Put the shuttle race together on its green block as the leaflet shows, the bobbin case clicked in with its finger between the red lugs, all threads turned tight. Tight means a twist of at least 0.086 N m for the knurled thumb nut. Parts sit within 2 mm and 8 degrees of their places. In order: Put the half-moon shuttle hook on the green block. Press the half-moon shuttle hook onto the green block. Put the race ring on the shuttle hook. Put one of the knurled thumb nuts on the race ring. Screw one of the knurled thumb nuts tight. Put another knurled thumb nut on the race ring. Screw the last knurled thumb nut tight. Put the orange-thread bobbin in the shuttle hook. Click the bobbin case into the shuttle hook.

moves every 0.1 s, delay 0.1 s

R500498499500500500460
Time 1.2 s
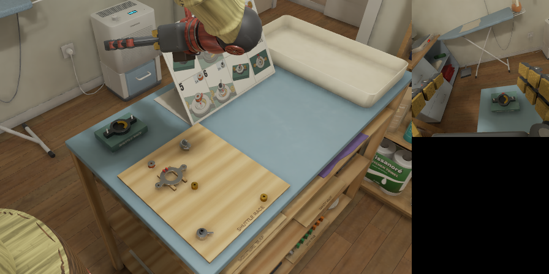C545 R459602428420536547558531575132e455508344

R501503499502499496460
R504509498505496490460
R505514498506494486500
R507516499506493484460
R506517499507493484460
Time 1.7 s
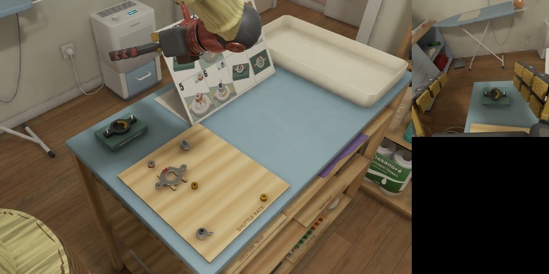C545 R461607428423545545557518580117e455508344

R506517499507492484460
R506518499506491484460
R507518499506491484460
R507518498506491484460
R507517498506490484460
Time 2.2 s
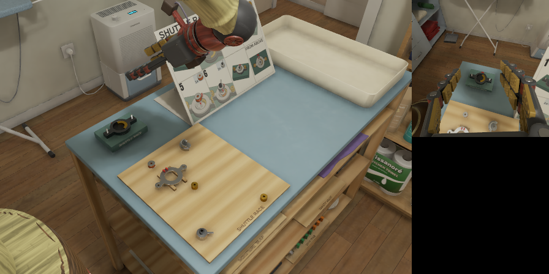C545 R464617428430559541547494588076e453508346

R507515499505489484464
R506513499505489485500
R507512499505489485500
R507512499505488485500
R506513499504488486500
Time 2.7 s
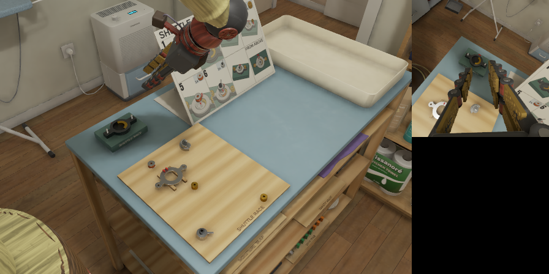C545 R469626428442574534521474594031e451508347

R506514499503487486500
R506514499503487486500
R506513499503487486500
R506514499502486487500
R507514499502486487500
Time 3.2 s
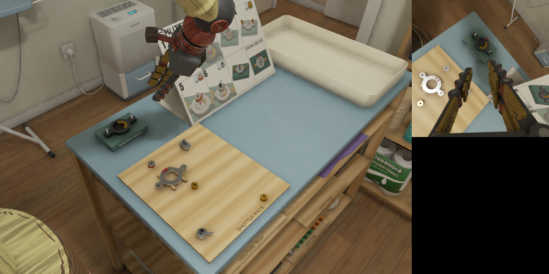C545 R472633429454584527494467594031e449509349

R507515499502486487500
R507515499501485488500
R506516498500485488500
R506517499500485488500
R506516499500485488500
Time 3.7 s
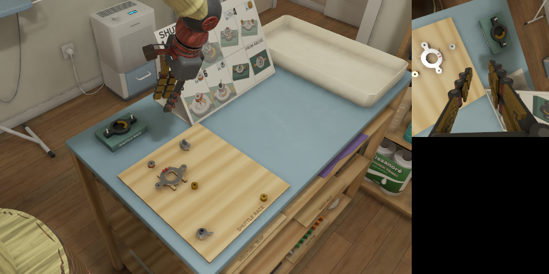C545 R475642429468593518462470587031e447511353

R506516499500484489500
R506516499499484489500
R506517499498484489500
R506517499498484490500
R506517499498484490500
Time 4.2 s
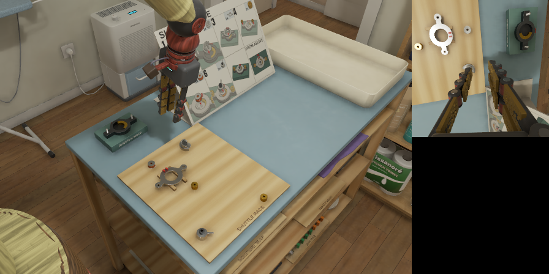C545 R479653429485598509431483570031e445514358

R506517499497484490500
R505517498496483491500
R505517498497483493500
R506518499498482495500
R507517498499482497500
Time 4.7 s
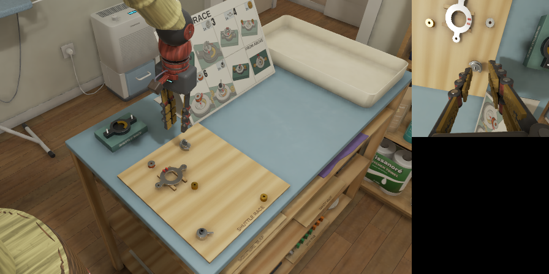C545 R482663429498600501411498546031e445519365

R507516498500483499500
R504511498501488500500
R502504499
R500499499500499499500
hold
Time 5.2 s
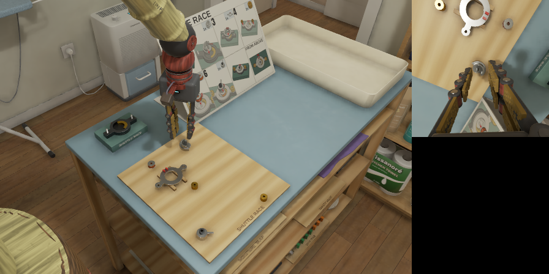C545 R484670430500600500403500526031e447524368

R499498498500500500500
hold
hold
R501501500500495500500
R502504502500487500500
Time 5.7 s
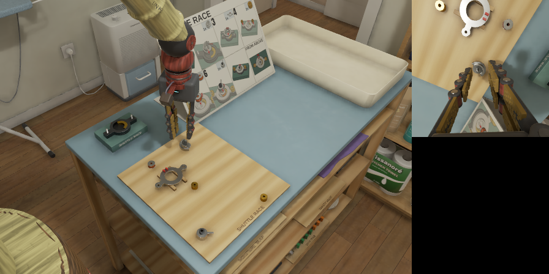C545 R484670429500600500403500525031e447524368

R502507504500482500500
R502508503501481500500
R501509502501481501500
R501509500501481501500
R501509500500483500500
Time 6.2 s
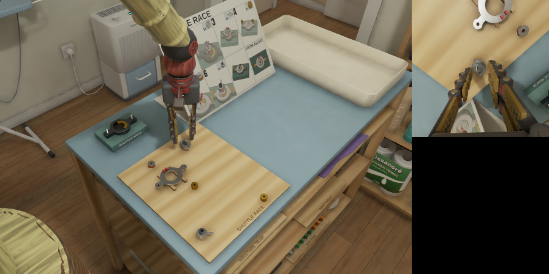C545 R485675431499600500400499493031e448527371

R501509500500487500500
R500509499501492500500
R500508498
R500504498
hold
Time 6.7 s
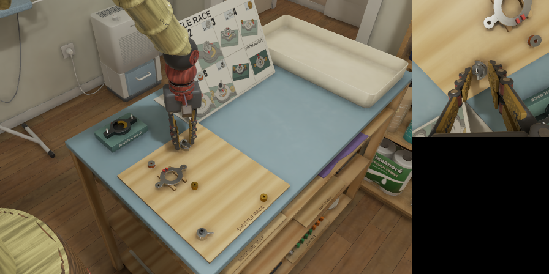C545 R485680432499600500403500476031e450531373

hold
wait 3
R500497498
hold
R500497498
hold
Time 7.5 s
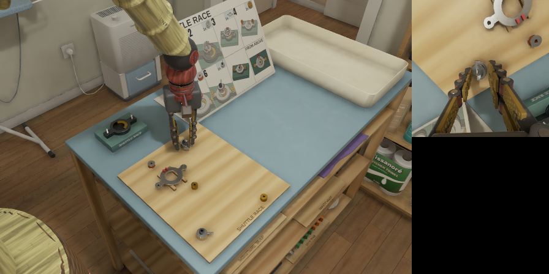C545 R485680431500600500403500477031e450531373

hold
R500499499500500500478
R500500500
hold
hold
hold
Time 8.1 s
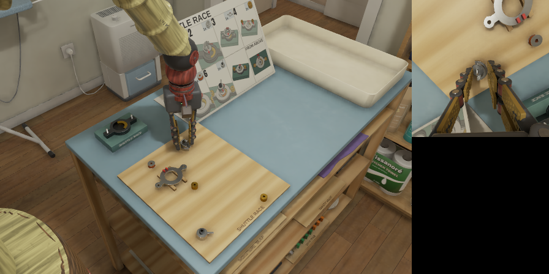C545 R485680432500600500403500477024e450531373

hold
hold
hold
hold
R500497499
R500491499
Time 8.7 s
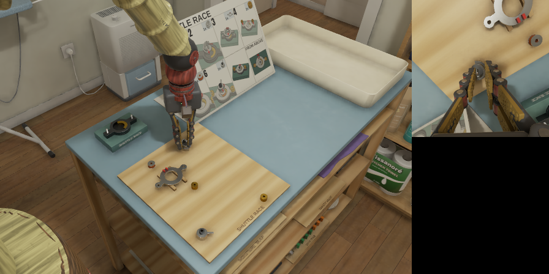C545 R485680432500600500403500477017e450531373

R499483499
R497474499500498500500
R492469500500496500500
R480469504500493500500
R467474508499490500500
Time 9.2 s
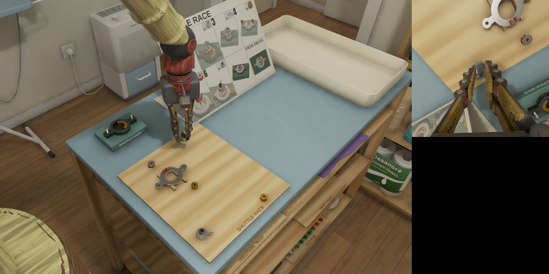C545 R484671432500600501403500474017e447525369

R456483511499488500500
R450492512500486501500
R448498512500485501500
R450498512500486501500
R453499511500487501500
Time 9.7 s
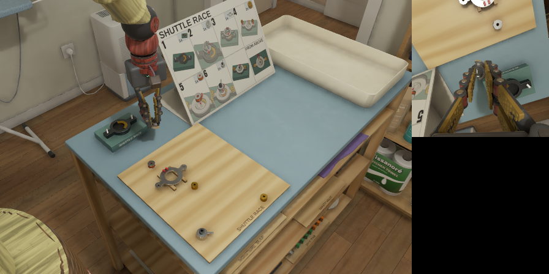C545 R461664438501600500412500453017e433519370

R457500509500488501500
R464501508500489501500
R471502506500491501500
R480505504501494501500
R488507502501497501500
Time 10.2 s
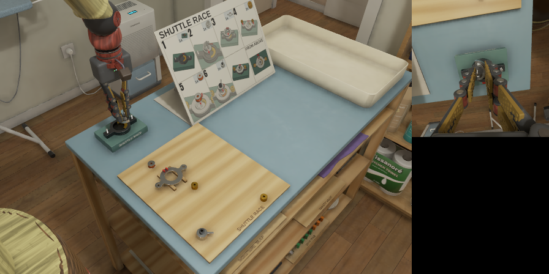C545 R439665444501600499424500436017e423519373

R495504499
R499500499
hold
hold
R499503500500499500500
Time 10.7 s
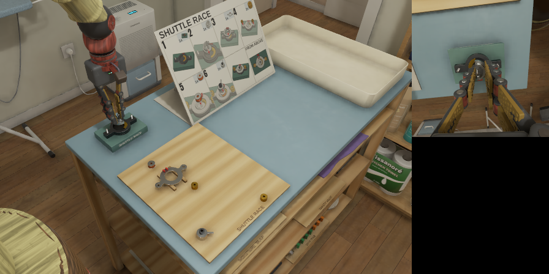C545 R436667444500600500425500434017e422521374

R498508500
R499510499
R500508499
R500504499
R500501499
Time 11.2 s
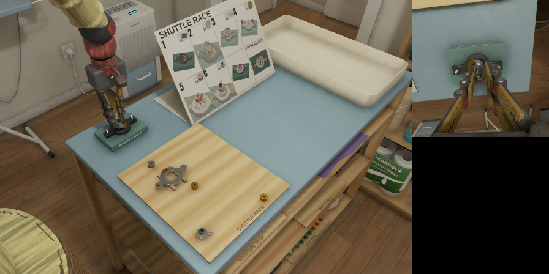C545 R435672445500600499426499433017e422523377

R499500499
hold
R501499499
R502499498
hold
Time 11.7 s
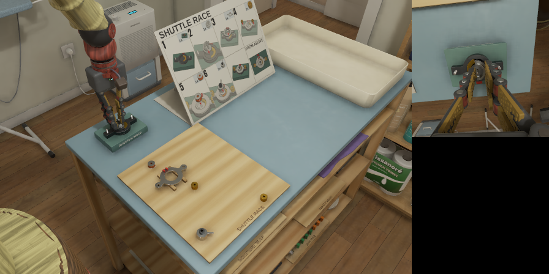C545 R435673445500600500426500433017e422524377

R500499498
R499498499
R498499498
R499500498
R500501499
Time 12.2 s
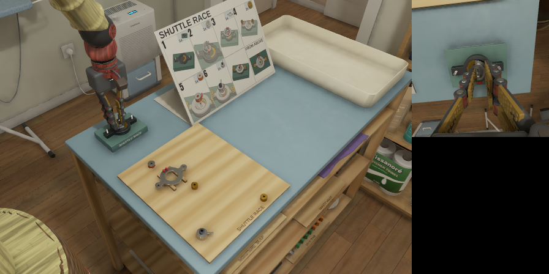C545 R435673445500600500426499433017e422524377

R501503499
R501504499
hold
hold
R500499499500500499519
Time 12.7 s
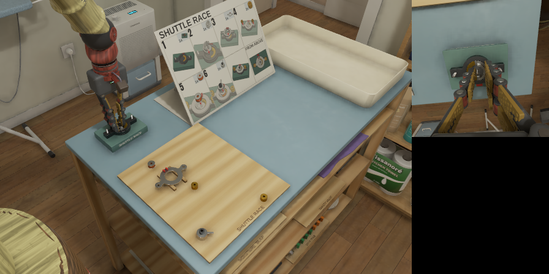C545 R435675445500600499426499433017e422525378

hold
hold
hold
hold
hold
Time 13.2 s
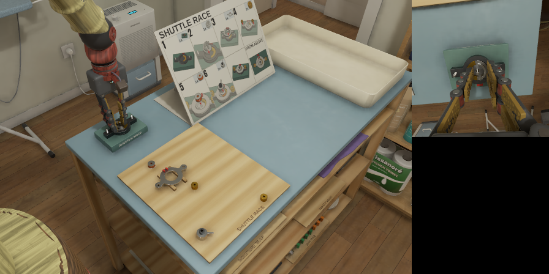C545 R435675445500600499426500433027e422525378

hold
hold
hold
Re503497509
R500496498
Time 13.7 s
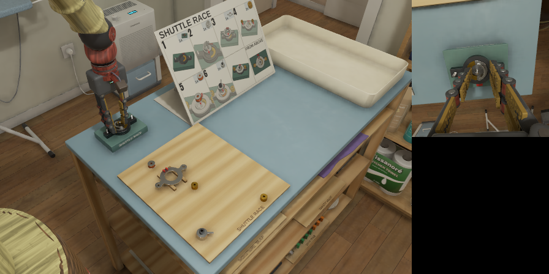C545 R435675445500600499426500433036e422525378

R500489498
R502481497502503500500
R505475492505508500500
R508477486507513499500
R512483482509516499500
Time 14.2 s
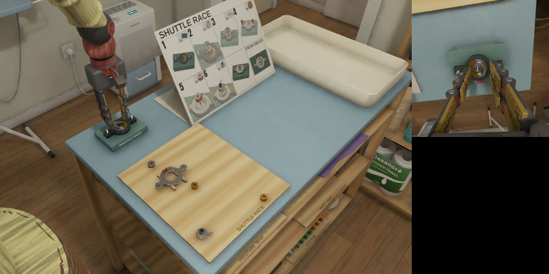C545 R436670444500600501424501435036e422520374

R515490479509517499500
R516494477509517499500
R516496478509516499500
R515497477508516500500
R515496477508517500500
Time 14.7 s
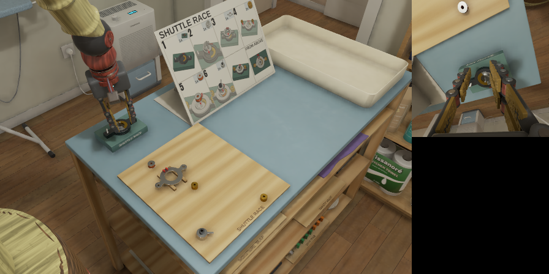C545 R444664433505598519408512464037e424511361

R515497478509517500500
R516498478509516500500
R517499478509516500500
R516501478509516501500
R514502478510516501500
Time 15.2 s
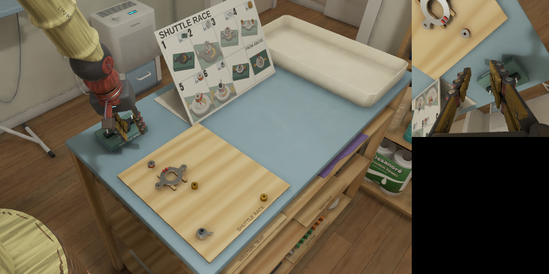C545 R452663422512594532401514496036e425508351

R515503478510516501500
R516504478510516501500
R517505478509516502500
R516505478509516502500
R516506478508516502500
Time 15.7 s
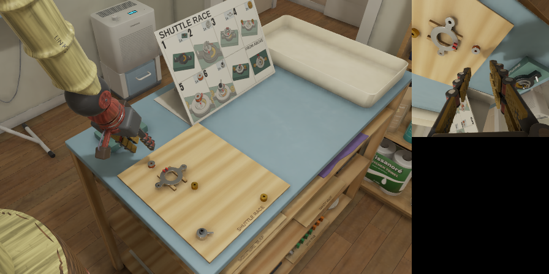C545 R460666411521588543404509527036e427510344

R516507478506517503500
R516507478504518505500
R517507478503518506500
R516507479503517505500
R514506482503515504500
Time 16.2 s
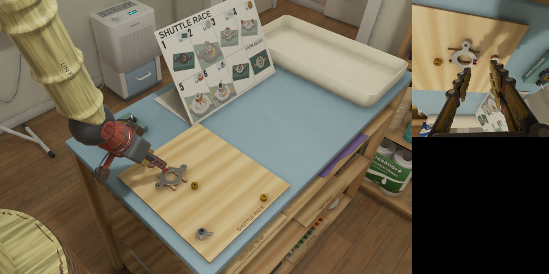C545 R468670402527585545415499553036e432512342

R510504486502512503500
R505501492501506502500
hold
R500499498
hold
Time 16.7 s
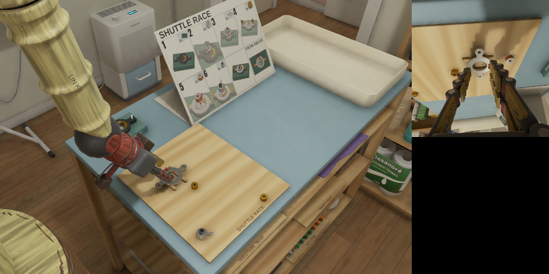C545 R473673395530585543427491568036e435514341

R501499500499500501534
R503499502495500504500
R505499504491500506500
R506500506489500507500
R506501505488500508500
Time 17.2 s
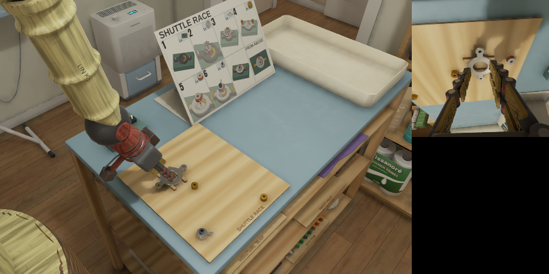C545 R474673396525590535428493569037e436513343

R506502505488500508500
R505502505489500509500
R504502504489500509500
R504503504489500508500
R504504503488500508500
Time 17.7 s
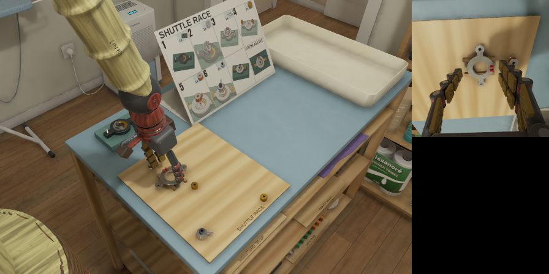C545 R477675400510598515428497570070e441514350

R503505502489500507500
R503506501492500506500
R502508500496500504500
R501507499
R500505499500500500500
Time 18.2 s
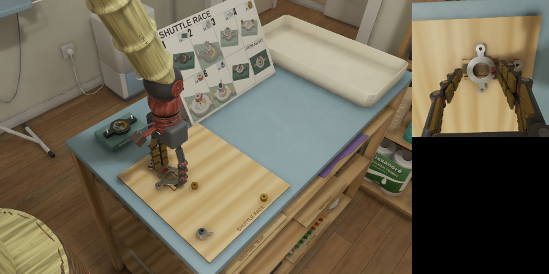C545 R479679401500600500429500570070e447519358

hold
hold
R500499499
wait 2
R500498499500500500478
R500498500
hold
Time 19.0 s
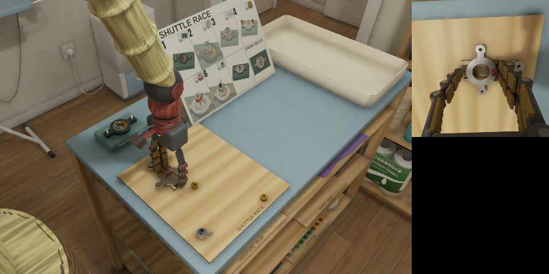C545 R478681401500600500428500570071e448521359

hold
hold
hold
hold
hold
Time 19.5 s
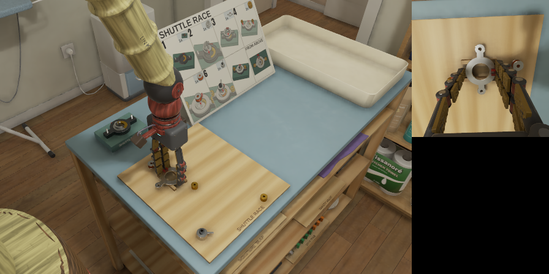C545 R478681402500600500428500570058e448521359

hold
R500497499
R500492499
R500484499
R497476501500501500500
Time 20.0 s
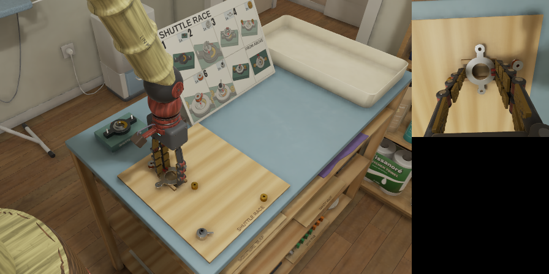C545 R478680402500600500428500570057e447520359

R493471505500502500500
R485473515
R477478525
R470487533500499500500
R467494537500498500500
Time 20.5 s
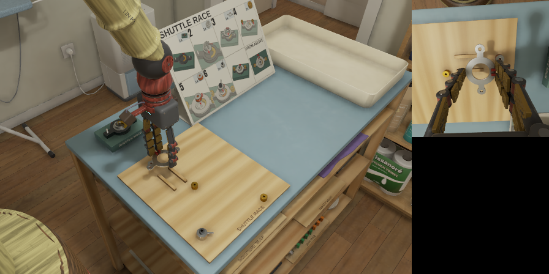C545 R472667408500600500430500571057e440513356

R465498537500498501500
R464499536501498501500
R465498536
R466498536
R468499534
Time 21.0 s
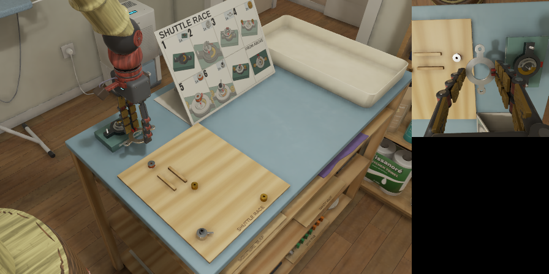C545 R455666426501600499428501569057e430515366

R471500529
R476501524
R481501520
R487504513
R492506508
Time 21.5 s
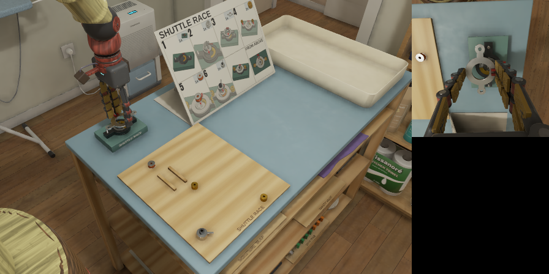C545 R439667443500600500428501569057e423520374

R497505502
hold
hold
hold
R500500498
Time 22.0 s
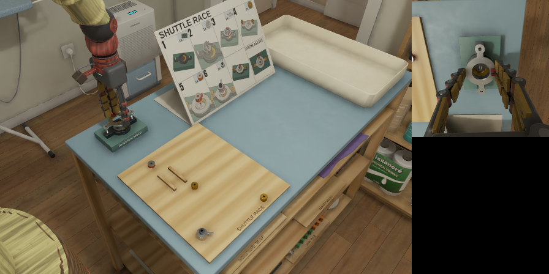C545 R437669446500600500428500569057e423522377

R501502498
R501502498
R500500499
R500499499
R500499499
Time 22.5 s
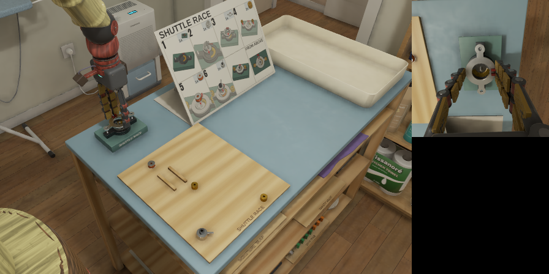C545 R437671445500600500428500569057e423523377

hold
R500499498
R500500498
R500501499
R500503499
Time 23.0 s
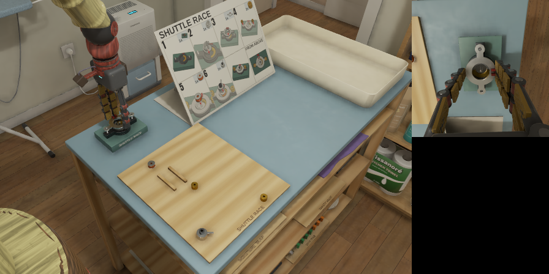C545 R437671445500600500428500569057e423523377

R500504499
R500505498
R500504499
hold
hold
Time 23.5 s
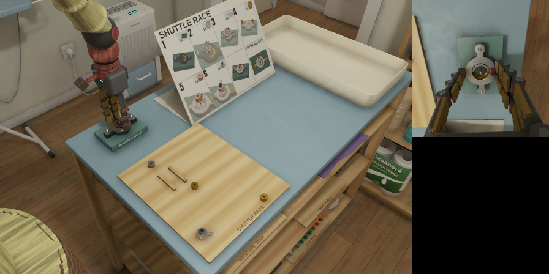C545 R437674445500600500428500569057e423525379

R500499498500500500510
hold
hold
hold
hold
hold
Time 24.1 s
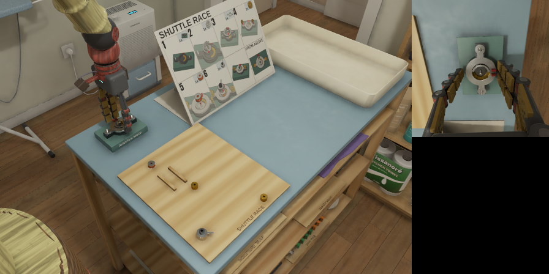C545 R437675445500600500428500569067e423525379

R500497499
R500491499
R501483498500499500500
R504478494502494499500
R508477489505487499500
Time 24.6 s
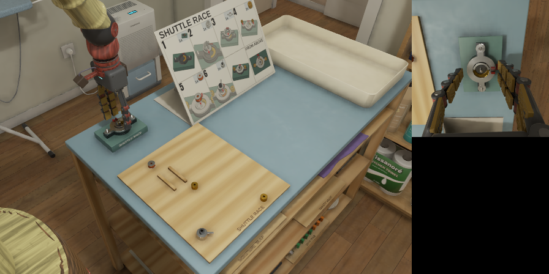C545 R437672445500600500427500569067e423523378

R512483483507484498500
R516489479507483497500
R518495476506483496500
R519497477507483495500
R518497476507484495500
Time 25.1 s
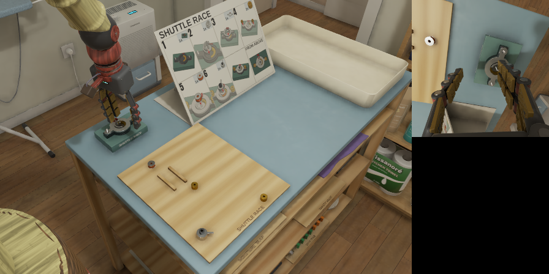C545 R445665436504599513410498543067e424514366

R518496476506484494500
R518496475506484493500
R518496476506484492500
R519497476505484491500
R519498476504485490500
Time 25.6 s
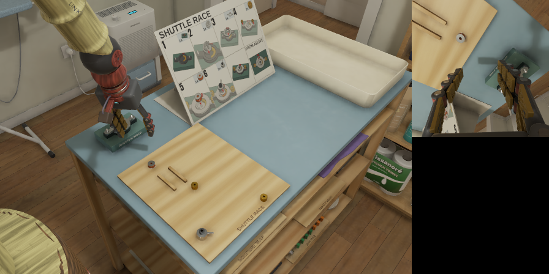C545 R455664424510596527401506515067e427510354

R518499475504485490500
R518499476504485490500
R519499475504485489500e507499489
R520499475503486488500e507501488
R521499475502487487500
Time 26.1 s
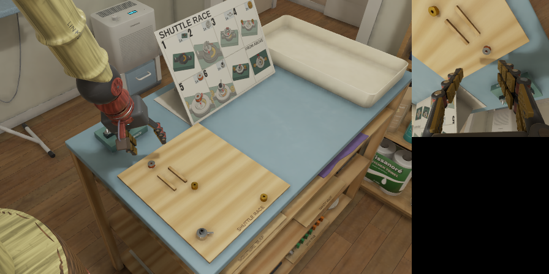C545 R463664413518591536403523491067e429507347

R520500475501487487500
R520500476500487487500
R519502476498487487500
R520503476496487488500
R520504475493487489500
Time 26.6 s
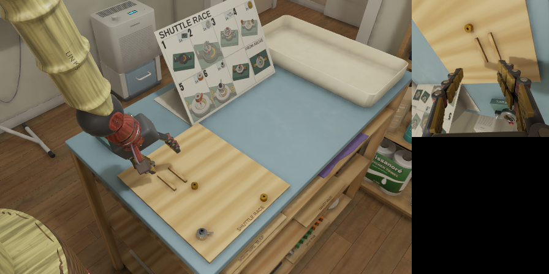C545 R473665401529585544416544468067e433508340

R521505475492488489500
R521505476492488490500
R518505479493489491500
R514504484494492493500
R507502490496496496500
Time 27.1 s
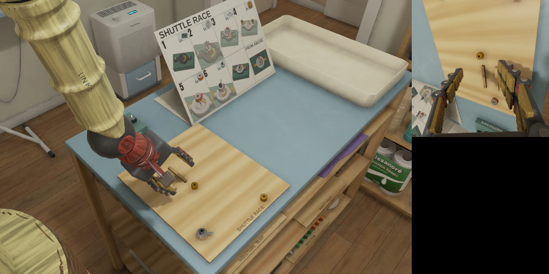C545 R485668388535585540437553443067e439510337

hold
hold
R500498499
R501499500499500501462
R504502503495500505500
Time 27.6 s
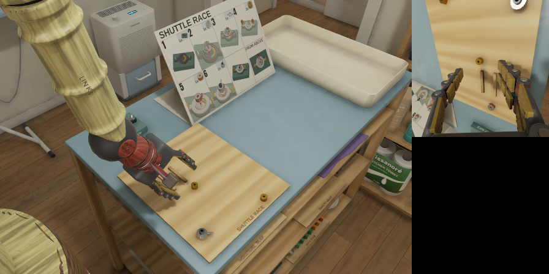C545 R486669387536585538440553440067e439511337

R507505506490500510500
R510506508487501512500
R510506507486501513500
R509506508487500513500
R509507507487500513500
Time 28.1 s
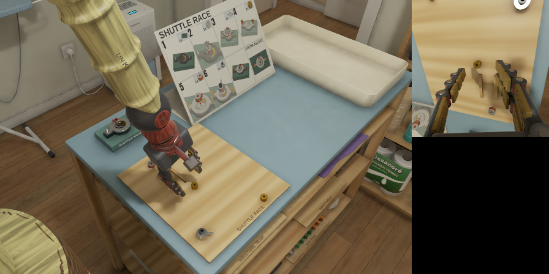C545 R490672390519596520432528432055e445511343

R509508507487500513500
R508509506487500512500
R506511504491500508500
R503512502
R500510500
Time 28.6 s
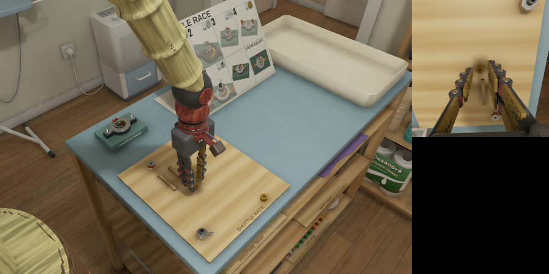C545 R494678394500600500429500430029e455519354

R499506499
R500503499
hold
R500499499
hold
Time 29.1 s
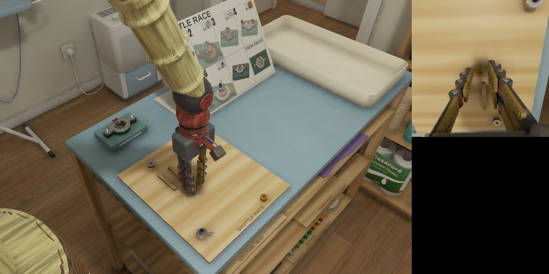C545 R494681394500600500429500430029e457522356

R500498499500500500481
hold
R500499499
hold
hold
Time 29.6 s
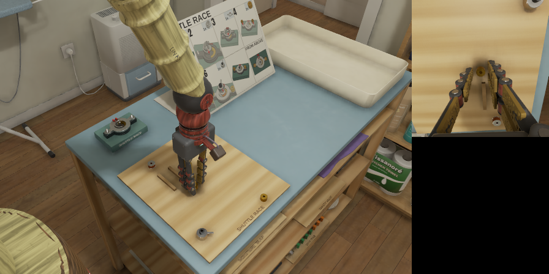C545 R494681394500600500429500430028e457522356

hold
hold
hold
R500497499500500500494
R500490499
R499482499
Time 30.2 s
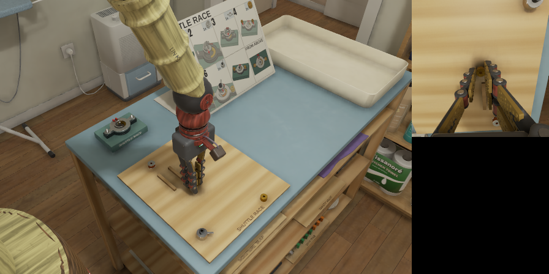C545 R494681394500600500429500430016e457522356

R496473501500498500500
R492468504500495500500
R481469513500491500500
R469475521500488501500
R459486527500484501500
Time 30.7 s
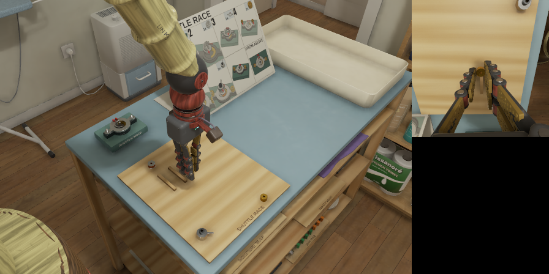C545 R490668397501600500434501425015e450514352

R456494530500482501500
R453498530500482501500
R453499530501482501500
R454499530501482501500
R454499530501482501500
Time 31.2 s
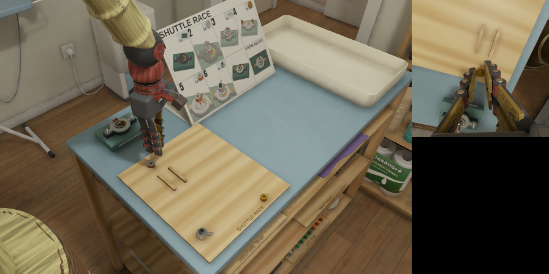C545 R469665411501600499457500410015e437511358

R454498531501483501500
R454499531501483501500
R457499528500484501500
R461500525500486501500
R467501522501488502500
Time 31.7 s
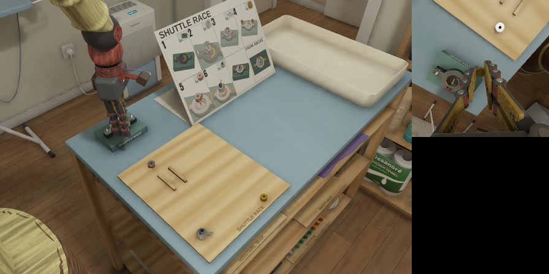C545 R442665429501600499490499400015e424513367

R473503518501491502500
R482505512501494501500
R489507507501496500500
R495505502
hold
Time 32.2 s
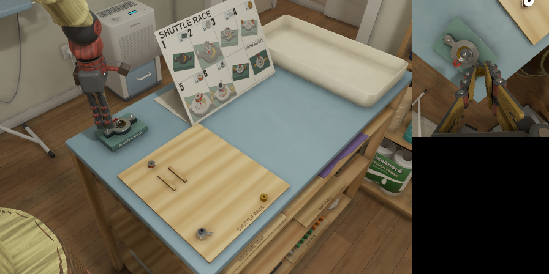C545 R430667437500600499505499400015e419517372

hold
hold
R500500499
R500502499
R500503499
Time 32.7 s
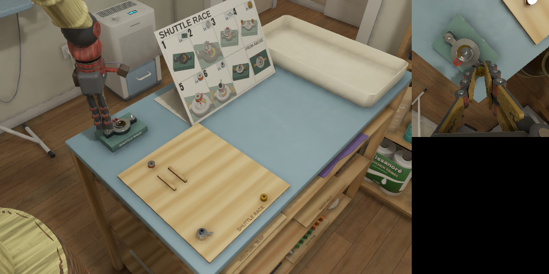C545 R429668438500600500506500400015e419517373

R500502498
R500501498
R500501498
R500502499
R500502499
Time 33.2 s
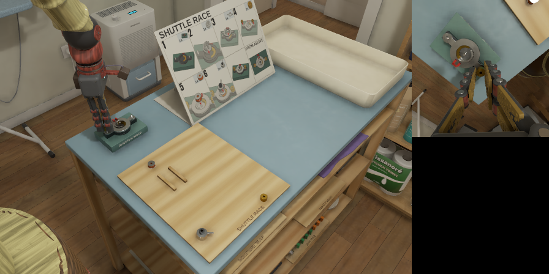C545 R429670438500600500506500400015e419519374

R500502499
R500502499
hold
R500501498
hold
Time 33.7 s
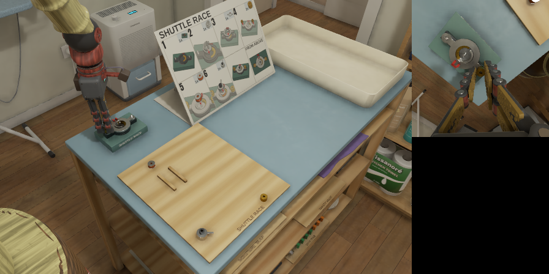C545 R429672438500600500506500400015e419519375

hold
R500500499500522500500
R500499499500544500500
R500499499500553500500
R500499499500554500500
R500499499500554499500
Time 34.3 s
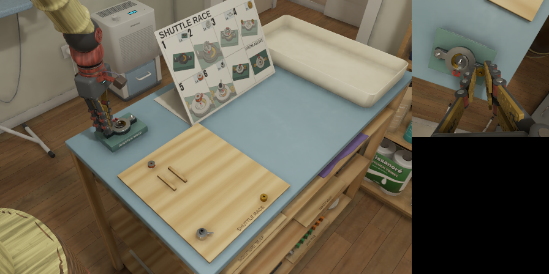C545 R429672438500600500457500409015e419519375

R500499499500554499500
R500499499501554499500
R500499498501554500500
R500499499500554500500
R500499499500553500500
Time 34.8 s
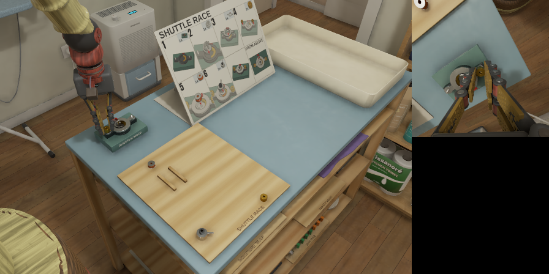C545 R429672438500600500401500485015e419519374

R500499499500553499500
R500499499501554499500
R500499499501553499500
R500499499501553500500
R500499499500553500500
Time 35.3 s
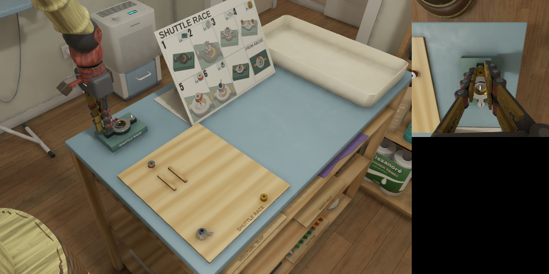C545 R429672437500600500432500574015e419519374

R500499499500554499500
R500499499500554499500
R500499499501553499500
R500499499501553499500
R500499499500553499500
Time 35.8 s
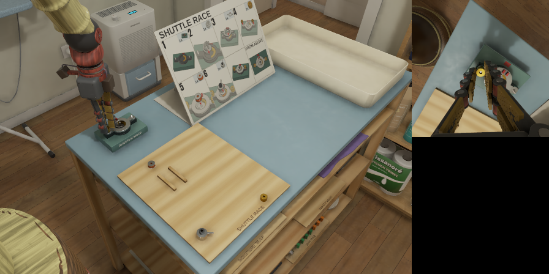C545 R429672437500600499523501597015e419520375

R500499499500553499500
R500499499501553499500
R500499499501553499500
R500499499500550499500
R500499499500532500500
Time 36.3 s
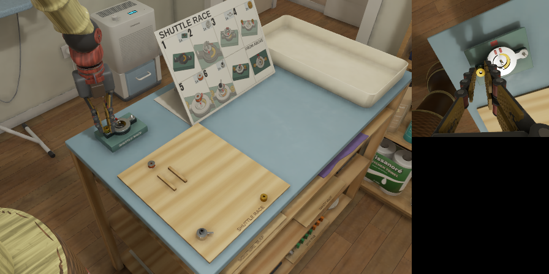C545 R429672438500600500590500544015e419520374

R500499499500512500500
hold
hold
R500499499500500500510
R500499499500500500507
hold
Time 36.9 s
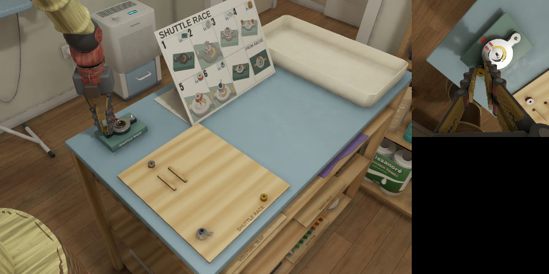C545 R429672438500600499600500507015e419520375

hold
hold
hold
R500498498501496500500
R500498498501476500500
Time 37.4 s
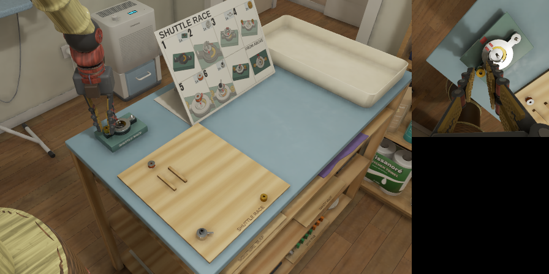C545 R429672438500600499600500507023e419520375

R500497498500456500500
R500497499500445500500
R500498499500443501500
R501499498500443501500
R501498498500444501500
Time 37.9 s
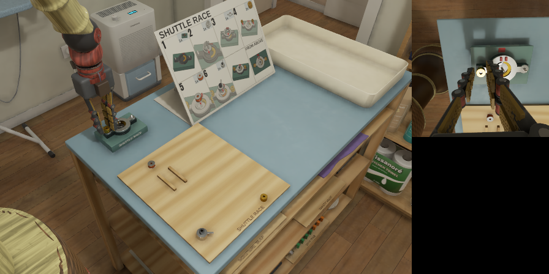C545 R429672438500600500560500580022e419520374

R501498498500444501500
R500498499500443501500
R500498499500443501500
R500498499500443501500
R501498499500443501500
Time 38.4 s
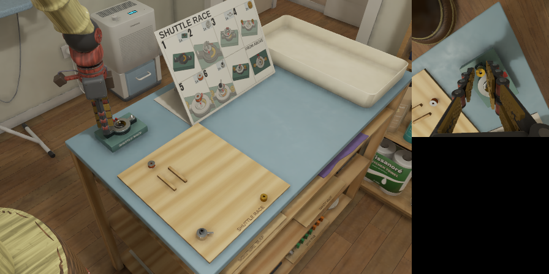C545 R429672438500600500462500592022e419520374

R501499499501443501500
R500498499501444501500
R500498498500444500500
R500498499500443500500
R500499499500443501500
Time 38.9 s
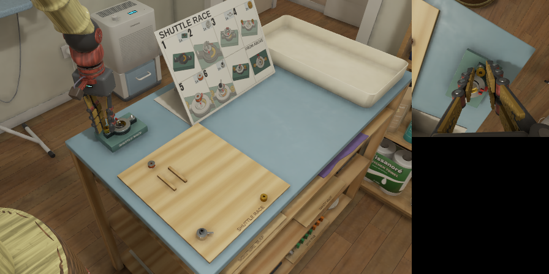C545 R429672437500600500401500514022e419519374

R500498499500443501500
R500498499500443501500
R500498499501443501500
R500499499501444500500
R500498499500444500500
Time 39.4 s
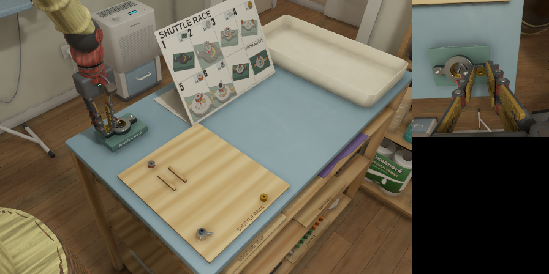C545 R429672438499600500430500428022e419520374

R499498499500443500500
R500498499500443501500
R500499498500443501500
R500498499500444501500
R500498499500444501500
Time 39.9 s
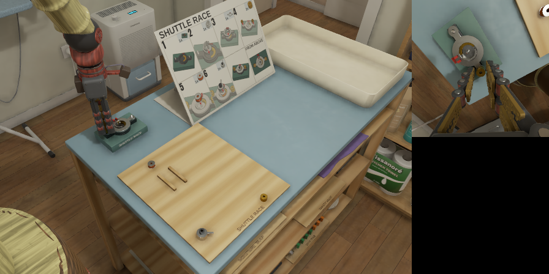C545 R429672438500600500526500404022e419520375

R500498499501443501500
R500498498501447501500
R500498498500466500500
R500498498500487500500
hold
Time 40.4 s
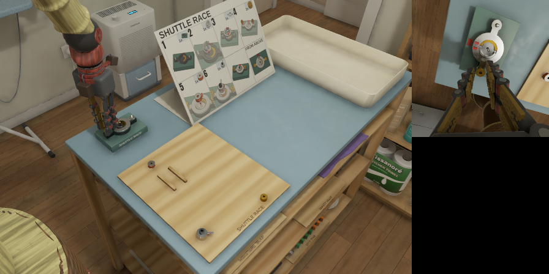C545 R429672438500600500593500463023e419520374

hold
R500498499500501500488
hold
hold
hold
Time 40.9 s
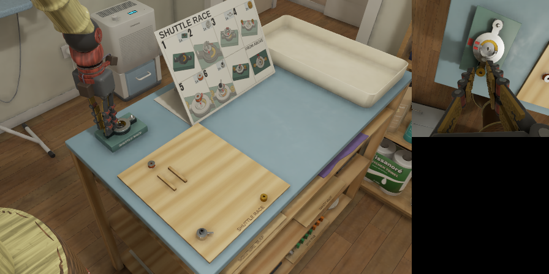C545 R429672438500600500593500462022e419520375

hold
hold
R500498499500503500500
R500498499500523500494
R500498499500544499500
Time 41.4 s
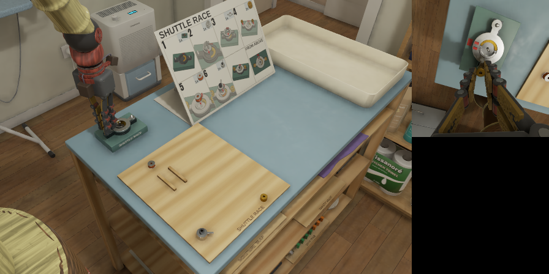C545 R429672438500600499591500458015e419520375

R500498499500555499500
R500498499500556499500
R500498499501557499500
R500498499500557499500
R500498499500557500500
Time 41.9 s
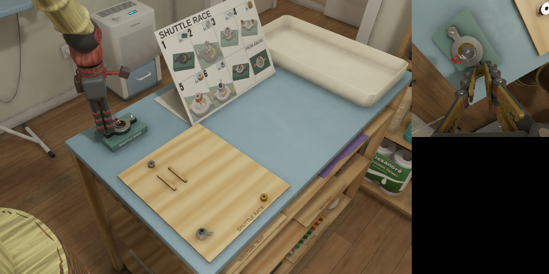C545 R429672438500600500513500401015e419520374

R500498499500556500500
R500498499500556499500
R500498499500557499500
R500498499501557499500
R500498499501557500500
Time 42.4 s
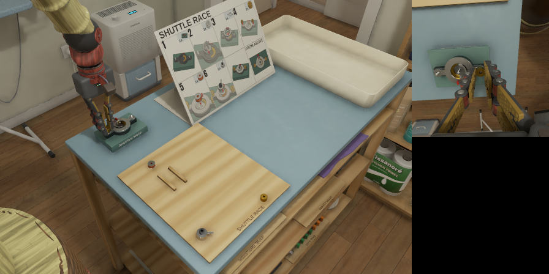C545 R429672438500600500422500438015e419520375

R500498499500557500500
R500498499500557500500
R500498499500557499500
R500498499501557499500
R500498499501556499500
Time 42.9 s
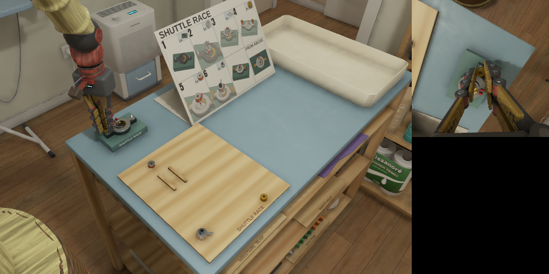C545 R429672438500600499407500537015e419520375

R500498499500556499500
R500498499500557500500
R500498499500557499500
R500498499501557499500
R500498499501557499500
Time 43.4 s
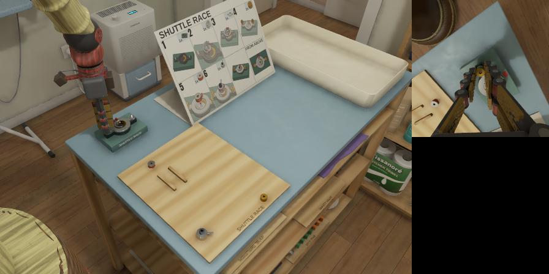C545 R429672438500600499484501599015e419520375

R500498499501557499500
R500498499500557499500
R500498499500556499500
R500498499500556499500
R500498499501557499500
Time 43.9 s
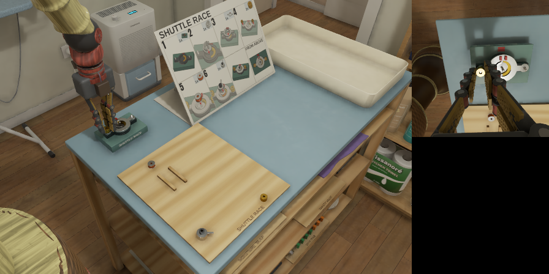C545 R429672438500600499577500564015e419520375

R500498499501553499500
R500498499500534499500
R500498499500513500500
hold
hold
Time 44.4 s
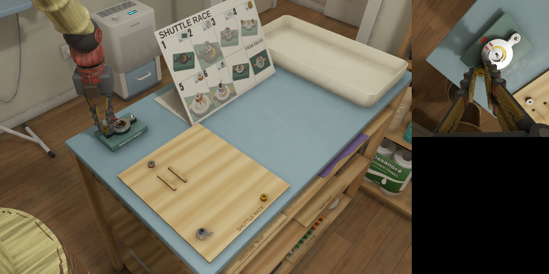C545 R429672438500600500600500508015e419520375

R500498499500500500510
R500498499500500500508
hold
hold
hold
hold
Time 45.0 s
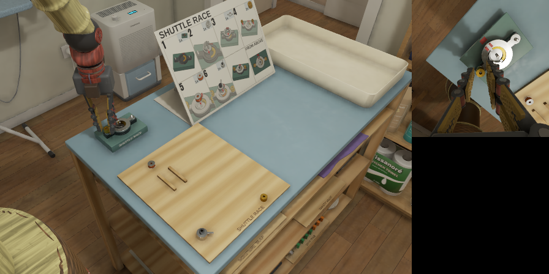C545 R429672438500600500600500508023e419520375

R500499498500496500500
R500499498500477500500
R500498498501456500500
R500498498501445501500
R500498498500443501500
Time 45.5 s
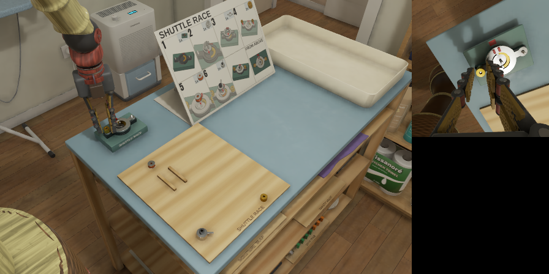C545 R429672438500600500592500539023e419520374

R500498499500443501500
R500498499500443501500
R501498499500444501500
R501498499500444500500
R501498499500443500500
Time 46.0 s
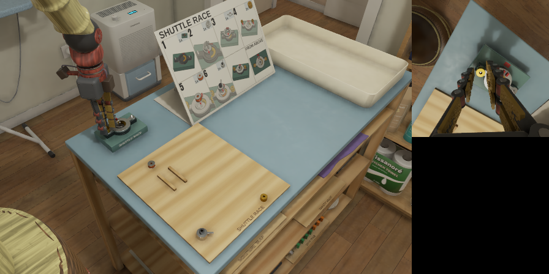C545 R429672438500600500513500599023e419520374

R500499498500443501500
R500499498500443501500
R500498499500443501500
R500498499500443501500
R501498499500444501500
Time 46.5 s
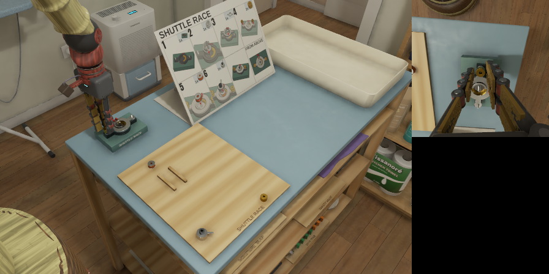C545 R429672438500600500415500553023e419520374

R501498499500444501500
R500498499501443501500
R500499499501443501500
R500499499500443500500
R500498499500443500500
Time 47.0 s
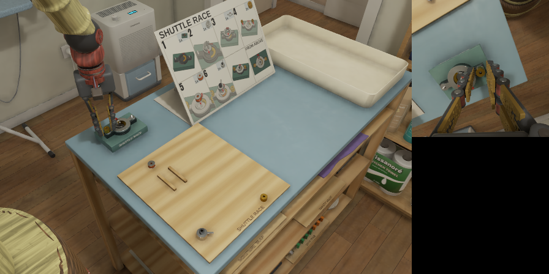C545 R429672438500600500411500454023e419520374

R499498499500444501500
R500498499500444501500
R500498499501443501500
R500498498501443501500
R500498498500443500500
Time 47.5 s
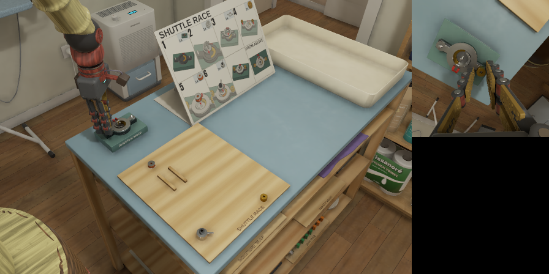C545 R429672438499600500495500400023e419520375

R500498499500443500500
R499498499500444501500
R500498498500444501500
R500498498501447501500
R500498498501466501500
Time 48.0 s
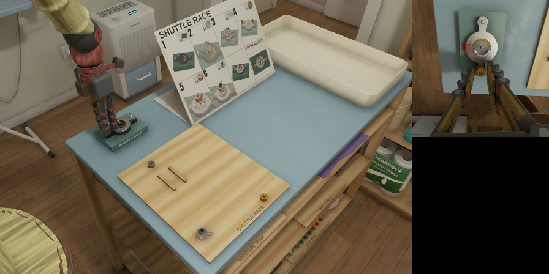C545 R429672438500600500583500445023e419520375

R500498499500487500500
hold
hold
R500499498500501500487
hold
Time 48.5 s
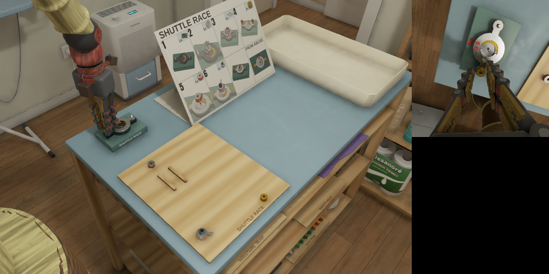C545 R429672438500600500593500463023e419520375

hold
R500498499
hold
hold
R500498499500503500500
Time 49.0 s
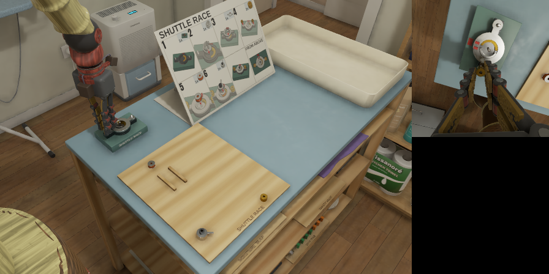C545 R429672438500600499593500462016e419520375

R500498499500523500494
R500498499501544499500
R500498499501555499500
R500498499500556499500
R501498499500557500500
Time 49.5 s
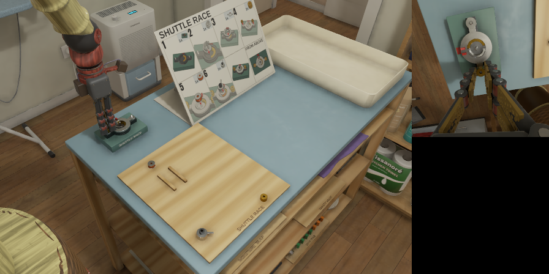C545 R429672438500600500552500415015e419520374

R500498499500557500500
R500498499500557499500
R500498499500556499500
R500498498500556500500
R500498498500557500500
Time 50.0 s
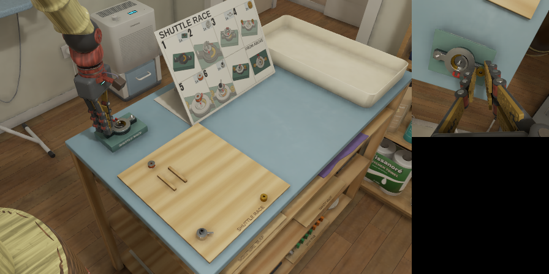C545 R429672438500600500454500411015e419520375

R500498498500557499500
R500498498500557499500
R500498498500557500500
R500498498500557500500
R500498498500557499500
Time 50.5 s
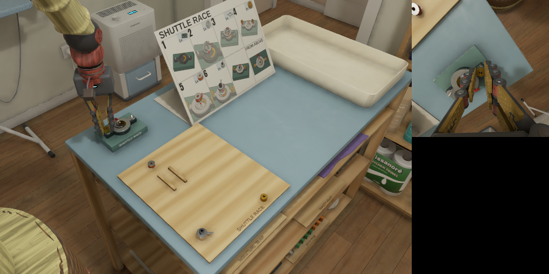C545 R429672438500600500400500496015e419520374

R499498498500557499500
R499498498500556499500
R499498498500556500500
R499498499500557500500
R499498499500557499500
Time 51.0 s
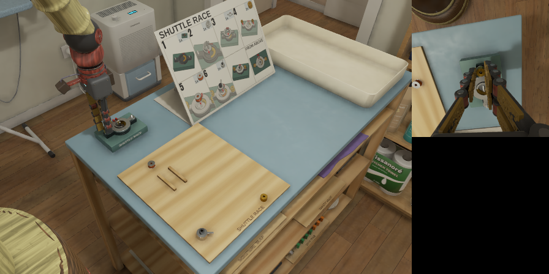C545 R429672437500600500445500584015e419520374

R499498499500557499500
R499498499501557499500
R500498499501557500500
R500498499500556500500
R500498499500556499500
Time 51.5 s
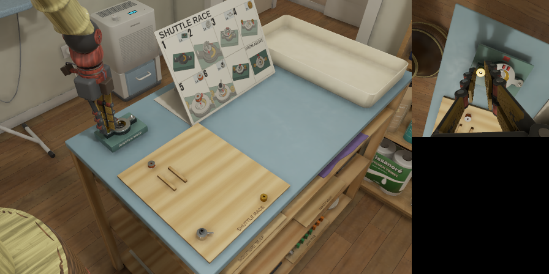C545 R429672437500600500535500593015e419520374

R500498499500557499500
R500498499500557499500
R500498499500553499500
R500498499500534499500
hold
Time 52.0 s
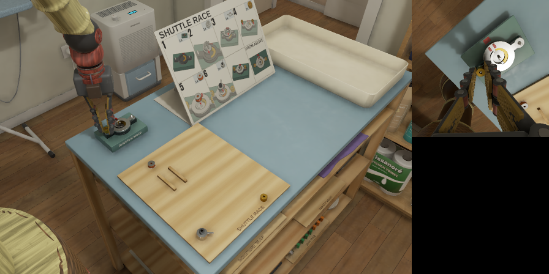C545 R429672438500600499598500519015e419520375

R500498499501502500500
hold
hold
R500498499500500500510
R500498499500500500507
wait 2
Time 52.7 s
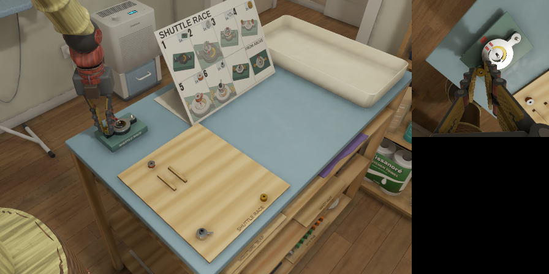C545 R429672438500600500600500507015e419520375

hold
hold
R500498498500496500500
R500498498500477500500
R500498498500456501500
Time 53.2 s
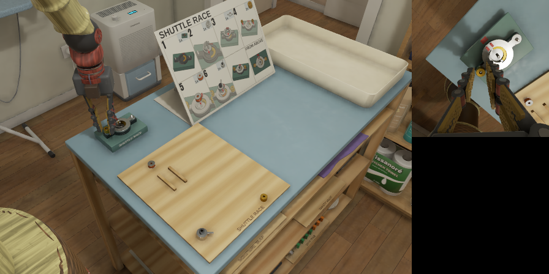C545 R429672438500600500599500513023e419520375

R500498498500445501500
R501499499500443501500
R500499499500443501500
R500498498500443501500
R500498498501443501500
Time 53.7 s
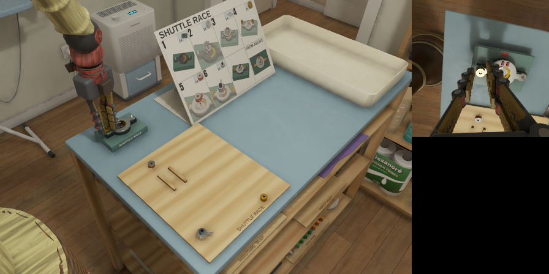C545 R429673438500600499552501586023e419520375

R501498498501444501500
R501498499500444500500
R500498499500443500500
R500499499500443501500
R501498499500443501500
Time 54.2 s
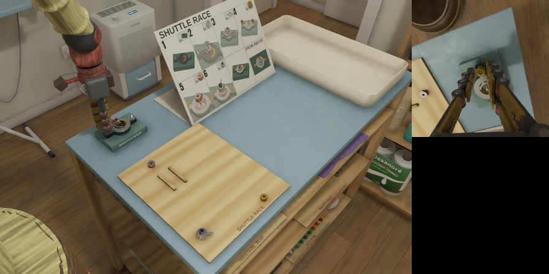C545 R429672437500600500444500583023e419520374

R501498499500443501500
R500498499500444501500
R500498499500444501500
R500498499501443500500
R500498499501443500500
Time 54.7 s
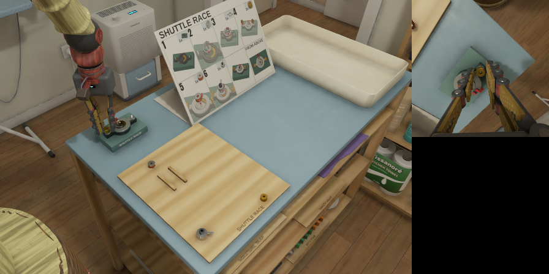C545 R429672438500600500400500493023e419520375

R500499499500443501500
R500498499500443501500
R500499499500444501500
R500498499500444500500
R500498499500443500500
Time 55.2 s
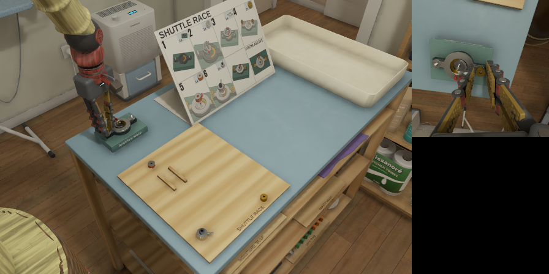C545 R429672438500600500446500416023e419520375

R499498498501443501500
R499498498500443501500
R500498498500443501500
R500498499500443501500
R500499499501444501500
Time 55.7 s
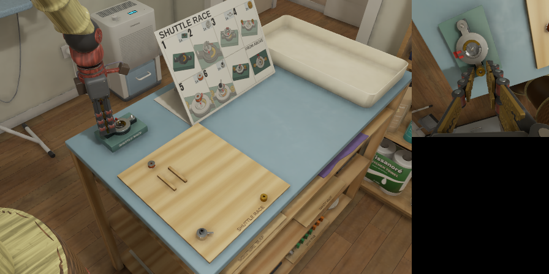C545 R429672438500600500546500411023e419520375

R500498499501447501500
R500498498500466500500
hold
hold
hold
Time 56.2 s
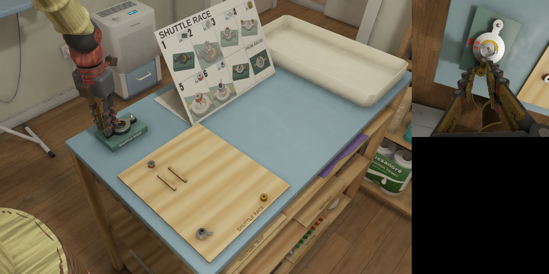C545 R429672438500600500593500463023e419520375

R500498499500500500488
hold
hold
hold
hold
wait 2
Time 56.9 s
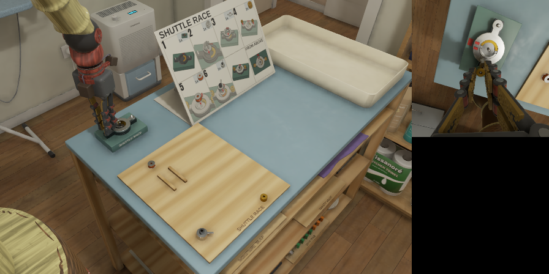C545 R429672438500600499593500463016e419520375

hold
R500498499501512500494
R500498499501534500500
R500498499500551500500
R500498499500557500500
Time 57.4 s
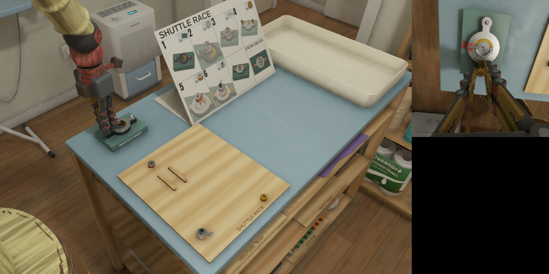C545 R429672438500600500576500435016e419520374

R500498499500557499500
R500498499500556499500
R500498499500556499500
R500498499500557500500
R500498499500557500500
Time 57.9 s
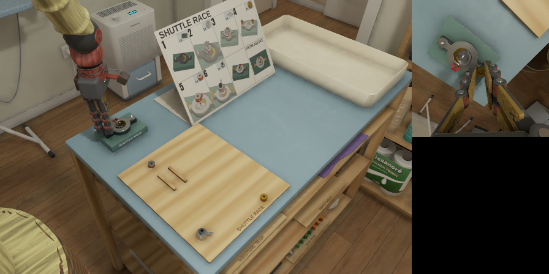C545 R429672438500600500483500401016e419520375

R500498499500557500500
R500498499500557499500
R500498498500557499500
R500498498500557499500
R500498498501557500500
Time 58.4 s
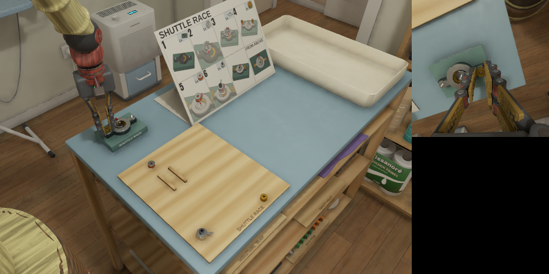C545 R429672438500600500406500465016e419520375

R500498498501556499500
R500498499500556499500
R500498499500557500500
R500498499500557500500
R500498499500557499500
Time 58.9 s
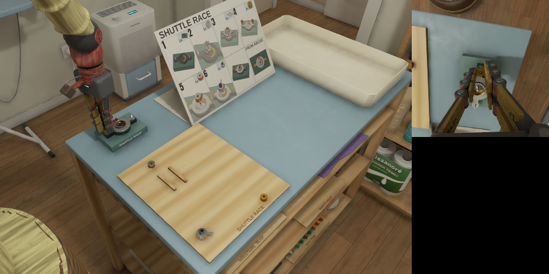C545 R429673438500600500416500555015e419520375

R500498499500557499500
R500498499501557499500
R500498499501557499500
R500498499501556499500
R500498499500556499500
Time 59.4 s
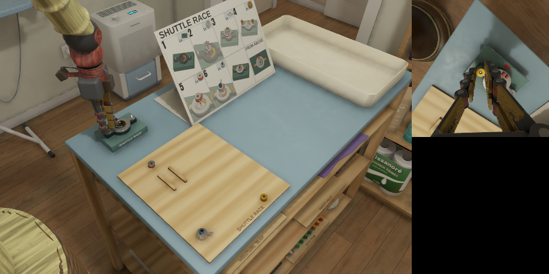C545 R429673437500600500505500600015e419520375

R500498499500557499500
R500498499500557499500
R500498499501557499500
R500498499501557499500
R500498499501544499500
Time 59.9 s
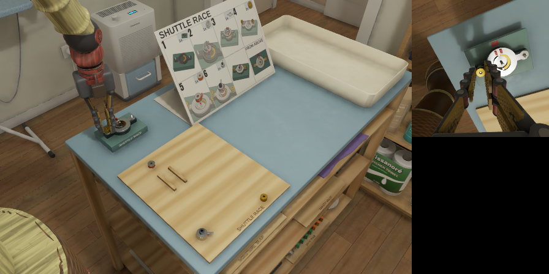C545 R429673438500600500593500537015e419520375

R500498499500522500500
R500498499500506500500
hold
hold
R500498499500500500510
R500498499500500500507
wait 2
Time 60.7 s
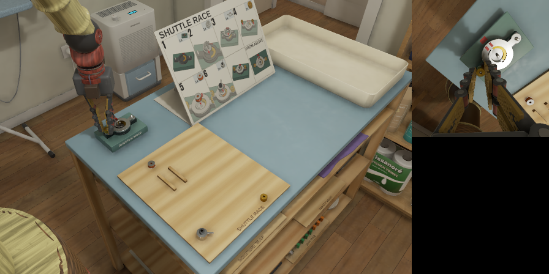C545 R429673438500600499600500508015e419520375

hold
hold
R500499498500487500500
R500499498500465500500
R500498498501450501500
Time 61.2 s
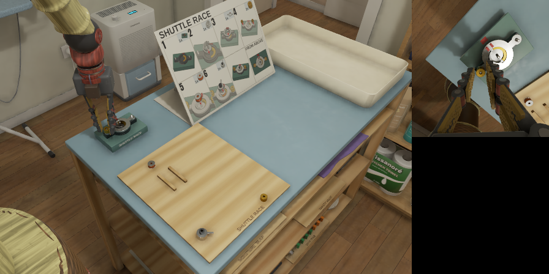C545 R429673438500600499599500514023e419520375

R500498498501444501500
R501498498500443501500
R500498498500443500500
R500498499500444501500
R500498499500443501500
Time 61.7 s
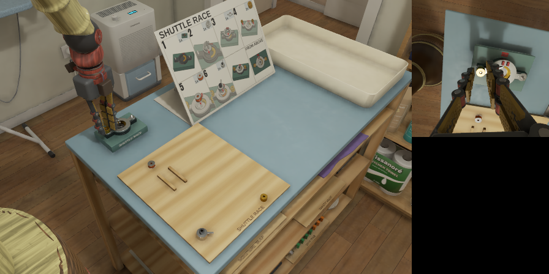C545 R429673438500600500543500590023e419520374

R501498499500443501500
R501498498500443500500
R500499498500444501500
R500499499500444501500
R501498499500443501500
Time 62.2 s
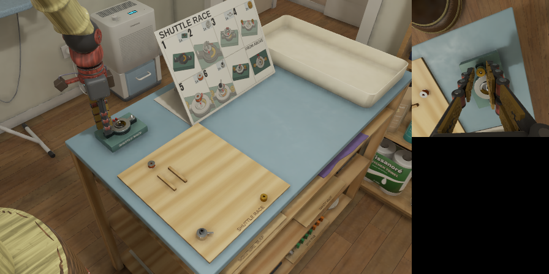C545 R429673437500600500444500583023e419520374

R501498499501443501500
R500498499501443501500
R500498499500443500500
R500498499500443500500
R500499499500444501500
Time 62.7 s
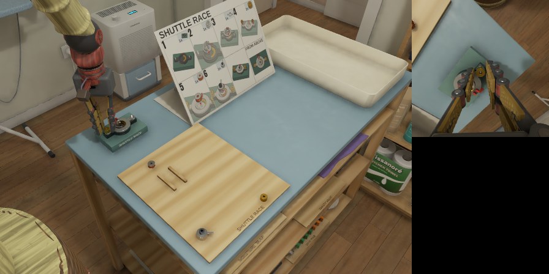C545 R429672438500600500400500493023e419520374

R500499499500444501500
R500498499500443501500
R500498499501443500500
R500498499501443500500
R499498498500443501500
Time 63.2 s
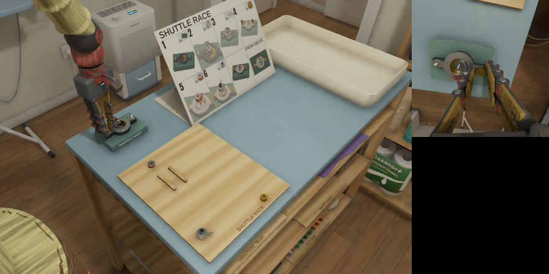C545 R429673438500600500446499416023e419520375

R499498499500443501500
R500498499500444501500
R500498499500444501500
R500498499500443501500
R500498498501443501500
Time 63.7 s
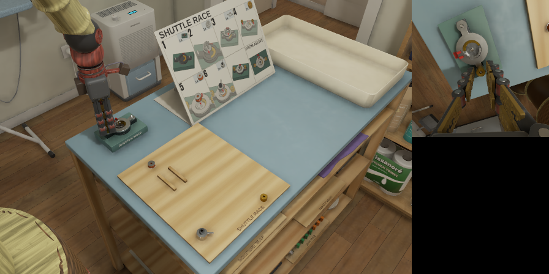C545 R429673438500600499554500416023e419520375

R500498498501456500500
R500498498500478500500
R500498499500494500500
R500499499
hold
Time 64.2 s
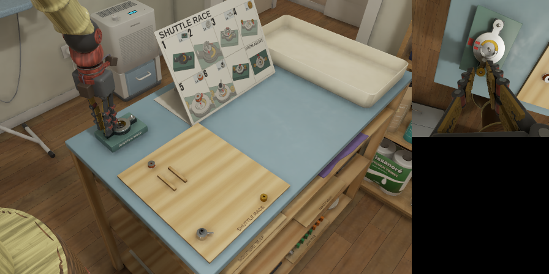C545 R429672438500600500593500463023e419520375

R500498498500500500486
hold
R500498499
hold
hold
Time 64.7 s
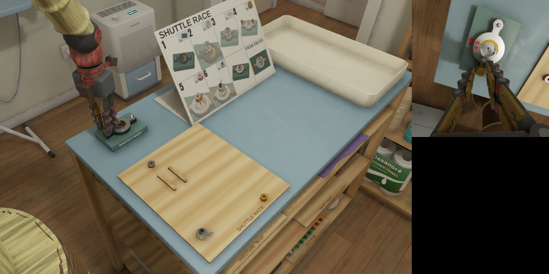C545 R429673438500600500593500463023e419520375

hold
hold
hold
hold
hold
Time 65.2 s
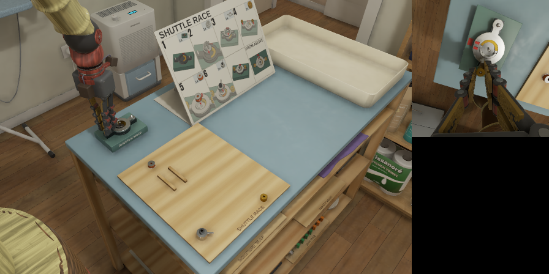C545 R429673438500600500593500463016e419520375

R500498499500512500500
R500498499500534500500
R500498499501550499500
R500498499501555499500
R500498499500555499500
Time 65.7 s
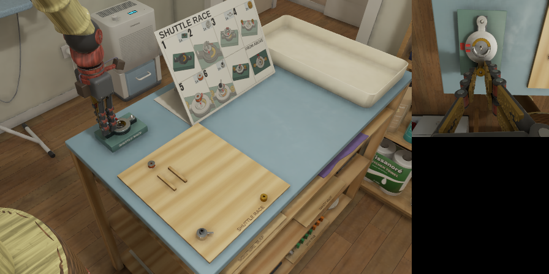C545 R429673438500600500570500428015e419520375

R500498499500555500500
R501498499500555500500
R501498499500555500500
R501498499500555499500
R500498499500555499500
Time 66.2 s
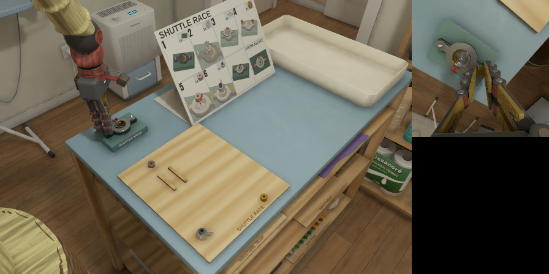C545 R429673438500600500486500401015e419520375

R500498498500555499500
R500498498500555500500
R500498498500556500500
R500498498500556499500
R500498498500555499500
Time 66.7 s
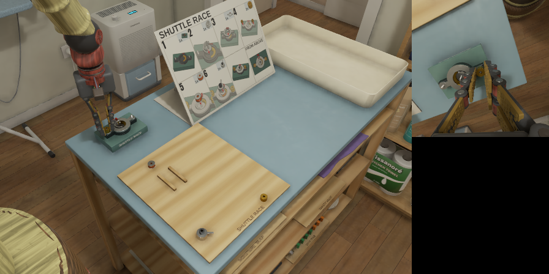C545 R429673438500600500405500469015e419520375

R500498498500555499500
R500498498500555500500
R500498498500555500500
R500498498500556499500
R500498499500556499500
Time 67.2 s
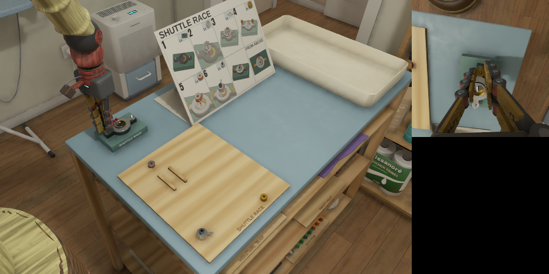C545 R429673438500600500423500563015e419520375

R500498499500556499500
R501498499501556499500
R500498499501556499500
R499498498500556499500
R500498499500543500500
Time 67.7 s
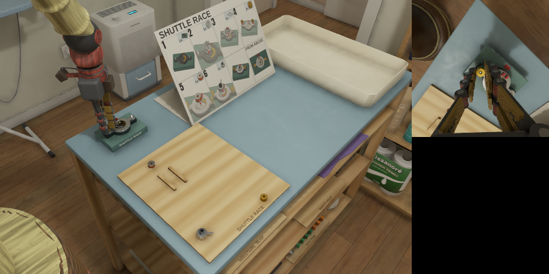C545 R429673437500600500513500599016e419520374

R500498499500522500500
hold
hold
hold
R500498499501514500500
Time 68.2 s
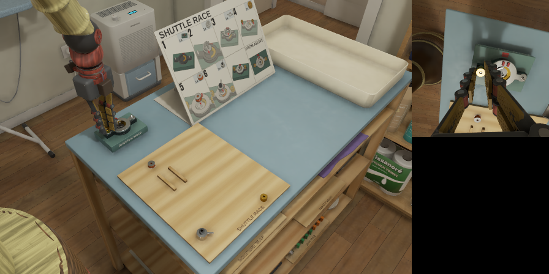C545 R429673437500600499551500586015e419520375

R500498499501525500500
R500498499500519500500
R500498499500508500500
hold
hold
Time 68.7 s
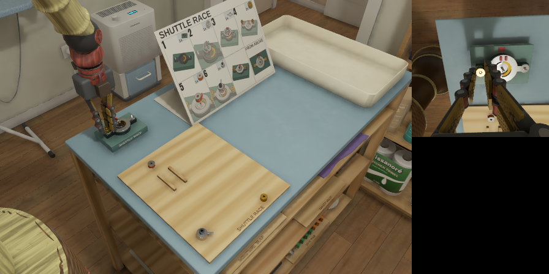C545 R429673438500600500570500571015e419520375

R500498499500499500514
hold
hold
hold
hold
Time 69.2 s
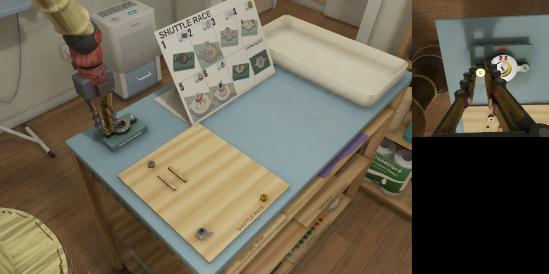C545 R429673438500600499570500572016e419520375

hold
R500497498
R501491498
R503484497
R510481492502496500500
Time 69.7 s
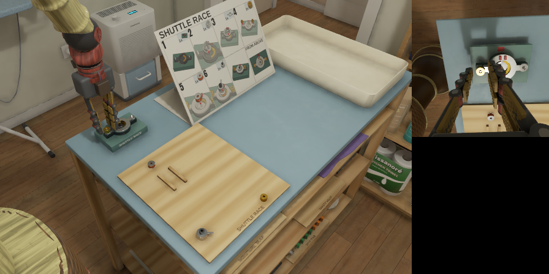C545 R429671438500600500570500572029e419519374

R518483487503491500500
R524488484504486499500
R527494483505483498500
R527497482505482497500
R527497482505482496500
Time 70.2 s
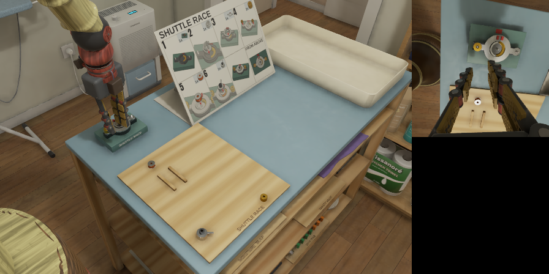C545 R439665432501600506555494583029e423513365

R527497483505482495500
R527498482505482495500
R527499481505482494500
R527499482504482493500
R527499483504482492500
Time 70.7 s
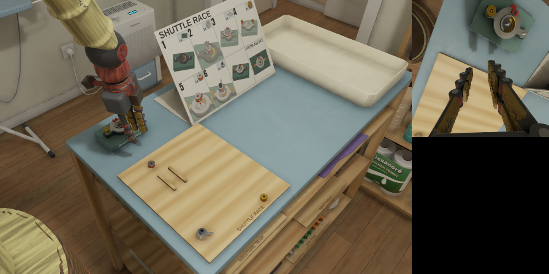C545 R453665423506598517524482595029e428510357

R527500482503482492500
R527500482503483491500
R526500482502483491500
R526501482502483490500
R527501483502483490500
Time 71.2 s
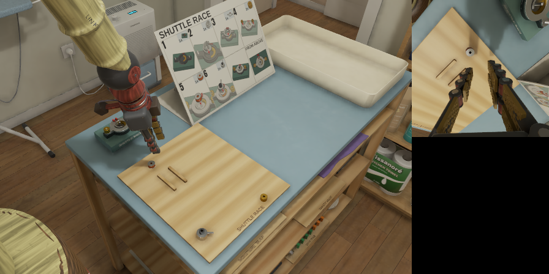C545 R469666413515595526486476596029e433509350

R527502483501483490500
R528502482500484489500
R529502482500484489500e510507490
R529502481499484488500e511506492
R528502481498485488500e512506495
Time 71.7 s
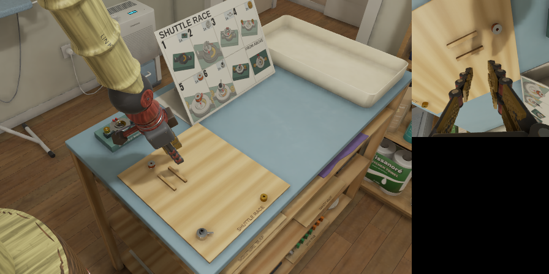C545 R483667406524591533453481586029e438510346

R528502482498486487500e514507495
R527502483498486487500e513506496
R526500483497486487500
R525498483496486487500
R525498483495486487500
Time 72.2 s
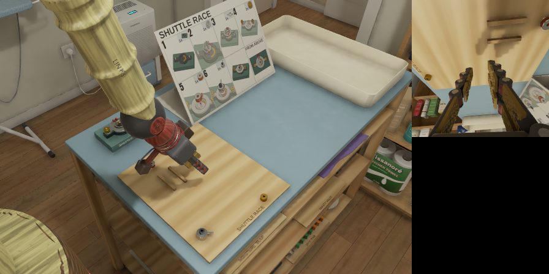C545 R496669398534587537431496573029e444513343

R525499484493486488500
R526499484491486490500
R527499485490486491500
R527499485490486491500
R526500485490486491500
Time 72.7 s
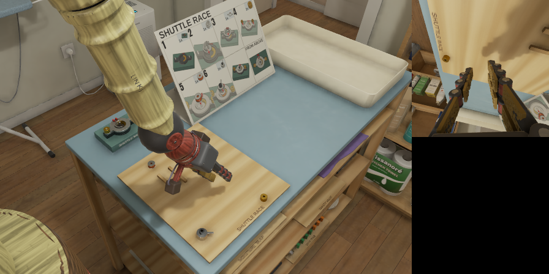C545 R509669390541584536416519551029e450514339

R525500484490486492500
R526500485490486492500
R525500485490486492500
R522501486490488493500
R518500488492490494500
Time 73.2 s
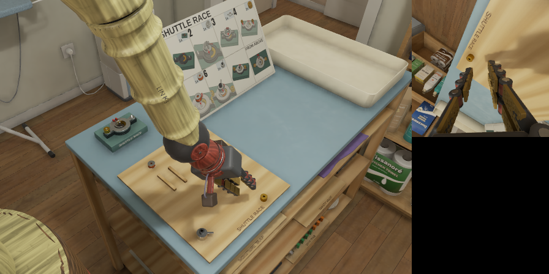C545 R525670382545584531411541519029e457517336

R510499493495494497500
hold
hold
hold
hold
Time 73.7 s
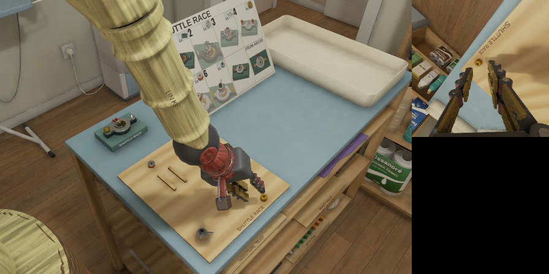C545 R528670380546584529411545510029e459518336

hold
R499499500
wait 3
R504501502496500506500
R509503504492500512500
R512504506491500515500
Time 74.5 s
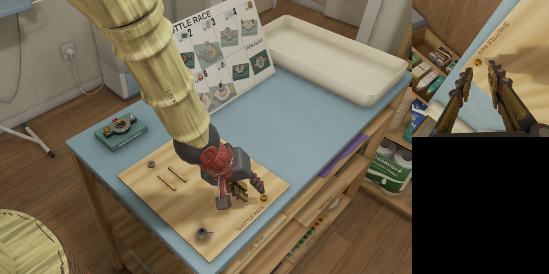C545 R528671380545585529411544510029e460518336

R511505505490500516500
R511504505490500517500
R511504504490500516500
R510506505490500516500
R508508504490500515500
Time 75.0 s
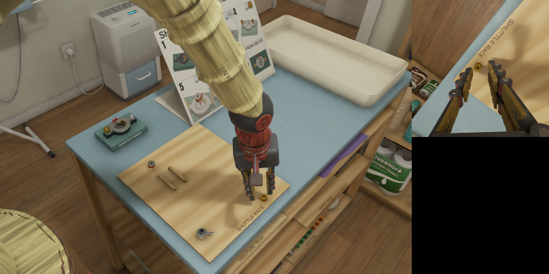C545 R535674383516598510401516504029e470523342

R506510503493500510500
R503511502497500505500
R500509500
R499506500
R499503500
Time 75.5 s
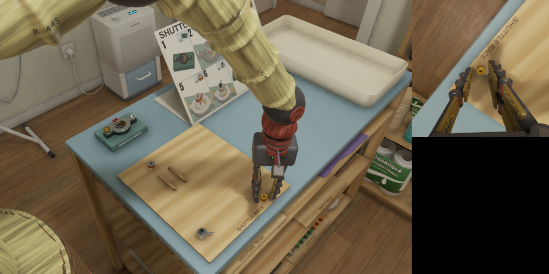C545 R538680385500600500400500503029e479532348

hold
hold
hold
R499498499500500500481
hold
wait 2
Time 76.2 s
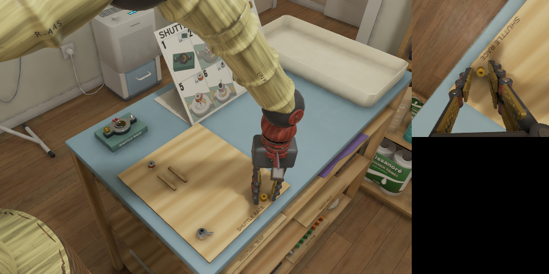C545 R538681385500600500400500503029e479533348

hold
hold
hold
hold
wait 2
R499497500
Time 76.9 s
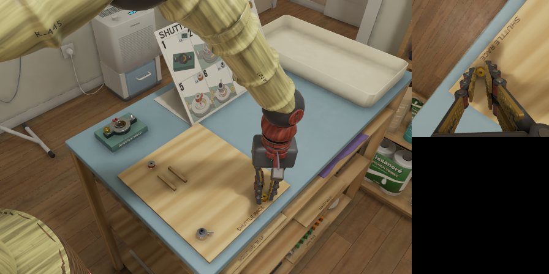C545 R538681385500600500400500503016e479533348

R499491500500500500494
R498482500
R495472502500499500500
R490467506500498500500
R479469515500494500500
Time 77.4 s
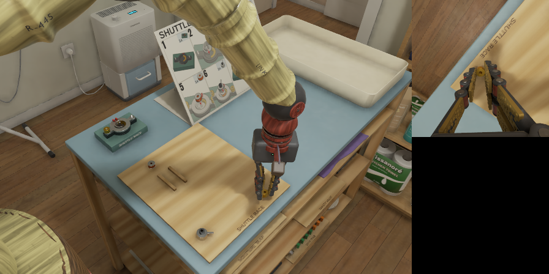C545 R538675385500600500400500502015e477529347

R467476524500491500500
R459486530499489500500
R455493532499488501500
R453498533500487501500
R453499533501486501500
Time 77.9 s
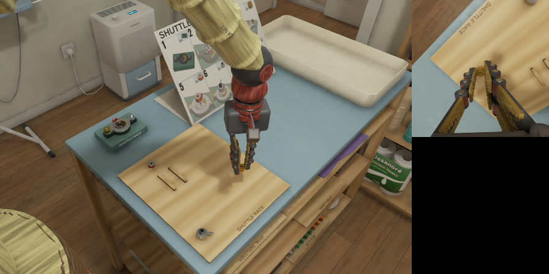C545 R523665396501600500401501489015e464520351

R454499532501486501500
R454498532501486501500
R454498533501486501500
R454499533500486501500
R455499533500486501500
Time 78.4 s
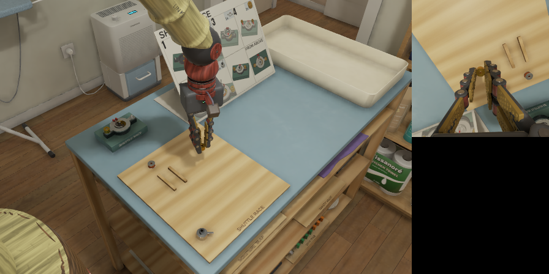C545 R496665416501600500408500462015e452518360

R455499533501486501500
R455498533501486501500
R455498532501486501500
R455498533501487501500
R455499532501487501500
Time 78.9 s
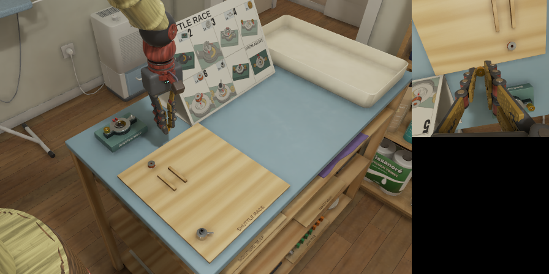C545 R471665434500600499421500439015e439519369

R458499530501488500500
R462499527501489501500
R468500524501491501500
R474502519501492501500
R481505512500495501500
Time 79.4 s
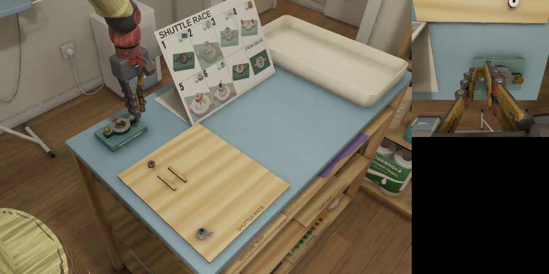C545 R451665448500600500434500425015e429522378

R489506507501497500500
R495505502501499500500
hold
hold
hold
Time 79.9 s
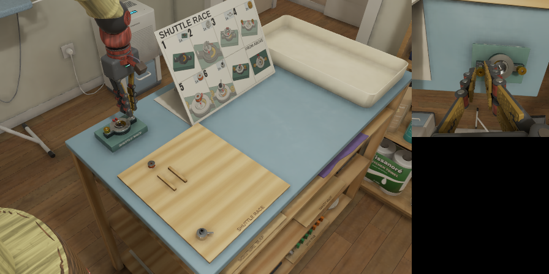C545 R444669454500600500439500421015e426525381

hold
hold
R501498499
R501498498
hold
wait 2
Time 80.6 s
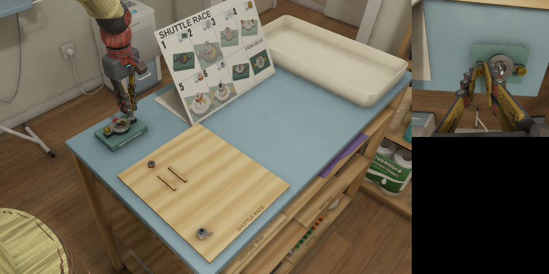C545 R444669454500600500439500421015e426525381

R501499499
R501501499
R501502499
R500502498
R500501498
R500501498
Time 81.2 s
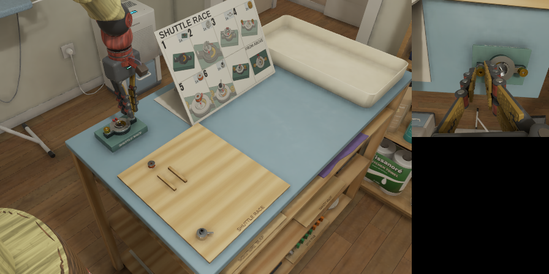C545 R444670454500600500439500421015e427526381

R500502499
R500502499
R500502499
R500502499
hold
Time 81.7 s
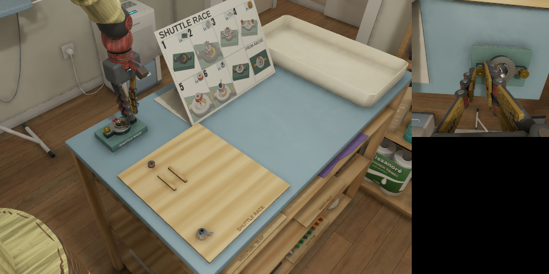C545 R444672453500600500439500421015e427527382

hold
R500500499
R500499499500503500500
R500499498500522500500
R500499498500543500500
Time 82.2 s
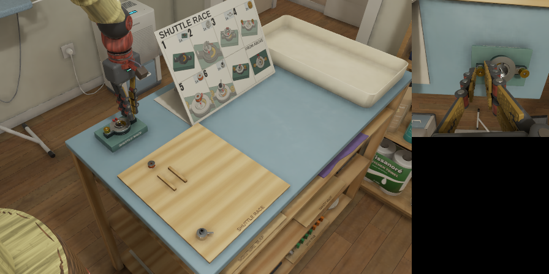C545 R444672453500600500435500424015e427527382

R500499498500554500500
R500499498500556499500
R500499498500556499500
R500499498500556499500
R500499498500556500500
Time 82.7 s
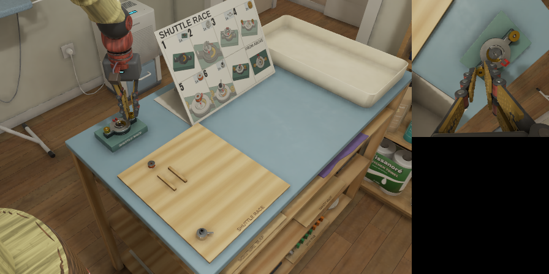C545 R444672453500600500401500511015e427527382

R500499498500555500500
R500499498500555499500
R500499498500556499500
R500499498500556499500
R500499498500555499500
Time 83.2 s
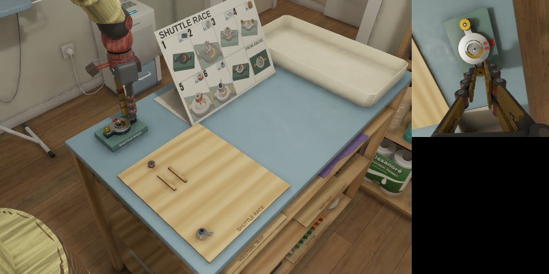C545 R444672453500600500448500586015e427527382

R500499498500555499500
R500499499500555499500
R500499499500556499500
R500499498500556499500
R500499498500555499500
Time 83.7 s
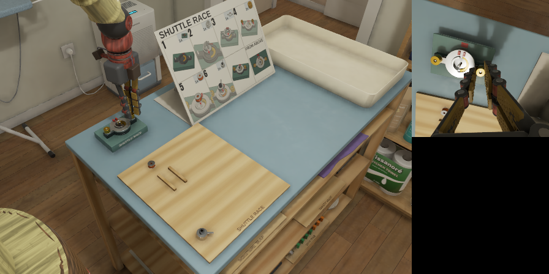C545 R444672453500600500554500584015e427527382

R500499498500555499500
R500499498500556499500
R500499498500552499500
R500499498500533499500
hold
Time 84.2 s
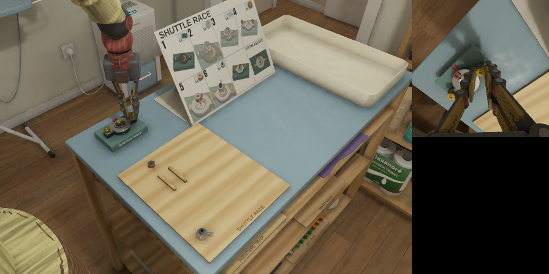C545 R444672453500600500600500504015e427527382

R500499498500502500500
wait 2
R500499498500499500510
R500499498500500500508
R500499498500500500500
hold
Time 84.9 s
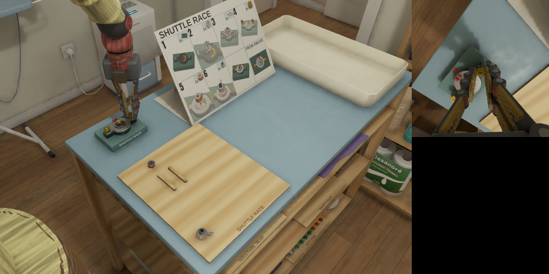C545 R444672453500600500600500499015e427527382

hold
hold
R500497500500496500500
R500497500500477500500
R500497499500456501500
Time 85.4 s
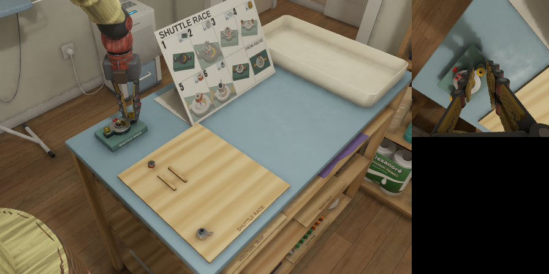C545 R444672453500600499600500505023e427527382

R500497499501445501500
R501498499501443501500
R501498498500443501500
R501498498500444501500
R500498499500444500500
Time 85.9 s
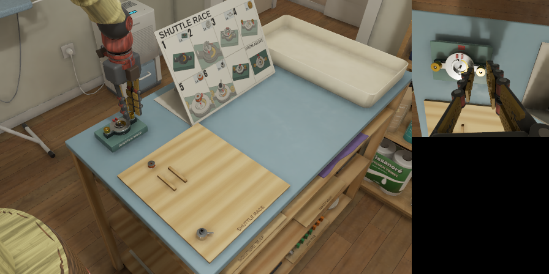C545 R444672453500600500550500587023e427527382

R500498499500443500500
R500498499500443501500
R501498499500443501500
R501499499500443501500
R500498499500443501500
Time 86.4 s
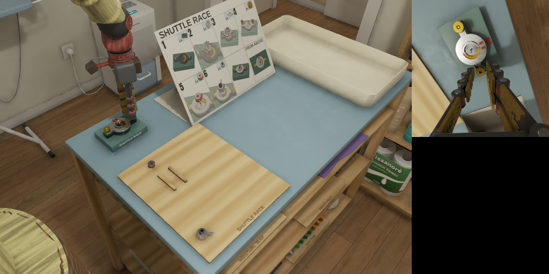C545 R445672453500600500451500587023e427527382

R500498499500444501500
R500498499501444501500
R500498498501443501500
R500498498500443500500
R500498499500443500500
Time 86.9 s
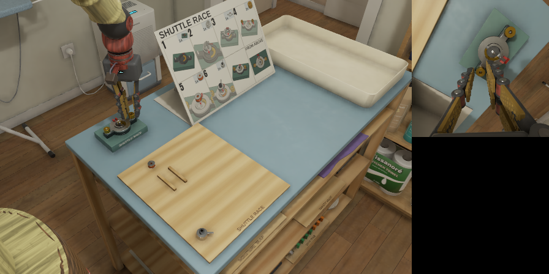C545 R444672453500600500400500502023e427527382

R500499499500443501500
R500498499500444501500
R500498499500444501500
R500498499501443501500
R500498499501443501500
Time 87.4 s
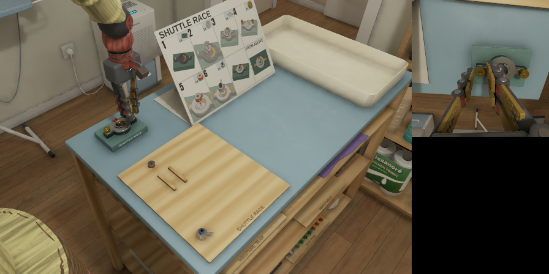C545 R444672454500600500448499415023e427527382

R500498498500443500500
R500498499500443500500
R499498499500443501500
R499498499501444501500
R500498498501444501500
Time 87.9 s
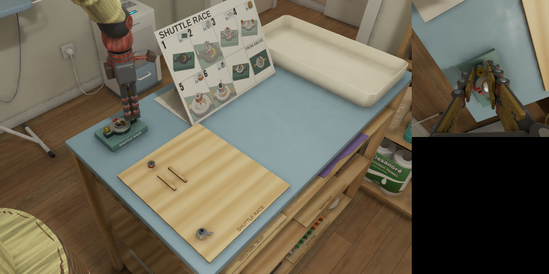C545 R444672454500600499538499408023e427527382

R500498497500447501500
R500498498500466500500
hold
R500498499500498500500
hold
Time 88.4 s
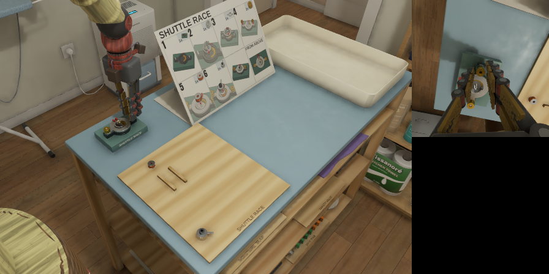C545 R444672453500600500589500455023e427527382

hold
R500499498500500500487
hold
R500498499
hold
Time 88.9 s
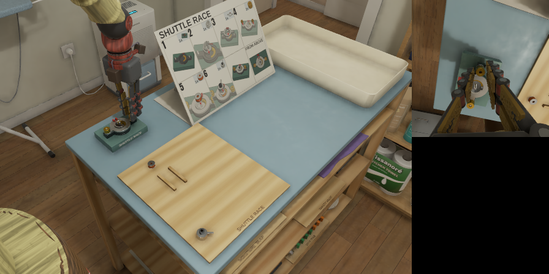C545 R444672453500600499589500455023e427527382

hold
hold
hold
hold
R500498498501504500494
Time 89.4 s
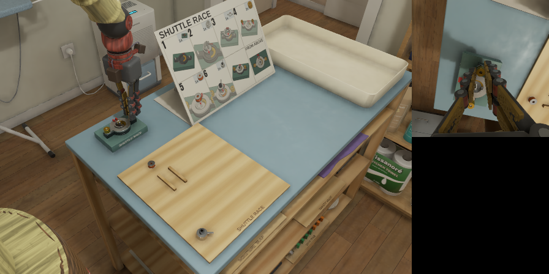C545 R444672454500600499589500455016e427527382

R500498498501524500500
R500498499500544500500
R500498499499554500500
R500498498500557499500
R500498498500557499500
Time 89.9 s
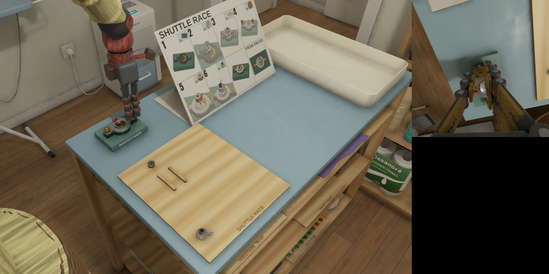C545 R444672454499600500545500411015e427527382

R500498498500557499500
R500498498499557500500
R500498498500557500500
R500498498500556500500
R500498498500556499500
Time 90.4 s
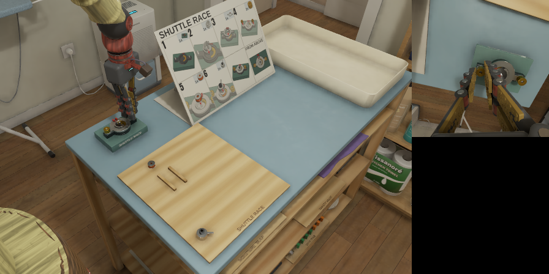C545 R444672454500600501446500416015e427527382

R500498499499557500500
R500498498500557500500
R500498498500557500500
R500498498500557499500
R500498499500557499500
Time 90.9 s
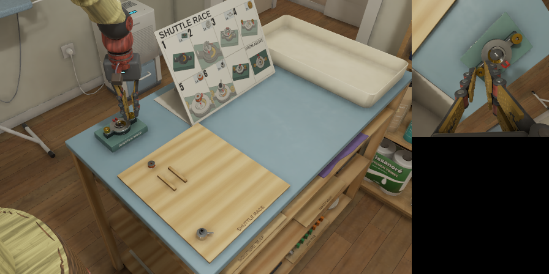C545 R445672453500600500400500504015e427527382

R500498499500557499500
R500498499500557500500
R500498499500556500500
R500498499501556499500
R500498499501557499500
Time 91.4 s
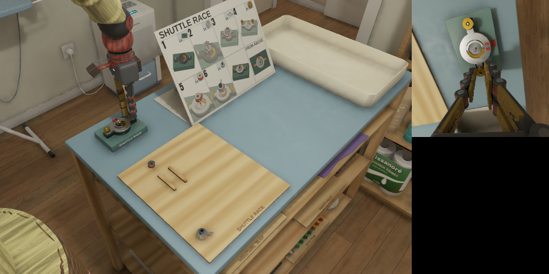C545 R444672453500600499453500588015e427527382

R500498499500557499500
R500498499500557500500
R500498499500557499500
R500498499500557499500
R500498499500556499500
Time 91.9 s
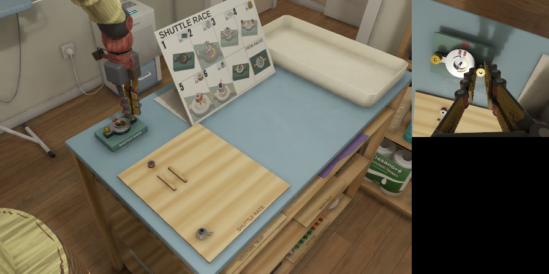C545 R444672453500600499552501585015e427527382

R500498499501556499500
R500498499500557499500
R500498499500553499500
R500498499500534499500
hold
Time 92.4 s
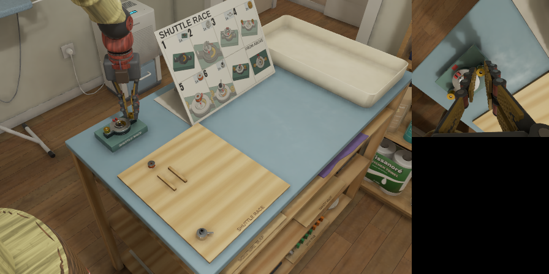C545 R444672453499600500600501504015e427527382

hold
hold
R500498498500500500510
R500498498500500500507
hold
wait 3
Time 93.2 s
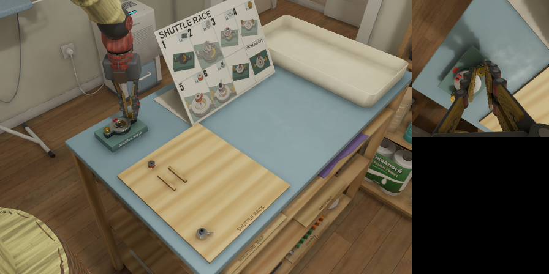C545 R444672453500600499600500500019e427527382

hold
hold
R500498499500488500500
R500498499501466500500
R500498499501449501500
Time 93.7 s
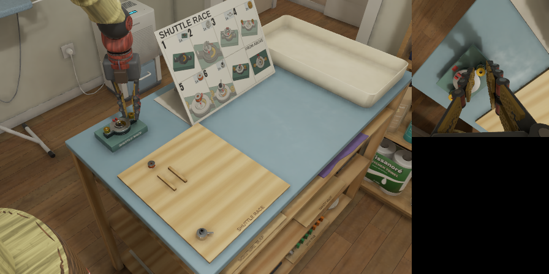C545 R444672453500600499600500506023e427527382

R500498498500444501500
R501498498500444500500
R501499499500443500500
R500499499500443501500
R500498499500443501500
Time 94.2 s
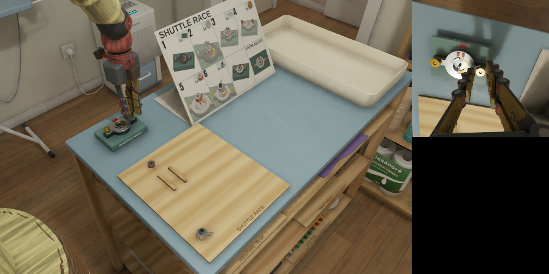C545 R444672453501600500541500591022e427527382

R501498499500443501500
R501498498500443501500
R500498498500444501500
R500498499500444501500
R500498499500443501500
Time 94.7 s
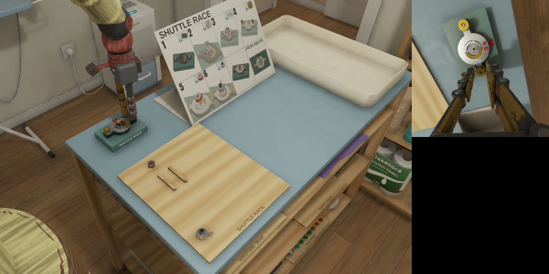C545 R444672453500600500442500582023e427527382

R500498499501443501500
R500498499501443501500
R500498499500443500500
R500498499500444500500
R500498499500444501500
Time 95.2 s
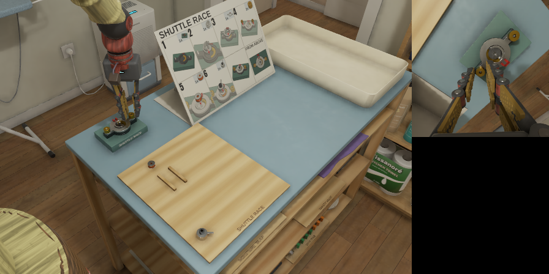C545 R444672453500600500400500491023e427527382

R500498499500443501500
R500498499501443501500
R500498499501443501500
R500498498500443500500
R500498498500443500500
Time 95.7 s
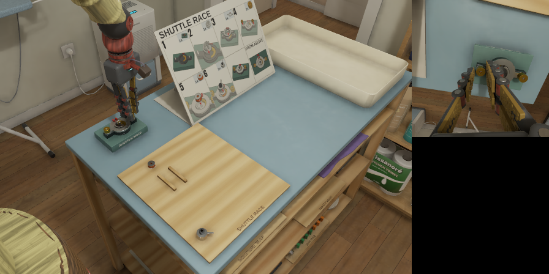C545 R444672454500600500457500410022e427527382

R500498499500444501500
R500498499500444501500
R500499498501443501500
R499499498501443501500
R500498498500443501500
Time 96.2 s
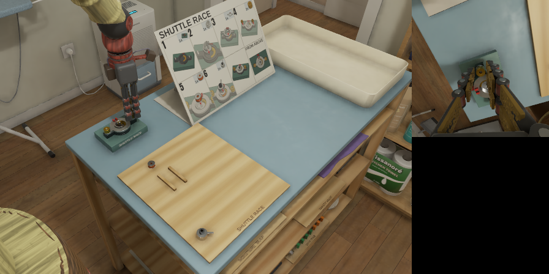C545 R444672453500600500556500417023e427527382

R500497499500456500500
R500498499500478500500
hold
hold
hold
R500498498501500500488
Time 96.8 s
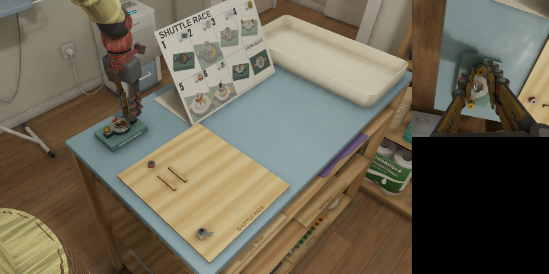C545 R444672453500600499589500455022e427527382

hold
hold
hold
hold
hold
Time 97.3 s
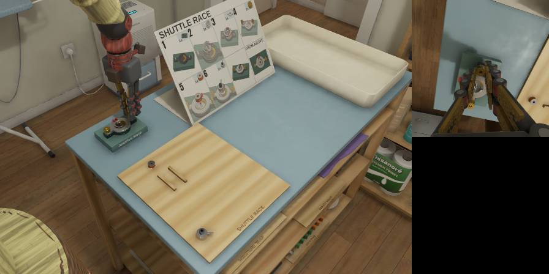C545 R444672453500600500589500455016e427527382

hold
R500498499500500500494
R500498499500513500500
R500498499500535500500
R500498499500550500500
R500498499500556499500
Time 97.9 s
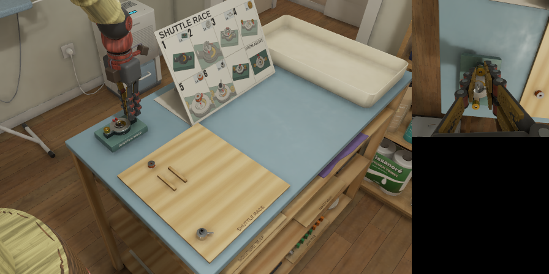C545 R444672453500600500582500443016e427527382

R501498499500557499500
R501498499500557499500
R501498499500556499500
R501498499500556499500
R500498499500557500500
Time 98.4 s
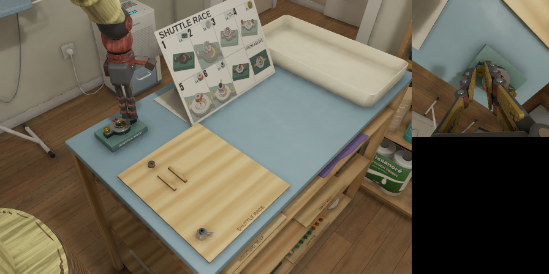C545 R444672454500600500485500401016e427527382

R500498498500557500500
R500498498500557499500
R500498498500557499500
R500498498500557500500
R500498498500557500500
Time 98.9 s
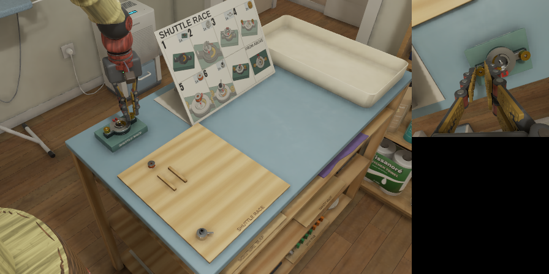C545 R444672454500600500407500463016e427527382

R500498498500557500500
R500498498500556499500
R500498498500556499500
R500498498500557500500
R500498498500557500500
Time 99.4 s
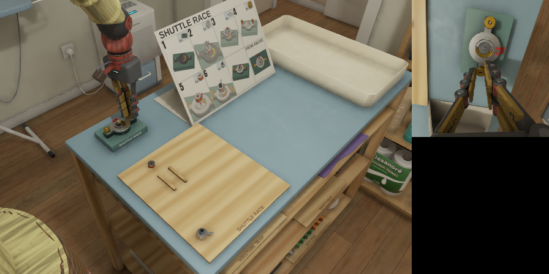C545 R444672453501600500421500561016e427527382

R500498499500557499500
R499498499500557499500
R499498499500557499500
R500498499501557500500
R500498499501556500500
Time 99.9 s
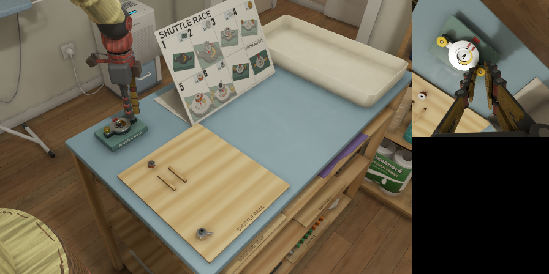C545 R444672453500600499514501599015e427527382

R500498499500556499500
R500498499500557499500
R500498499500557499500
R500498499501557499500
R500498499500544499500
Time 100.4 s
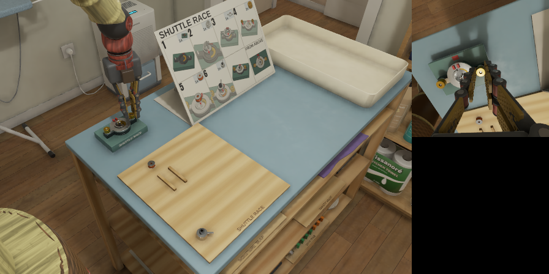C545 R444672453500600500592500539015e427527382

R500498499500522500500
R500498499500506500500
hold
hold
R500498499500500500510
R500498499500500500507
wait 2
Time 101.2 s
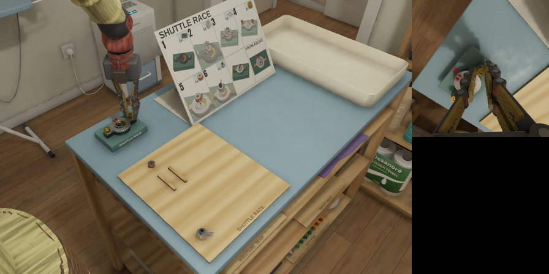C545 R444672453500600499600500499015e427528382

hold
hold
hold
hold
R500498498501488500500
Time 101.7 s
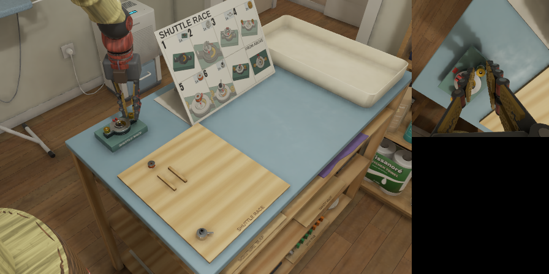C545 R444672454500600499600500499023e427528382

R500499498501466500500
R500498498500449500500
R500498498500443501500
R500498499500443501500
R501499499500444501500
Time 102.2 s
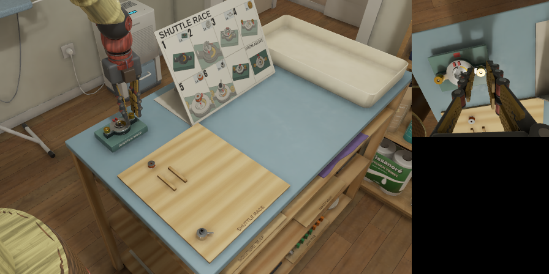C545 R444672453500600500574500567023e427527382

R501498499500443501500
R501498498500443501500
R500498498500443501500
R500498498501444500500
R500498499501444501500
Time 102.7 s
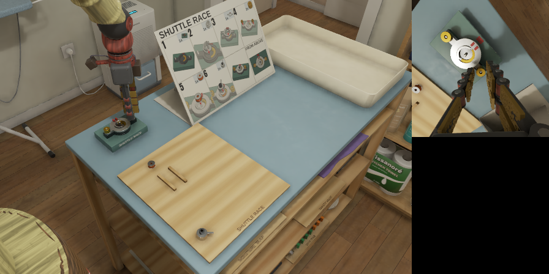C545 R444672453500600500480500598023e427527382

R500498499500443501500
R501499499500443500500
R500498499500443500500
R500498499500443501500
R500498499500443501500
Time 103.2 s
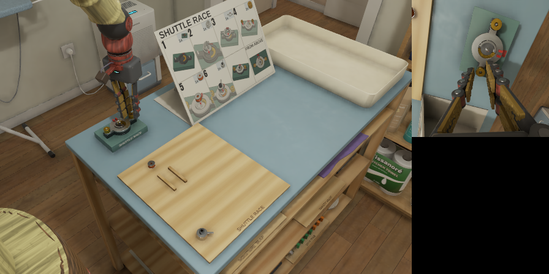C545 R444672453500600500405500532023e427527382

R500498499500444501500
R500498499500444501500
R500498499501443500500
R500498498501443500500
R500498498500443501500
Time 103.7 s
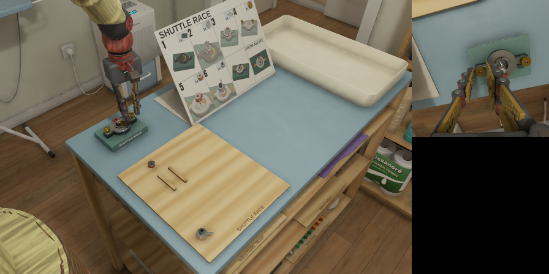C545 R444672454500600500418500443023e427527382

R500498499500443501500
R500499499500444501500
R499498499500444500500
R499498499501443500500
R500498499501443501500
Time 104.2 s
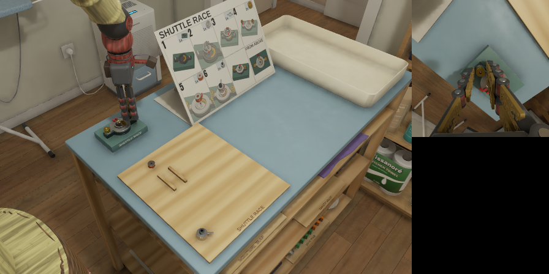C545 R444672454500600500518500402023e427528382

R501498498500443501500
R500498498500443501500
R500498499500456501500
R500498498500478500500
hold
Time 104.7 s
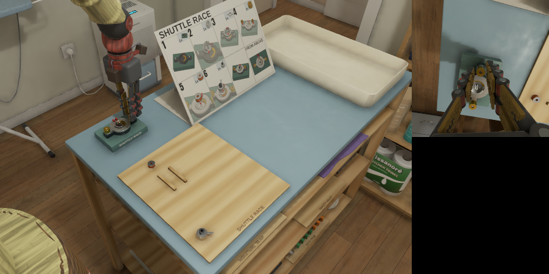C545 R444672453500600500587500450023e427527382

hold
R500498499
R500498499500500500488
hold
hold
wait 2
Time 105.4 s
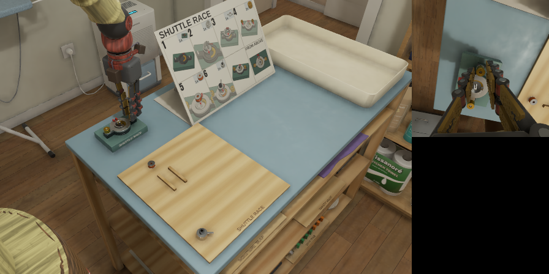C545 R444672453500600499589500455022e427527382

hold
hold
R500498499501500500494
R500498499501513500500
R500498499500535500500
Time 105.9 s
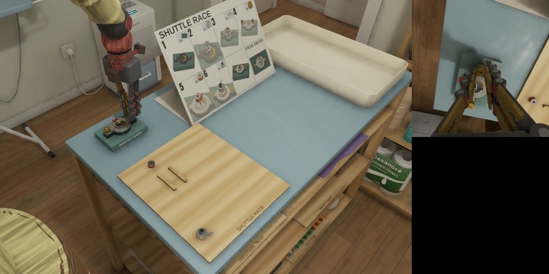C545 R444672453500600500589500455015e427527382

R500498499500551500500
R500498499500556499500
R500498499500556499500
R500498499500556499500
R500498499500557500500
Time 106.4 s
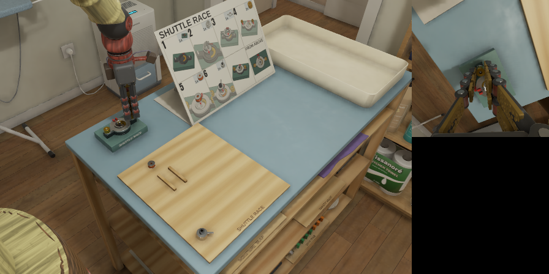C545 R444672453500600500536500407015e427527382

R500498499500557500500
R500498499500557500500
R500498499500557499500
R500498499500557499500
R500498499500556499500
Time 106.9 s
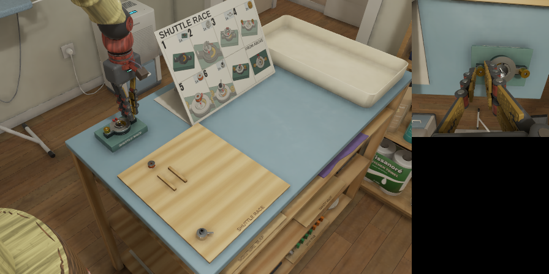C545 R444672453500600500437500422015e427527382

R500498499500556500500
R500498498500557500500
R500498498501557499500
R500498498500557499500
R500498499500557499500
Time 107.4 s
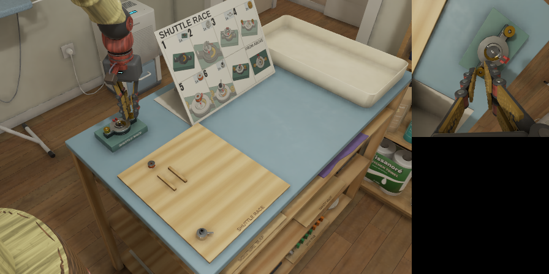C545 R444672453500600500401500514015e427527382

R500498499500557500500
R500498499501557499500
R500498499501557499500
R500498499500556499500
R500498499500556500500
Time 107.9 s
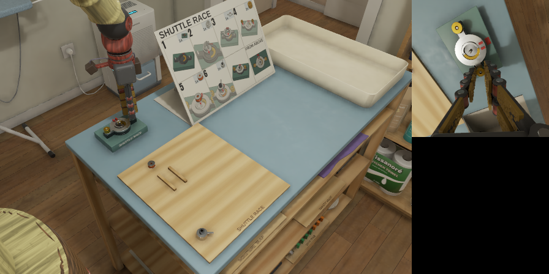C545 R444672453500600500472500596015e427527382

R500498499500557499500
R500498499501557499500
R500498499501557499500
R500498499500557499500
R500498499500557499500
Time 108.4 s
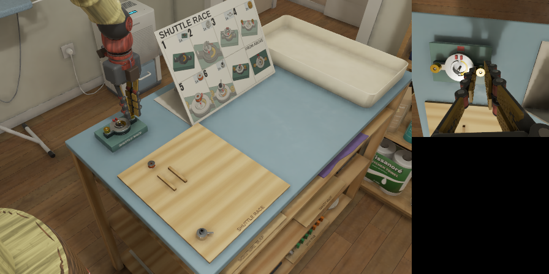C545 R444672453500600500569500573015e427527382

R500498499500557499500
R500498499501544499500
R500498499500522499500
R500498499500506500500
hold
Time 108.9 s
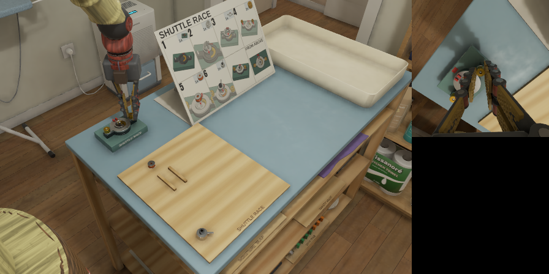C545 R444672453500600500600500500015e427528382

hold
R500498499501500500510
R500498499501500500508
hold
hold
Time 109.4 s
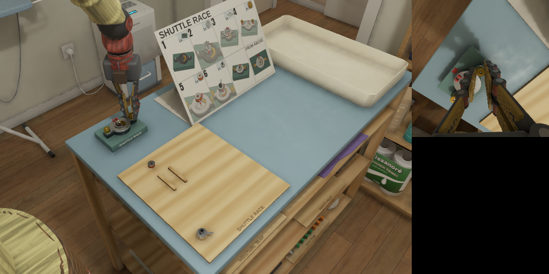C545 R444672453500600500600500499015e427527382

hold
hold
hold
hold
R500499498500487500500
R500499498500465500500
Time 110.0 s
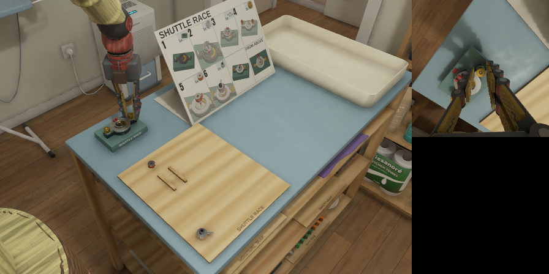C545 R444672454500600500600500499023e427527382

R500498498500449500500
R500498498500444501500
R500498498500444501500
R501498499500444501500
R500498499500443501500
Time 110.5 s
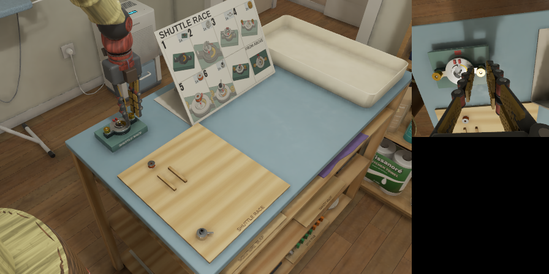C545 R444672453500600500567500574023e427527382

R500498499500443501500
R500498498500443500500
R501498498501443500500
R500498499500443501500
R500498499500444501500
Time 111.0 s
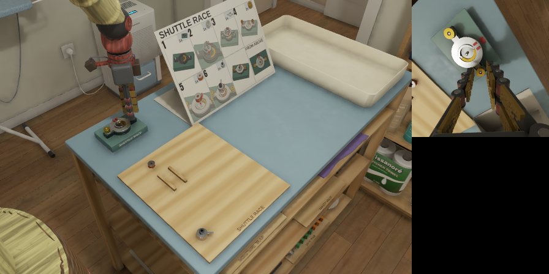C545 R444672453501600500480500598023e427527382

R500498499500444501500
R501498498500443501500
R501498499500443501500
R500499499500443501500
R500499499501443500500
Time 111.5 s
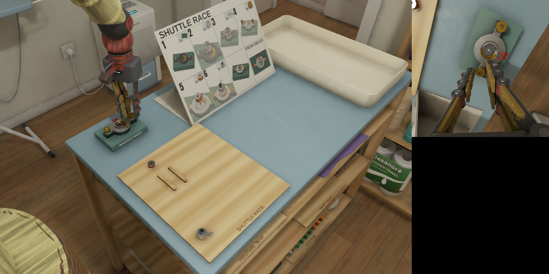C545 R444672453500600500405500532023e427527382

R500498499501443500500
R500497499500444501500
R500498499500444501500
R500499499500443501500
R499498499500443500500
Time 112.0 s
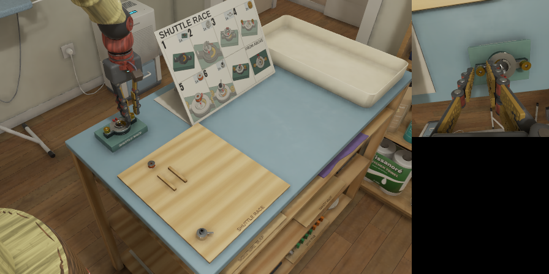C545 R444672454500600500424500435023e427528382

R499498499501443500500
R500498498501443501500
R500498498500444501500
R500498499500444501500
R500498499500443501500
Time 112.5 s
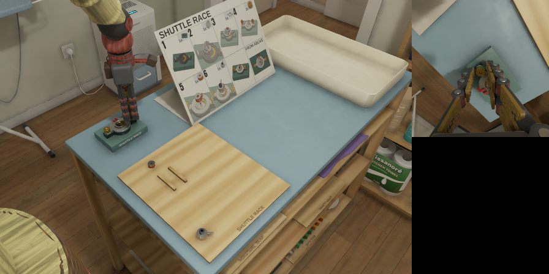C545 R444672453500600500518500402023e427528382

R500498498500443501500
R500498498501456500500
R500498498501478500500
hold
hold
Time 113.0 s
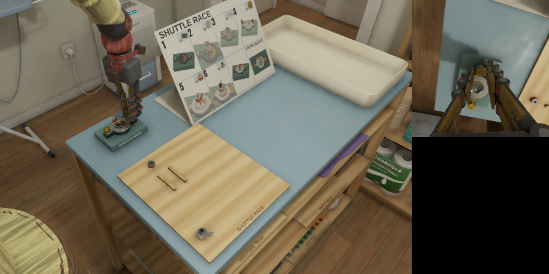C545 R444672453500600500589500454023e427527382

hold
R500498499500500500486
hold
hold
hold
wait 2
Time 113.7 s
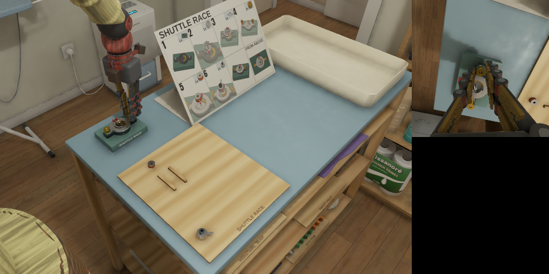C545 R444672453500600500589500455017e427527382

hold
hold
R500498499500512500493
R500498499500533500500
R500498499500548499500
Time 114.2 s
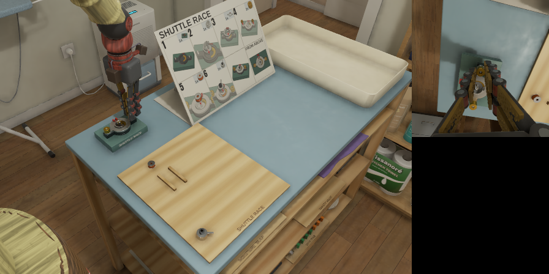C545 R444672453500600500583500444015e427527382

R500498499500552499500
R500498499500553499500
R500498499500553500500
R500498499500553500500
R500498498500554499500
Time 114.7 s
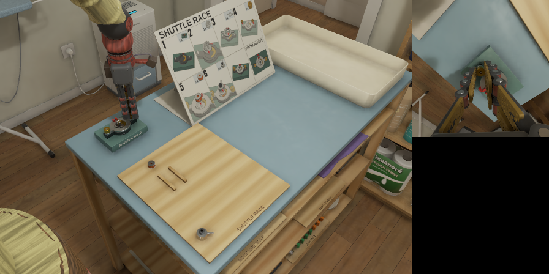C545 R444672454500600500502500400015e427528382

R500498498500554499500
R500498498500553500500
R500498498500553500500
R500498499500554500500
R500498499500554500500
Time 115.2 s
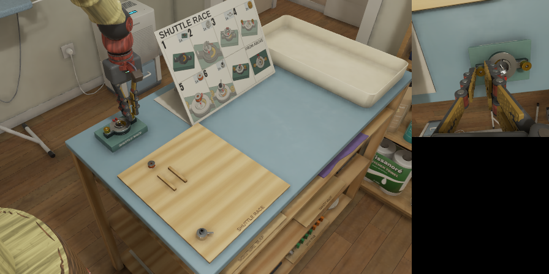C545 R444672454500600500418500443015e427527382

R500498499500553499500
R500498499500553499500
R499498499500554499500
R499498499501554500500
R500498499501553500500
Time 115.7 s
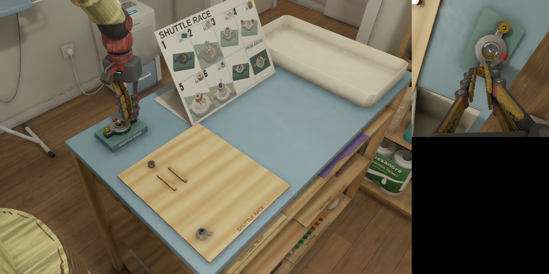C545 R444672453500600500404501527015e427528382

R500498499500553500500
R500498499500554499500
R499498499500554499500
R499498499501553499500
R500498499501553500500
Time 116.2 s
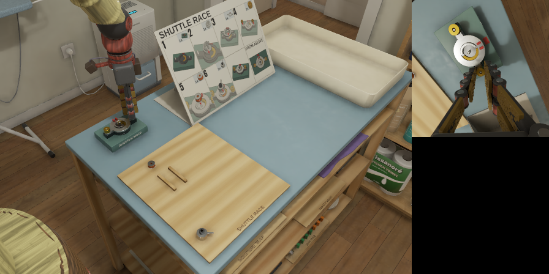C545 R444672453500600499478501598015e427528382

R500498499501554500500
R500498499500554499500
R500498499500554499500
R500498499500554499500
R500498499501554499500
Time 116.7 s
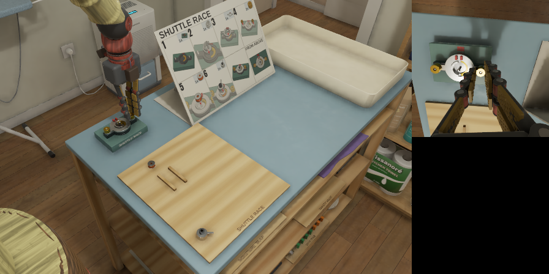C545 R444672453500600499569500573016e427528382

R500498499501542499500
R500498499500522500500
hold
hold
R500498498501514500500
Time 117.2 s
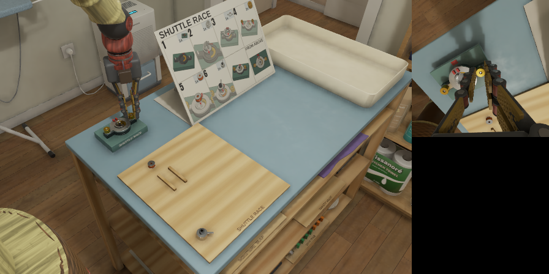C545 R444672454500600499595500532015e427528382

R500498498501525499500
R500498498500520499500
hold
hold
hold
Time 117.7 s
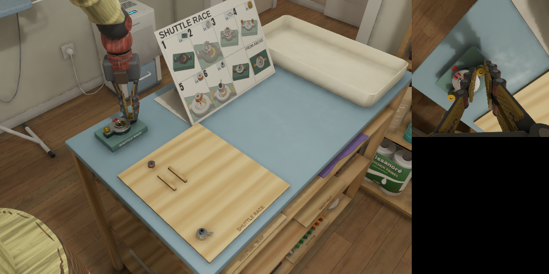C545 R444672453500600500600500508015e427528382

R500498499500500500516
hold
hold
hold
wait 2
R500495498
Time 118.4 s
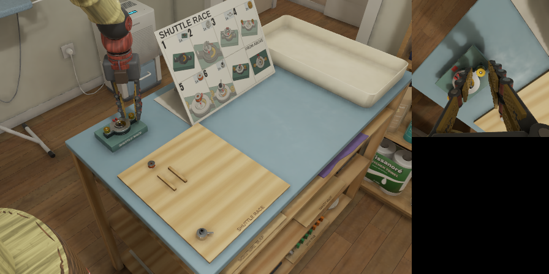C545 R444672454500600499600500508031e427528382

R500489498
R502483493503499500500
R504481485507498499500
R507483474512498497500
R509489465514498495500
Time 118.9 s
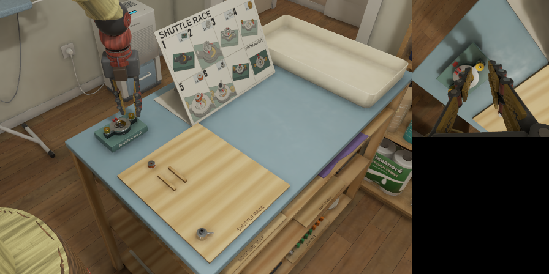C545 R445667451501600504600499510031e426522377

R511494460515498494500
R512496458515498494500
R512498458516498493500
R513501458515499492500
R512505458514499492500e504499480
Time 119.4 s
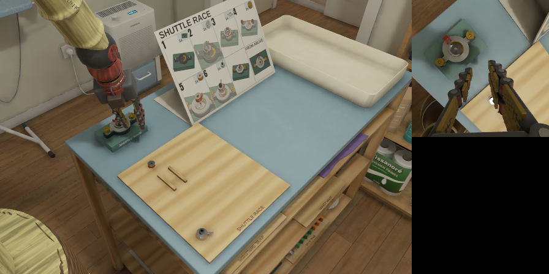C545 R451664431511594532598485511031e425511356

R512509460512499492500e507503488
R513511462508500493500
R512511466503501495500
R509509472500501497500
R507508478499501498500
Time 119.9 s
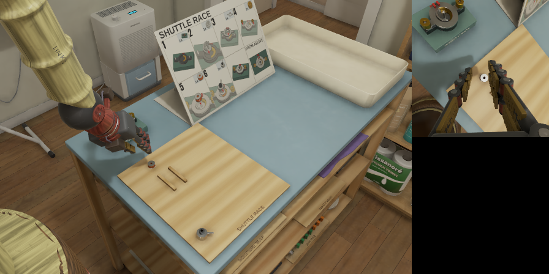C545 R457669411521585549595471508031e428512348

R505505485499500498500
R502501492499500499500
hold
hold
hold
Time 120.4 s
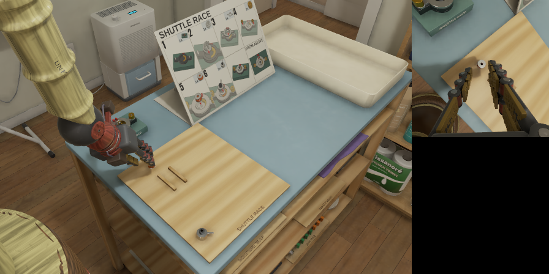C545 R459672405524585547595469508031e430513347

R503501503493500503500
R505503506487500506500
R506503509485500508500
R505503508484500508500
R505503507484500508500
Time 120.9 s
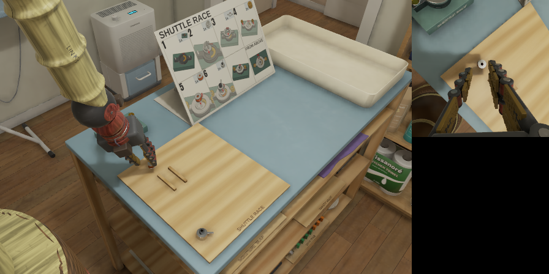C545 R461674407517592534597477512031e432512351

R504504506484500508500
R504505506484500508500
R505505506485500507500
R504507504489500506500
R502509502494500504500
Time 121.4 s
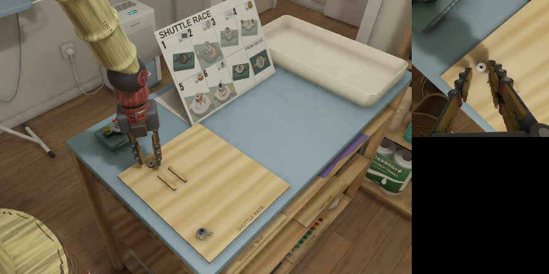C545 R463677412504600506599496516031e437516362

R501508500
R500506498
R500502499500500500500
hold
hold
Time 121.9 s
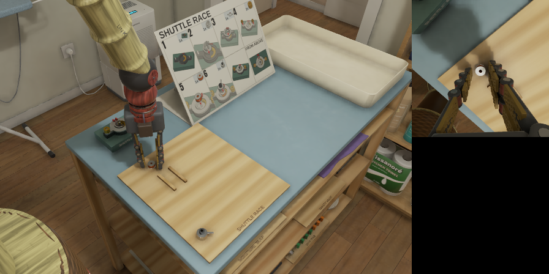C545 R464681412500600500599500516031e440521367

hold
R499499499500500500481
hold
hold
hold
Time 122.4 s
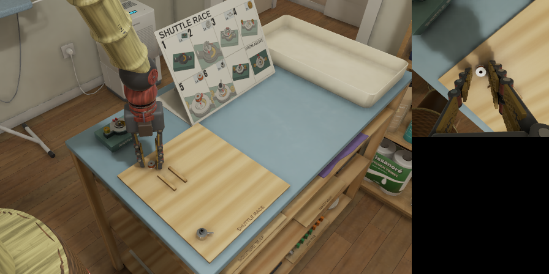C545 R463681413500600499599500516031e440521367

hold
hold
hold
hold
hold
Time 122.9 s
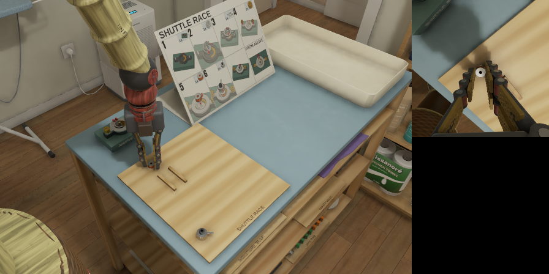C545 R463681413500600499599500516018e440521367

R500497499501500500494
R500491499
R500483499
R498473502500501500500
R494468506
R485469517499499500500
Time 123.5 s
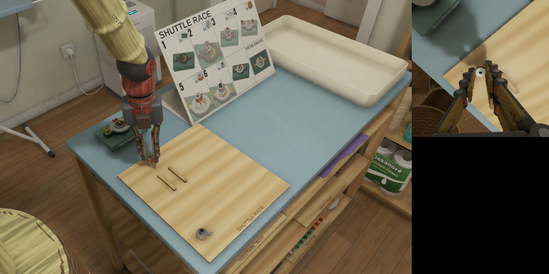C545 R463673413500600500599500515018e438517364

R477475529499496500500
R470485538500495500500
R467494541500494500500
R468499539500495501500
R471499537501496501500
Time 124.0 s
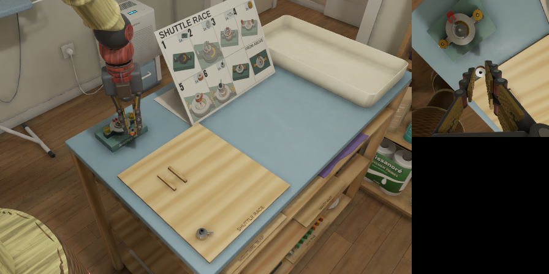C545 R448665431501600499597499523018e429514367

R475500530502497501500
R479501523502497500500
R486504516
R492507509
R497505503500500501500
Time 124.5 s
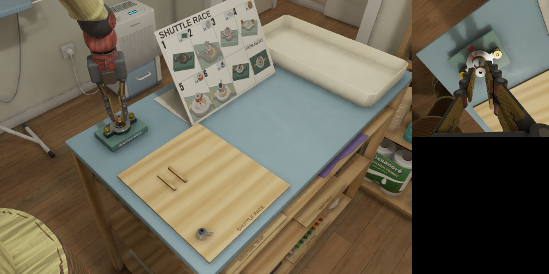C545 R437666444501600500596499527018e423519376

hold
hold
hold
R500501499
R500503499
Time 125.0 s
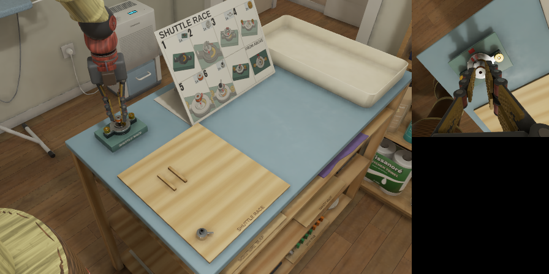C545 R437668445500600500596500527018e423520377

R500503499
R500501499
R500501499
R500501498
R500502498
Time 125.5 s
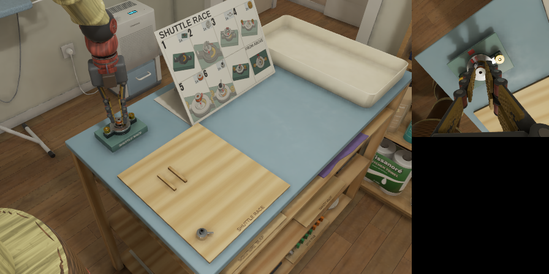C545 R437670446500600500596500527018e423521378

R501504499
R501505499
R500504499
hold
hold
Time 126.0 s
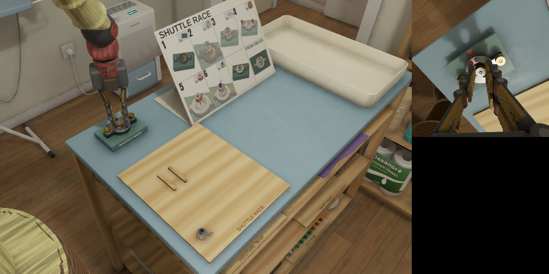C545 R437673446500600500596500527018e423523379

R500498498
hold
R500498499500499500510
R500498499500499500505
hold
hold
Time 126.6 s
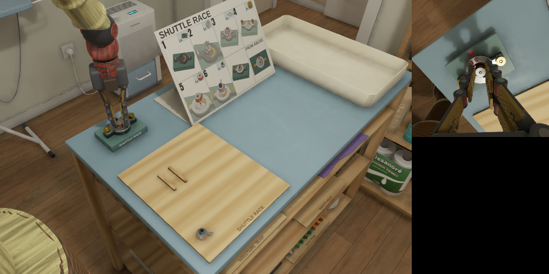C545 R437673446500600500596500528018e423523379

hold
hold
R500497498
R501490498
R502483496501500500500
R507480489502495500500
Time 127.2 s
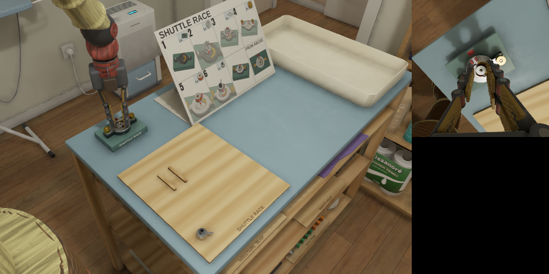C545 R437673445500600499596500528023e423522379

R512483479504489499500
R516488472505484498500
R517493469506482497500
R518497469506482497500
R518497469506482496500
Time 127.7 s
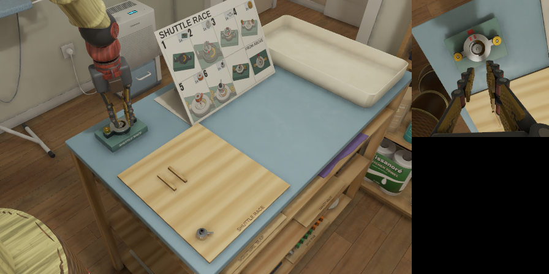C545 R443665435502600508588494547023e425514367

R519498468506482495500
R519498467505482494500
R518499467505482493500
R518500468505482492500
R518501467504483491500
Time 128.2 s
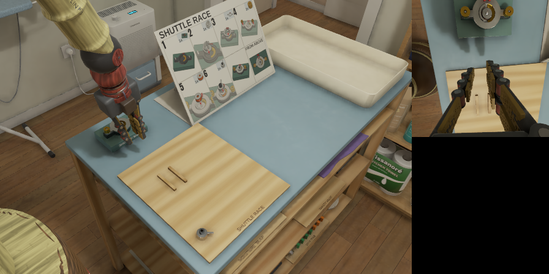C545 R452665420506598519569482570023e428508354

R519501467503483490500
R519502467503483489500
R520502467503483489500
R520502465502484489500
R522500465501485488500
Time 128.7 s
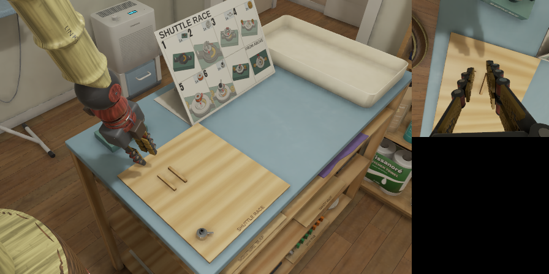C545 R463667402517594531537465586023e430506344

R522500465500485486500
R521501466500486486500
R521503467499487485500
R521504467497487485500
R521504466495487486500
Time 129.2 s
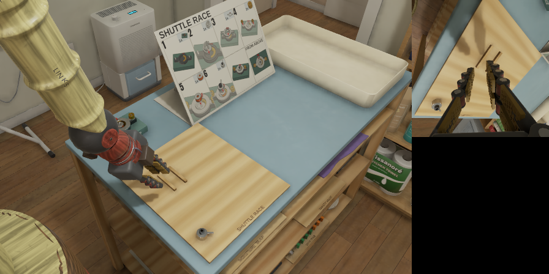C545 R473668385529588538503459591023e431509332

R521504465493487487500
R522505465490488488500
R522505465488488489500
R522505466488488490500
R521505467488489491500
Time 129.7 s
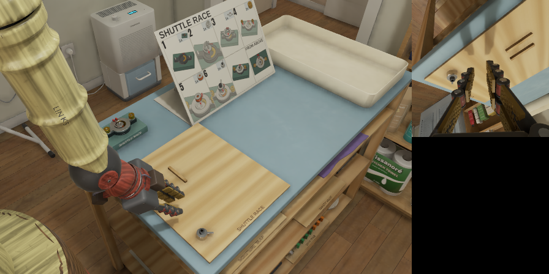C545 R484671367540585535473475593023e436512326

R518503472489491492500
R513501479491493494500
R507499488495496497500
hold
hold
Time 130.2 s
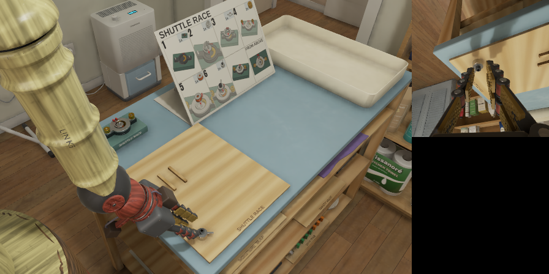C545 R492673355545585528456493590023e440513323

R500499499
hold
R501499499499500501500
R504499501496500506500
R507499502493501511500
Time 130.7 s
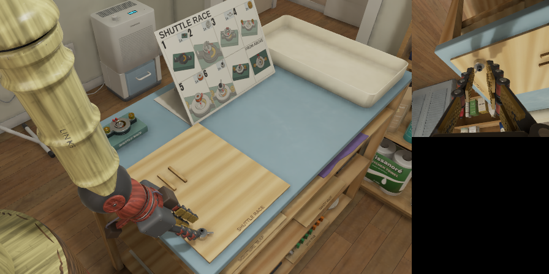C545 R493673355545585527456494590023e440513323

R509499503492501514500
R509500503492500515500
R509501502491500514500e524498513
R508502502491500514500
R506503502492500515500
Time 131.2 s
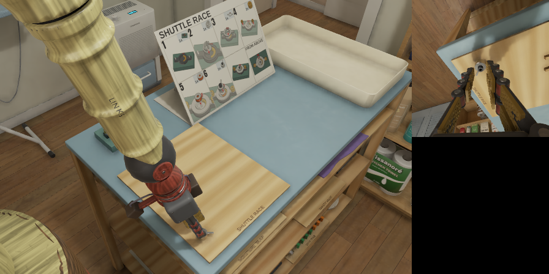C545 R497673357526595516458497590023e448510328

R505504501492500514500
R504505501493500511500
R503506501495500508500
R501506500
R499505499
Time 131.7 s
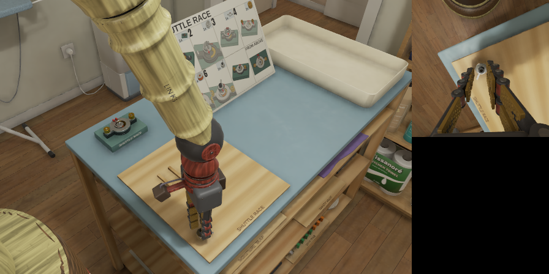C545 R500676358502600501458500591023e459514334

R499503499500500500500
hold
hold
hold
hold
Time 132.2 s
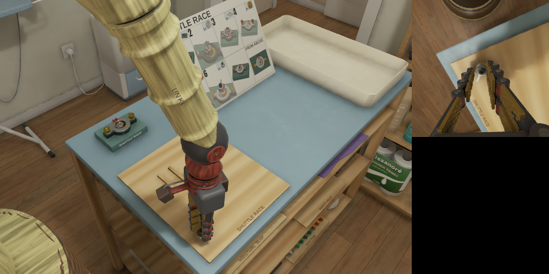C545 R500679358500600500458500591023e460516335

hold
R498498500
hold
hold
R499499499
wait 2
R499498500500500500477
R499499500
hold
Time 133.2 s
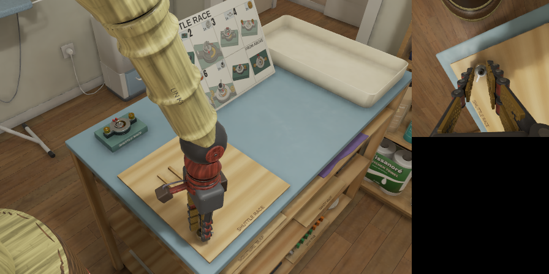C545 R500679358500600500458500591023e460516335

hold
hold
hold
hold
hold
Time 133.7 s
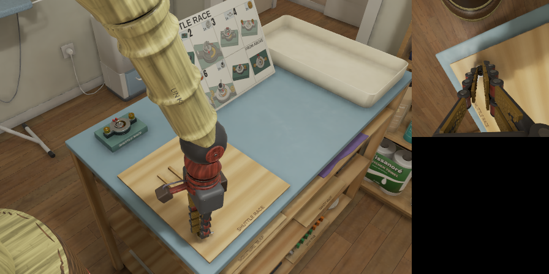C545 R500679358500600500458500591009e460516335

hold
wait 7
R499494499
R499487499
R498478501500498500500
R496471503500495500500
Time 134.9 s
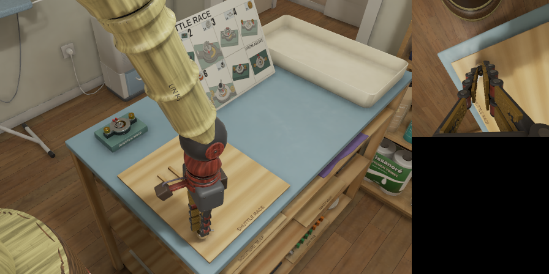C545 R500676358500600500458500591009e459514334

R493470508500490500500
R489474515500485500500
R486482520500481501500
R485488522500480501500
R484493523500481501500
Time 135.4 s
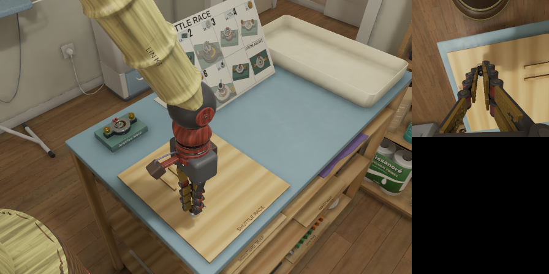C545 R495663365500600500437500577009e449507332

R483496522501481501500
R483498522501481500500
R483499522501481500500
R483499523501481501500
R483499523501481501500
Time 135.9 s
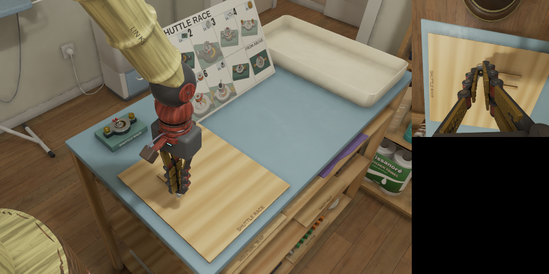C545 R486663378500600499414501551009e444506338

R483499523501481500500
R483498523501480500500
R484498523501480501500
R484498523500481501500
R483499523500481501500
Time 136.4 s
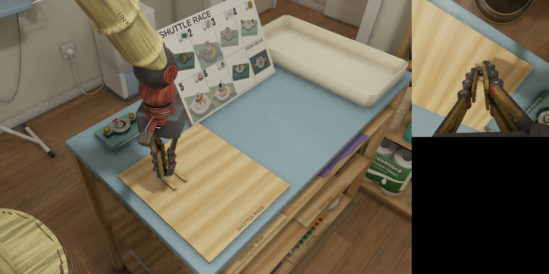C545 R477663391500600500401500517009e440507344

R483499524501481501500
R483498524501481500500
R483498524501481500500
R482499523501481501500
R483499524501481501500
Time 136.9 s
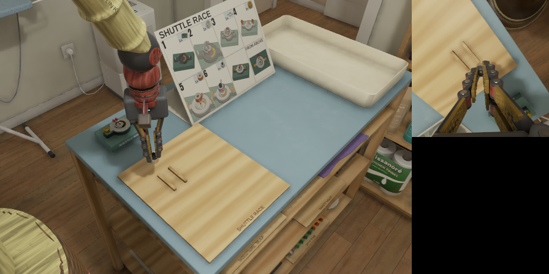C545 R468662403501600499401501485009e436508351

R483498524501481501500
R482498524501481501500
R482498525501481500500
R482498525500481500500
R482499526500481501500
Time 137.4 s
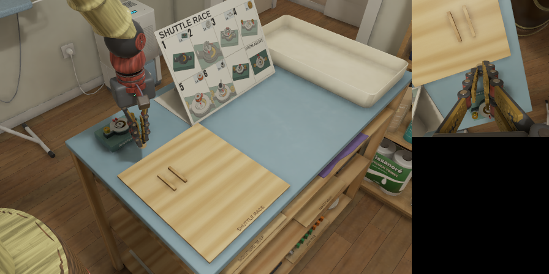C545 R458662418501600500414500449009e432511358

R482499526501481501500
R481499526501481501500
R481498526501481500500
R481498526501481500500
R481498527501480501500
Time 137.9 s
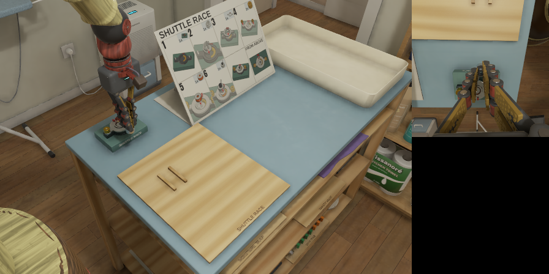C545 R447663433500600499437500422009e427514366

R481500526500481501500
R482501525501483500500
R485503520501487500500
R490506512501493501500
R495506505
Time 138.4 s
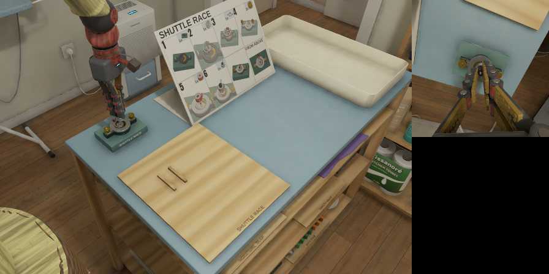C545 R438664445501600499461500408009e423519374

hold
R500499499
hold
hold
hold
hold
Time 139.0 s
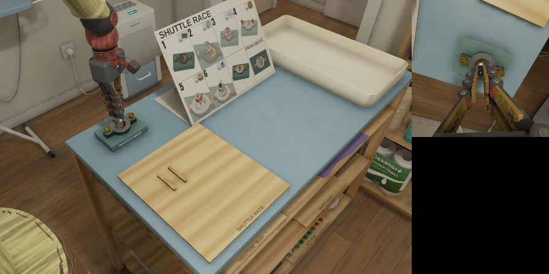C545 R437666447500600500463500407009e423520376

R501498498
hold
R501498498
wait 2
R500501499500499500500
R500504499
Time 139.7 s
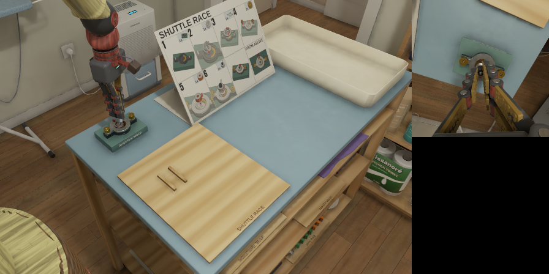C545 R437666447500600500463500407009e423520376

R500506499
R500505499
R500504498
R500502498
R501501499
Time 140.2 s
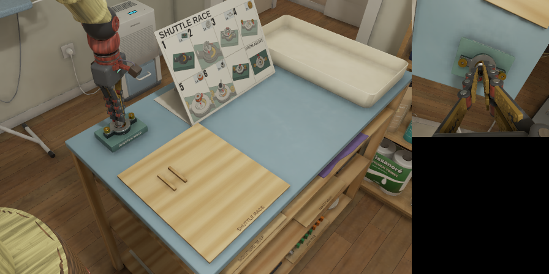C545 R437669447500600500464500407009e423522377

R501500499
hold
hold
R499499498
R498499497
hold
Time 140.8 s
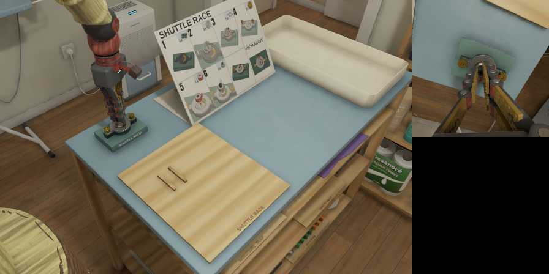C545 R437670447500600500464500407009e423523377

R498499496
R497499496
R497499496
hold
R499499499500500500500
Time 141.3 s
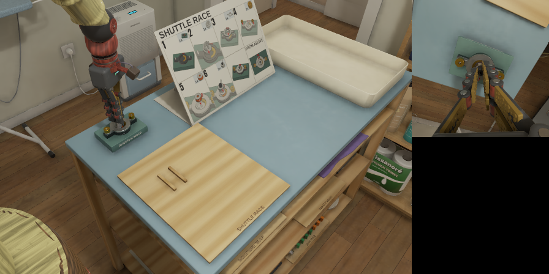C545 R436670446500600500464500407009e423522377

R500499498
R501499497
R500499497
R499499498
hold
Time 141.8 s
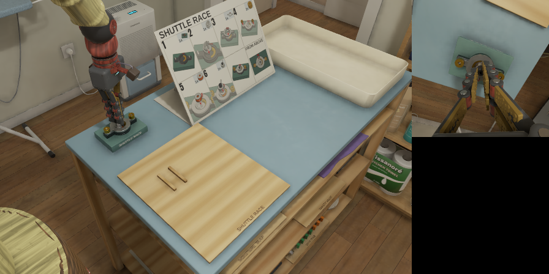C545 R437670446500600501464501407008e423522377

R499500498
hold
hold
hold
R499500498500502500500
R499501498500504500500
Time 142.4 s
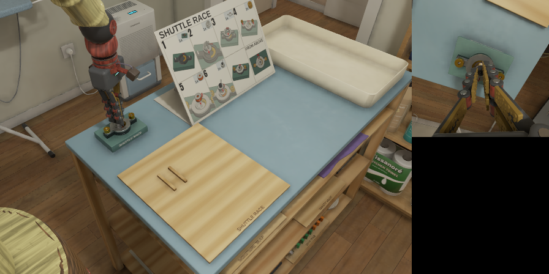C545 R436671446500600500464500407008e422522377

R499501499
R499500499499502501500
R500500498
hold
R500500498500501500500
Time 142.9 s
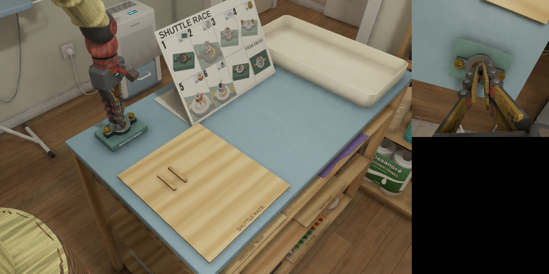C545 R436671446500600500460500409008e423523378

hold
R500501499500498500500
R500501499500496500500
R500502499500500500500
R500501499500504500500
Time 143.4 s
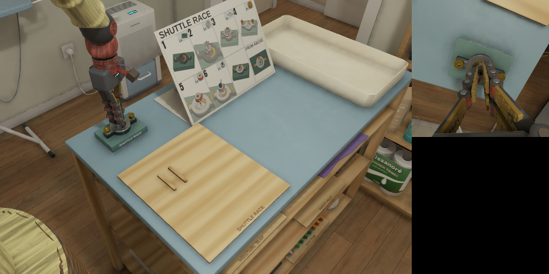C545 R437672446501600500461500408009e423523378

R500501499
R500500499501499500500
hold
hold
R500502499
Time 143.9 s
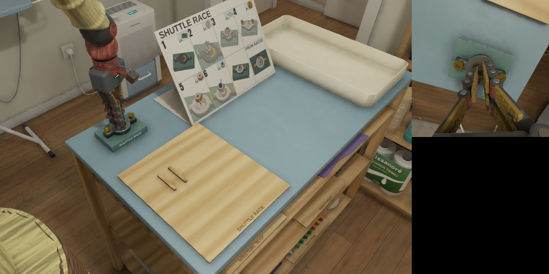C545 R437672446501600500459500409008e423524378

R500505499
R500508499
R500511499
hold
hold
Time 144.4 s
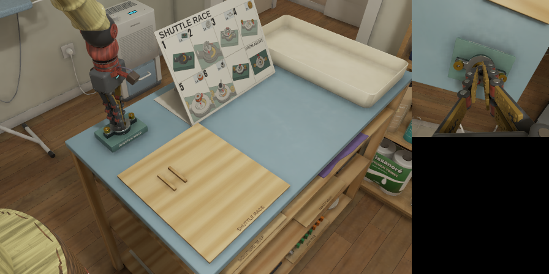C545 R437673446500600500460500409009e423525379

R500512498
R500515498
R500516498
hold
hold
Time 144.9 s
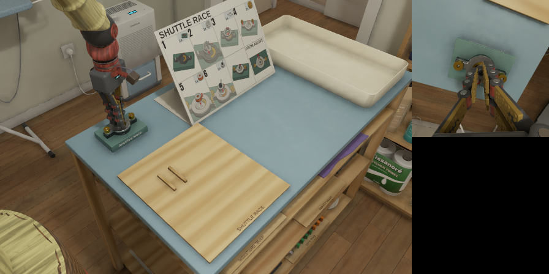C545 R437673446500600500460500409009e423525380

R500509498500500500500
R500503498
R500500498
R500497498
R500496498
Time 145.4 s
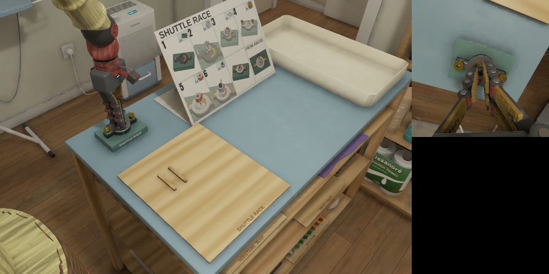C545 R437673446500600499460500409008e423525379

R500495498
hold
hold
hold
R500496498500500501513
hold
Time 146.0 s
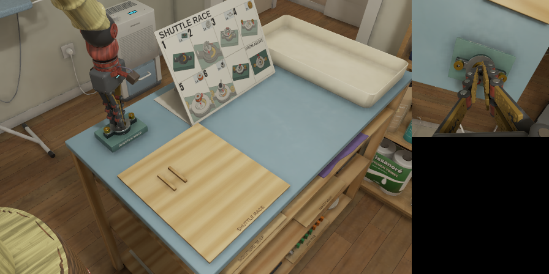C545 R437673446500600500460500409008e423524378

hold
hold
hold
R500499499
hold
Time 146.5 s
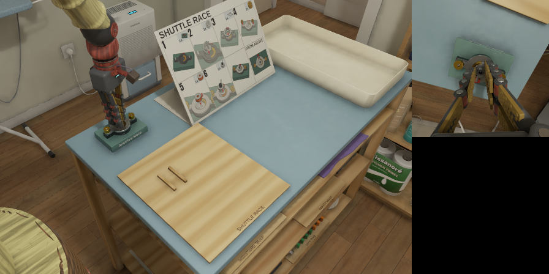C545 R437672446500600500460500409018e423523378

hold
R500494498
R500487498
R499479495503500499500
R498474490507500498500
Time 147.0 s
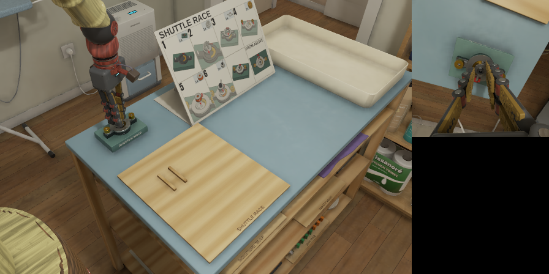C545 R437670446500600500460500409022e423522377

R497471483512500497500
R495473476516500497500
R494476471518500497500
R494477469518500496500
R495481472515500496500
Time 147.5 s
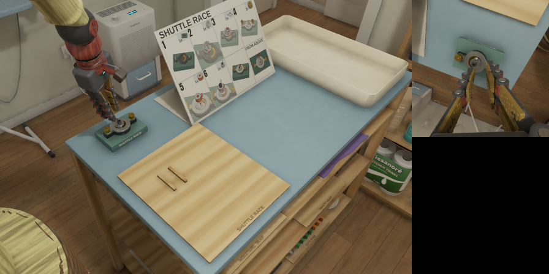C545 R435657436504597523460523411022e418508356

R496486479511500498500
R497489485509499499500
R498489486508500499500
R497489485508500498500
R497490485508500498500
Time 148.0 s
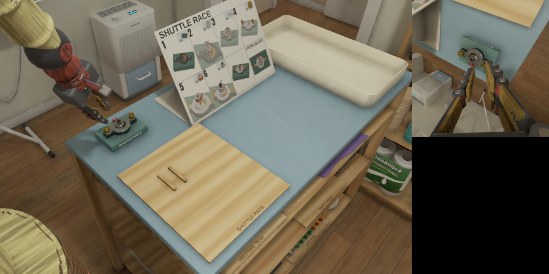C545 R433650426509589544462544419022e414502337

R498491487507500499500
R499494491504499500500
Re493524466
Re494524471
Re494524470
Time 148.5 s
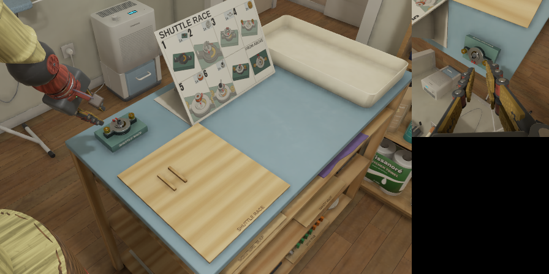C545 R431647421511584553463552423022e412502327

hold
R500498498501500500500
R500498498
hold
hold
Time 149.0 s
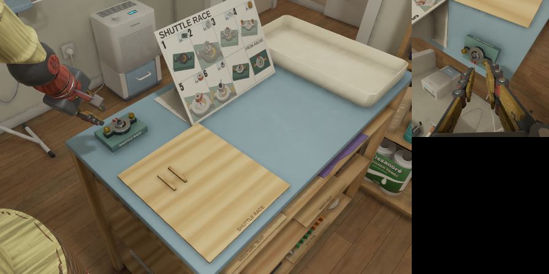C545 R431647421511584553463553423022e412502328

hold
hold
hold
hold
hold
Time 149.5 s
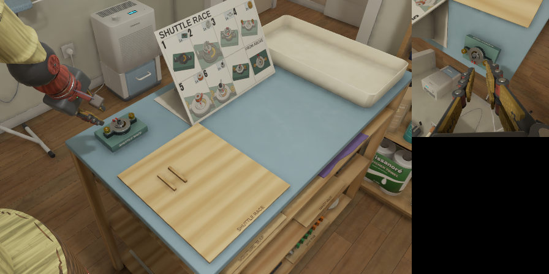C545 R432647421511584553463553423022e412502328

hold
hold
hold
hold
hold
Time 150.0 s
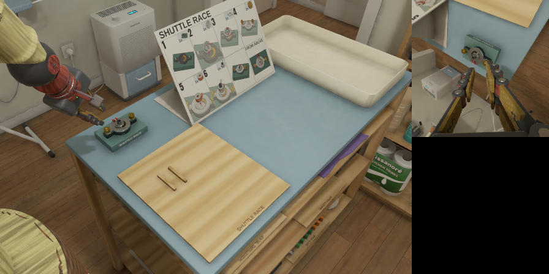C545 R432647421511584553463553423022e412502328

done
